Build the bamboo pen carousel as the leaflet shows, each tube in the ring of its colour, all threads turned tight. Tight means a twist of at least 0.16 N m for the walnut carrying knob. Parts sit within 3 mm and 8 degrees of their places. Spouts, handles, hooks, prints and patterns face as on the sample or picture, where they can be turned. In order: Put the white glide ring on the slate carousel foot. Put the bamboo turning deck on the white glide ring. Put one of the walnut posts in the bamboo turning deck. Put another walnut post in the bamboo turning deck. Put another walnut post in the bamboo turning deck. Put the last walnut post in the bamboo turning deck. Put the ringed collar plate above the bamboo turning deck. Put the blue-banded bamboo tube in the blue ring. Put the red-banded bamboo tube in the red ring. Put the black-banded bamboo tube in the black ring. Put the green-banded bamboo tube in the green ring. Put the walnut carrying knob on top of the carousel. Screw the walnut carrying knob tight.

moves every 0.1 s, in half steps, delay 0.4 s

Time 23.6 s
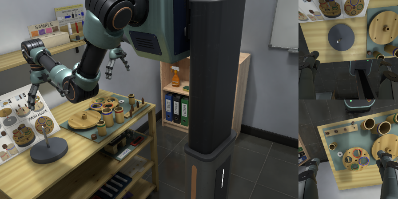C527 R447628584500600500432500426126t500425646i512574647m488574647e509581534 L379623495500600500568500573126t500575645i512426647m488426647e436587444

R502498500 L502498500
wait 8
Lt500499500i500501500m500501500
L503502495500504500500t500491500i500509500m500509500
L503506495498510500500t500488500i500512500m500512500
L505514493496518501500t500489500i500511500m500511500
L507522491494524503500t500491500i500511500m500511500
L510532486492530503500t500493500i500511500m500511500
L510534486490536501500t500494500i500511500m500511500
L510534486490536501500t500494500i500511500m500511500
L508534487492536503500t500494500i500511497m500511497
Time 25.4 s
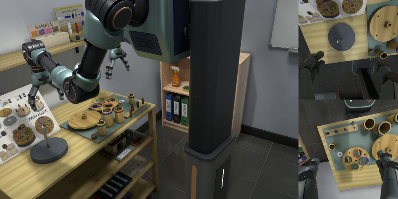C527 R447628584500600500432500426126t500425646i512574647m488574647e509581534 L379626494500600498574501567108t500563646i512438647m488438647e437588444

L510536485492538501500t500493499i500511493m500511493
L510534486492538501500t500492499i500512487m500512487
L510534486490538503500t500491497i500511486m500511486
L510536486490536503500t500491494i500504493m500504493
L510536485490536501500t500491491i500503495m500503495
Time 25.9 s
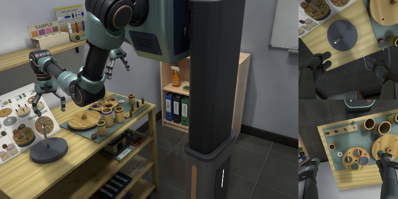C527 R447628584500600500432500426126t500425646i512574647m488574647e509581534 L381636491496599490592507539081t500553646i512456646m488456646e441590444

L508534485492536501500t500492490i500501498m500501498
L508536487492538503500t500496494
L510536486492538503500t500497495
L510534485490536501500t500497496
L510534485490536501500t500497499i500501500m500501500
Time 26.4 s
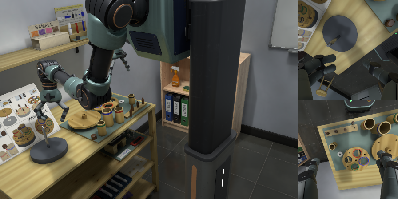C527 R447628584500600500432500426126t500425646i512574647m488574647e509581534 L383645487491598484599510505055t500539639i512468632m488468632e447593443

L510536486492536503500t500496501i500504499m500504499
R502498498 L510536486492538503500t500499499i500499500m500499500
L510534485490538501500i500499500m500499500
L510534485490536501500
L508530487492532503500
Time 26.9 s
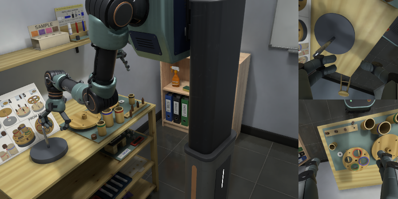C527 R447628584500600500432500426126t500425646i512574647m488574647e509581534 L385655483483597481595511470048t500534631i512469630m488469630e453596440

L509526489494528503500t500500499
L505518491496520501500
L503510494498512500500
L501504496
hold
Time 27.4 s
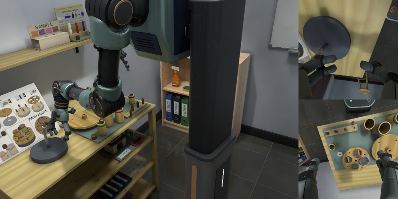C527 R447628584500600500432500426126t500425646i512574647m488574647e509581534 L387665480475595480580509441047t500533630i512469630m488469630e458598438

L502498500500500500500
hold
B500500499
B504496493
B511489480
B518479466
B524472453
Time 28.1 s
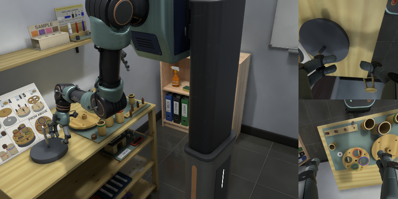C527 R447628584500600500432500426126t500425646i512574647m488574647e509581534 L387667479473594481575508434047t500532629i512469630m488469630e460598436

B530464441
B534460433
B537456427
B538454424
B536455426
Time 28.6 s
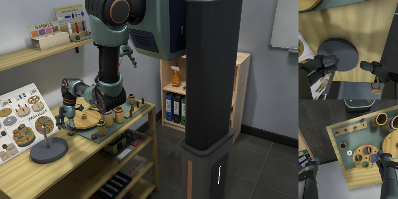C527 R460628599500600500426501433126t500425646i512574647m488574647e517581546 L390667501472595484569508428047t500532629i512469630m488469630e459598453

B534457429
B532461434
B528467443
B523474455
B517481467
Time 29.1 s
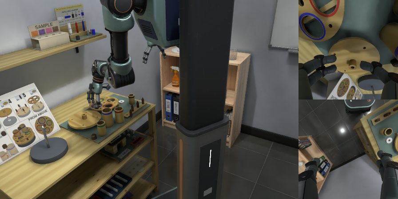C527 R505628643500600500411500455126t500425646i512574647m488574647e545581574 L412667566468594491547507412047t500532629i512469630m488469630e466598500

B510490482
hold
hold
hold
hold
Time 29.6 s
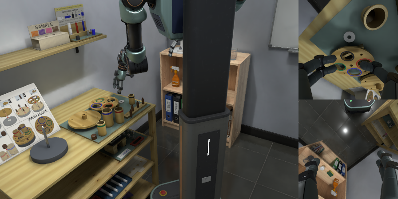C527 R546628665500600499404499473126t500425646i512574647m488574647e571582589 L440667607467594497530507405047t500532629i512469630m488469630e479598532

hold
hold
hold
hold
hold
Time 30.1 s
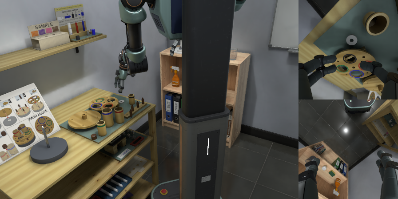C527 R546628665500600500403500474126t500425646i512574647m488574647e572581590 L440667608467594498529508404047t500532629i512469630m488469630e479598534

hold
L502516498
L501538496
L501562494
L501576494
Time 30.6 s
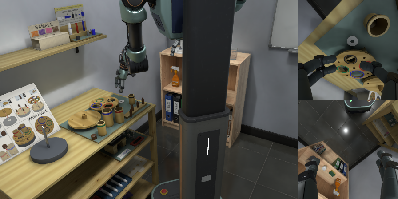C527 R547628665500600500403500474126t500425646i512574647m488574647e572581591 L441667609467594498529508404047t500532629i512469630m488469630e479598534

L501572496
L502558498
L502536498
L502518498
L500506498
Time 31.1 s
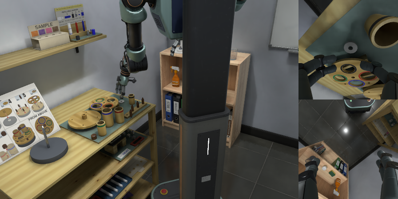C527 R547628665500600500403500474126t500425646i512574647m488574647e572581591 L441679608467594497529507404047t500532629i512469630m488469630e478598537

hold
hold
Lt500494500i500504500m500504500
Lt500493500i500511500m500511500
hold
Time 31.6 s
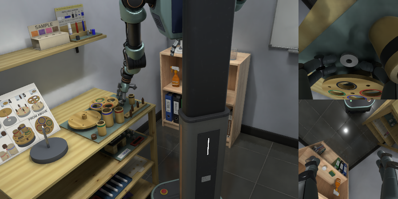C527 R547628665500600500403500474126t500425646i512574647m488574647e572581591 L441689608467594498529508404047t500532629i512469630m488469630e476596541

Li500505500m500505500
Lt500498500i500504500m500503500
Lt500501500i500501500m500500499
Lt500499499i500502499m500502499
hold
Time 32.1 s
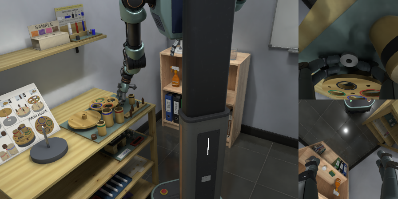C527 R547628665500600500403500474126t500425646i512574647m488574647e572581591 L441689608467594498529508404032t500526629i512477630m488478630e476596541

Lt500496499i500504499m500503500
Lm500503500
Li500505500
Lt500497499m500502500
hold
L502498498t500496499i500505499
L502494498m500501500
L502488498i500506499
L500474498t500498499i500505499
L500460498500502500500m500499501
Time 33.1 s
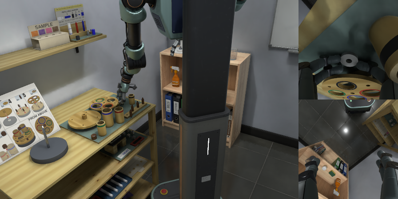C527 R547628665500600500403500474126t500425646i512574647m488574647e572581591 L441689608467594498529508404028t500525629i512478631m488483629e476596541

L495444493500506500500
L486434484500508500500
L470436470500510502500
L456440458500514502500
L442446443498514500500
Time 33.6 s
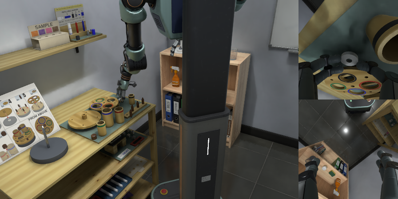C527 R547628665500600500403500474126t500425646i512574647m488574647e572581591 L441683608467594498528508404028t500525630i512478631m488483630e477597538

L433456436498514500500
L429460435500514500500
L428460433500514500500
L430460433500514500500
L430458433500514500500
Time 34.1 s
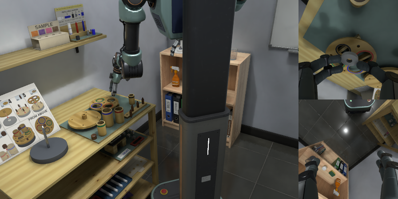C527 R547628665500600500403500474126t500425646i512574647m488574647e572581591 L430667598467594502517508402028t500525630i512478631m488482630e473600523

L428458433500514500500
L431460435500512500500
L437462438500512500500
L449468448500510500500
L463476465500508500500
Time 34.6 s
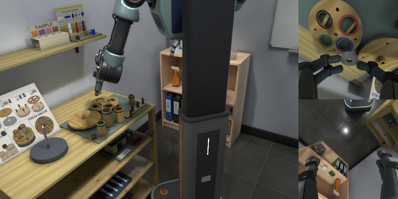C527 R547628665500600500403500474126t500425646i512574647m488574647e572581591 L411657580467594507503508400028t500525630i512478631m488482630e451595501

L479484479
L492490489
hold
L502498498i500504498
hold
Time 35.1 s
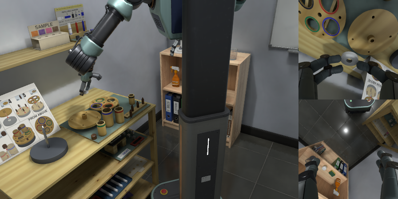C527 R547628665500600500403500474126t500425646i512574647m488574647e572581591 L397649568468594510494508401028t500525630i512478631m488482630e428576486

hold
hold
L504496497
L504494497
hold
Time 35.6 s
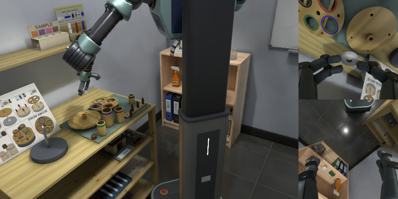C527 R547628665500600500403500474126t500425646i512574647m488574647e572581591 L396649567468594510494508401028t500525630i512478631m488482630e426573485

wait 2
B498502500
B492506500
B483513500
B474520500
B465527500
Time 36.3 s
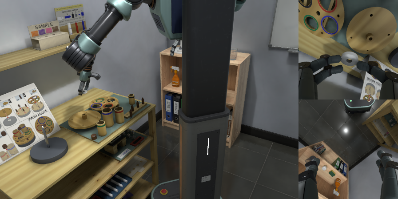C527 R547628665500600500403500474126t500425646i512574647m488574647e572581591 L396648567468594510494508401028t500525630i512478631m488482630e426573485

B458532500
B452537501
B449539501
B447541500
B447541500
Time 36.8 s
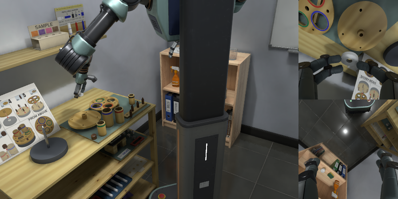C527 R542628654500600499403500474126t500425646i512574647m488574647e567582578 L392648555468594509494508400028t500525630i512478631m488482630e421572472

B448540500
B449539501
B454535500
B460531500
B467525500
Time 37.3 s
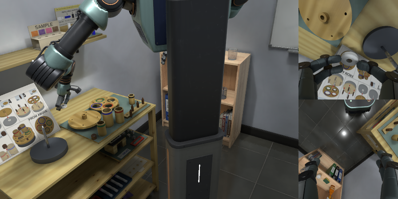C527 R529628622500600500403500474126t500425646i512574647m488574647e554581548 L378648523468594510494508401028t500525630i512478631m488482630e408573441

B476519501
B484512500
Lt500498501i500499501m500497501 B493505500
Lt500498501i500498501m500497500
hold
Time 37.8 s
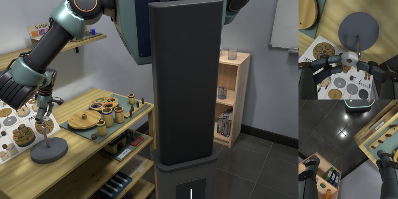C527 R517627594500600500404500474126t500425646i512574647m488574647e543581521 L367648495468594510494508401028t500525630i512478631m488482630e397573414

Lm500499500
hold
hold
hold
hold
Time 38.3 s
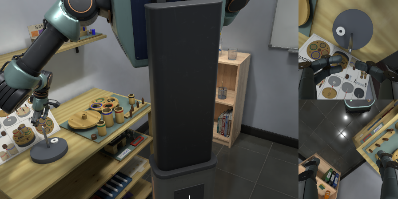C527 R516628590500600500404500474126t500425646i512574647m488574647e541581516 L365648491468594509494508400025t500522630i512480630m488480630e395573409

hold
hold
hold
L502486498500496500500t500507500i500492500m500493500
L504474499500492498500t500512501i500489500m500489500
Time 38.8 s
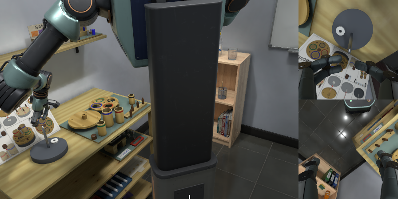C527 R515628590500600500404500474126t500425646i512574647m488574647e541581515 L365648490468594510494508400025t500521630i512480630m488480631e395573409

L505458507501486496500i500490500
L508448517501478494500
L512452531501472492500
L515472538501468490500
L515508538501466490500t500500499
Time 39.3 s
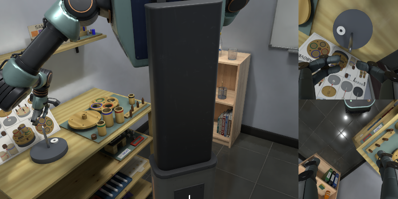C527 R515628590500600500404500474126t500425646i512574647m488574647e541581515 L365646491469595508497508400035t500527630i512474631m488475631e393571409

L514542530501466490500
L510572517501468492500
L505588505501468492500
L502594500501468492500
L502594500501468492500
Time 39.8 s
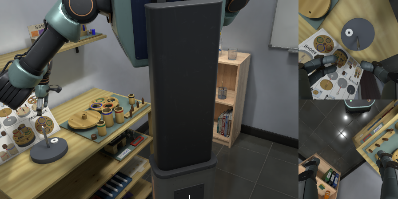C527 R515628590500600500404500474126t500425646i512574647m488574647e541581515 L368639499475597502523508403048t500533630i512469631m488469631e395577419

L502584500501472492500
L502572500501474494500
L502550498501482496500
L502528498502490498500
L502514498
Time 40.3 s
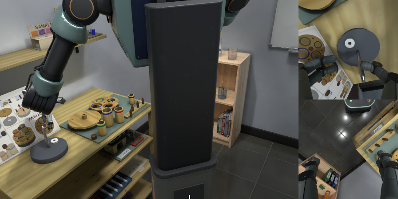C527 R515628590500600500404500474126t500425646i512574647m488574647e541581515 L369662501484599496551505414047t500533630i512469631m488469631e408589431

hold
hold
hold
hold
hold
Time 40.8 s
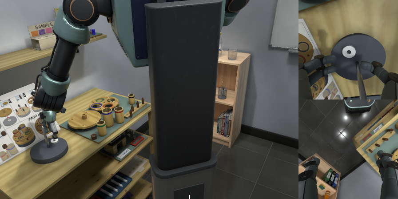C527 R515628590500600500404500474126t500425646i512574647m488574647e541581515 L369675501489599494563503423047t500533630i512469631m488469631e411591437

L500496498500498500500
hold
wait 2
L502512498
L502526498
L504538499
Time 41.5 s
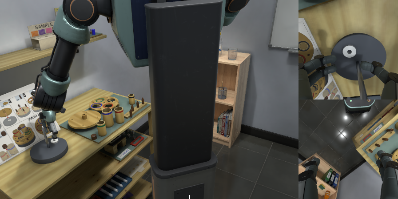C527 R515628590500600500404500474126t500425646i512574647m488574647e541581515 L369675501489599494564503423047t500533630i512469631m488469631e411591437

L504542499
L504534499
L502518498
L502506498
hold
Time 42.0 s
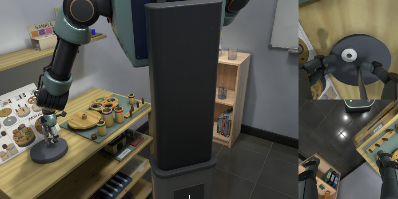C527 R515628590500600500404500474126t500425646i512574647m488574647e541581515 L369681501489599494564503423047t500533630i512469631m488469631e412592440

Lt500496500i500504500m500504500
Lt500489500i500511500m500511500
Lt500499500i500501500m500501499
Lt500497499i500504499m500504499
Lt500497499i500503500m500503499
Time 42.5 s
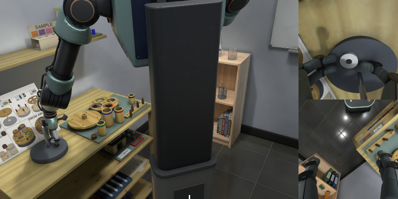C527 R516628590500600500404500474126t500425646i512574647m488574647e541581515 L369685501489599494564503423047t500533629i512469630m488469631e413592443

Lt500496499i500503500
hold
Lt500498500i500503500m500502500
hold
Lt500498500m500502500
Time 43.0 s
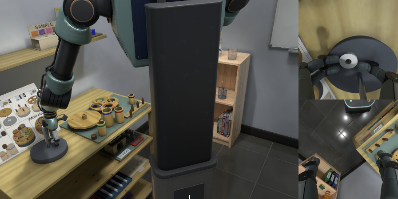C527 R515628590500600500404500474126t500425646i512574647m488574647e541581515 L369685501489599494564503423033t500526629i512475630m488476630e413592443

Lt500497499i500503500
Lm500502500
Lt500497499i500504499
Lt500497499m500502500
L502494500i500505499
L502486500t500497499
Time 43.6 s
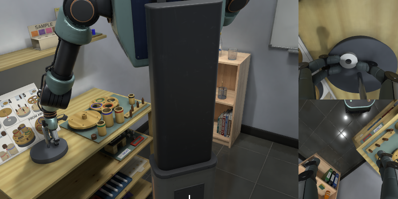C527 R515628590500600500404500474126t500425646i512574647m488574647e541581515 L369685501489599494564503423029t500524629i512476630m488479630e413592443

L502472498500502500500t500496499
L502456498500504500500m500501500
L500434498500508500500i500505499
L500418498500512500500
L502404498500516500500i500506498
L504396499500518500500
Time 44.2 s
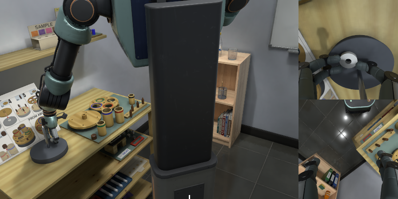C527 R515628590500600500404500474126t500425646i512574647m488574647e541581515 L369681501489599494563503422027t500523629i512477631m488481630e413592441

L502388500500520500500
L501394496500520500500
L498400488500520500500
L495420480500520498500
L492454469500520498500
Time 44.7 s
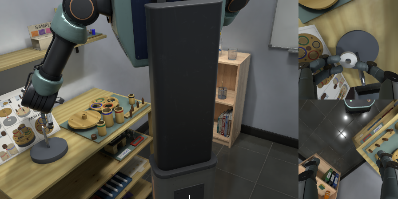C527 R515628590500600500404500474126t500425646i512574647m488574647e541581515 L369658501487599496552503415027t500523629i512477631m488482630e406588431

L491492461500520500500
L490526459500518500500
L491546467500514500500
L495546476500510500500
L498530488500508500500
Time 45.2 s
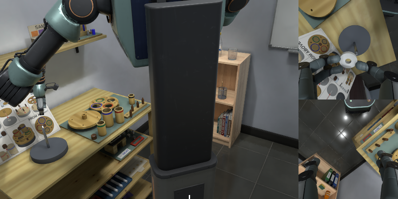C527 R515628590500600500404500474126t500425646i512574647m488574647e541581515 L367639496487599499535503406027t500523630i512477631m488482630e392574420

L499514494
hold
hold
hold
L504500497
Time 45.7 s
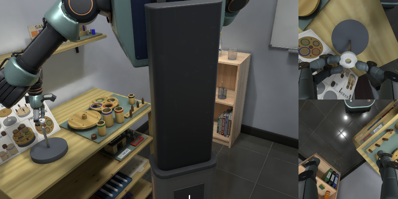C527 R515628590500600500404500474126t500425646i512574647m488574647e541581515 L365649490487599500525503403027t500523630i512477631m488482630e392572415

L504504497
L504510497
L502512498
L502516498500500500500
L502518498
L502518498
L502518500
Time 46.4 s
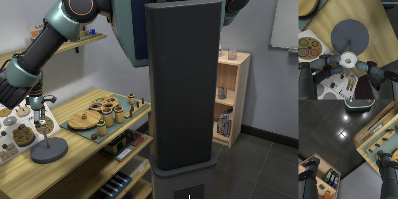C527 R515628590500600500404500474126t500425646i512574647m488574647e541581515 L366650490487599500525503403027t500523630i512477631m488482630e393574415

L502522500
L504526497500500502500
L504530497501500506500
L502532500500500514500
L502530500499500522500
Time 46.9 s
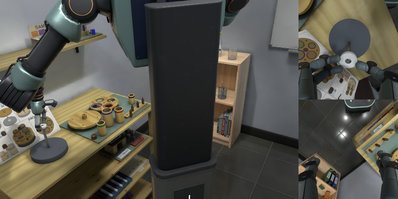C527 R515628590500600500404500474126t500425646i512574647m488574647e541581515 L365656490488599500525503403027t500523630i512477631m488482630e396577416

L504528497500500530500
L504524497501500534500
L502524500499500536500
L502530498498500533500
L502538500500500526500
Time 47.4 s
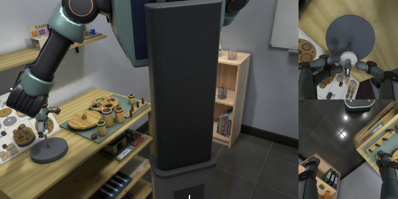C527 R515628590500600500404500474126t500425646i512574647m488574647e541581515 L365664490479598499525505403027t500523630i512477631m488482630e404584418

L502546500500500516500
L500548498501502508500
L500542498
L502536498500500502500
L502520498
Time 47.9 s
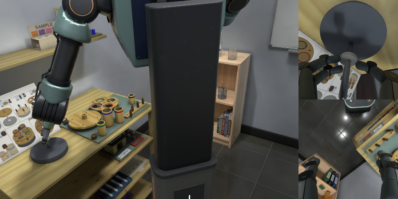C527 R516628590500600500404500474126t500425646i512574647m488574647e541581515 L365673490452588499522511403027t500523630i512477631m488482630e419593420

L502510498
hold
hold
hold
L500496500t500498499i500503499
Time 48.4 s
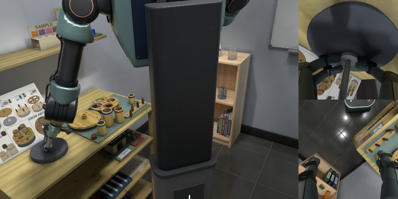C527 R515628590500600500404500474126t500425646i512574647m488574647e541581515 L365683490449586499521512403027t500523630i512477631m488482630e423596425

L500494500t500501500i500501500
L500492500t500502500i500498500m500498500
L502490498t500503500i500497500m500497500
L508482497t500504500i500496500m500495500
L514472498t500505500i500494500m500491500
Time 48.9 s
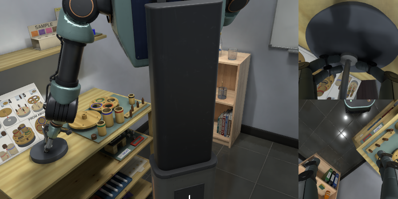C527 R515628590500600500404500474126t500425646i512574647m488574647e541581515 L365684490449586499522512403027t500523630i512477631m488482630e423596426

L518466498i500497500m500492501
L516468500i500498500
L512478498
hold
Lm500499500
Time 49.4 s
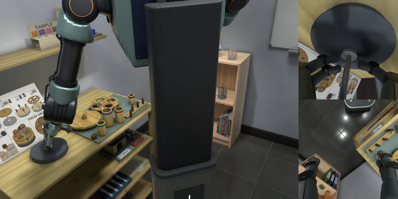C527 R515628590500600500404500474126t500425646i512574647m488574647e541581515 L366680490449586499521512403036t500528630i512473631m488477630e423596423

hold
hold
hold
Lt500501502i500498502m500498502
Lt500509509i500489510m500488510
Lt500522516i500472516m500472516
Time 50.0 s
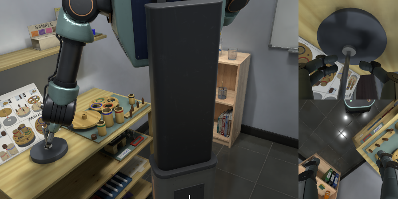C527 R515628590500600500404500474126t500425646i512574647m488574647e541581515 L368676490449586499522512403042t500531630i512471631m488471631e423595421

Lt500536514i500466514m500466514
Lt500531508i500471507m500471507
Lt500521501
Lt500511499i500490499m500490500
Lm500494499
Lt500503499
L506494499t500490500i500508500m500509500
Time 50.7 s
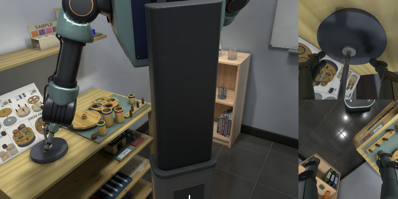C527 R515628590500600500404500474126t500425646i512574647m488574647e541581515 L368676490449586499522512403110t500564647i512436648m488436647e423595421

L514488498t500488500i500511500m500512500
L528480500t500489500i500511500m500511500
L545470506500502498500t500492499i500510499m500510499
L557466520498506498500t500494499i500510499m500511499
L558466539498510498500t500495499i500510499m500511499
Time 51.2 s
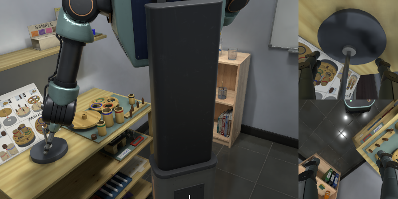C527 R515628590500600500404500474126t500425646i512574647m488574647e541581515 L369675490449586499521512403121t500569646i512431647m488431647e423595421

L550474560497514496500t500494500i500512500m500512500
L541484577495518495500t500493500i500513500m500513500
L536492590493520495500t500492500i500513500m500513500
L531494595495522495500t500492500i500512500m500512500
L531494595495524493500t500492500i500512500m500512500
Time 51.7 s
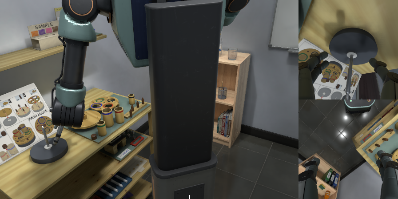C527 R516628590500600500404500474126t500425646i512574647m488574647e541581515 L381668496450587501516510402092t500557645i512448646m488449646e430597420

L531492595495524493500t500491500i500512500m500511500
L533492592495522493500t500491500i500505500m500505500
L533492594495522493500t500490500i500505500m500504500
L530494589495522495500t500488500
L525494577495520495500t500499500
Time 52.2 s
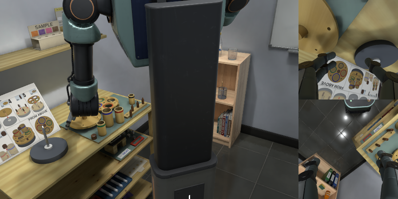C527 R515628590500600500404500474126t500425646i512574647m488574647e541581515 L390666521456590505497504400063t500546646i512466647m488466646e438600440

L520494562497516496500t500496499i500505499m500505499
L514494541499510496500t500499500i500500501m500499500
L509496519500506498500t500494500i500502500m500502500
Lt500497500i500498500m500499500
L502498498i500501499m500501500
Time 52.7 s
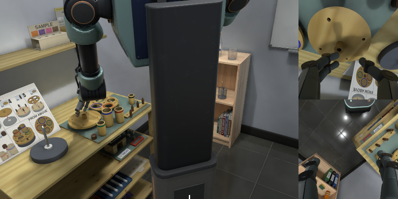C527 R516628590500600500404500474126t500425646i512574647m488574647e541581515 L397665545462592509478500402045t500534646i512472646m488472646e441597462

Lt500499500i500499500m500499500
Lt500499500
L500506498
L500520498
L500532498
L500540498
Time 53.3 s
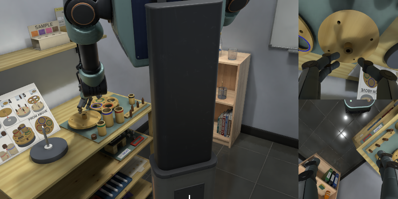C527 R516628590500600500404500474126t500425646i512574647m488574647e541581515 L399665549464593510474500403040t500530645i512473646m488473646e441595468

L502538498t500492500i500508500m500508500
L502526498t500488500i500512500m500511500
L502512500t500488500i500512500m500511500
Lt500497499i500502499m500501500
Lt500488495i500509496m500508497
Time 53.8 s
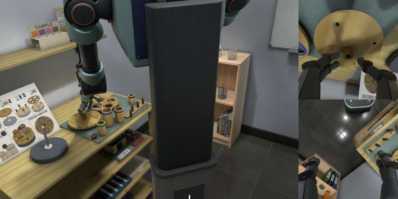C527 R516628590500600500404500474126t500425646i512574647m488574647e541581515 L398672549464593509475500403040t500529645i512473647m488472646e440594470

Lt500477489i500517492m500516493
Lt500471485i500523490m500523490
L500494498t500473486m500521491
L500490498i500523491m500522491
L499480494
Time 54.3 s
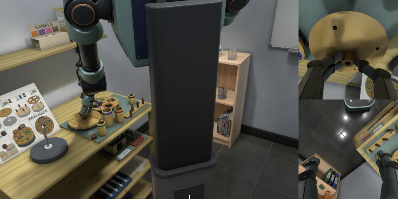C527 R516628590500600500404500474126t500425646i512574647m488574647e541581515 L399676549464593510474500403021t500519645i512482646m488481646e440593471

L497468490t500479490i500519493m500517494
L491456481t500482492i500516494m500514495
L485444466500498500500t500481491i500518493m500516494
L475436451t500478489i500520491m500518492
L469430438500498500500t500475487i500522490m500521491
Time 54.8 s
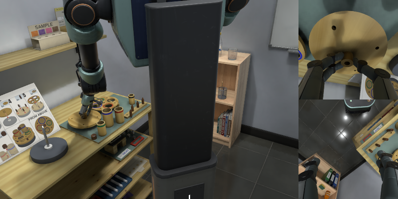C527 R516628590500600500404500474126t500425646i512574647m488574647e541581515 L398674548464593510474500403016t500517644i512483646m488483645e440593470

L464430428500496502500t500474486i500524489m500522490
L462432426i500523490
L459436423500498500500
L459442423500496500500
L458448417
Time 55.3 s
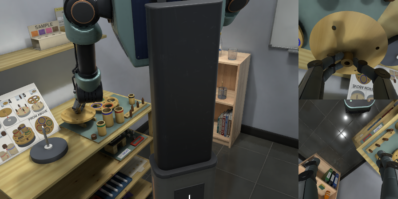C527 R516628590500600500404500474126t500425646i512574647m488574647e541581515 L393660539464593509476500403017t500517644i512483646m488483646e437598457

L456456415
L456468413498498500500
L453478409498496500500
L456488415500496500500
L461494423
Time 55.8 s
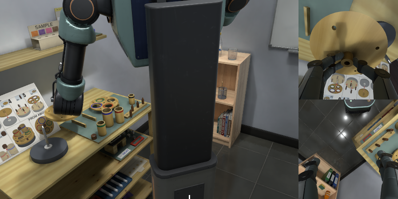C527 R515628590500600500404500474126t500425646i512574647m488574647e541581515 L382645518463592509478501402016t500516644i512483646m488483646e423597435

L469496438500498500500
L480496460
L491496479
L499496490
hold
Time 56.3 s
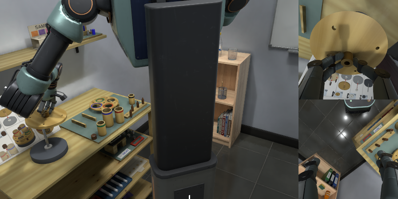C527 R515628590500600500404500474126t500425646i512574647m488574647e541581515 L371640496463593508480500402016t500516644i512483646m488483646e399578412

hold
hold
hold
hold
L504496497
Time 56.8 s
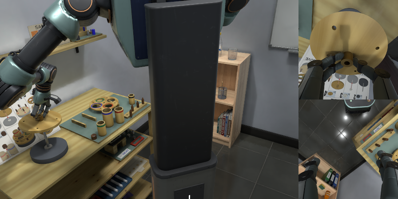C527 R515628590500600500404500474126t500425646i512574647m488574647e541581515 L367641490463593507481500402016t500516644i512483646m488483646e393569408

L506496497
hold
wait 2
L502498498500500498500
L502502498501500496500
L500506498503500494500
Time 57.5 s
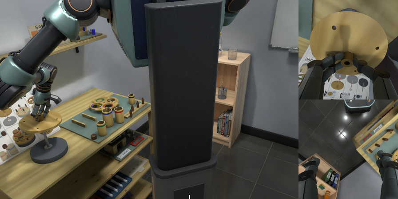C527 R515628590500600500404500474126t500425646i512574647m488574647e541581515 L368641490463593507481500402016t500516644i512483646m488483646e393570408

L499510496503500492500
L500512498503500492500
L502514498501500494500
L502516498
L504516499
L504516499
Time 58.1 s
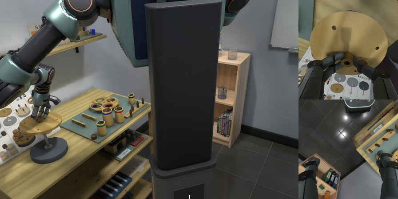C527 R515628590500600500404500474126t500425646i512574647m488574647e541581515 L367643490467594508481502402016t500516644i512483646m488483646e391568408

L504518499t500475487i500524489
L502526498
L502534498
L502544498
L504550499502500500500
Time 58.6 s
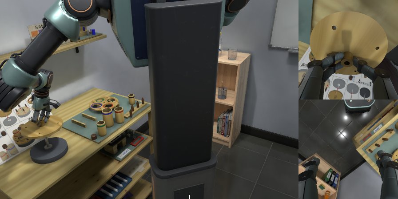C527 R515628590500600500404500474126t500425646i512574647m488574647e541581515 L367648490470595509481503402016t500516644i512483646m488483646e395572408

L504556497
L502558498
L502552500
L504544499
L504534499
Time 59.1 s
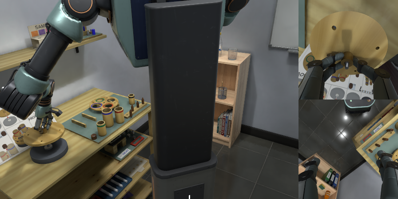C527 R515628590500600500404500474126t500425646i512574647m488574647e541581515 L367659490470595509481503402016t500516644i512483646m488483646e402580410

L502522498
L502510498
L502502498
hold
hold
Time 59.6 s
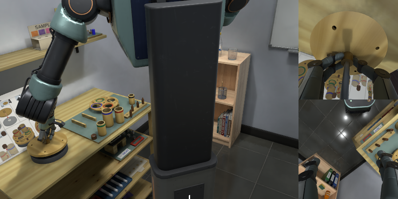C527 R515628590500600500404500474126t500425646i512574647m488574647e541581515 L368673490471595509481504402016t500516644i512483646m488483645e411588415

Lt500487495i500513496m500512496
Lt500501500i500501500m500501500
L502494498t500501500i500499500m500499500
L502492498t500502500i500497500m500497500
L504486497t500502500i500496500m500496500
L508478497t500505500i500494500m500495500
L516464496t500507500m500495500
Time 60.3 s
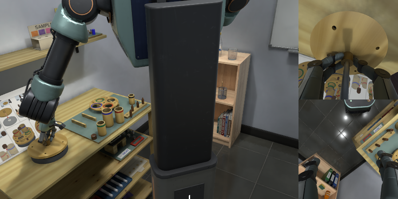C527 R515628590500600500404500474126t500425646i512574647m488574647e541581515 L367675490470595509481504402018t500518644i512482646m488483646e411588416

L523450493t500505501
L538442495500496498500t500503501
L549440501499490496500i500499500
L561450516501482494500m500499500
L562466528501476492500t500497500i500503500m500502500
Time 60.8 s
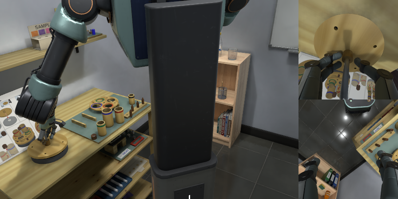C527 R515628590500600500404500474126t500425646i512574647m488574647e541581515 L369670489470595509481504402030t500523644i512476647m488477646e410587413

L566480541503470490500t500493498i500506499m500505499
L566490552503464490500t500498500i500503500m500502500
L562496554502462488500t500492498i500506499m500505499
L564496554502462488500t500502501i500499501m500500501
L564496552502464488500t500502501
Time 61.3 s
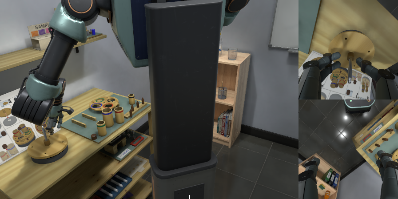C527 R515628590500600500404500474126t500425646i512574647m488574647e541581515 L381658492473596507493505400034t500526645i512475647m488475646e411587411

L561496550502464488500
L564496552502462488500i500499500
L564496554502462488500
L562496552502462488500
L559494550502464488500
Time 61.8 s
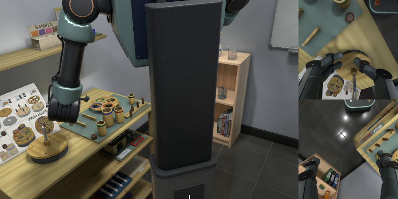C527 R515628590500600500404500474126t500425646i512574647m488574647e541581515 L398657506483598501527506404026t500522645i512479647m488478646e427597427

L555496545502468488500
L548496538503472490500
L536496527503480494500
L522496515501488496500
L511498507502494498500
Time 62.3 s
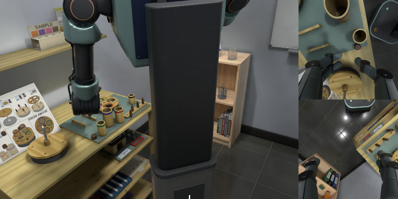C527 R516628590500600500404500474126t500425646i512574647m488574647e541581515 L415656520494600499559503419028t500523646i512478647m488478647e439600444

hold
hold
L500498498500500500500
B500499499
B505492491
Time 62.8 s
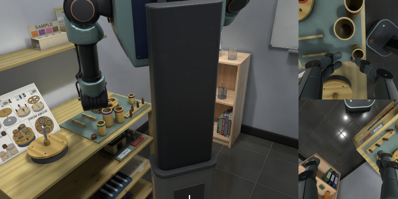C527 R516628590500600500404500474126t500425646i512574647m488574647e541581515 L423656527500600500571500430028t500523646i512478647m488478647e444600450

B512478477
B519464462
B522456453
B522456453
B519462459
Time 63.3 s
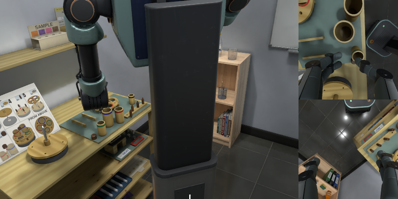C527 R519627591501600500403501475126t500425646i512574647m488574647e543581516 L425656530501600500570500429028t500523646i512478647m488478647e445600452

B513476473
hold
hold
hold
hold
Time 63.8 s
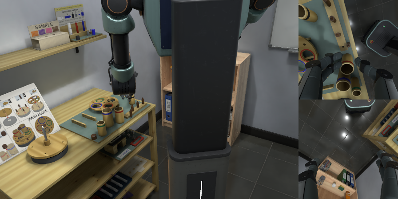C527 R564629605499600499400499491126t500425646i512574647m488574647e572581525 L462656559499600499558500419028t500523646i512478647m488478647e466600477

hold
hold
hold
hold
hold
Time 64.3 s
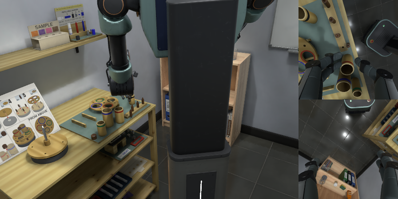C527 R562627603501600500400501491126t500425646i512574647m488574647e575581525 L460656558501600500558500418028t500523646i512478647m488478647e468600479

hold
L500514498
L502532500
L500552500
L498564500
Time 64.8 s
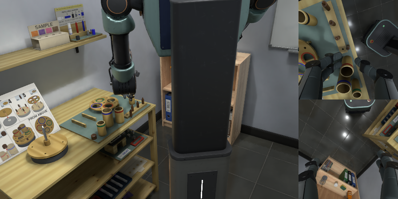C527 R564628604500600500400500491126t500425646i512574647m488574647e576581526 L461656559500600500557500418028t500523646i512478647m488478647e468600479

L496566499
L498562498t500496500i500505500m500504500
L500552498t500495500m500505500
L502540498t500495500i500505500m500505500
L502524498t500495500i500505500m500505500
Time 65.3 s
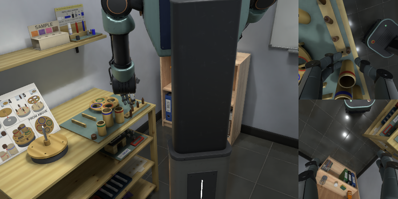C527 R564628604500600500400500491126t500425646i512574647m488574647e575581526 L461668559500600500557500418028t500523646i512478647m488478647e468600480

L502512498t500495500i500505500m500505500
L500504498t500495500i500505500m500505500
Lt500495500i500505500m500505500
Lt500498499i500502499m500501499
Lt500496498i500504498m500502499
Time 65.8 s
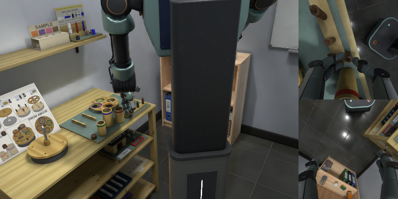C527 R564628604500600500400500491126t500425646i512574647m488574647e575581526 L461679559500600500557500418016t500517646i512484647m488484647e468599482

Lt500496498i500505498m500502499
Lt500495498m500503499
hold
L500498500i500506498
hold
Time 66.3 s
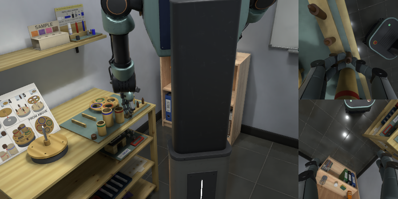C527 R564628604500600500400500491126t500425646i512574647m488574647e575581526 L461680559500600500557500418009t500513645i512487647m488488646e468599482

hold
hold
L502494498
L500486500
L497472505500498500500
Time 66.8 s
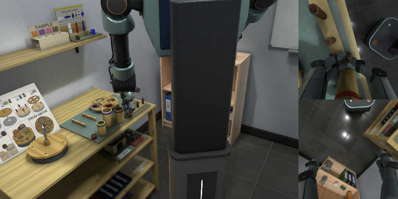C527 R564628604500600500400500491126t500425646i512574647m488574647e575581526 L460680559500600500557500418007t500513645i512487647m488491645e468599483

L491456511
L482440519500496500500
L471430524500496502500
L454434516502494502500
L439446498502494500500
L422464476500494500500
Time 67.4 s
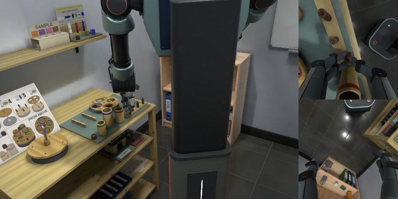C527 R564628604500600500400500491126t500425646i512574647m488574647e575581526 L460675560500600500558500419007t500512645i512487647m488491645e467599483

L410478458500492502500
L404486448502492502500
L404488446502494500500
L402488445500494500500
L404490446500494500500
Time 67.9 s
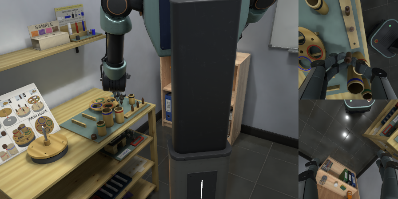C527 R564628604500600500400500491126t500425646i512574647m488574647e575581526 L446660562499600501562501422007t500512645i512487647m488491645e456598482

L406488448502494502500
L402488445502492502500
L404488444500492502500
L406488444500494502500
L404488444502494502500
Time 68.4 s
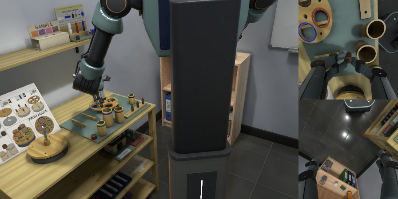C527 R564628604500600500400500491126t500425646i512574647m488574647e575581526 L420657549499600502567502426007t500512645i512487647m488491645e433591469

L404488444502494500500
L404488444500494500500
L406488446500492502500
L404488444502492502500
L406488444502494502500
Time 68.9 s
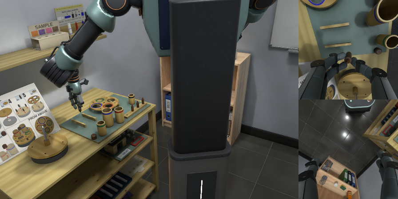C527 R564628604500600500400500491126t500425646i512574647m488574647e575581526 L394655534497600503571504430007t500512645i512487647m488491645e412575457

L405490442502494502500
L415494441500494502500
L429506435500494502500t500497499i500507497
L446520427500494502500
L469534417502492502500
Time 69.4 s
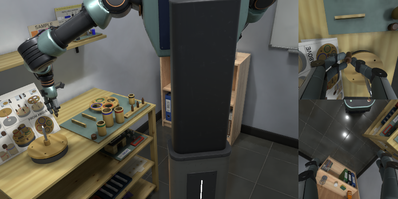C527 R564628604500600500400500491126t500425646i512574647m488574647e576581526 L368652520497600504576505435007t500512645i512487647m488491645e401558453

L484546409502492502500
L493546416500494502500
L496540428500496502500
L499530448
L500518468500498500500
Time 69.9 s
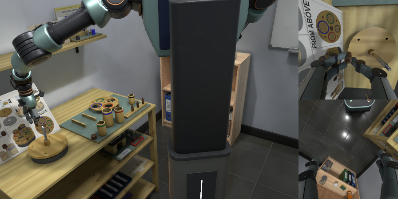C527 R564628604500600500400500491126t500425646i512574647m488574647e576581526 L351656502496600505580506440007t500513645i512487646m488491645e400554451

L502508484
L501500494
hold
hold
hold
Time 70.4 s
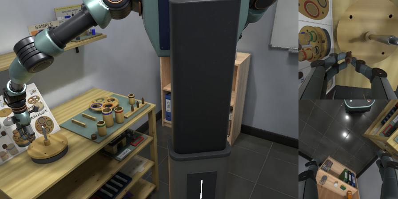C527 R564628604500600500400500491126t500425646i512574647m488574647e576581526 L349667486495600505582507443007t500513645i512487646m488491645e403558447

hold
L504496499
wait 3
L500500498498500498500
L500506498495500497500
L502512498495500497500
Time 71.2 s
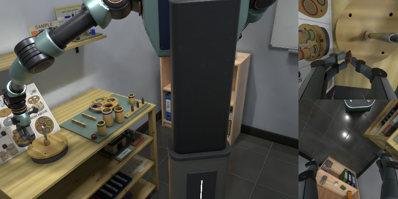C527 R564628604500600500400500491126t500425646i512574647m488574647e576581526 L349667485495600505582507443007t500513645i512487646m488491645e403558447

L502516498
L504518499498500498500
L504516499
L504512497
L502508498
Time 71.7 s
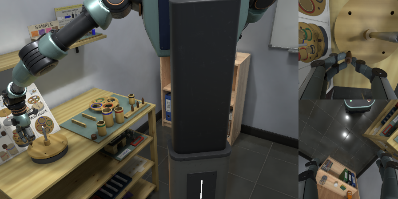C527 R564628604500600500400500491126t500425646i512574647m488574647e576581526 L349669485497600502582504443007t500513645i512487646m488491645e404562449

hold
hold
hold
hold
Lt500498499i500505498
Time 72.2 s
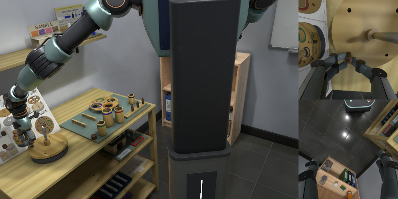C527 R564628604500600500400500491126t500425646i512574647m488574647e576581526 L349673485498600502582503443007t500513645i512487646m488491645e407567454

L502494498t500499500i500502500
L502492498t500501500i500499500m500499500
L502490498t500502500i500498500m500497500
L502482498t500503500i500497500m500496500
L502474500t500504500i500496500m500495500
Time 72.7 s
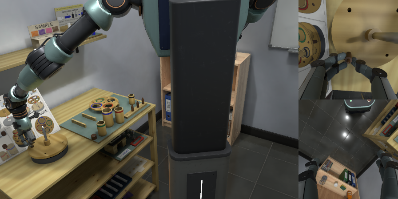C527 R564628604500600500400500491126t500425646i512574647m488574647e576581526 L349673485498600501582503443007t500513645i512487646m488491645e407567454

L503462508t500508500i500492500m500490501
L505452520t500507500m500491501
L506454542m500492501
L509464563i500498500m500496501
L514480587
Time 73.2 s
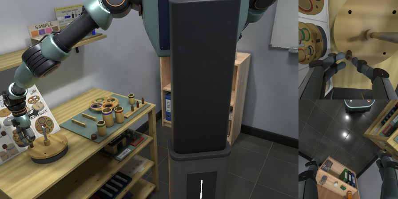C527 R564628604500600500400500491126t500425646i512574647m488574647e576581526 L349669486497600501582503443015t500517645i512483647m488487645e405564451

L520492600
L536498598
L554498587500500500500
L573496577
L584496567
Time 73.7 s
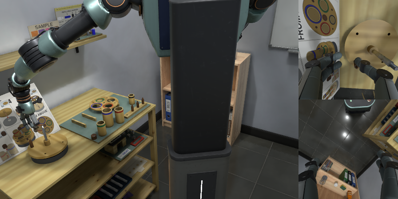C527 R564628604500600500400500491126t500425646i512574647m488574647e576581526 L351661502498600502582503443029t500523645i512478647m488478647e402560453

L592496568
L594498568500500498500
L594498568
L594498570
L594496568
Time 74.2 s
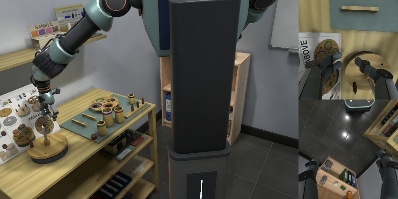C527 R564628604500600500400500491126t500425646i512574647m488574647e576581526 L367661524498600501582503443029t500523645i512478647m488478647e408569462

L594496566
L593498564
L595498564500500498500
L597500558
L602502553
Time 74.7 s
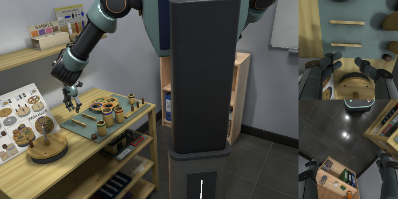C527 R564628604500600500400500491126t500425646i512574647m488574647e576581526 L391661543498600501582502443029t500523645i512478647m488478647e418580469

L607504542
L610506534
L613506529
L611508527
L613508529500500498500
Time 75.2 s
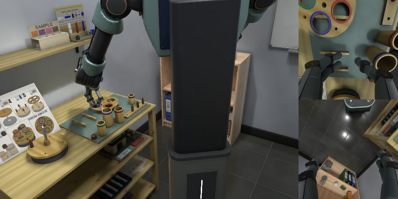C527 R564628604500600500400500491126t500425646i512574647m488574647e575581526 L417662559499600501582501443029t500523645i512478647m488478647e434590481

L611508529
L600508525
L585506519
L560504514500500500500
L535502507
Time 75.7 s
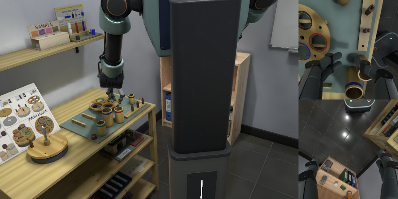C527 R564628604500600500400500491126t500425646i512574647m488574647e575581526 L446664567500600500582500443029t500523645i512478647m488478647e455596488

L516500502
L506498499
hold
hold
hold
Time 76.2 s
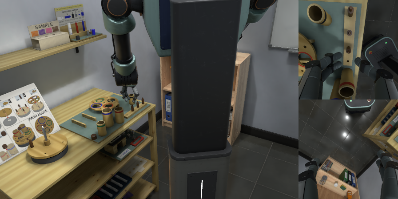C527 R564628604500600500400500491126t500425646i512574647m488574647e575581526 L463666572500600500582500443029t500523645i512478647m488478647e469596493

hold
L497500496
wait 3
L500508498
L500520498
L500534500
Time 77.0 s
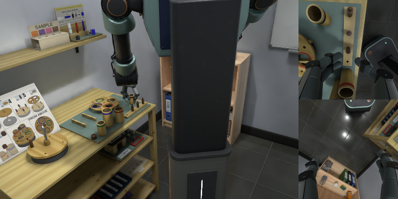C527 R564628604500600500400500491126t500425646i512574647m488574647e575581526 L463666572500600500582500443029t500523645i512478647m488478647e470596493

L500542500t500496500i500505500m500505500
L500540500t500495500
L500534498i500505500m500505500
L500520498t500495500i500505500m500506500
L502512498t500495500i500505500m500505500
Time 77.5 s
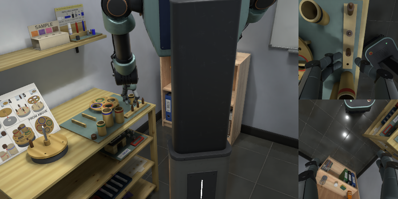C527 R564628604500600500400500491126t500425646i512574647m488574647e575581526 L463672572500600500582500443029t500523645i512478647m488478647e469596494

L502504498t500495500i500505500m500506500
Lt500495500i500506500m500506500
Lt500499500i500501500m500501500
Lt500497498i500503498m500502498
Lt500496498i500504498m500502498
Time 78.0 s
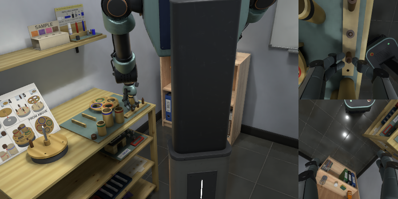C527 R564628604500600500400500491126t500425646i512574647m488574647e575581526 L463679572500600500582500443013t500516645i512485647m488486647e469595496

L500494498t500494498i500506498m500504499
L499486496t500495499
L491472491500502500500t500496499m500502500
L482460484500504500500
L464446475500508500500
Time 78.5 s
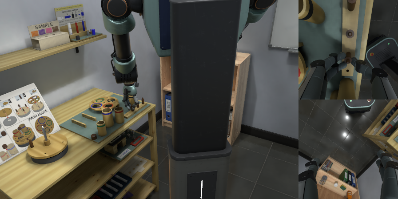C527 R564628604500600500400500491126t500425646i512574647m488574647e575581526 L463679572500600500582500443008t500513645i512487647m488490645e469595496

L449438465500510500500
L438430458500514500500
L433430455500516500500
L435434454500514500500
L446446461498512500500
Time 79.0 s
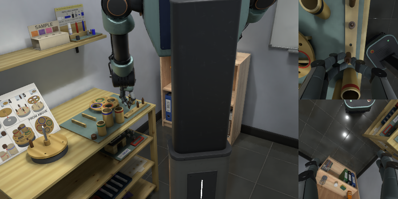C527 R564628604500600500400500491126t500425646i512574647m488574647e575581526 L457669568500600500580500440006t500512645i512487647m488492645e467597491

L462458473498508500500
L477474483500504500500i500507498
L489488491500502500500
hold
hold
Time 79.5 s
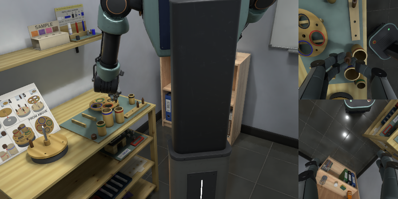C527 R564628604500600500400500491126t500425646i512574647m488574647e575581526 L441653557500600500571500430006t500512645i512487647m488492645e451597478

L502498498
hold
B499503507
B497509521
B494517536
B492523549
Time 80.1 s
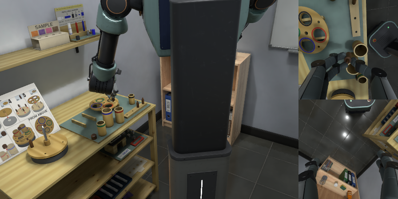C527 R564628604500600500400500491126t500425646i512574647m488574647e575581526 L439651556500600500571500429006t500512645i512487647m488492645e447596477

B489529560
B487532569
B487534573
B487534575
B487533573
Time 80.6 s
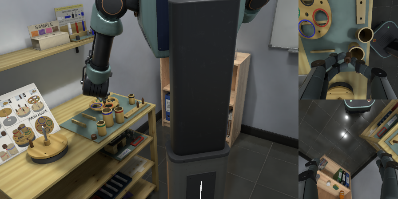C527 R545628604500600500402500482126t500425646i512574647m488574647e563581527 L425651545500600500577500436006t500512645i512487647m488492645e439597466

B487532570
B489528561
B491523550
B493517538
B496511524
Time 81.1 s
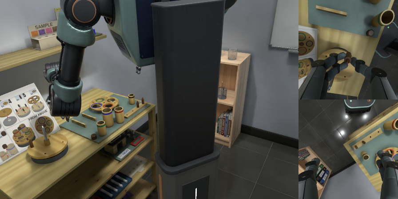C527 R487628591500600500410500457126t500425646i512574647m488574647e525581522 L387651503500600500591500459006t500512645i512487647m488492645e422597431

hold
hold
hold
hold
hold
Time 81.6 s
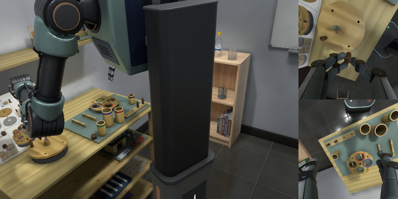C527 R453628575501600500418501442126t500425646i512574647m488574647e503581514 L370651471500600501597500475006t500512645i512487647m488492645e417597407

R499496494 L499500494
L502512498
L504528501
L504548501i500508497
L506560501
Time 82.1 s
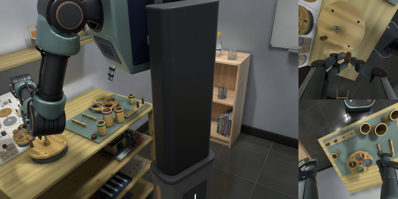C527 R453628576500600500419500442126t500425646i512574647m488574647e503581514 L370651472500600500597500475006t500512645i512487647m488492645e417597407

L506554499
L504538497
L502518500
hold
L502498500
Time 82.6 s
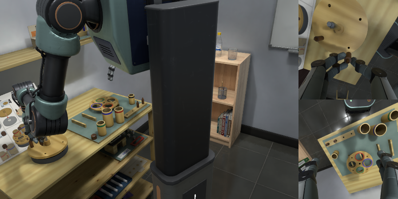C527 R453628576500600500419500442126t500425646i512574647m488574647e503581515 L370661472500600500597500475006t500512645i512487647m488492645e419597408

hold
hold
L502502498503500504500
L504508497503500506500
L506514499503500506500
L504518499505500505500
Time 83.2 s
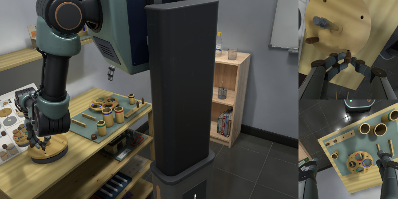C527 R453628576500600500419500442126t500425646i512574647m488574647e503581515 L371666472500600500597500475006t500512645i512487647m488492645e420598410

L502520498503500504500
L502520498
L500514500
L502510500
hold
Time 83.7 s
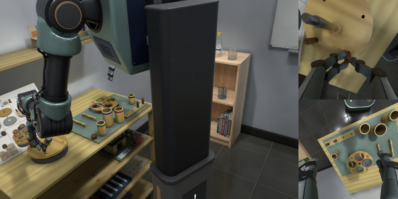C527 R453628576500600500419500442126t500425646i512574647m488574647e503581515 L371669472496600503597504475006t500512645i512487647m488492645e422598408

hold
hold
hold
L502496498t500498500i500504499
L502494498t500499500i500501500
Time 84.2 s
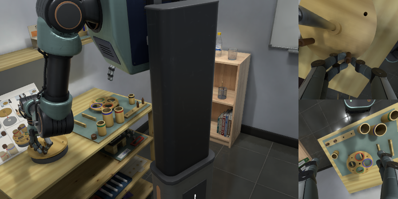C527 R453628576500600500419500442126t500425646i512574647m488574647e503581515 L371673472495600503597505475006t500512645i512487647m488492645e423598409

L502494500t500501500i500498500m500498500
L502492500t500503499i500497499m500497500
L502484500t500504499i500496499m500495500
L502474498t500508500i500493500m500490501
L502456500t500508500i500492500m500488501
L505438503500498500500i500495500m500490501
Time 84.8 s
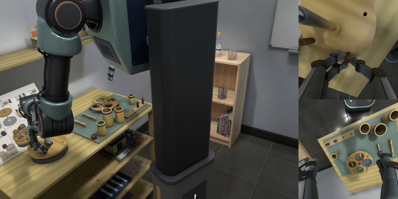C527 R453628576500600500419500442126t500425646i512574647m488574647e503581515 L371673471495600503597505475007t500513646i512486648m488492645e423598409

L510422515500492498500
L516418528497490496500
L525430547497486496500
L532452560497484496500
L537478566497486496500
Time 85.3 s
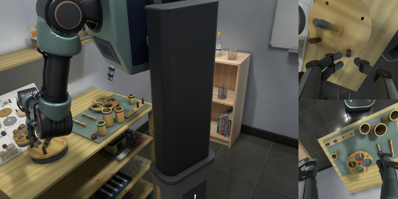C527 R453628576500600500419500442126t500425646i512574647m488574647e503581515 L371664472495600503597505475026t500522645i512478647m488480646e422598407

L535498562497488496500
L526508543499490496500
L515510524500494498500
L507508509
L502502502
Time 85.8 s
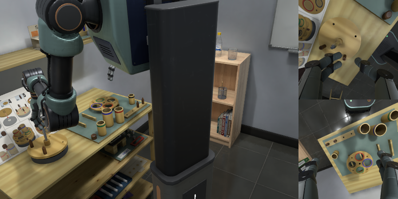C527 R453628576500600500419500442126t500425646i512574647m488574647e503581515 L377649485498600501599502487029t500523645i512478647m488478647e425598420

hold
hold
B500499499
B502495492
B506486480
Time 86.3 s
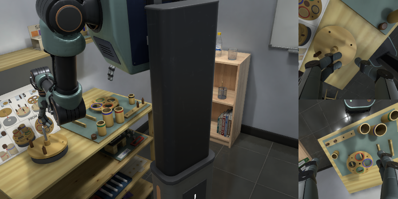C527 R453628576500600500419500442126t500425646i512574647m488574647e503581514 L381651491500600500600500492029t500523645i512478647m488478647e428598427

B510476465
B513466452
B515458440
B517452432
B518450428
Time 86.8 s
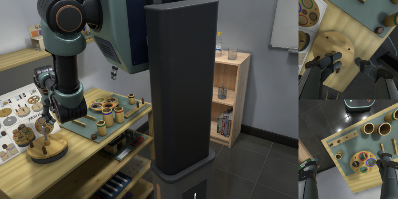C527 R460627580501600500416501445126t500425646i512574647m488574647e506581517 L385651498500600500599500488029t500523645i512478647m488478647e429598431

B518448424
B517449426
B516453432
B515458438
B513465448
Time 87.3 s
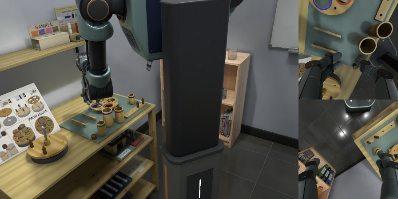C527 R514628607500600500406500467126t500425646i512574647m488574647e540581533 L421651546500600500594500465029t500523645i512477647m488478647e446598466

B510473460
B507483475
B503493489
hold
hold
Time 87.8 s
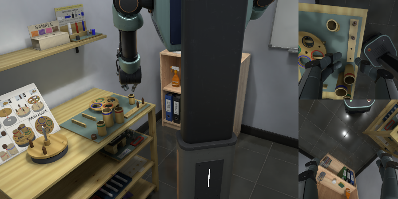C527 R569628619500600500401499489126t500425646i512574647m488574647e580581540 L465651580499600500583500445029t500523645i512478647m488478647e472598498

hold
hold
hold
hold
hold
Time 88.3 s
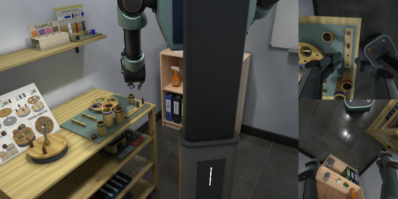C527 R575628619500600500400500492126t500425646i512574647m488574647e587581541 L470651583500600500582500442029t500523645i512478647m488478647e478598504

hold
hold
hold
L502512498
L502530498
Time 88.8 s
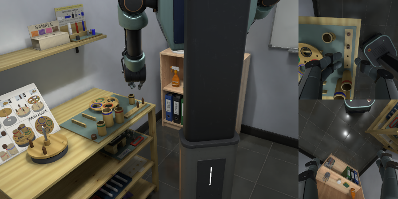C527 R576628619500600500400500492126t500425646i512574647m488574647e587581541 L471651583500600500582500442029t500523645i512478647m488478647e478598504

L501550496
L499558496
L499552496500498500500
L499538496
L500520498
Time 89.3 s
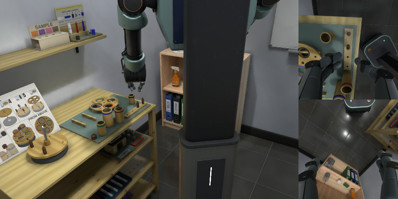C527 R576628619500600500400500492126t500425646i512574647m488574647e587581541 L471656583500600500582500442029t500523645i512477647m488478647e478598504

L502504498502500500500
hold
hold
L500508498
L500520498
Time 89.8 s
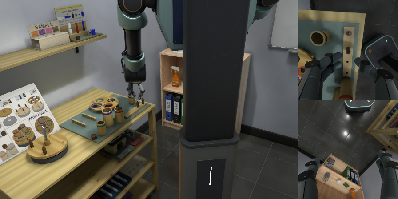C527 R575628619500600500400500492126t500425646i512574647m488574647e587581541 L470667583500600499582500443029t500523645i512478647m488478647e478598504

L500534498
L500542498t500497501i500505500m500504500
L500542498t500496501m500505500
L500532498i500505500
L500522498t500495500i500505500m500505500
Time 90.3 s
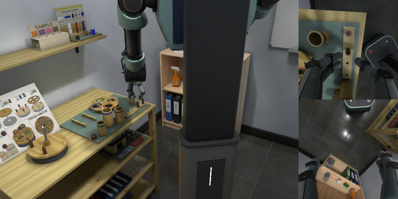C527 R576628619500600500400500492126t500425646i512574647m488574647e587581541 L470670583500600500582500443029t500523645i512477647m488478647e478598504

L500512498t500494500i500505500m500505500
Lt500494500i500505500m500505500
Lt500494500i500506500m500505500
Lt500499500i500501500m500501500
Lt500496498i500503498m500502499
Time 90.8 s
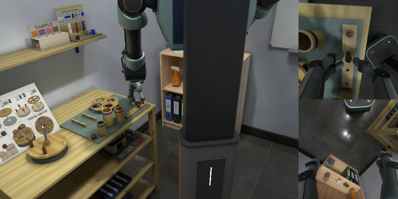C527 R576628619500600500400500492126t500425646i512574647m488574647e587581541 L470679583500600500582500443018t500518646i512484647m488483647e478597507

Lt500495497i500505497m500503498
L500494498i500505498
L497488496t500495498i500506498m500503499
L489482491
L474478485500498500500t500496499
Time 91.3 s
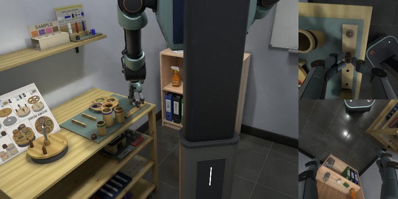C527 R576628619500600500400500492126t500425646i512574647m488574647e587581541 L470679583500600500582500443009t500513646i512487647m488488646e478597507

L448476477500496500500
L427478468500494500500
L408480460500492500500
L401484455500492500500
L397486453500492500500
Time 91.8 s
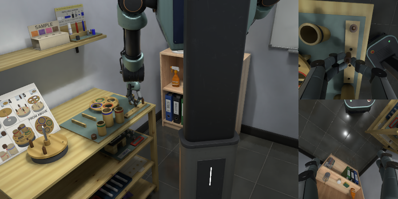C527 R576628619500600500400500492126t500425646i512574647m488574647e587581541 L466675581500600500583500444006t500512645i512486647m488492645e476597504

L399486453500490500500
L398486449500490500500
L404488444500492500500
L409490438500492500500
L410492431500492502500
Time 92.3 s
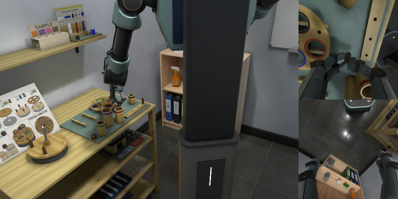C527 R575628619500600500400500492126t500425646i512574647m488574647e587581541 L441671570500600500586500450006t500512645i512486647m488492645e459596495

L415492425500492502500
L419492424500492500500
L417492422500492500500
L417494422500490500500
L417494420500490500500
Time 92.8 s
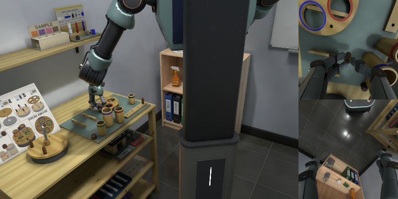C527 R575628619500600500400500492126t500425646i512574647m488574647e587581541 L416669554500600500590500457006t500512645i512486647m488492645e439588482

L419492422500492500500
L417492422500492500500
L419492424500492502500
L419492422500492502500
L421492424500492500500
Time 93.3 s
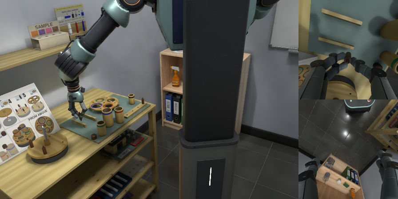C527 R575628619500600500400500492126t500425646i512574647m488574647e587581541 L394668534500600500593500464006t500512645i512486647m488492645e424574470

L426492431500492500500
L437494440500494502500
L458496457500496502500
L476496473
L490496487500498500500
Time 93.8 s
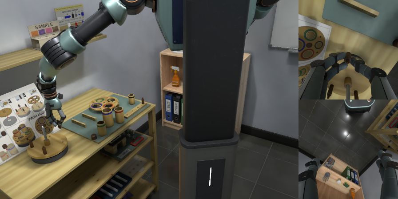C527 R575628619500600500400500492126t500425646i512574647m488574647e587581541 L372667514500600500596500471006t500512645i512486647m488492645e416562465

hold
hold
hold
hold
hold
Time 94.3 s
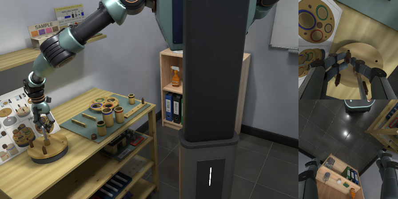C527 R575628619500600500400500492126t500425646i512574647m488574647e587581541 L363666506500600500597500475006t500512645i512486647m488492645e415561466

hold
L504496499
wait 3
L501502496502500502500
L503508495503500506500
L505514495503500506500
L506518497503500506500
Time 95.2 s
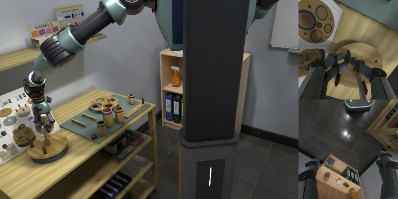C527 R575628619500600500400500492126t500425646i512574647m488574647e587581541 L363666506500600500597500475006t500512645i512486647m488492645e415561466

L502520500
L502518500
L502514500
L502508498t500497499i500507498
L504504497
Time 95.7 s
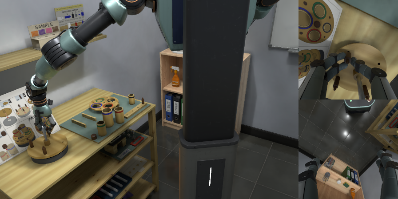C527 R575628619500600500400500492126t500425646i512574647m488574647e587581541 L363670506496600502597505475006t500512645i512486647m488492645e416563465

hold
hold
L502494498t500497499i500505498
Lt500499499i500502499
L502492498t500501500i500499500m500499500
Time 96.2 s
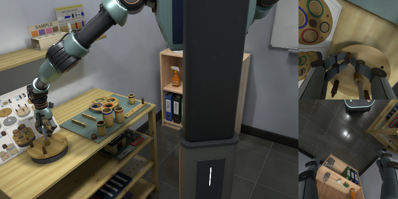C527 R575628619500600500400500492126t500425646i512574647m488574647e587581541 L363674506496600502597505475006t500512645i512487647m488492645e418567468

L502490498t500502500i500498500m500498500
L502484498t500503500i500497500m500496500
L502476500t500504500i500496500m500495500
L506460503500502500500t500509500i500492500m500489501
L515450508500504500500t500508500m500490502
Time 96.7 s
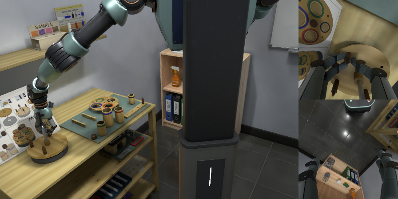C527 R575628619500600500400500492126t500425646i512574647m488574647e587581541 L363673506496600502597505475008t500513645i512486647m488491645e418566467

L531450522500510500500m500492502
L549458534500514500500i500499500m500496501
L569470549500520498500
L582480557500524498500m500499500
L587484563500526498500m500499500
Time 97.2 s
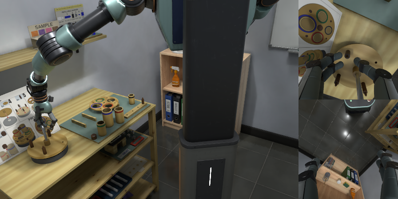C527 R575628619500600500400500492126t500425646i512574647m488574647e587581541 L365664507495600502596505472026t500522645i512478647m488481646e414558463

L587486561498526500500
L585488561500524500500
L585488563500524498500
L585492563500526498500
L586494565500526500500
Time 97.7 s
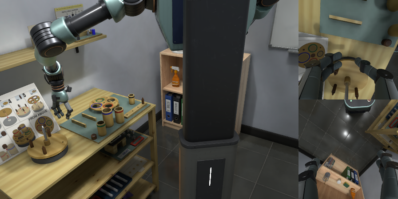C527 R575628619500600500400500492126t500425646i512574647m488574647e587581541 L384659522497600502588504454029t500523645i512478647m488478647e410550463

L588498565500526500500
L587500563498526500500
L585502561498526500500
L588504565500526498500
L585506563500526498500
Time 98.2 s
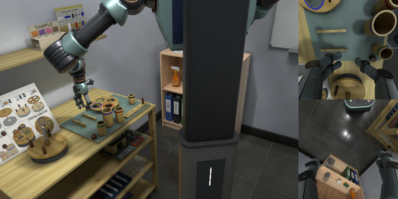C527 R575628619500600500400500492126t500425646i512574647m488574647e587581541 L406657540497600502575504434029t500523645i512478647m488478647e418565465

L585506563500526500500
L585504561498524500500
L587504563498526500500
L585504563500526500500
L585506563500526500500
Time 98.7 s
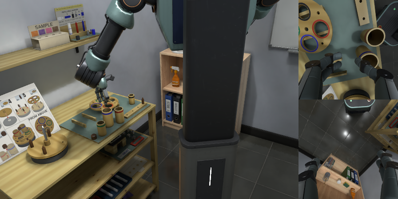C527 R575628619500600500400500492126t500425646i512574647m488574647e587581541 L429659557499600502557502418029t500523645i512478647m488478647e437587476

L585506561500526500500
L585506561500524500500
L585510563500524500500
L583514561500526500500
L574518555500524500500
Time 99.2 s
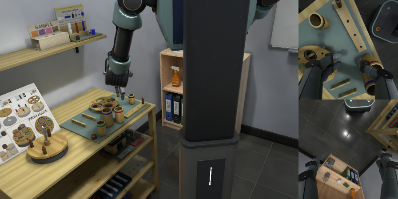C527 R575628619500600500400500492126t500425646i512574647m488574647e587581541 L451660575499600501536501407029t500523645i512478647m488478647e460597493

L563518546500520500500
L544512530500514500500
L529506518500508500500
L513502506
hold
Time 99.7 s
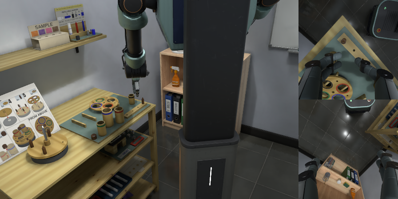C527 R576628619500600500400500492126t500425646i512574647m488574647e587581541 L472665591500600500515500401029t500523645i512478647m488478647e478595510

hold
hold
hold
L498498498
L496500499
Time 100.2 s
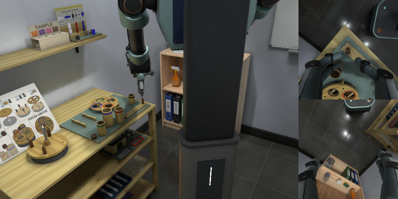C527 R576628619500600500400500492126t500425646i512574647m488574647e587581541 L478666595500600500509500400029t500523645i512478647m488478647e483593516

hold
L500498498
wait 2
L502508498
L502520498
L500534498
L500542500t500496500i500505500m500504500
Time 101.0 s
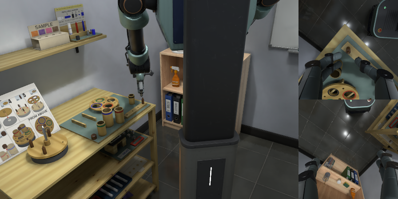C527 R576628619500600500400500492126t500425646i512574647m488574647e587581541 L477666595500600500509500400029t500523645i512478647m488478647e483593516

L500540500m500505500
L500532500t500496500i500506500m500505500
L500520498t500496500i500506500m500505500
L502510498t500496500i500506500m500505500
Lt500496500i500506500m500505500
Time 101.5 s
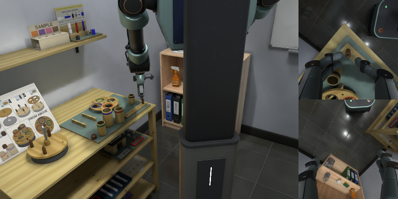C527 R576628619500600500400500492126t500425646i512574647m488574647e587581541 L477673595500600499509499400028t500523645i512478647m488478647e482591519

Lt500496500i500505500m500505500
L500498498t500496500m500505500
Lt500499500i500502499m500501500
Lt500496498i500505497m500502498
hold
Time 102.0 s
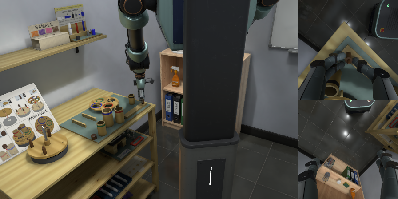C527 R576628619500600500400500492126t500425646i512574647m488574647e587581541 L477679595500600500509500400013t500516645i512487647m488486647e482590521

L499494496t500494498i500506498m500503499
L499486496
L493480493500504500500
L485474490500506500500t500496499i500507498
L467468480500510500500
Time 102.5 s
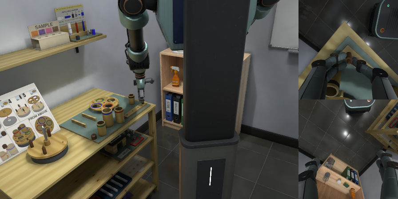C527 R576628619500600500400500492126t500425646i512574647m488574647e587581541 L477679595500600500509500400008t500514645i512488647m488490645e482590521

L450466471500514500500
L432468463500520500500
L422472458500524500500
L415478457500526500500
L417482457500524500500
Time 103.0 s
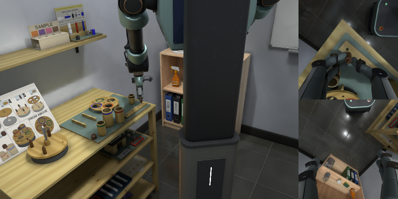C527 R576628619500600500400500492126t500425646i512574647m488574647e587581541 L474674593500600500505500400007t500514645i512488647m488492645e480592517

L426486462500522500500
L437488466500518500500
L454490474500514500500
L474494483500508500500
L489496491
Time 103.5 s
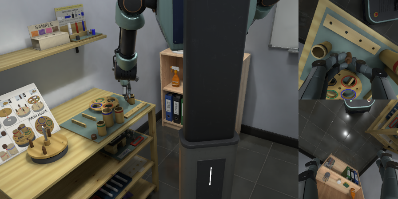C527 R575628619500600500400500492126t500425646i512574647m488574647e587581541 L453668583500600500484500401007t500514645i512488647m488492645e466596505

hold
hold
hold
hold
hold
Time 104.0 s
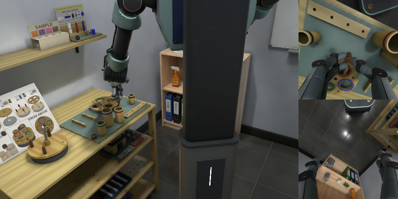C527 R575628619500600500400500492126t500425646i512574647m488574647e587581541 L443666577500600500474500403007t500514645i512488647m488492645e458595499

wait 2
B500500503
B501501511
L502498498 B503502523
B505503536
B506504547
B507505557
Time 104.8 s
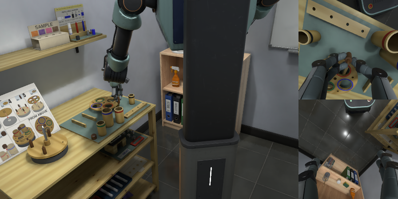C527 R575628619500600500400500491126t500425646i512574647m488574647e587581541 L442666577500600500475500403007t500514645i512488647m488492645e458595499

B508506566
B509506572
B509507577
B509507580
B509507579
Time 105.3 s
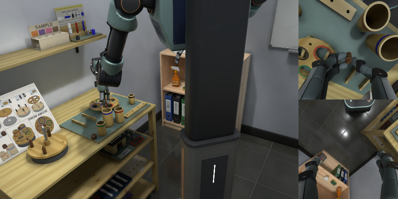C527 R547628625500600500403500475126t500425646i512574647m488574647e574581549 L424666562500600500491500400007t500514645i512488647m488492645e452595489

B509507577
B508507571
B508506566
B507505559
B506504548
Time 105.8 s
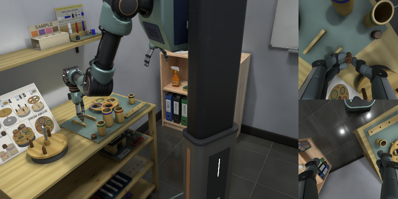C527 R498628624500600500414500449126t500425646i512574647m488574647e546581558 L397666528500600500519500402007t500514645i512488647m488492645e445595467

B504503538
B503502525
B501501513
hold
hold
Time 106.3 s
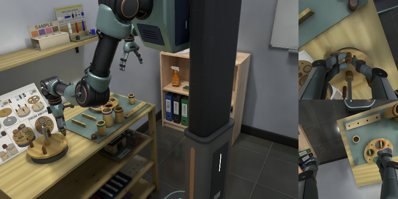C527 R462628613500600500427500432126t500425646i512574647m488574647e521581559 L384666498500600500540500408007t500514645i512488647m488492645e445595447

hold
hold
hold
hold
hold
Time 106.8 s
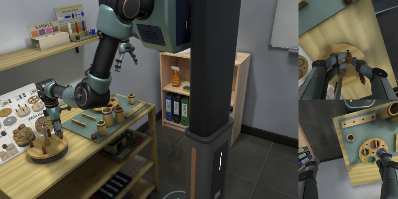C527 R457628611500600500429500429126t500425646i512574647m488574647e517581559 L384666493500600500543500410007t500514645i512488647m488492645e445595444

hold
L502502500502500500500
L500510500504500501500
L500516498504500501500
L502520498
L502520500502500500500
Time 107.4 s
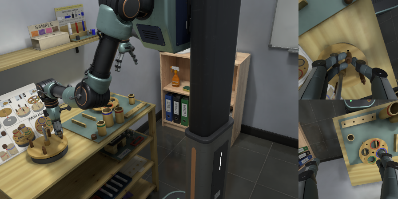C527 R457628611500600500429500429126t500425646i512574647m488574647e517581559 L383666493500600500543500410007t500514645i512488647m488492645e445595444

L502516502
L502512500
L502510500
hold
hold
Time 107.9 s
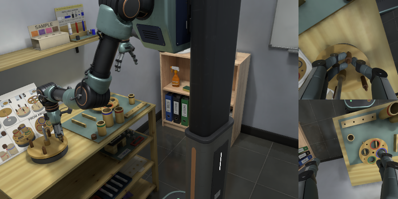C527 R457628611500600500429500429126t500425646i512574647m488574647e517581559 L383671493500600503543503410007t500514645i512488647m488492645e445595444

hold
hold
L502496500t500498499i500504499
Lt500501500i500501500
L502494500t500502500i500499500m500498500
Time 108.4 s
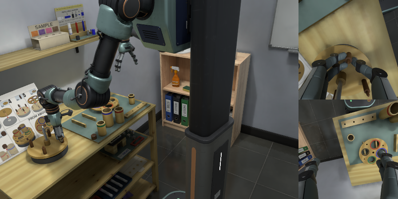C527 R457628611500600500429500429126t500425646i512574647m488574647e517581559 L383673493500600503543503410007t500514645i512488647m488492645e445595445

L502490500t500503500i500497500m500497500
L502484498t500503500i500496500m500495500
L502476500t500507500i500491500m500490501
L503466504500498500500t500507500i500491499m500489501
L504458512500494500500m500490501
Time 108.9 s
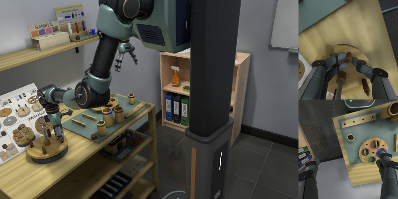C527 R457628611500600500429500429126t500425646i512574647m488574647e517581559 L383673494500600503543503410009t500516646i512487648m488491645e445595445

L505466525498486500500
L506484542498478500500t500503500i500497500m500495500
L508506557498470498500t500511500i500489500m500488500
L507520568498464498500t500519500i500482500m500481500
L509526563498466500500t500519500i500480500m500480500
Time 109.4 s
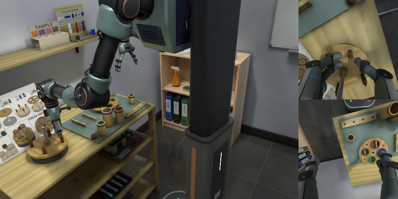C527 R457628611500600500429500429126t500425646i512574647m488574647e517581559 L383665495499600503546503411028t500523645i512478647m488479646e445595443

L507522554498470500500i500486500
L507514535498480500500
L505508524500488500500
L503504510500494500500
Lt500501500
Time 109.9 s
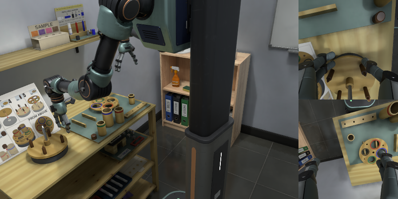C527 R457628611500600500429500429126t500425646i512574647m488574647e517581559 L385669510500600500569500427065t500542646i512460647m488460647e445593458

hold
hold
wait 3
L502498498
hold
hold
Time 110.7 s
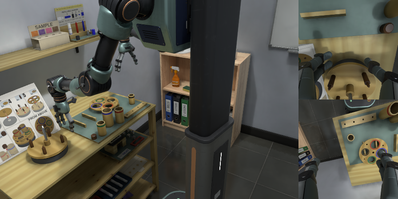C527 R457628611500600500429500429126t500425646i512574647m488574647e517581559 L385671515500600500574500433073t500546646i512455647m488456646e444591465

L502496498
hold
B503494497
B509483493
B515471487
B520461483
B524452479
B527446476
B529444474
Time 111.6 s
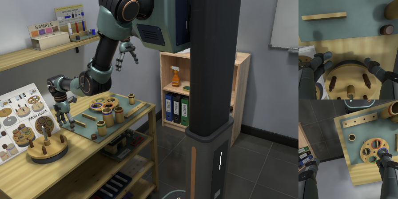C527 R459627613500600501429501430126t500425646i512574647m488574647e518581562 L386671518500600500574500433073t500546646i512455647m488456646e444591469

B529443474
B527447476
B525450477
B522457480
L502498498 B516468486
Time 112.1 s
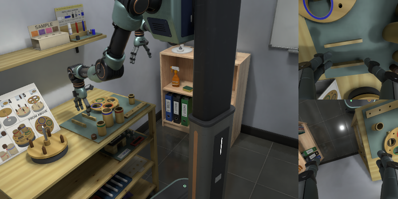C527 R480628648500600500423500436126t500425646i512574647m488574647e535581590 L400671558500600500568500427073t500546646i512455647m488456646e454591503

B511479491
B505491496
hold
hold
hold
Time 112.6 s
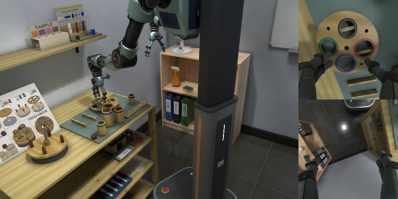C527 R503629678500600499419499442126t500425646i512574647m488574647e553581615 L416671594500600499562499422073t500546646i512455647m488455646e465592534

hold
hold
hold
hold
hold
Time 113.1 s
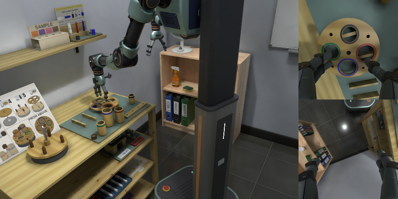C527 R504628678500600500418500442126t500425646i512574647m488574647e554581617 L416671595500600500562500422073t500546646i512455647m488455646e466592537

hold
hold
L502512500
L502526502
L502538502
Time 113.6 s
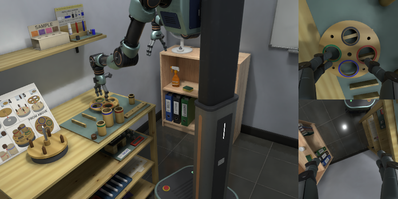C527 R505628679500600500418500442126t500425646i512574647m488574647e554581618 L417671597500600500562500421073t500546646i512455647m488455646e466591537

L500542500
L500534498
L502518498
hold
hold
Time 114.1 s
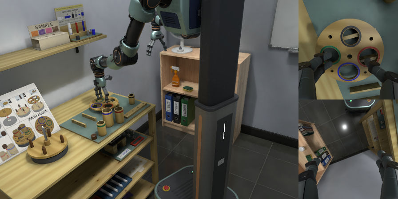C527 R505628679500600500418500442126t500425646i512574647m488574647e554581618 L417676597500600500562499422073t500546646i512455647m488455646e465590540

L502498498
Lt500496500i500504500m500504500
Lt500488500i500512500m500512500
Lt500498500i500501500m500502500
Lt500492499i500506499m500507499
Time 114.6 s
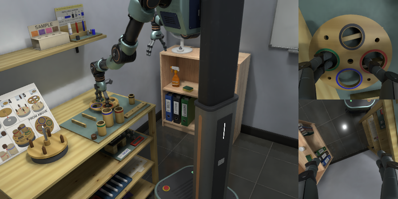C527 R505628679500600500418500442126t500425646i512574647m488574647e554581617 L417681597500600500562500421073t500546646i512455647m488455646e464588542

Lt500500499i500505500m500505500
Lt500492499i500507499
Lt500486498i500510499m500510499
Lt500478496i500513498m500513498
Lt500480495m500513497
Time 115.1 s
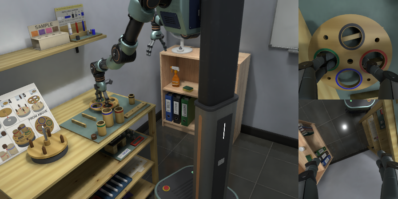C527 R505628679500600500418500442126t500425646i512574647m488574647e554581617 L416682597500600500562500421061t500540646i512461647m488462646e464588542

Lt500479495i500517497m500517497
hold
hold
hold
hold
L504496499
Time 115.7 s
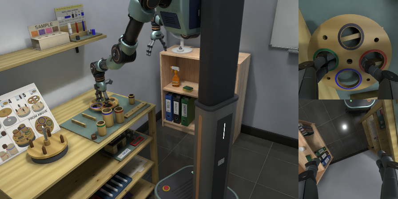C527 R505628679500600500418500442126t500425646i512574647m488574647e554581618 L416682597500600500562500421053t500535645i512465647m488465646e464588542

hold
Lt500481496i500516497m500516497
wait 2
L502492498
L502486498
L499476492500502500500
L494468483500506500500
L483464466500514502500
L475464449500524500500
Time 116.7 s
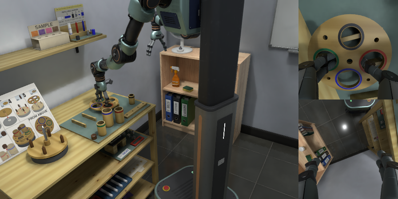C527 R505628679500600500418500442126t500425646i512574647m488574647e554581617 L417681597500600500562500421053t500535645i512465647m488465646e464588542

L467464432500530500500
L461466421500534500500
L460468417500538500500
L458466413500540500500
L458466415500538500500
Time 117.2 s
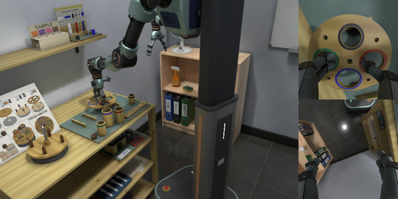C527 R505628679500600500418500442126t500425646i512574647m488574647e554581617 L413674590500600500554500416053t500535645i512465647m488465646e464592533

L456466415500538500500
L456466415500538500500
L458466415500538500500
L460466417498538500500
L458466415498538500500
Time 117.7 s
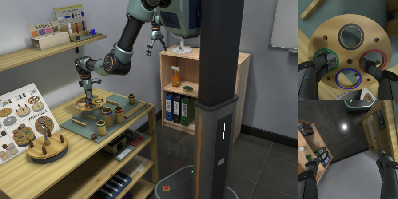C527 R504628679500600500418500442126t500425646i512574647m488574647e554581618 L402666569499600500523500403053t500535645i512465647m488465646e458592513

L458466417500536500500
L458464417500536500500
L461466419500538500500
L461466419500538500500
L463468424500534500500
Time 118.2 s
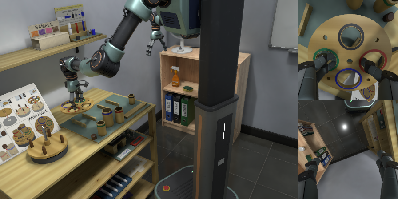C527 R504628679500600500418500442126t500425646i512574647m488574647e554581618 L390657546500600500487500401053t500535645i512465647m488465646e448583493

L469474436500528500500
L480480454498520500500
L488484469498514500500
L496492486
hold
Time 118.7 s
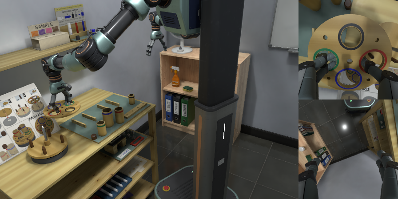C527 R504628679500600500418500442126t500425646i512574647m488574647e554581618 L379649525500600501455500411053t500535645i512465647m488465646e440569478

hold
L504496499
hold
hold
B497503500
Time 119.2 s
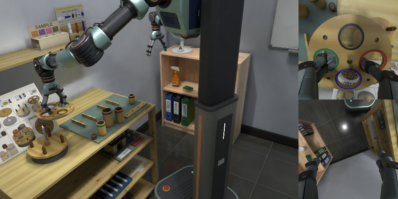C527 R504628679500600500418500442126t500425646i512574647m488574647e554581618 L375647518500600500445500416053t500535645i512465647m488465646e438564475

B490513500
B480525500
B471536499
B468540500
B470538500
L502498498502500500500 B477529500
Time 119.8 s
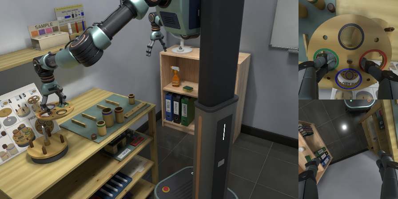C527 R504629677500600499418500442126t500425646i512574647m488574647e553581615 L375646515500600499446499416053t500535645i512465647m488465646e438564473

B487516500
hold
hold
hold
hold
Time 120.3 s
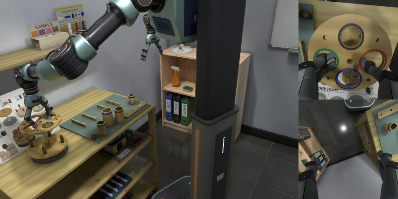C527 R496627650500600501418501442126t500425646i512574647m488574647e547581592 L367647489500600501446501416053t500535645i512465647m488465646e431563450

hold
hold
hold
hold
hold
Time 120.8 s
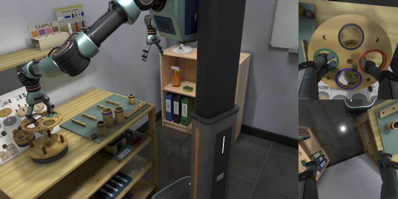C527 R497628654500600499418500442126t500425646i512574647m488574647e547581591 L368646493500600500445500416053t500535645i512465647m488465646e431564449

hold
L504500497
L501504494
L501508496
L502512500
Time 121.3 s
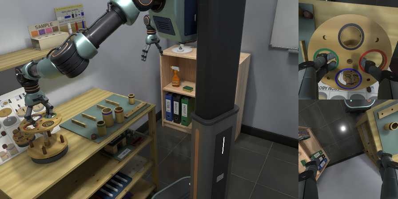C527 R497628653500600500418500442126t500425646i512574647m488574647e546581591 L368646492500600500445500416053t500535645i512465647m488465646e431563448

L504514501498502500500
L504516499
L504516499
L502516498
L502520498
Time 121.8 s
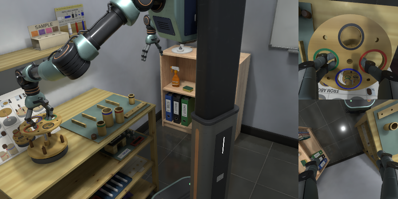C527 R497628652500600500418500442126t500425646i512574647m488574647e546581591 L368649491500600500445500416053t500535645i512465647m488465646e431565449

L502524498
L502530500500500502500
L504538499
L504540499
L502538500
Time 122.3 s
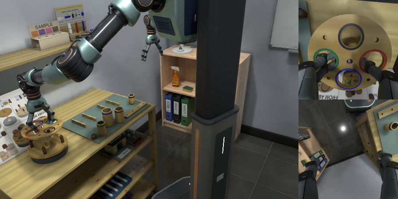C527 R497628652500600500418500442126t500425646i512574647m488574647e546581591 L368655491500600500445500417053t500535645i512465647m488465646e433569453

L502530500
L504522499
L504516499
L504512499
L502506500
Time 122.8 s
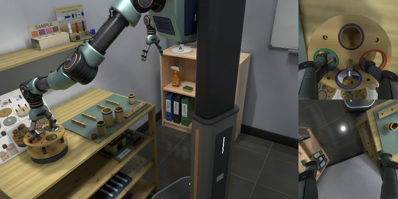C527 R497628652500600500418500442126t500425646i512574647m488574647e546581591 L367666491500600500445500417053t500535645i512465647m488465646e434575460

L502502500
hold
hold
Lt500491499i500508499m500508499
L504496499t500499500i500501500m500501500
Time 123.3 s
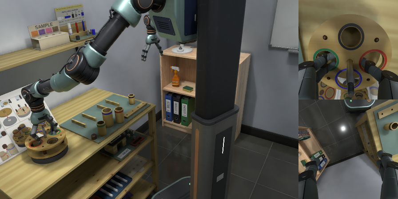C527 R497628652500600500418500442126t500425646i512574647m488574647e546581591 L367670491500600500445500417053t500535645i512465647m488465646e435577464

L504494499t500501500i500498500m500498500
L502492498t500502500i500497500m500497500
L502484498t500503500i500496500m500496500
L502474500t500508500i500492500m500492500
L504456501t500508500i500491500m500491500
L504440499i500494500m500494500
L504428499i500498500m500498500
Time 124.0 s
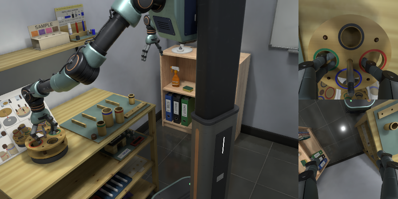C527 R497628652500600500418500442126t500425646i512574647m488574647e546581591 L368669491500600500445500417058t500537646i512463647m488463647e435577463

L508422503500498500500
L522436515500494500500i500501500
L538454527502488498500t500498500i500503500m500503500
L558476541502484498500t500495500i500504500m500504500
L571494551500480500500t500498500i500502500m500502500
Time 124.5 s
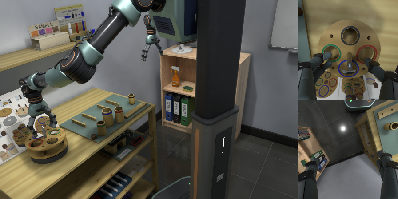C527 R497628652500600500418500442126t500425646i512574647m488574647e546581591 L368657491499600500445499417074t500546646i512454647m488455647e433571454

L581504560500476500500t500492500i500506500m500506500
L585508563502476500500t500501500i500500499m500500499
L585510561500476500500i500499500m500499500
L583510559500476500500
L583510561502476500500
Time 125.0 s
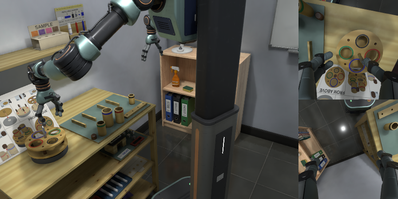C527 R497628652500600500418500442126t500425646i512574647m488574647e546581591 L379648499500600500454499411068t500543646i512457647m488457647e434566447

L585510563502476500500
L585510563500474498500
L585510563500474498500
L586512565500476500500
L585512561500476500500
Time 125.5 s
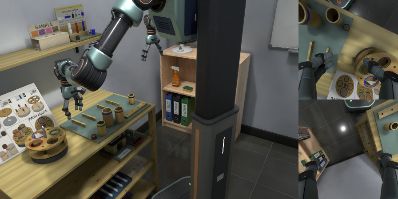C527 R497628652500600500418500442126t500425646i512574647m488574647e546581591 L400651516499600500475500403069t500543646i512457647m488457647e445579451

L576508556500478500500
L563506546500482500500
L547506532500488500500
L529504518500492500500
L513500508
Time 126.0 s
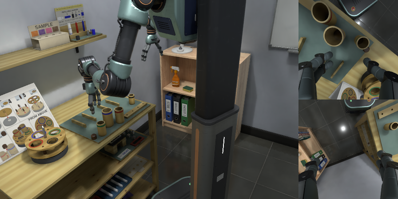C527 R497628652500600500418500442126t500425646i512574647m488574647e546581591 L422655533500600500498500400069t500544646i512457647m488457647e465596466

hold
L502498500
hold
L502500500
L502508498
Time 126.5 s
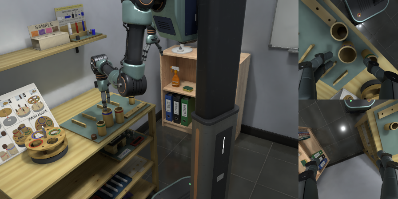C527 R497628652500600500418500442126t500425646i512574647m488574647e546581591 L433656541500600500509500400069t500544646i512457647m488457647e477600475

L502520498
L502534498
L502542500
L500538500
L500530500t500496500i500504500m500504500
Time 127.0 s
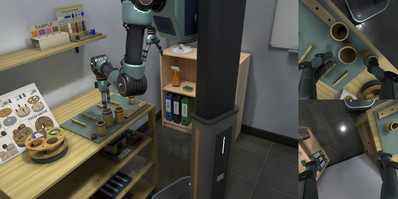C527 R497628652500600500418500442126t500425646i512574647m488574647e546581591 L433657541500600500509500400069t500544646i512457647m488457647e477600475

L502520500t500488500i500512500m500512500
L502510500
Lt500497500i500503500m500503500
L502500498t500493499i500505499m500505499
Lt500485496i500511498m500511498
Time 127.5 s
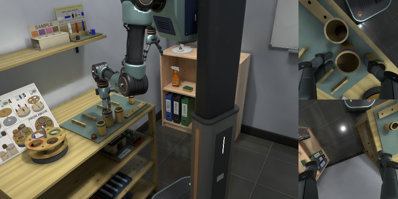C527 R497628652500600500418500442126t500425646i512574647m488574647e546581591 L433667542500600500509500400066t500542646i512459647m488459647e478600477

Lt500475493i500519496m500519496
L502498500t500476492i500519495m500519495
Lt500476492i500520495m500520495
L502496500
L502490500m500520495
L498480498
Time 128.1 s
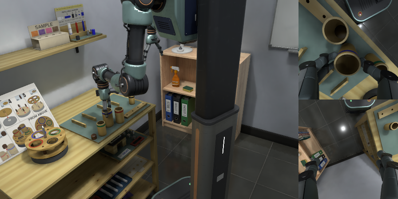C527 R497628652500600500418500442126t500425646i512574647m488574647e546581591 L433668542500600500509500400047t500531645i512468646m488467646e478601477

L489472495
L471462492500498500500
L450454487500496500500
L429452483500496500500
L412450480500494500500
L404452477500494500500
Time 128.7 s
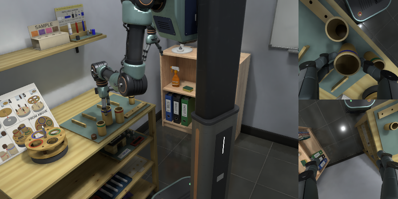C527 R497628652500600500418500442126t500425646i512574647m488574647e546581591 L431664541500600500509500400047t500531645i512468646m488468646e477600476

L401454473500494500500
L405458467500494500500
L404462459500494502500
L407470452500494502500
L408476446500494502500
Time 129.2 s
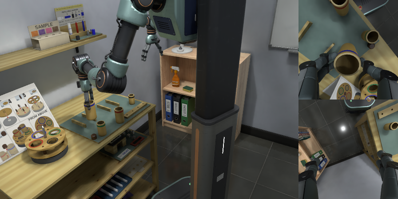C527 R497628652500600500418500442126t500425646i512574647m488574647e546581591 L409652536500600500514500401047t500531645i512468646m488468646e458594472

L409480438500494500500
L414488431500494500500
L421494426500494502500
L424500419500494502500
L431502421500494502500
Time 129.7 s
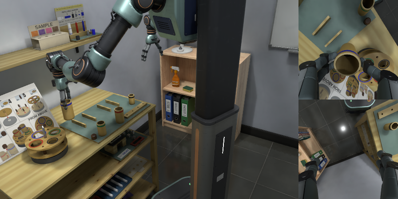C527 R497628652500600500418500442126t500425646i512574647m488574647e546581591 L384644524500600500519500402047t500531645i512468646m488468646e439582466

L440502427
L454502444500496500500
L469500462
L485498480
L497496492498500502500
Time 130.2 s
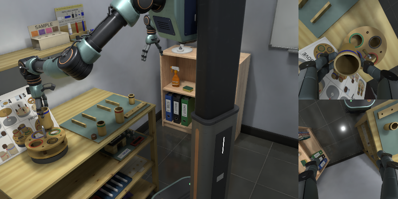C527 R497628652500600500418500442126t500425646i512574647m488574647e546581591 L363644504500600500525500403047t500531645i512468646m488468646e430571462

L504496497
hold
hold
hold
L502500500
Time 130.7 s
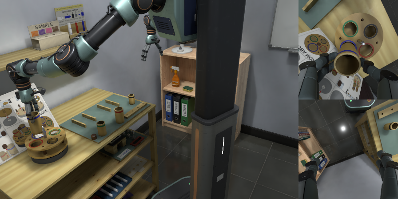C527 R497628652500600500418500442126t500425646i512574647m488574647e546581591 L356645497500600500526500404047t500531645i512468646m488468646e427569464

L502502500
L504506499
L504510499
L504514499
L504516499
L504522499
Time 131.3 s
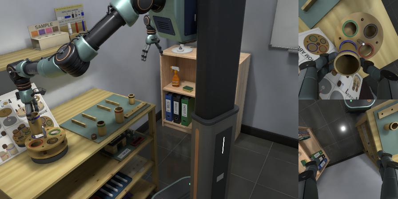C527 R497628652500600500418500442126t500425646i512574647m488574647e546581591 L356646497500600500526500404047t500531645i512468646m488468646e427569464

L504526499
L504530499
L502530500500500502500
L504526499
L502518500
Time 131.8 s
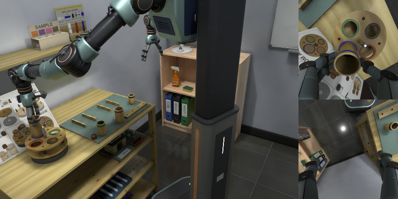C527 R497628652500600500418500442126t500425646i512574647m488574647e546581591 L356651497500600500526500404047t500531645i512468646m488468646e428571467

L504510499
L504504499
hold
hold
Lt500482496i500515497m500516497
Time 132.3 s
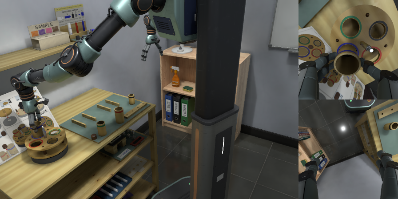C527 R497628652500600500418500442126t500425646i512574647m488574647e546581591 L356659497500600500526500404047t500531645i512468646m488468646e428573472

L504496499t500494499i500505499m500505499
L504494499t500501500i500499500m500499500
L502490498t500502500i500498500m500498500
L502482500t500503500i500497500m500497500
L504474499t500503500i500496500m500496500
L513460504t500508500i500493500m500493500
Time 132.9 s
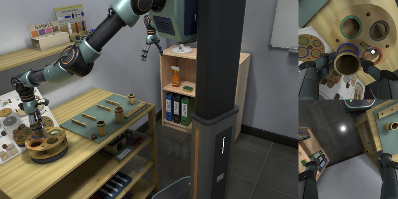C527 R497628652500600500418500442126t500425646i512574647m488574647e546581591 L357659497499600500526500404048t500532645i512468646m488467646e428573473

L523448509502498500500m500495500
L543448520t500505500i500496500
L563454532500496500500t500501500i500499500m500500501
L583470543i500501500m500501500
L596484552500496498500m500501500
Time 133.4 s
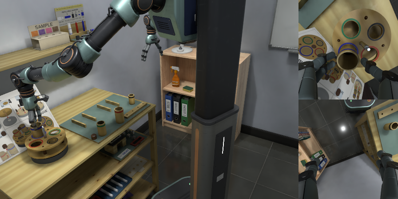C527 R497628652500600500418500442126t500425646i512574647m488574647e546581591 L358653498499600500526500404060t500539645i512462646m488461646e428572468

L603498557500494498500
L598504555500494500500
L598508555502494500500
L600508555502494498500
L600508553
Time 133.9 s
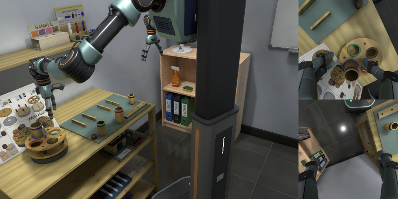C527 R497628652500600500418500442126t500425646i512574647m488574647e546581591 L377645509499600500530500405064t500541645i512460646m488461647e433571455

L600508555500496500500
L598510555500494500500
L600514555500494500500
L598520553500494500500
L598522553
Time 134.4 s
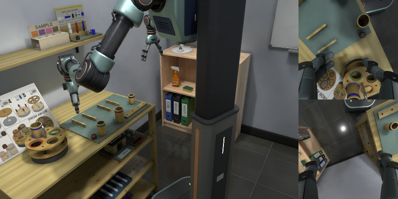C527 R497628652500600500418500442126t500425646i512574647m488574647e546581591 L402648523499600500534501406064t500541645i512460646m488461647e445582456

L598526553500496498500
L596526552500494498500
L585524545
L572520539500496500500
L554516529
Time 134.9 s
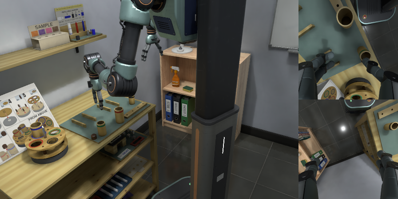C527 R497628652500600500418500442126t500425646i512574647m488574647e546581591 L428653538499600500539501408064t500541645i512460646m488461647e468597469

L535510517
L515504506
hold
hold
hold
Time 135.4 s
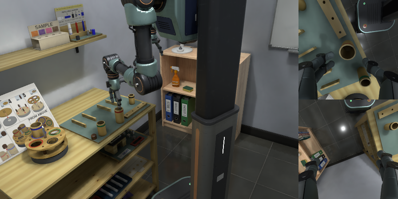C527 R497628653500600500418500442126t500425646i512574647m488574647e546581591 L447659549500600500542500409064t500541645i512460646m488461647e492601483

hold
hold
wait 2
L500500498
hold
hold
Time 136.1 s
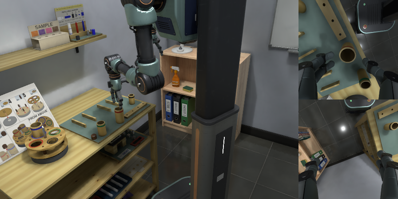C527 R497628652500600500418500442126t500425646i512574647m488574647e546581591 L448659549500600500542500409064t500541645i512460646m488461647e494601484

hold
L502508498
L502518498
L500532498
L500540500
L500538500
L500528500t500496500i500504500m500504500
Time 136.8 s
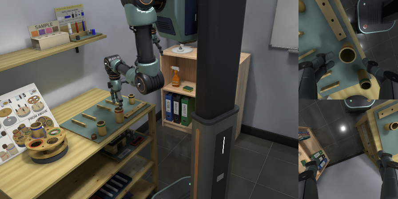C527 R497628652500600500418500442126t500425646i512574647m488574647e546581591 L448661549500600500542500409064t500541645i512460646m488461647e494601484

L500518500t500488500i500512500m500512500
L502512498t500488500i500512500m500512500
Lt500496500i500503500m500503500
Lt500494499i500505499m500505499
Lt500487497i500510498m500510498
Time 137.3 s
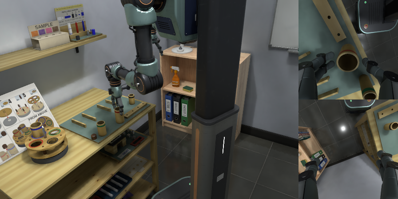C527 R497628652500600500418500442126t500425646i512574647m488574647e546581591 L447670549500600500542500409061t500540645i512462646m488462647e493601485

Lt500479494i500517496m500517496
Lt500479494
L502494500t500478493i500518496m500518496
L500488500
L495478497500498502500
L485470490500494502500m500517495
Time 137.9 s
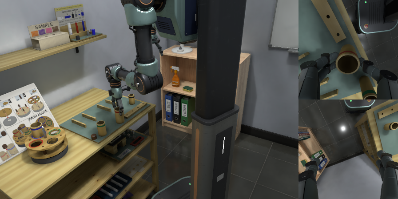C527 R497628652500600500418500442126t500425646i512574647m488574647e546581591 L447671549500600500542500409043t500530645i512471646m488471646e493601485

L469466478500488500500
L450462471500484500500
L430462459500478500500
L417466453500474498500
L412466449500472498500
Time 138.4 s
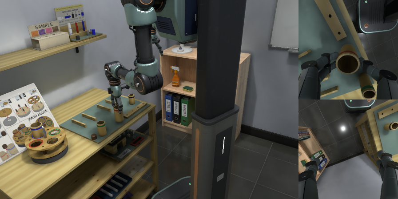C527 R497628653500600500418500442126t500425646i512574647m488574647e546581591 L446667549499600500544500410042t500530645i512471647m488471647e492601484

L410466450500472500500
L412464449500472500500
L414466449500472500500
L414466449500472500500
L415466451500472502500
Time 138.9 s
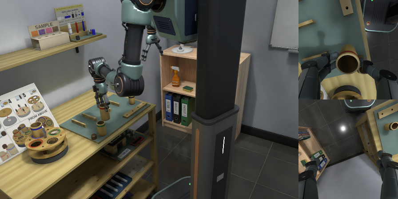C527 R497628652500600500418500442126t500425646i512574647m488574647e546581591 L427658538500600500561500421042t500530645i512471647m488471647e472599472

L423468456500474502500
L436472462500478500500
L454478472500484500500
L473486481500490502500
L489492491
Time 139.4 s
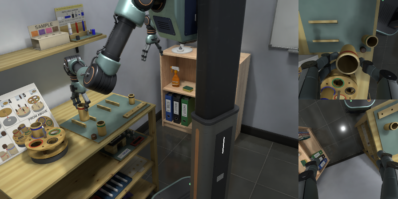C527 R497628652500600500418500442126t500425646i512574647m488574647e546581591 L403649525500600500580500440042t500530645i512471647m488471647e448586459

hold
hold
hold
L504498499
hold
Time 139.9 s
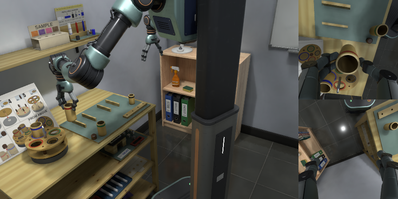C527 R497628652500600500418500442126t500425646i512574647m488574647e546581591 L392645518500600500587500451042t500530645i512471647m488471647e440578455

L506498499
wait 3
B497504500
B490513500
B481526500
L501498490502500498500 B473536500
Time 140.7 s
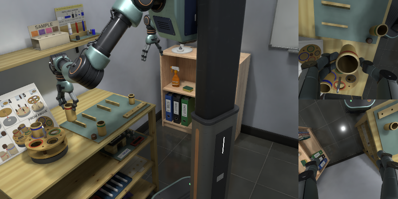C527 R497628652500600500418500442126t500425646i512574647m488574647e546581591 L392645518499600500587500450042t500530645i512471647m488471647e440578455

L498500486 B469541500
B472537501
B479528501
B490514500
hold
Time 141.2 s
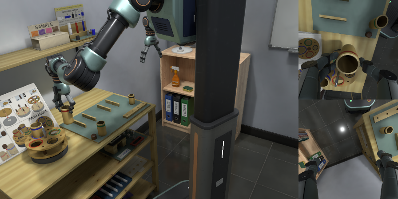C527 R494629643500600499418499442126t500425646i512574647m488574647e543581579 L390645509500600499587500450042t500530645i512471647m488471647e436578443

hold
hold
hold
hold
hold
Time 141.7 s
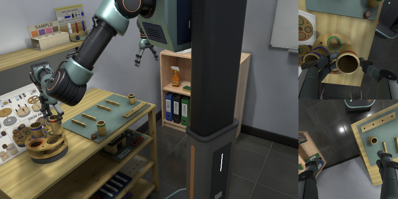C527 R488627625500600501418501442126t500425646i512574647m488574647e538581566 L384645491501600501587500450042t500530645i512471647m488471647e432578429

hold
hold
hold
hold
L491500479500496500500
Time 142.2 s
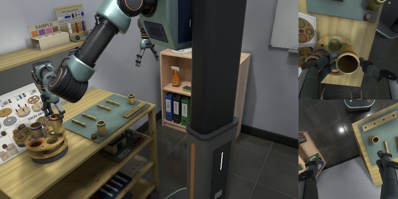C527 R488628626500600500418500442126t500425646i512574647m488574647e538581565 L384645492500600500587500450042t500530645i512471647m488471647e432578429

L476502455500490500500
L460504431500482500500
L447506424500478500500
L432504447500476502500
L424502478500478502500
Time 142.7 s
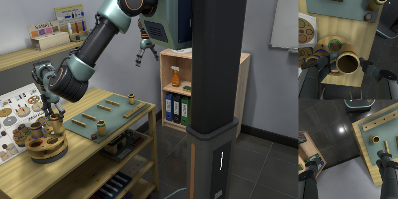C527 R489628627500600500418500442126t500425646i512574647m488574647e538581566 L384646492500600500587500451042t500530645i512471647m488471647e431577429

L432498503500482502500
L447498513500486500500
L475496509
L494496501
hold
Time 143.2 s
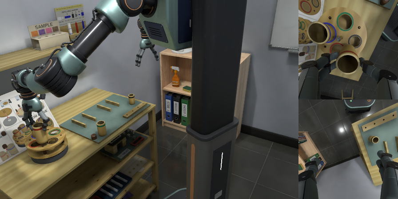C527 R488628627500600500418500442126t500425646i512574647m488574647e538581566 L368647478500600500595500468042t500530645i512471647m488471647e425570426

L504496497500500502500
hold
L504500501
L504504499
L504508497
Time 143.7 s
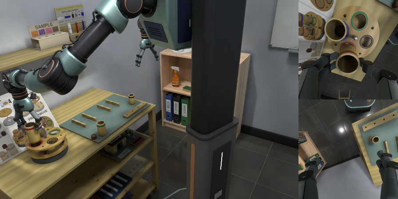C527 R488628627500600500418500442126t500425646i512574647m488574647e538581566 L360648479501600500597499474042t500530645i512471647m488471647e424572434

L504510497500500502500
L502512500
L504516497
L504522499
L502526500
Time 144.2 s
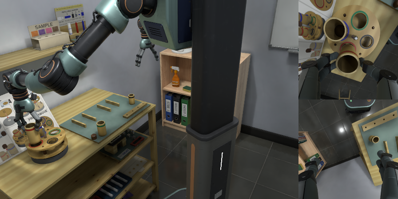C527 R488628627500600500418500442126t500425646i512574647m488574647e538581566 L360649479500600500597500474042t500530645i512471647m488471647e424573434

L502530500
L504532499
L504528499
L502520500
L502510500
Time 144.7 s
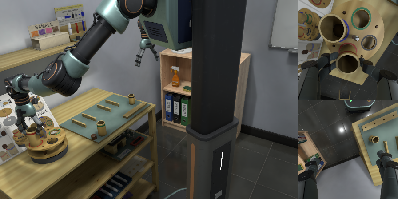C527 R488628627500600500418500442126t500425646i512574647m488574647e538581566 L360655479500600500597500474042t500530645i512471647m488471647e425575437

L504504499
hold
hold
Lt500489497i500509498m500509498
L502496500t500501500i500501500m500501500
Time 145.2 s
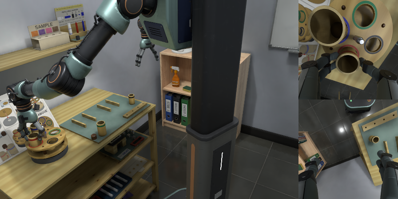C527 R488628627500600500418500442126t500425646i512574647m488574647e538581566 L360662479500600500597500474042t500530645i512471647m488471647e426578441

L502492500t500502500i500499500m500499500
L502490500t500502500i500497500m500497500
L504484497t500502500i500496500m500496500
L504474499t500506500i500492500m500492500
L509460507500502500500i500494500
L515448518500504500500m500495500
L527444537500508500500m500498500
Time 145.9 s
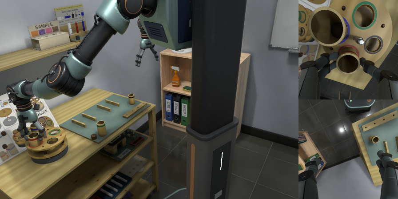C527 R488628627500600500418500442126t500425646i512574647m488574647e538581566 L360661480500600500597501474047t500533645i512469647m488469647e426578441

L538448555500512500500t500497500i500503500m500504500
L548462574500516500500t500494499i500505499m500505499
L554482584500518500500t500497500i500503500m500503500
L556506587500518500500t500494499i500505499m500505499
L558524587500520498500t500500501i500500501m500500501
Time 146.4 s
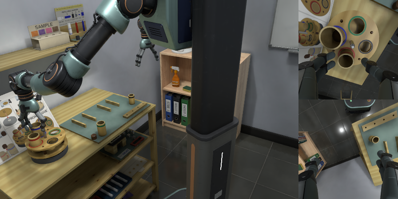C527 R488628627500600500418500442126t500425646i512574647m488574647e538581566 L364650485499600500595501470059t500538645i512463647m488462647e426576436

L553542580500520498500
L551552576500518500500i500499500m500499500
L545554567500516502500t500501500
L538550555500516502500
L527536539500512500500
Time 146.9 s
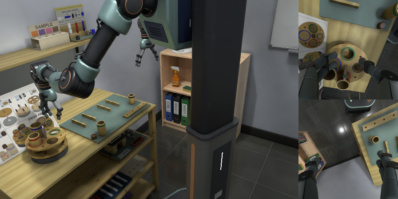C527 R488628627500600500418500442126t500425646i512574647m488574647e538581566 L378650507500600500589500455049t500533645i512467647m488467647e432585448

L517522522500506500500
L509510509
L504502501
hold
hold
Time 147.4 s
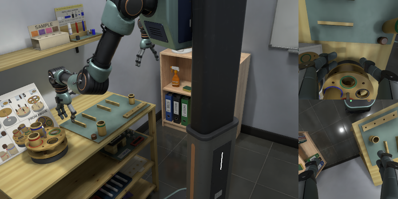C527 R489628627500600500418500442126t500425646i512574647m488574647e538581565 L387663522500600500582500443051t500535646i512467646m488467646e441592465

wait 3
L500496498
hold
hold
L502498498
hold
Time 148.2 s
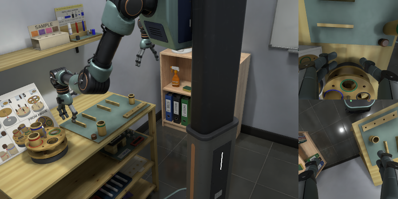C527 R488628627500600500418500442126t500425646i512574647m488574647e538581565 L387664523500600500582500443051t500535645i512467646m488467646e442592466

B500499497
B499494487
B499487472
B498480457
B498475445
B497470435
B496467428
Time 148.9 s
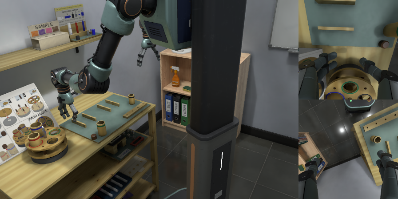C527 R493628628501600500417501444126t500425646i512574647m488574647e540581566 L389664527500600500581500441051t500535645i512467646m488467646e442592468

B496466427
B496467427
B496469430
B496471436
B497475446
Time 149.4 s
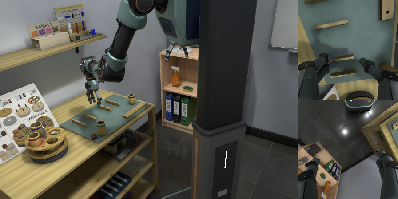C527 R542628642500600500407500464126t500425646i512574647m488574647e570581570 L417664567500600500565500424051t500535645i512467646m488467646e454592494

B498481458
B499488473
B500495488
hold
hold
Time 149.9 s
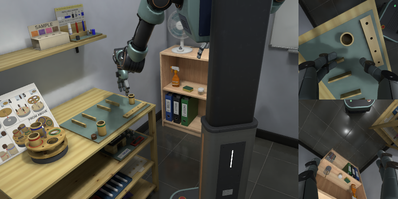C527 R593628643500600500401500487126t500425646i512574647m488574647e606581566 L455664598499600500546500411051t500535645i512467646m488467646e475592521

hold
hold
hold
hold
hold
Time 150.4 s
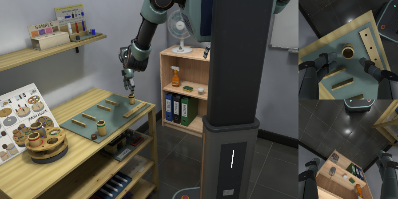C527 R599628643500600500400500490126t500425646i512574647m488574647e612581565 L459664602500600500543500410051t500535645i512467646m488467646e480592526

hold
L504514497
L506530499
L508540501500502500500
L506540499t500496500i500504500m500504500
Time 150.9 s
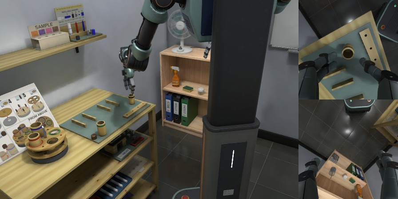C527 R600628643500600500400500490126t500425646i512574647m488574647e612581565 L460664602500600500543500410051t500535645i512467646m488467646e480592526

L504530497t500488500i500511500m500512500
L502516498t500488500i500512500
L500506498t500495500i500504500m500503500
Lt500495498i500503499m500503499
Lt500488496i500507498m500508498
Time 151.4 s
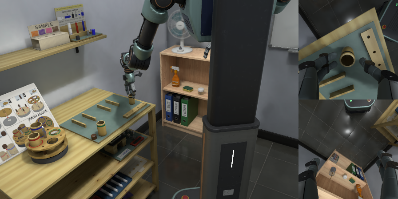C527 R600628643500600500400500490126t500425646i512574647m488574647e612581565 L461673602500600500542500409048t500533646i512468646m488468646e482592528

Lt500482493i500513496m500514496
Lt500483494i500513496m500515496
Lt500482494i500514496m500516496
L502494498
L502490498
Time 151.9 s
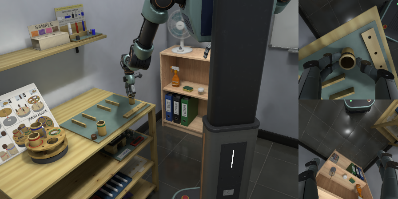C527 R600628642500600500400500490126t500425646i512574647m488574647e612581565 L461675602500600500542500409031t500524645i512476646m488475646e483592529

L499482496m500515495
L495474491500504500500
L485466482500512500500
L474462471500520500500
L462460459500526500500
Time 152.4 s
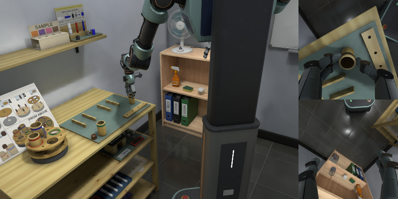C527 R600628643500600500400500490126t500425646i512574647m488574647e612581565 L461673602500600500542500409029t500523645i512477646m488476646e482592529

L453462448500534500500
L450464442500538500500
L446464441500538500500
L446462441500538500500
L446462443502538500500
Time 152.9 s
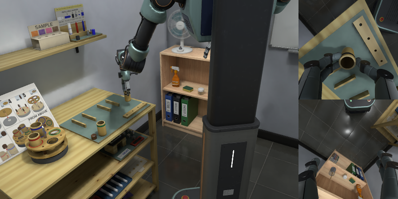C527 R600628643500600500400500490126t500425646i512574647m488574647e612581565 L454665595500600500527500404029t500523645i512477646m488476646e476592521

L452466446502536500500
L457468451500532500500
L467474464500524500500
L478482475500516500500
L490490485498510500500
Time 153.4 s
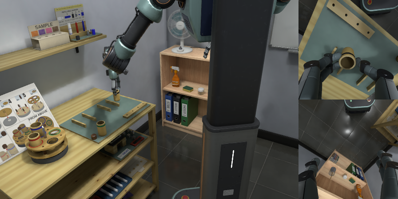C527 R600628643500600500400500490126t500425646i512574647m488574647e612581565 L439656580500600501492501400029t500523645i512477646m488476646e460584505

L497494492
L502496498500500500500
hold
hold
hold
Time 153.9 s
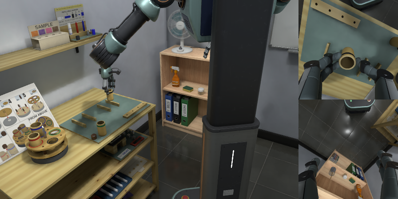C527 R600628643500600500400500490126t500425646i512574647m488574647e612581565 L433651573500600501475501403029t500523645i512477646m488476646e450575497

hold
L504498497
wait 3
B500502503
B500506513
B500513528
B500520543
B499526555
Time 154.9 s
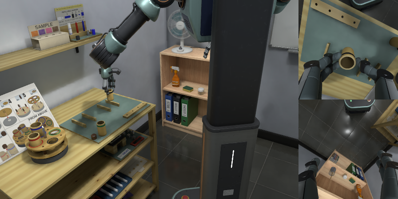C527 R600628643500600500400500490126t500425646i512574647m488574647e612581565 L433651573500600501475501403029t500523645i512477646m488476646e450575497

B499530564
B499533572
B499534574
B498534573
B498532571
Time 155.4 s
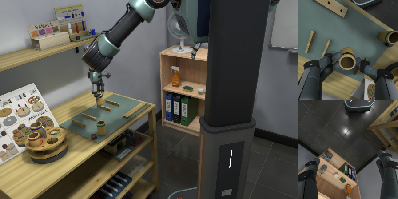C527 R575628644500600500402500479126t500425646i512574647m488574647e596581568 L417651556500600501487501401029t500523645i512477646m488476646e442575481

B499529564
B499525554
B499519542
B500512528
B500505513
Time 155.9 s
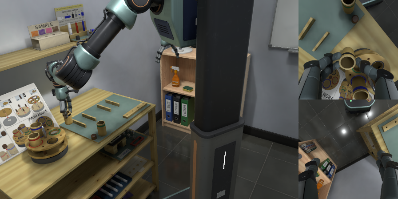C527 R516628636500600500411500454126t500425646i512574647m488574647e557581568 L387651509500600501513501401029t500523645i512477646m488476646e432574444

hold
Lt500483494m500516495
hold
hold
hold
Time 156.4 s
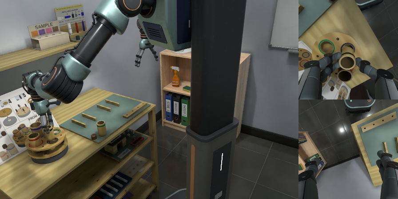C527 R488628625501600500419501442126t500425646i512574647m488574647e538581565 L377651482500600501527501404029t500523645i512477646m488476646e430574424

R502498498 L502500498
L504502499500500502500
L506506501
L506510501498500502500
L504514499
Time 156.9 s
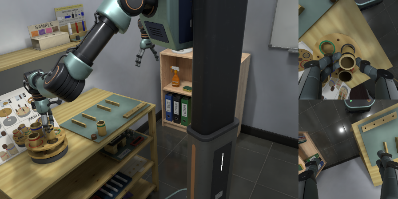C527 R488628626500600500418500442126t500425646i512574647m488574647e538581564 L378651483500600501527501404029t500523645i512477646m488476646e431575425

L502518498500500502500
L502524498
L502526500500500502500
L504530499
L504530499
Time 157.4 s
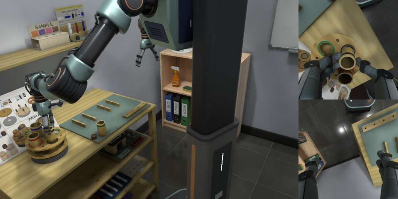C527 R489628626500600500418500442126t500425646i512574647m488574647e538581565 L378654483498600500526500404029t500523645i512477646m488476646e432577426

L504528499
L502520500
L502512500
L502504500
L502500500
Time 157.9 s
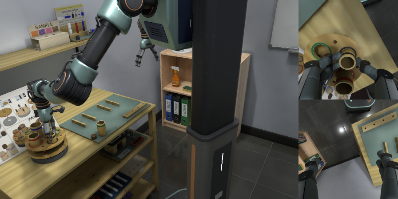C527 R488628626500600500418500442126t500425646i512574647m488574647e538581565 L378662483498600501527501404029t500523645i512477646m488476646e435581429

hold
hold
L502498500t500487496i500510498m500512496
L502496500t500496499i500503499m500504499
L502494498t500501500i500499500m500499500
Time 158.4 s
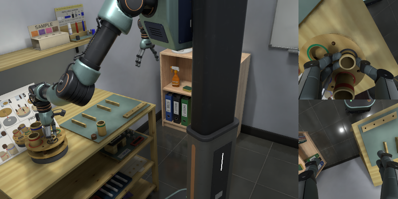C527 R489628626500600500418500442126t500425646i512574647m488574647e538581565 L378666483498600500526501404029t500523645i512477646m488476646e436583431

L502490498t500502500i500498500m500498500
L502484500t500503500i500497500m500497500
L504478501t500504500i500496500m500496500
L510468503t500506500i500493500m500494500
L517460510i500495500
L531464520m500497500
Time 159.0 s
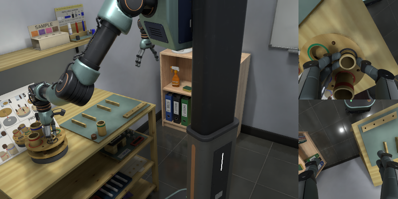C527 R488628626500600500418500442126t500425646i512574647m488574647e538581565 L378664483498600500526501404034t500526645i512475646m488474646e436582431

L549474534t500504500i500496500m500496500
L567490545500500498500t500506500i500494500m500495500
L576502554m500495500
L580510558
L580510558
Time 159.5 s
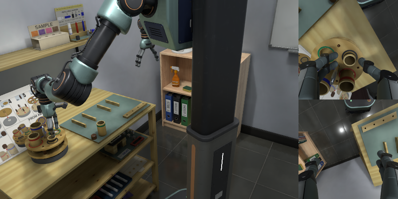C527 R488628626500600500418500442126t500425646i512574647m488574647e538581565 L383657486497600500526501404046t500532645i512469646m488469647e435580427

L583510559500500498500
L583512559
L582512557
L578510556
L573510551500500498500
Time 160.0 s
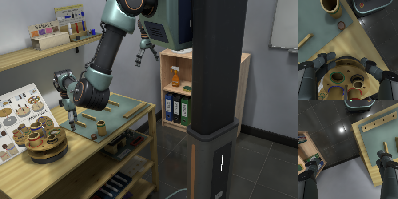C527 R489628626500600500418500442126t500425646i512574647m488574647e538581565 L402658501498600500526501404057t500537645i512464646m488464646e447590434

L563508546
L545504532
L529502518
hold
L504500499
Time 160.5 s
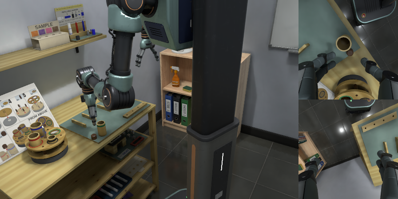C527 R489628626500600500418500442126t500425646i512574647m488574647e538581565 L423662516500600500527500404057t500537645i512464646m488464646e466600449

hold
hold
L502512500
L502528500
L502540500
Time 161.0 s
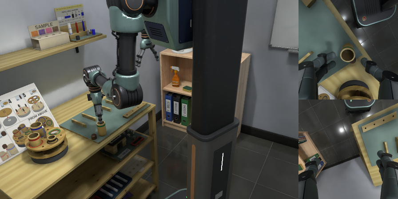C527 R489628626500600500418500442126t500425646i512574647m488574647e538581565 L427662519500600500527500404057t500537645i512464646m488464646e473601454

L500542500t500496500i500504500m500504500
L502534500t500488500i500512500m500512500
L502518498
L502506498t500496500i500503500m500503500
Lt500495499i500503500m500504499
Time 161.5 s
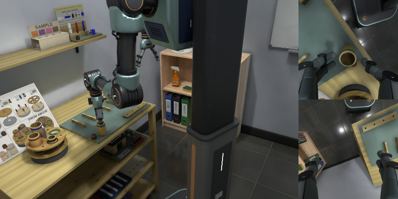C527 R489628626500600500418500442126t500425646i512574647m488574647e538581565 L428669520500600500527500404057t500537645i512464646m488464646e474601455

Lt500488496i500508498m500509497
Lt500481494i500514496m500515496
Li500514496m500515496
L500494500t500482494i500514496m500516496
L500488498
L495476497
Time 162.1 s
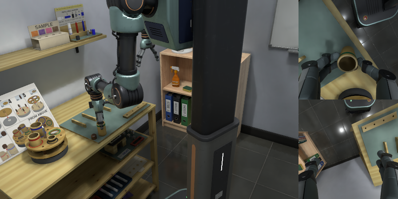C527 R489628626500600500418500442126t500425646i512574647m488574647e538581565 L428673520500600500527500404038t500527645i512473646m488472646e474601456

L491464495500498500500
L479450491500494500500
L464440485500490500500
L445430479500488500500
L434430477500486500500
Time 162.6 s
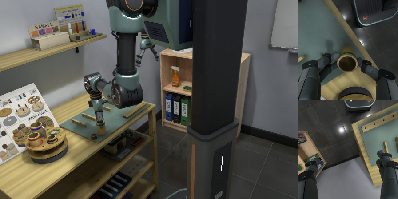C527 R489628626500600500418500442126t500425646i512574647m488574647e538581565 L427671519500600500527500404035t500526645i512474646m488473646e473601455

L428438473500484500500
L423450470500484500500
L415466469500484500500
L409482466500482500500
L405494467500484500500
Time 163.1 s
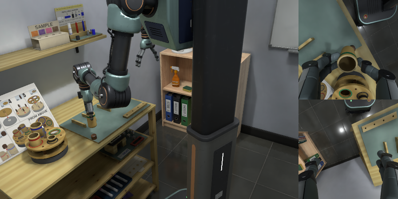C527 R489628626500600500418500442126t500425646i512574647m488574647e538581565 L416655516500600500535500406035t500526645i512474646m488473646e461599449

L404502465500484500500
L413504469500486500500
L428504473500488500500
L451502480500490502500
L472500488
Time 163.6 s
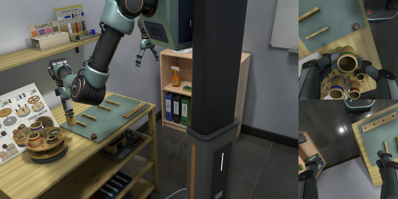C527 R489628626500600500418500442126t500425646i512574647m488574647e538581565 L393648507500600500549500413035t500526645i512474646m488473646e440589443

L487498494500498502500
hold
hold
L504498499
hold
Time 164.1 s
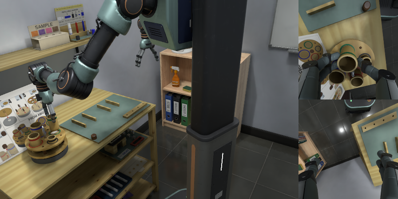C527 R488628626500600500418500442126t500425646i512574647m488574647e538581564 L375650501500600500557500418035t500526645i512474646m488473646e432584445

hold
hold
L504496501
hold
hold
L504498499
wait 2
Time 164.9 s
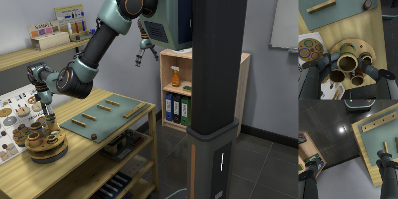C527 R489628626500600500418500442126t500425646i512574647m488574647e538581564 L375650501500600500558500418035t500526645i512474646m488473646e431584445

L504500497
L504506497
L504510499500500502500
L502514500
L502516500
L502518500
L502524500
L502528500
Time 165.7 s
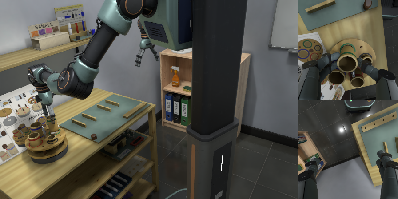C527 R488628626500600500418500442126t500425646i512574647m488574647e538581564 L375651501500600500558500418035t500526645i512474646m488473646e432584445

L504532497
L504530497
L504524499
L502516500
L502510500
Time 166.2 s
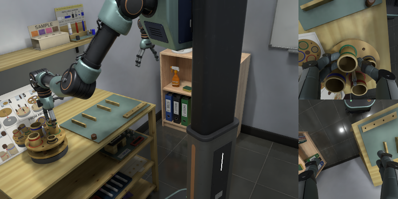C527 R488628626500600500418500442126t500425646i512574647m488574647e538581564 L375658501499600500558500418035t500526645i512474646m488473646e433586448

hold
hold
hold
Lt500491498i500507499m500508499
L502496500t500501500i500501500m500501500
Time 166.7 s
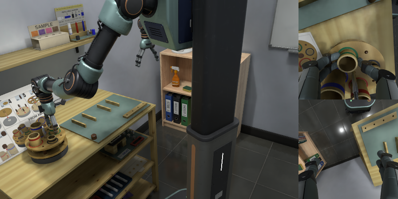C527 R489628626500600500418500442126t500425646i512574647m488574647e538581564 L375664501499600500558500418035t500526645i512474646m488473646e435587451

L504494497t500502500i500499500m500499500
L504492497t500502500i500497500m500497500
L502484500t500503500i500496500m500496500
L502476500t500506500i500493500m500494500
L510468501
L521462503498498500500
L539466507500496500500t500502500
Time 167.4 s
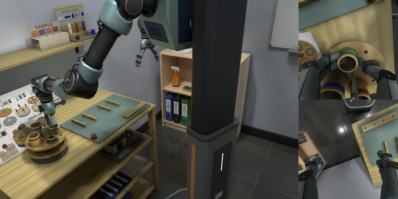C527 R488628626500600500418500442126t500425646i512574647m488574647e538581565 L375664501499600500558500418040t500529645i512472646m488472646e435587450

L556478513500494500500t500496500i500504500m500504500
L577498516500492500500
L592512520500490500500m500505500
L593522520500490498500t500499500i500501500m500501500
L592530520500490498500t500493499i500505499m500506499
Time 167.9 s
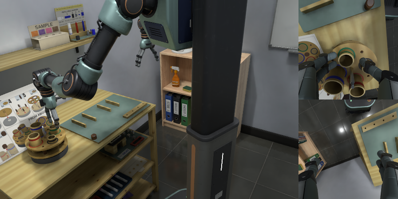C527 R488628626500600500418500442126t500425646i512574647m488574647e538581564 L379656502499600500559501419052t500535645i512466646m488466646e435587446

L588542520500490498500t500498500i500502500m500502500
L579550518502492500500t500491498i500507499m500508499
L566552513502492500500t500502501i500500501m500499501
L556548511500492500500
L540534509
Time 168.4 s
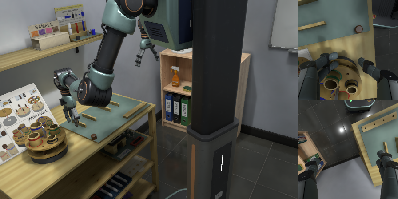C527 R489628626500600500418500442126t500425646i512574647m488574647e538581565 L401660507499600499565500424042t500530645i512470646m488471646e449594444

L527522506500498500500m500498500
L512510502
hold
hold
hold
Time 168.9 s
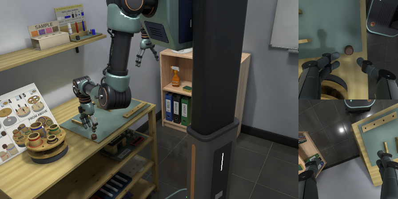C527 R489628626500600500418500442126t500425646i512574647m488574647e538581565 L417673511500600500570500429039t500528645i512473647m488473647e464599448

hold
hold
L500498498
hold
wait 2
L502512500
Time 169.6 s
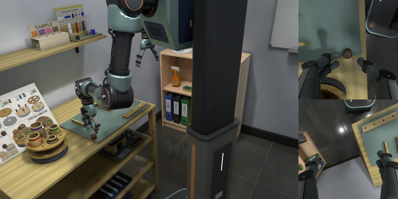C527 R489628626500600500418500442126t500425646i512574647m488574647e538581565 L418674511500600500571500429040t500529646i512472647m488472647e465600449

L502526500
L502538500
L500542500t500496500i500504500m500504500
L500534500t500488500i500512500m500512500
L502518500t500488500i500512500m500512500
L502506500t500497500i500501500m500502500
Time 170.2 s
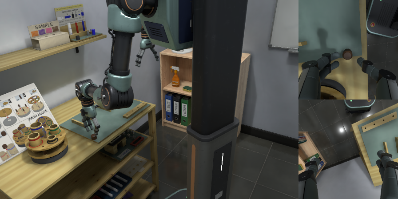C527 R489628626500600500418500442126t500425646i512574647m488574647e538581565 L418677511500600500571500429040t500529646i512472647m488472647e465600450

Lt500493497i500506498m500506498
Lt500483493i500513495m500512495
Lt500475488i500521492m500520492
Lt500476488i500520492
L502492500i500520492m500519493
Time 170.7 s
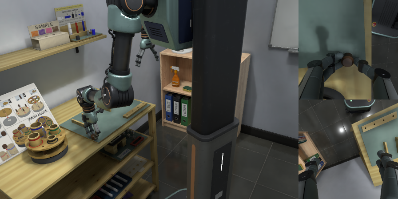C527 R489628626500600500418500442126t500425646i512574647m488574647e538581565 L418684512500600500571500429022t500520646i512481647m488481647e465600453

L502486498500498500500
L499476496500496500500t500477489
L493466495500494500500
L483452490500488500500
L472440486500482500500
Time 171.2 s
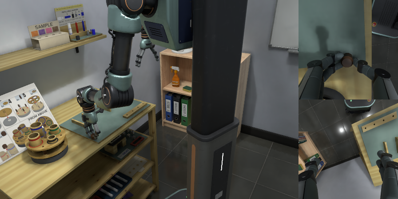C527 R489628626500600500418500442126t500425646i512574647m488574647e538581565 L418684512500600500571500429018t500517644i512482646m488482646e465600453

L461432483500474500500
L451424480500468500500
L446424477500466500500
L444430475500466500500
L438434474500464500500
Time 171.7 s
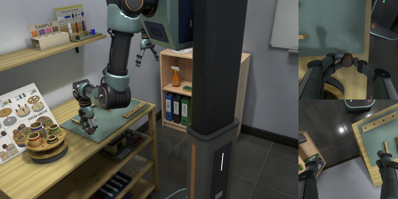C527 R489628626500600500418500442126t500425646i512574647m488574647e538581565 L414674510500600500577500436018t500517644i512482646m488482646e462599448

L433442471500464500500
L427454468500464502500
L423462466500466502500
L420468464500466500500
L420470464502466500500
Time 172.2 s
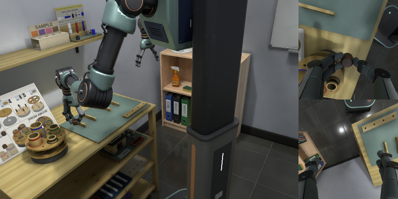C527 R489628626500600500418500442126t500425646i512574647m488574647e538581565 L400656504500600500593500462018t500517644i512482646m488482646e447592439

L427476468500468502500
L438482472500474502500
L457490480500482502500
L474494487500488502500
hold
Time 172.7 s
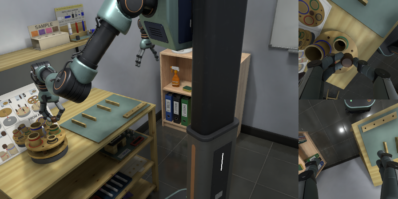C527 R488628626500600500418500442126t500425646i512574647m488574647e538581565 L379646495500600500600500493018t500517644i512482646m488482646e431580435

L500496498
hold
L502498500
L502498500500500500500
hold
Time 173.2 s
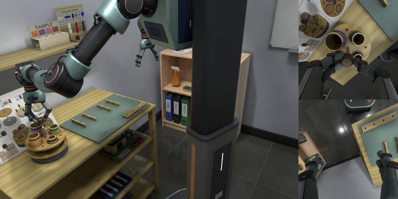C527 R488628626500600500418500442126t500425646i512574647m488574647e538581564 L368644490499600500600501509018t500517644i512482646m488482646e426577436

Lt500478490i500521492m500520492
hold
hold
L506496499
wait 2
L502498500
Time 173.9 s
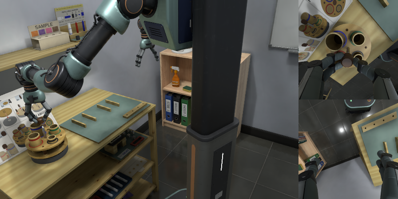C527 R489628626500600500418500442126t500425646i512574647m488574647e538581565 L368644490499600500600501509018t500517644i512482646m488482646e426577436

hold
L502500500
L502504500
L502510500500500498500
L504516499
L504518499
L502518500
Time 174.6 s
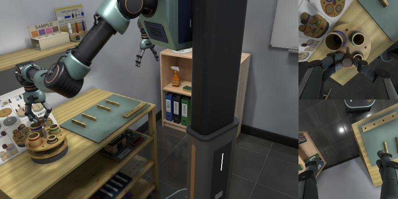C527 R488628626500600500418500442126t500425646i512574647m488574647e538581565 L368645490499600500600501509018t500517644i512482646m488483646e427577436

L502514500
L504510497
L502504498
hold
hold
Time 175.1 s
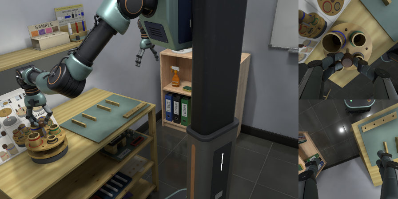C527 R488628626500600500418500442126t500425646i512574647m488574647e538581565 L368649491500600500600500509018t500517644i512482646m488483646e428579439

hold
L502502498500524500500
L502502498500550500500
L502502498500574500500
L502502498500590500500
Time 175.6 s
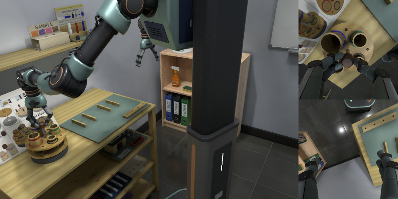C527 R489628626500600500418500442126t500425646i512574647m488574647e538581565 L368650491500600500600500509018t500518645i512483646m488483646e428579439

L502502498500600500500
L500502498500604500500
L500502498498604500500
L500502498498602500500
L500502498500602500500
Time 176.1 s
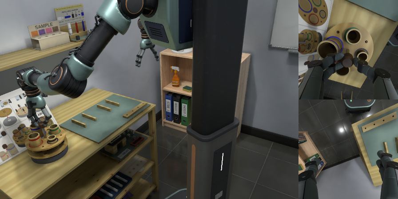C527 R489628626500600500418500442126t500425646i512574647m488574647e538581565 L368651490500600500592501461018t500518645i512483646m488483646e428579439

L500502498500604500500
L498502500500604500500
L498502500498604500500
L500502500498602500500
L500502500500604500500
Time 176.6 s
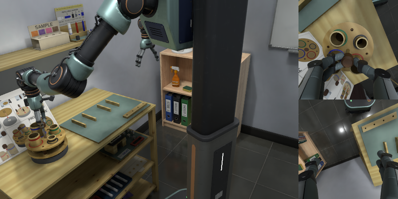C527 R489628626500600500418500442126t500425646i512574647m488574647e538581565 L367651490500600500525500403018t500518645i512483646m488483646e428579439

L500502502500604500500
L500502502500602502500
L500502502500602502500
L500502502500602500500
L500502502498604500500
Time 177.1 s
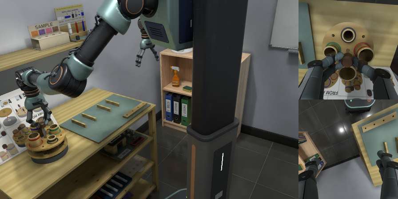C527 R489628626500600500418500442126t500425646i512574647m488574647e538581565 L367651490500600500436500423018t500518645i512483646m488483646e427579440

L502502502500600502500
L502502502500586502500
L502502502500566500500
L502502502500536500500
hold
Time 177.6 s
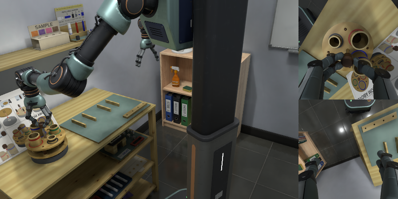C527 R489628626500600500418500442126t500425646i512574647m488574647e538581565 L367651491500600500400500504018t500518645i512482646m488483646e427579441

hold
L502498500500498500500t500482493i500516494m500514495
L502496500500494500500t500494498i500506498m500505498
L500496500502480500500t500501500i500499500m500499500
L500496500502464502500t500502500i500498500m500498500
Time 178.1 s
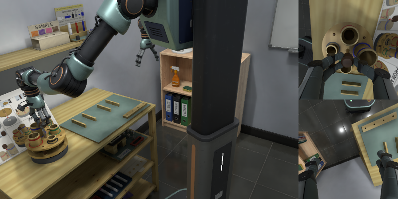C527 R489628626500600500418500442126t500425646i512574647m488574647e538581565 L367651491500600500413500550018t500518645i512482646m488483646e427579441

L502496498500434502500t500503500i500497500m500498500
L502498498500406500500t500504500i500497500m500497500
L502498498500392500500
L502498498500390500500i500498500
L503496495500390500500
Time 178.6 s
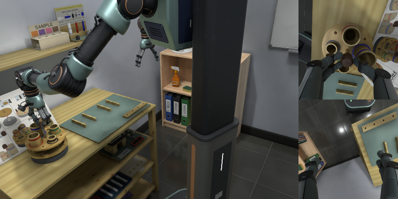C527 R488628626500600500418500442126t500425646i512574647m488574647e538581565 L367650491500600500407500537022t500519645i512480647m488480646e427579440

L503496495500390500500
L503496495500390500500
L505498495500390500500t500501500i500499500m500499500
L506498497500388500500
L506498497500390500500t500501500
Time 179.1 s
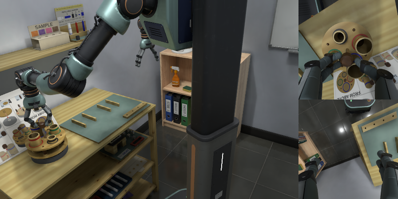C527 R488628626500600500418500442126t500425646i512574647m488574647e538581565 L366650490500600500415500447029t500523645i512477647m488477646e427579440

L506496499500388502500t500501500
L506496499500390502500
L506496499500390500500
L506498499502390500500
L504498501502390500500
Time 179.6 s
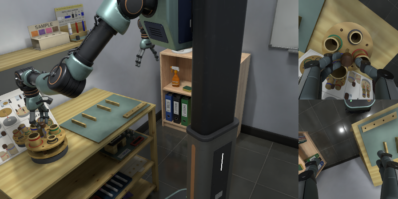C527 R489628626500600500418500442126t500425646i512574647m488574647e538581565 L367651490500600500499500400031t500524645i512476647m488476646e427579439

L504498501500392500500
L506498501500388500500
L506496503500388500500
L504496501500388500500
L502496502500388500500
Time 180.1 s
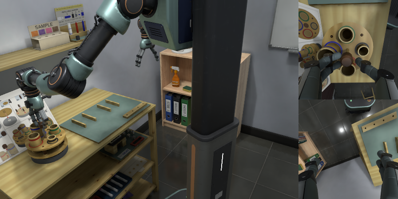C527 R489628626500600500418500442126t500425646i512574647m488574647e538581565 L368650490500600500584500445032t500525645i512476647m488476646e428579438

L502498502500388500500
L501498504500388500500
L500498502500392500500
L502496502500390502500
L502496502500390502500
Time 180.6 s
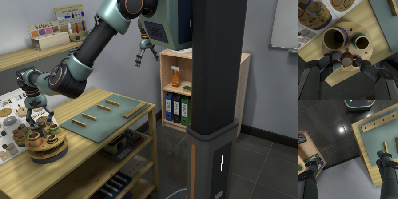C527 R489628626500600500418500442126t500425646i512574647m488574647e538581565 L368650490500600500591500542032t500525645i512476647m488476646e428579439

L500496500500392500500
L500498500500408500500
L502498500500424500500t500497500i500504500m500504500
L502498498500448500500t500491500i500505500m500509500
L501496496500466500500i500505500m500504500
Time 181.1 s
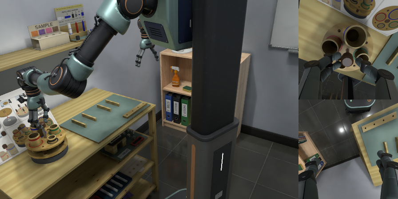C527 R488628626500600500418500442126t500425646i512574647m488574647e538581565 L368650491500600500513500599032t500525645i512476647m488476646e428579440

L502496498500482500500t500496500i500505500m500505500
L502498498t500499500i500501500m500501500
L504498497500512500500t500490496i500507497m500509497
L504498497500534502500t500480491i500514494m500516494
L504498497500568502500t500473486i500520492m500521491
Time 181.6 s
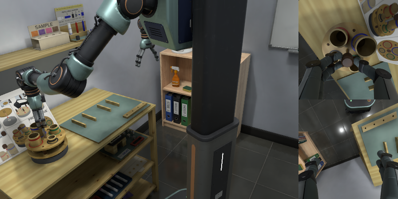C527 R488628626500600500418500442126t500425646i512574647m488574647e538581564 L367650491500600500454500589023t500520646i512480647m488480647e428579440

L504496497500596500500t500474487i500518493
L504496497500610500500i500518493
L502498498500614500500
L502498498500614500500m500519493
L502498498500614500500
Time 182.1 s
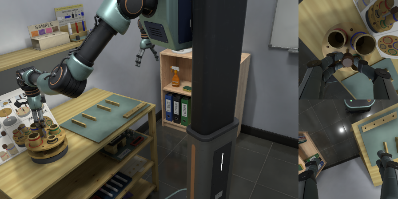C527 R489628626500600500418500442126t500425646i512574647m488574647e538581564 L367651491500600500475500597019t500518645i512482646m488483646e428579440

L502498498500614502500
L502498498500612502500
L502498498500614500500
L502498498500616500500
L502498498500612500500
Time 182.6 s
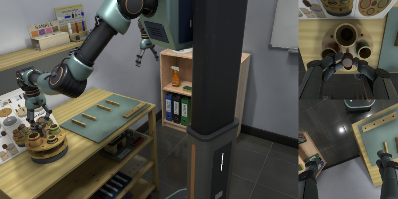C527 R489628626500600500418500442126t500425646i512574647m488574647e538581564 L368651491500600500570500572018t500518645i512482646m488483646e428579440

L502498498500614500500
L502498498500616500500
L502498498500612500500
L502498500500614500500
L502498500500614500500
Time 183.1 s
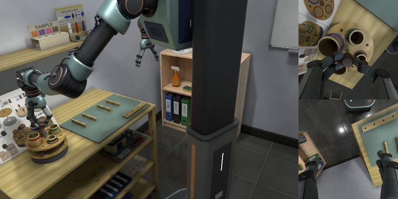C527 R489628626500600500418500442126t500425646i512574647m488574647e538581565 L368651490500600500597500478018t500518645i512482646m488483646e428579439

L502498500500616500500
L502498500500614500500
L502498500498612500500
L502498500498614500500
L504498499500612500500
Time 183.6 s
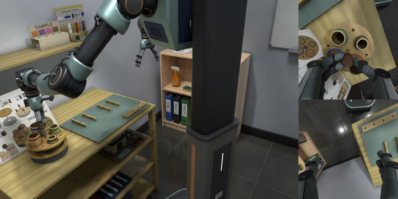C527 R488628626500600500418500442126t500425646i512574647m488574647e538581565 L367651490500600500529500404018t500518645i512482646m488483646e428579439

L504498499500612500500
L504498499500614500500
L504498499500614502500
L504498499500612502500
L504498499500608500500
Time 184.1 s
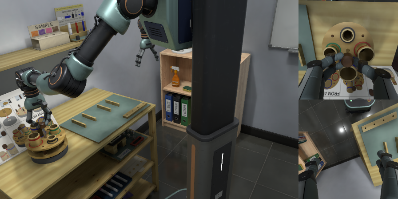C527 R489628626500600500418500442126t500425646i512574647m488574647e538581565 L367651490500600500433500426018t500518645i512482646m488483646e427579440

L504498499498592500500
L504498497498570500500
L504498497500538500500
hold
hold
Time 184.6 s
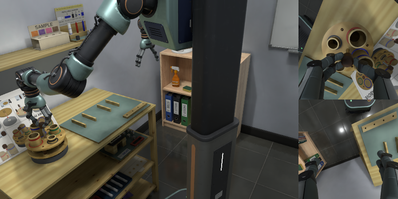C527 R489628626500600500418500442126t500425646i512574647m488574647e538581564 L367651491500600500402500519018t500518645i512482646m488483646e428579440

L502496498500496502500t500481492i500514496m500514495
L502496498500490502500t500493498i500505499m500505499
L502496498500480502500t500501500i500499500m500499500
L502496498500464500500t500502500i500498500m500498500
L502496498500434500500t500503499i500497499m500497499
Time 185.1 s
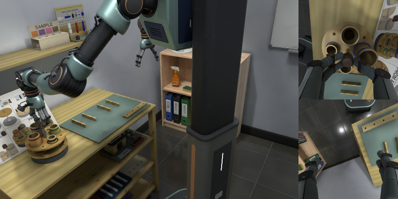C527 R489628626500600500418500442126t500425646i512574647m488574647e538581564 L367651491501600500413500549018t500518645i512482646m488483646e428579440

L502496498500404500500t500503500i500496500m500497500
L504496497500392500500t500502500
L504498497500392500500t500501500i500499500m500499500
L504498497500390500500m500498500
L504496497500390500500t500501500i500499500
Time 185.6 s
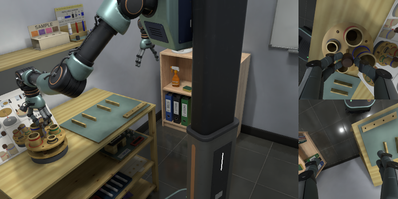C527 R489628626500600500418500442126t500425646i512574647m488574647e538581564 L367651490500600500403500522024t500521645i512480646m488480647e427579440

L504496497500390500500t500502500m500498500
L504498499500390500500
L504498499500388502500t500502501i500499501
L504496499500388502500
L504496499500390500500
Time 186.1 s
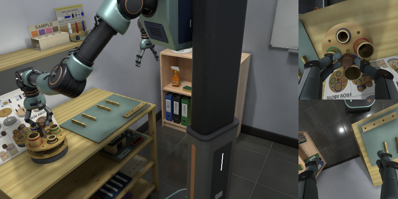C527 R488628626500600500418500442126t500425646i512574647m488574647e538581564 L367651490500600500428500430029t500523645i512478646m488477646e428579440

L504496499502388500500
L504498499502390500500
L504498499500390500500
L504496501500388500500
L504496501500390500500
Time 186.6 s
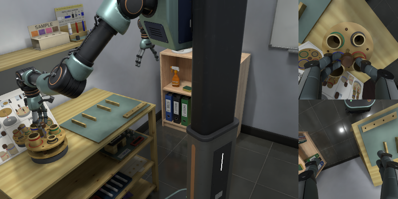C527 R489628626500600500418500442126t500425646i512574647m488574647e538581565 L367651490500600500520500402032t500526646i512476647m488476646e428579439

L504496501500390500500
L504498501500390500500
L502498502500390500500
L502496500500390500500
L502496500500390500500
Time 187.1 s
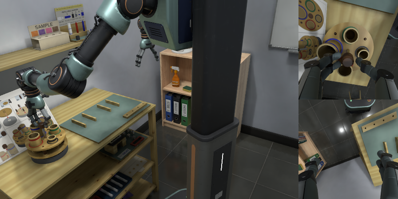C527 R489628626500600500418500442126t500425646i512574647m488574647e538581565 L368651490500600500594500465033t500526646i512476647m488476646e428579439

L502498500500390502500
L502498502500388502500
L502498500500388500500
L502496500500390500500
L502496500500390500500
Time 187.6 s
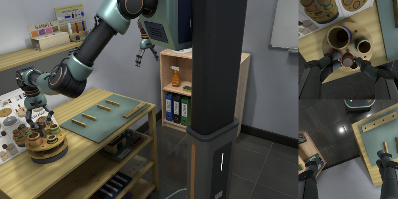C527 R488628626500600500418500442126t500425646i512574647m488574647e538581565 L367651491500600500580500560033t500526646i512476647m488476646e428579440

L502498500500408500500
L502498500500428500500t500495500i500505500m500504500
L502498500500450500500t500494500m500505500
L502496498500466500500t500494500i500506500
L504496497500480502500t500494500i500506500m500505500
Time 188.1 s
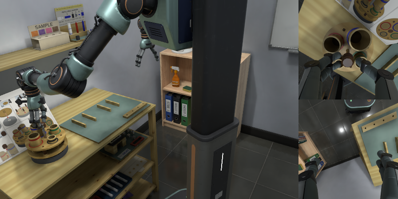C527 R488628626500600500418500442126t500425646i512574647m488574647e538581565 L367651491500600500492500600033t500526646i512476647m488476646e428579440

Lt500499500i500506500m500505500
L504498499500512500500t500498499i500501499m500501500
L502498500500534500500t500488496i500508497m500507498
L502498502500568500500t500478491i500515494m500513495
L504498499500598500500t500472486i500521491m500519492
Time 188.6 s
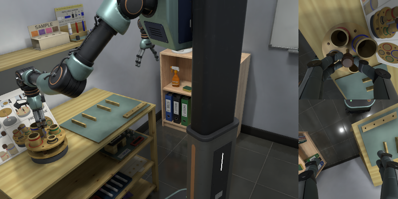C527 R488628626500600500418500442126t500425646i512574647m488574647e538581565 L367651491500600500450500587022t500520646i512481647m488480647e428579440

L506498499500612500500m500520491
L506498497500612500500i500522491
L504498497500614500500t500474487m500520492
L504498497500612500500
L504498497500616500500
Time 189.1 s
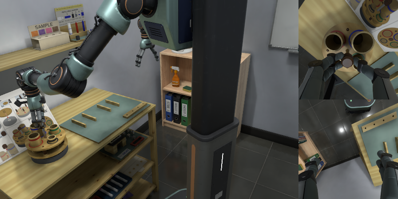C527 R488628626500600500418500442126t500425646i512574647m488574647e538581565 L367651491500600500494500600018t500518645i512483647m488482647e428579440

L503498495500616500500
L503498495500616500500
L501498496500614500500
L501498496500614500500
L501498496500614500500
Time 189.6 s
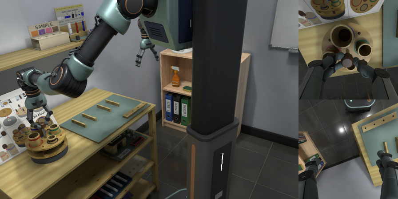C527 R489628626500600500418500442126t500425646i512574647m488574647e538581564 L368651491500600500582500558018t500517645i512483646m488482646e428579440

L502498498500616500500
L500498498500612500500
L500498498500614500500
L500498498500616500500
L500498498500614500500
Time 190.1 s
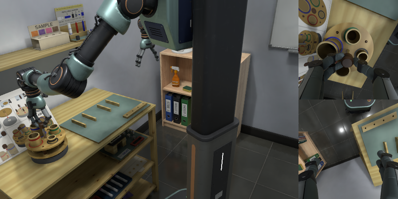C527 R489628626500600500418500442126t500425646i512574647m488574647e538581564 L368651490500600500591500458018t500517645i512483647m488482646e428579439

L500498498500616502500
L500498500500612502500
L500498500498614500500
L500498500498616500500
L502498500500614500500
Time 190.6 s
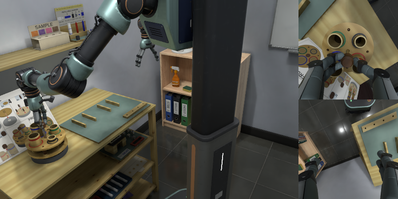C527 R489628626500600500418500442126t500425646i512574647m488574647e538581565 L367651490500600500510500400018t500517645i512483647m488482646e428579439

L502498502500616500500
L502498502500616500500
L502498502500614502500
L504498501500610502500
L504498499500590500500
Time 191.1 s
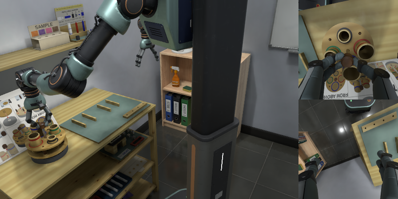C527 R489628626500600500418500442126t500425646i512574647m488574647e538581565 L367651490500600500420500440018t500517645i512483647m488482646e428579440

L504498499500568500500
L504498499500538500500
hold
hold
hold
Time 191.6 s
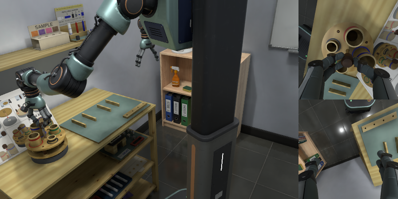C527 R489628626500600500418500442126t500425646i512574647m488574647e538581565 L367651491500600500406500533018t500517645i512483646m488482646e428579440

L504498499500496502500t500486494i500511496m500511496
L504496499500492502500t500501500i500501500m500501500
L504496499500480500500t500501500i500499500m500499500
L502496500500464500500t500502500i500497500m500497500
L502498498500434500500t500502500i500496500m500496500
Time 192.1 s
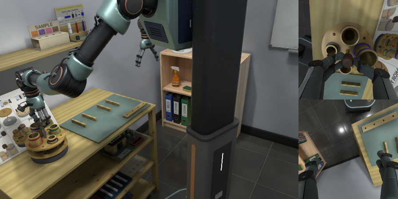C527 R489628626500600500418500442126t500425646i512574647m488574647e538581564 L367651491500600500413500549018t500517645i512483646m488482646e428579441

L502498498500406500500t500505500i500494500m500494500
L504496497500394500500t500505500i500495500
L504496497500390502500m500498500
L504496497500390502500t500501500i500499500
L504496497502392500500
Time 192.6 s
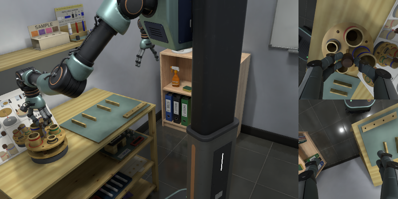C527 R488628626500600500418500442126t500425646i512574647m488574647e538581565 L367651491500600500402500521024t500521646i512480647m488479647e428579440

L504496499502390500500
L504498499500390500500
L504498499500390500500
L504496499500390500500
L506496499500388500500
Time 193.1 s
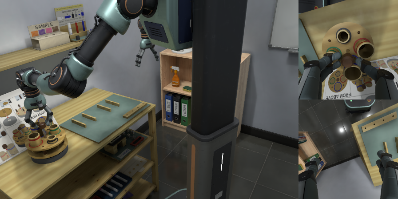C527 R489628626500600500418500442126t500425646i512574647m488574647e538581565 L367651490500600500429500430033t500526646i512476647m488475647e428579439

L504496499500388500500
L504498499500388500500
L504498501500390500500
L504498501500390500500
L504496501500388502500
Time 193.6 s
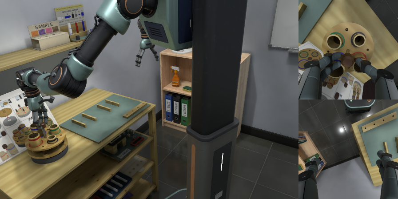C527 R489628626500600500418500442126t500425646i512574647m488574647e538581565 L367651490500600500521500402033t500525646i512476647m488476647e428579439

L504496501500388502500
L502498500502390500500
L502498500502390500500
L502496502500392500500
L502496502500388500500
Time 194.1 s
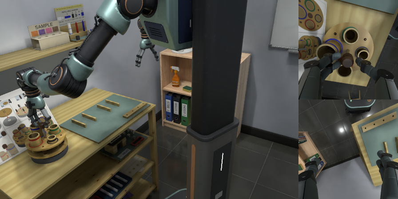C527 R488628626500600500418500442126t500425646i512574647m488574647e538581565 L368651490500600500594500466033t500525646i512476647m488476647e428579440

L502498500500390500500
L502498500500390500500
L500496500500390500500
L500496500500390500500
L502498498500392500500
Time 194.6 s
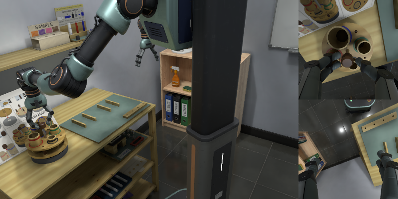C527 R488628626500600500418500442126t500425646i512574647m488574647e538581564 L368651491500600500579500561033t500525646i512476647m488476647e428579440

L502498498500406500500
L502498498500424500500t500495500i500505500m500504500
L502496500500448502500t500494500m500510500
L504496499500468502500i500505500m500505500
L504496499500482500500t500494500i500506500m500505500
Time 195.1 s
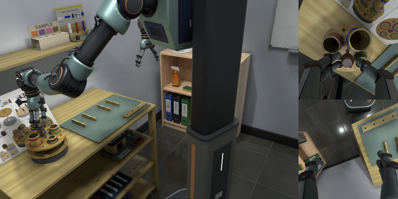C527 R488628626500600500418500442126t500425646i512574647m488574647e538581565 L367651491500600500492500600033t500525646i512476647m488476647e428579440

Lt500499500i500505500m500500499
L504498499500512500500t500495498i500504499m500505499
L504498499500534500500t500485494i500511496m500513496
L504498499500568500500t500480491i500515494m500516494
L504498501500596500500i500514494
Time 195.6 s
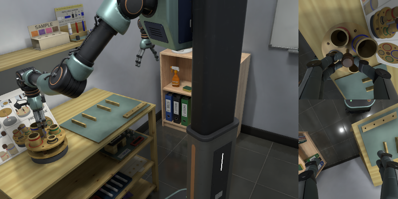C527 R489628626500600500418500442126t500425646i512574647m488574647e538581565 L367651491500600500450500587023t500520646i512481647m488481647e428579440

L504498499500612502500t500480491i500515494m500515494
L506498499500612502500t500479491i500516494m500516494
L506498499500614500500
L504498499500616500500t500477490i500517493m500518493
L504498497500614500500t500475488i500519492m500520492
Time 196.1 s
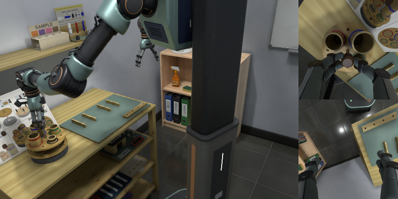C527 R488628626500600500418500442126t500425646i512574647m488574647e538581565 L367651491500600500492500600019t500519645i512482647m488483646e428579440

L504498497500612500500t500474488i500520492m500521492
L504498497500616500500
L504498497500612500500
L504498497500614500500
L502498498500616500500
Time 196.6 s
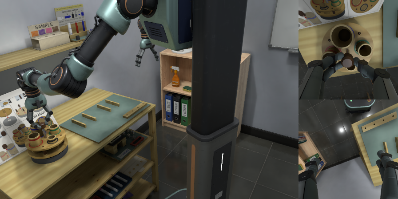C527 R489628626500600500418500442126t500425646i512574647m488574647e538581565 L368651491500600500581500558018t500518645i512483646m488483646e428579440

L502498498500612500500
L502498498500614500500
L502498498500614500500
L502498498500612500500
L502498500500612500500
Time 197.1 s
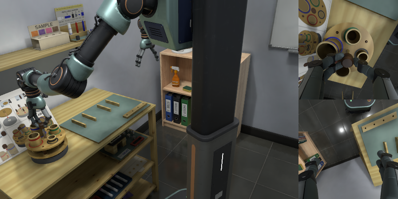C527 R489628626500600500418500442126t500425646i512574647m488574647e538581565 L368651490500600500591500458018t500518645i512483646m488483646e428579440

L500498500500614500500
L500498500500614500500
L502498500500614502500
L502498502500614502500
L502498502500614500500
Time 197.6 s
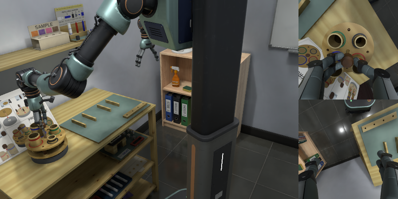C527 R488628626500600500418500442126t500425646i512574647m488574647e538581565 L367651490500600500510500401018t500518645i512483646m488483646e428579439

L502498502498616500500
L502500502498616500500
L502498502500616500500
L504498501500610500500
L504500501500594502500
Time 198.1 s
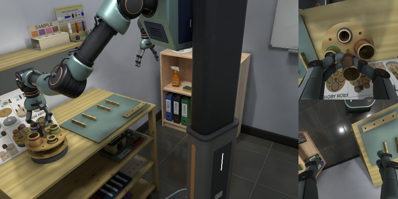C527 R488628626500600500418500442126t500425646i512574647m488574647e538581565 L367651490500600500420500440018t500518645i512483646m488483646e428579440

L504498501500566502500
L504498499500536500500
L504498499500514500500
hold
hold
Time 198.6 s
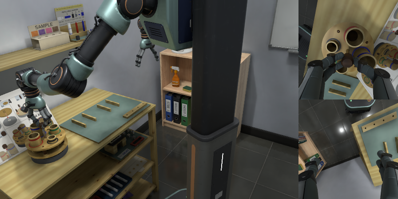C527 R488628626500600500418500442126t500425646i512574647m488574647e538581565 L367652491500600500406500533018t500518645i512483646m488483646e428579441

L504498499500496500500t500480491i500516494m500516494
L504496499500490500500t500493497i500505498m500506498
L504496499500480500500t500501500i500499500m500499500
L502496500500464500500t500502500i500498500m500498500
L502496500500434502500t500503500i500497500m500497500
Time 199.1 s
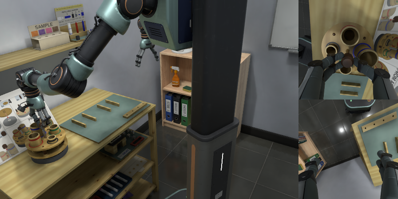C527 R488628626500600500418500442126t500425646i512574647m488574647e538581565 L367652491500600500413500549018t500518645i512483646m488483646e428579441

L502498498500406502500t500503500i500496500m500496500
L502498498500392500500t500504500i500495500m500495500
L504496497500390500500m500496500
L504496497500388500500i500498500m500498500
L504498497500390500500
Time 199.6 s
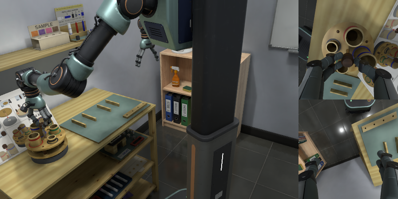C527 R489628626500600500418500442126t500425646i512574647m488574647e538581564 L367651491500600500402500522024t500521645i512480647m488480647e428579441

L504498497500390500500
L504496499500390502500
L504496499500390502500
L504498499502390500500
L504498497502390500500
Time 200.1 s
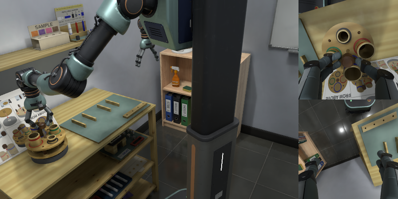C527 R489628626500600500418500442126t500425646i512574647m488574647e538581565 L367651490500600500429500429032t500525645i512476647m488476647e428579440

L504496497500392500500
L504496499500392500500
L504496501500390500500
L504498501500388500500
L504496501500390500500
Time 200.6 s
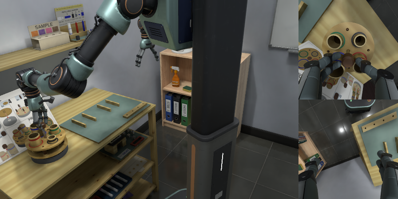C527 R489628626500600500418500442126t500425646i512574647m488574647e538581565 L367652490500600500522500402032t500525645i512476647m488476647e428579440

L504498501500388500500
L502498502500388500500
L502498500500392502500
L502496500500392502500
L504496499500392500500
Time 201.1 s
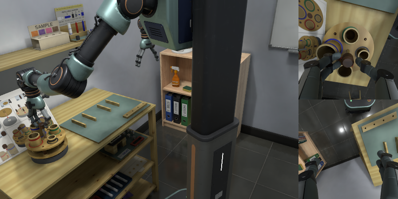C527 R488628626500600500418500442126t500425646i512574647m488574647e538581565 L368651490500600500594500465032t500525645i512476647m488476647e428579440

L502496500502388500500
L502498500500388500500
L502498500500388500500
L502498502500390500500
L502496500500392500500
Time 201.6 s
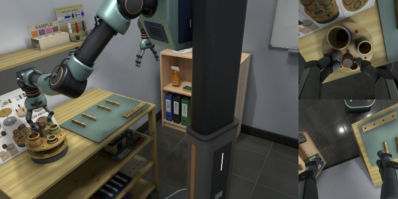C527 R489628626500600500418500442126t500425646i512574647m488574647e538581565 L368651491500600500579500561032t500525645i512476647m488476647e428580440

L502496500500408500500
L502496498500424502500t500496500i500504500m500505500
L502498498500448502500t500495500i500510500
L502498500500468500500t500495500i500505500m500505500
L502498500500482500500t500495500i500505500m500505500
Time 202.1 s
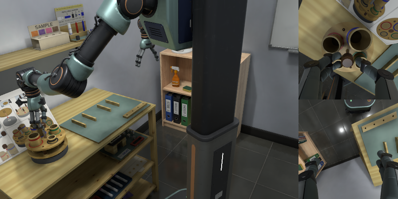C527 R488628626500600500418500442126t500425646i512574647m488574647e538581565 L367651491501600500492500600032t500525645i512476647m488476647e428580441

Lt500500499i500500499m500502500
L504496499500512500500t500491496i500509497m500508497
L504496499500534500500t500482492i500516494m500515494
L504496499500566500500t500481492
L504496501500596500500t500482493
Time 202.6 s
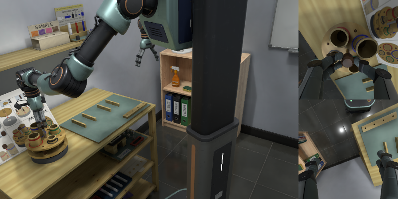C527 R489628626500600500418500442126t500425646i512574647m488574647e538581564 L367651491500600500450500586023t500521646i512481647m488480647e428579441

L504496499500608500500
L504498499500612502500
L504498499500614502500
L504498499500610500500t500481492i500516494m500515494
L504498497500610500500t500483493i500514495m500513495
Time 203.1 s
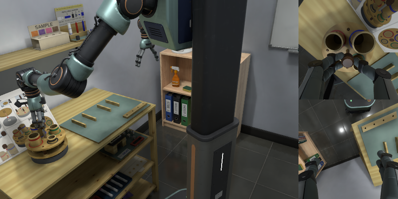C527 R488628626500600500418500442126t500425646i512574647m488574647e538581565 L367652491500600500491500600019t500519645i512483646m488482646e428580441

R502498500 L504498497500612500500
L504498497500612500500
L504498497500610500500
L504498497500612500500
L504498497500612500500
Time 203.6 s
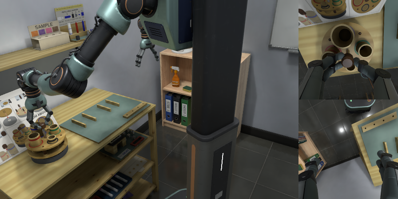C527 R489628626500600500418500442126t500425646i512574647m488574647e538581565 L368652491500600500580500560019t500519645i512483646m488482646e428580440

L502498498500612500500t500482493i500515495m500514495
L502498498500612500500t500483493m500513495
L502498498498612500500t500482492i500515494m500514495
L502498498498612500500t500480491i500518493m500515494
L502498500500612500500t500477490i500521492m500516494
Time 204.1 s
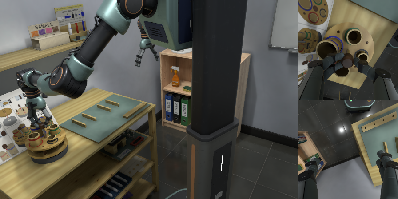C527 R488628626500600500418500442126t500425646i512574647m488574647e538581565 L368652490500600500593500463019t500519645i512483646m488482646e428579440

L504498499500614500500t500476489i500524490
L504498499500614502500i500525490m500510496
L504498499500616500500i500528488
L502498498500614500500t500477489i500530488m500505498
L502498498498612500500i500531486m500502499
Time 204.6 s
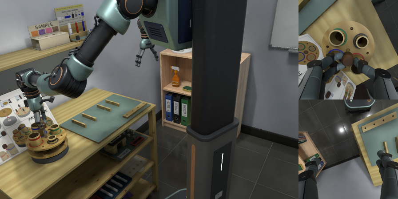C527 R488628626500600500418500442126t500425646i512574647m488574647e538581565 L367652490500600500518500402017t500518644i512481647m488488645e428579440

L500498498498594502500t500482492i500530488m500506498
L501498496498568502500i500530487
L499498496500548502500t500488494i500523492m500504499
L499496496500534500500t500492497i500516495m500501500
L497494496500520500500t500499500i500505499m500500501
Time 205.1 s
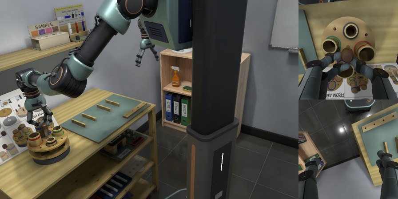C527 R489628626500600500418500442126t500425646i512574647m488574647e538581564 L367652491500600501426501433005t500510642i512480647m488496641e428579440

Lt500512506i500490504m500489505
L502496500t500512505i500490503
Li500489503
Li500495501m500496501
Lt500502500m500498500
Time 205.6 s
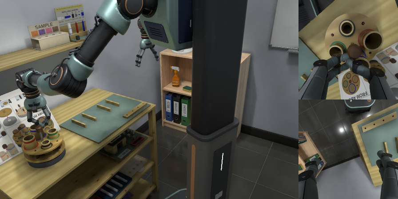C527 R488628626500600500418500442126t500425646i512574647m488574647e538581564 L367652490501600500405501469000t500503640i512495644m488496642e428579440

Lt500507500i500494500m500493500
Lt500507500m500493500
Li500495500
hold
hold
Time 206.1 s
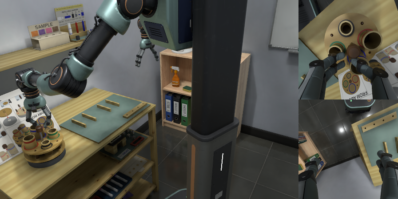C527 R488628626500600500418500442126t500425646i512574647m488574647e538581565 L367652490500600500405500469013t500515645i512484647m488486647e428579440

Lt500502500i500499500m500498500
L500496498t500508500i500492500m500492500
L497494496t500508500m500492500
L495494495
L495494491
L496496488
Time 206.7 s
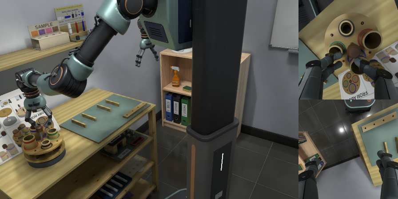C527 R488628626500600500418500442126t500425646i512574647m488574647e538581565 L367652490500600500405501469027t500523645i512479647m488478647e428579440

L500496488
L504496487
L504496485
L506496485
L506496485
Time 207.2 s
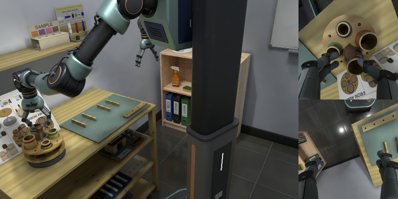C527 R488628626500600500418500442126t500425646i512574647m488574647e538581565 L365651489501600500405501469042t500530645i512471647m488471647e427578440

L506496485
L505496489
L503498494
hold
hold
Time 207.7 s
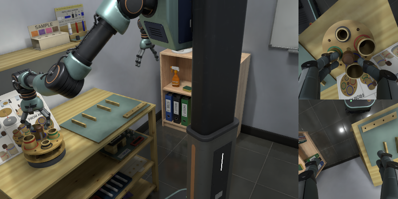C527 R488628626500600500418500442126t500425646i512574647m488574647e538581565 L366651485500600500405500469042t500530645i512471647m488471647e427577436

Lt500499500i500502500m500502500
Lt500490500i500511500m500510500
Lt500488500i500513500m500512500
Lt500488500i500512500m500513500
Lt500496499i500504499m500504499
Lt500489495i500509496m500508496
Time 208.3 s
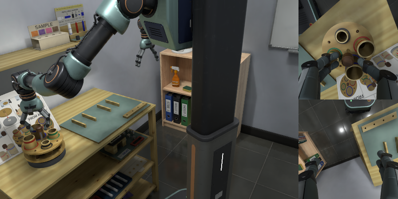C527 R488628626500600500418500442126t500425646i512574647m488574647e538581565 L366651484500600500405501469041t500530645i512472647m488472647e427576435

Lt500481491i500516493m500514494
Lt500477489i500518492m500517493
Lt500477490i500519493m500517494
hold
Lt500476489i500520492m500518493
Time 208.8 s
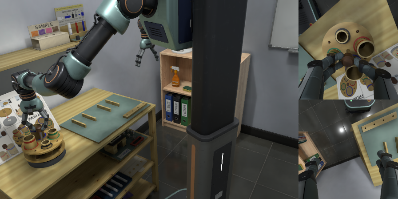C527 R488628626500600500418500442126t500425646i512574647m488574647e538581565 L366651484501600500405501469020t500519645i512482646m488482646e427576435

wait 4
L504494499
hold
L502492500
hold
hold
L504494499500518502500
L504496499500536502500
L502498500500536502500
L502498500500528500500
L504498499
L504498497498506500500
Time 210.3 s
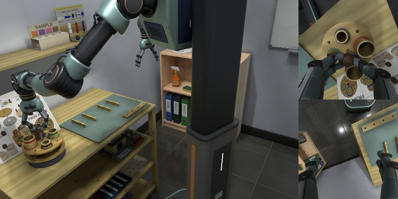C527 R488628626500600500418500442126t500425646i512574647m488574647e538581565 L366651484500600500404500473018t500518645i512483646m488483646e427576434

hold
hold
Lt500482492i500516494m500512495
L504496497t500494498i500506499m500504499
L504492497t500501500i500499500m500499500
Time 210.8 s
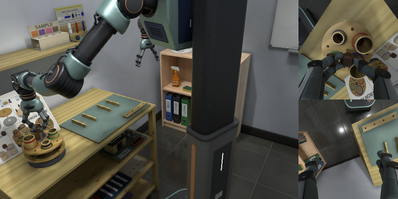C527 R489628626500600500418500442126t500425646i512574647m488574647e538581565 L366651484500600500400500492018t500518645i512482646m488484646e427577435

L504490497t500502500i500498500m500498500
L503486495t500503500i500497500m500496500
L506478497t500503500i500497500m500496500
L516470500t500513500i500488500m500486500
L533466502t500516501i500484500m500481500
L559470504t500514500m500484500
L582476507t500508500m500491500
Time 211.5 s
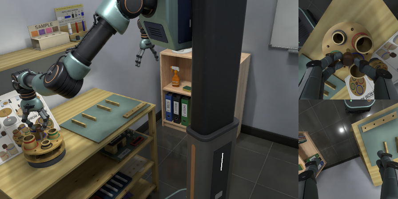C527 R488628626500600500418500442126t500425646i512574647m488574647e538581564 L366650484500600500400500493024t500521645i512479647m488481646e427576434

L604484508
L616490508
L618494510
L616494510
L604494508
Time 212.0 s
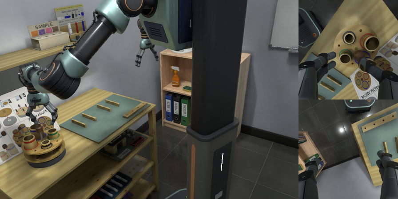C527 R488628626500600500418500442126t500425646i512574647m488574647e538581565 L377644485500600499400500493057t500538645i512464647m488463646e428572425

L590494506
L567496505
L541496503
L520496501
hold
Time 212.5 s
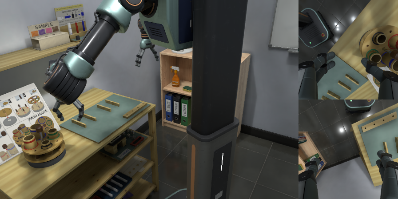C527 R489628626500600500418500442126t500425646i512574647m488574647e538581565 L406642487499600500400499493059t500539645i512463647m488462647e436572415

hold
hold
hold
hold
L502500498
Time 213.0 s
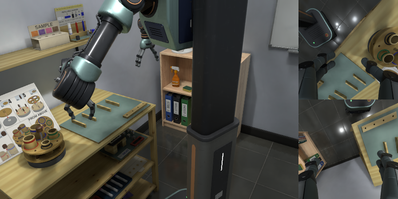C527 R489628626500600500418500442126t500425646i512574647m488574647e538581565 L416642488500600500400500493059t500539645i512463647m488462647e441575413

hold
hold
hold
hold
hold
hold
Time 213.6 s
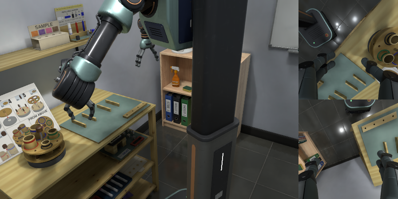C527 R488628626500600500418500442126t500425646i512574647m488574647e538581565 L416642488500600500400500493059t500539645i512463647m488462647e441575413

hold
hold
hold
hold
hold
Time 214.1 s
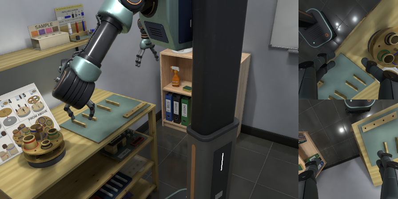C527 R488628626500600500418500442126t500425646i512574647m488574647e538581565 L416642488500600500400500493059t500539645i512463647m488462647e441575413

hold
hold
hold
hold
hold
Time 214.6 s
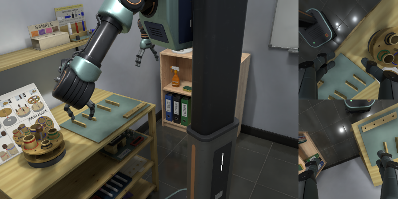C527 R488628626500600500418500442126t500425646i512574647m488574647e538581565 L416642488500600500400500493059t500539645i512463647m488462647e441575413

done
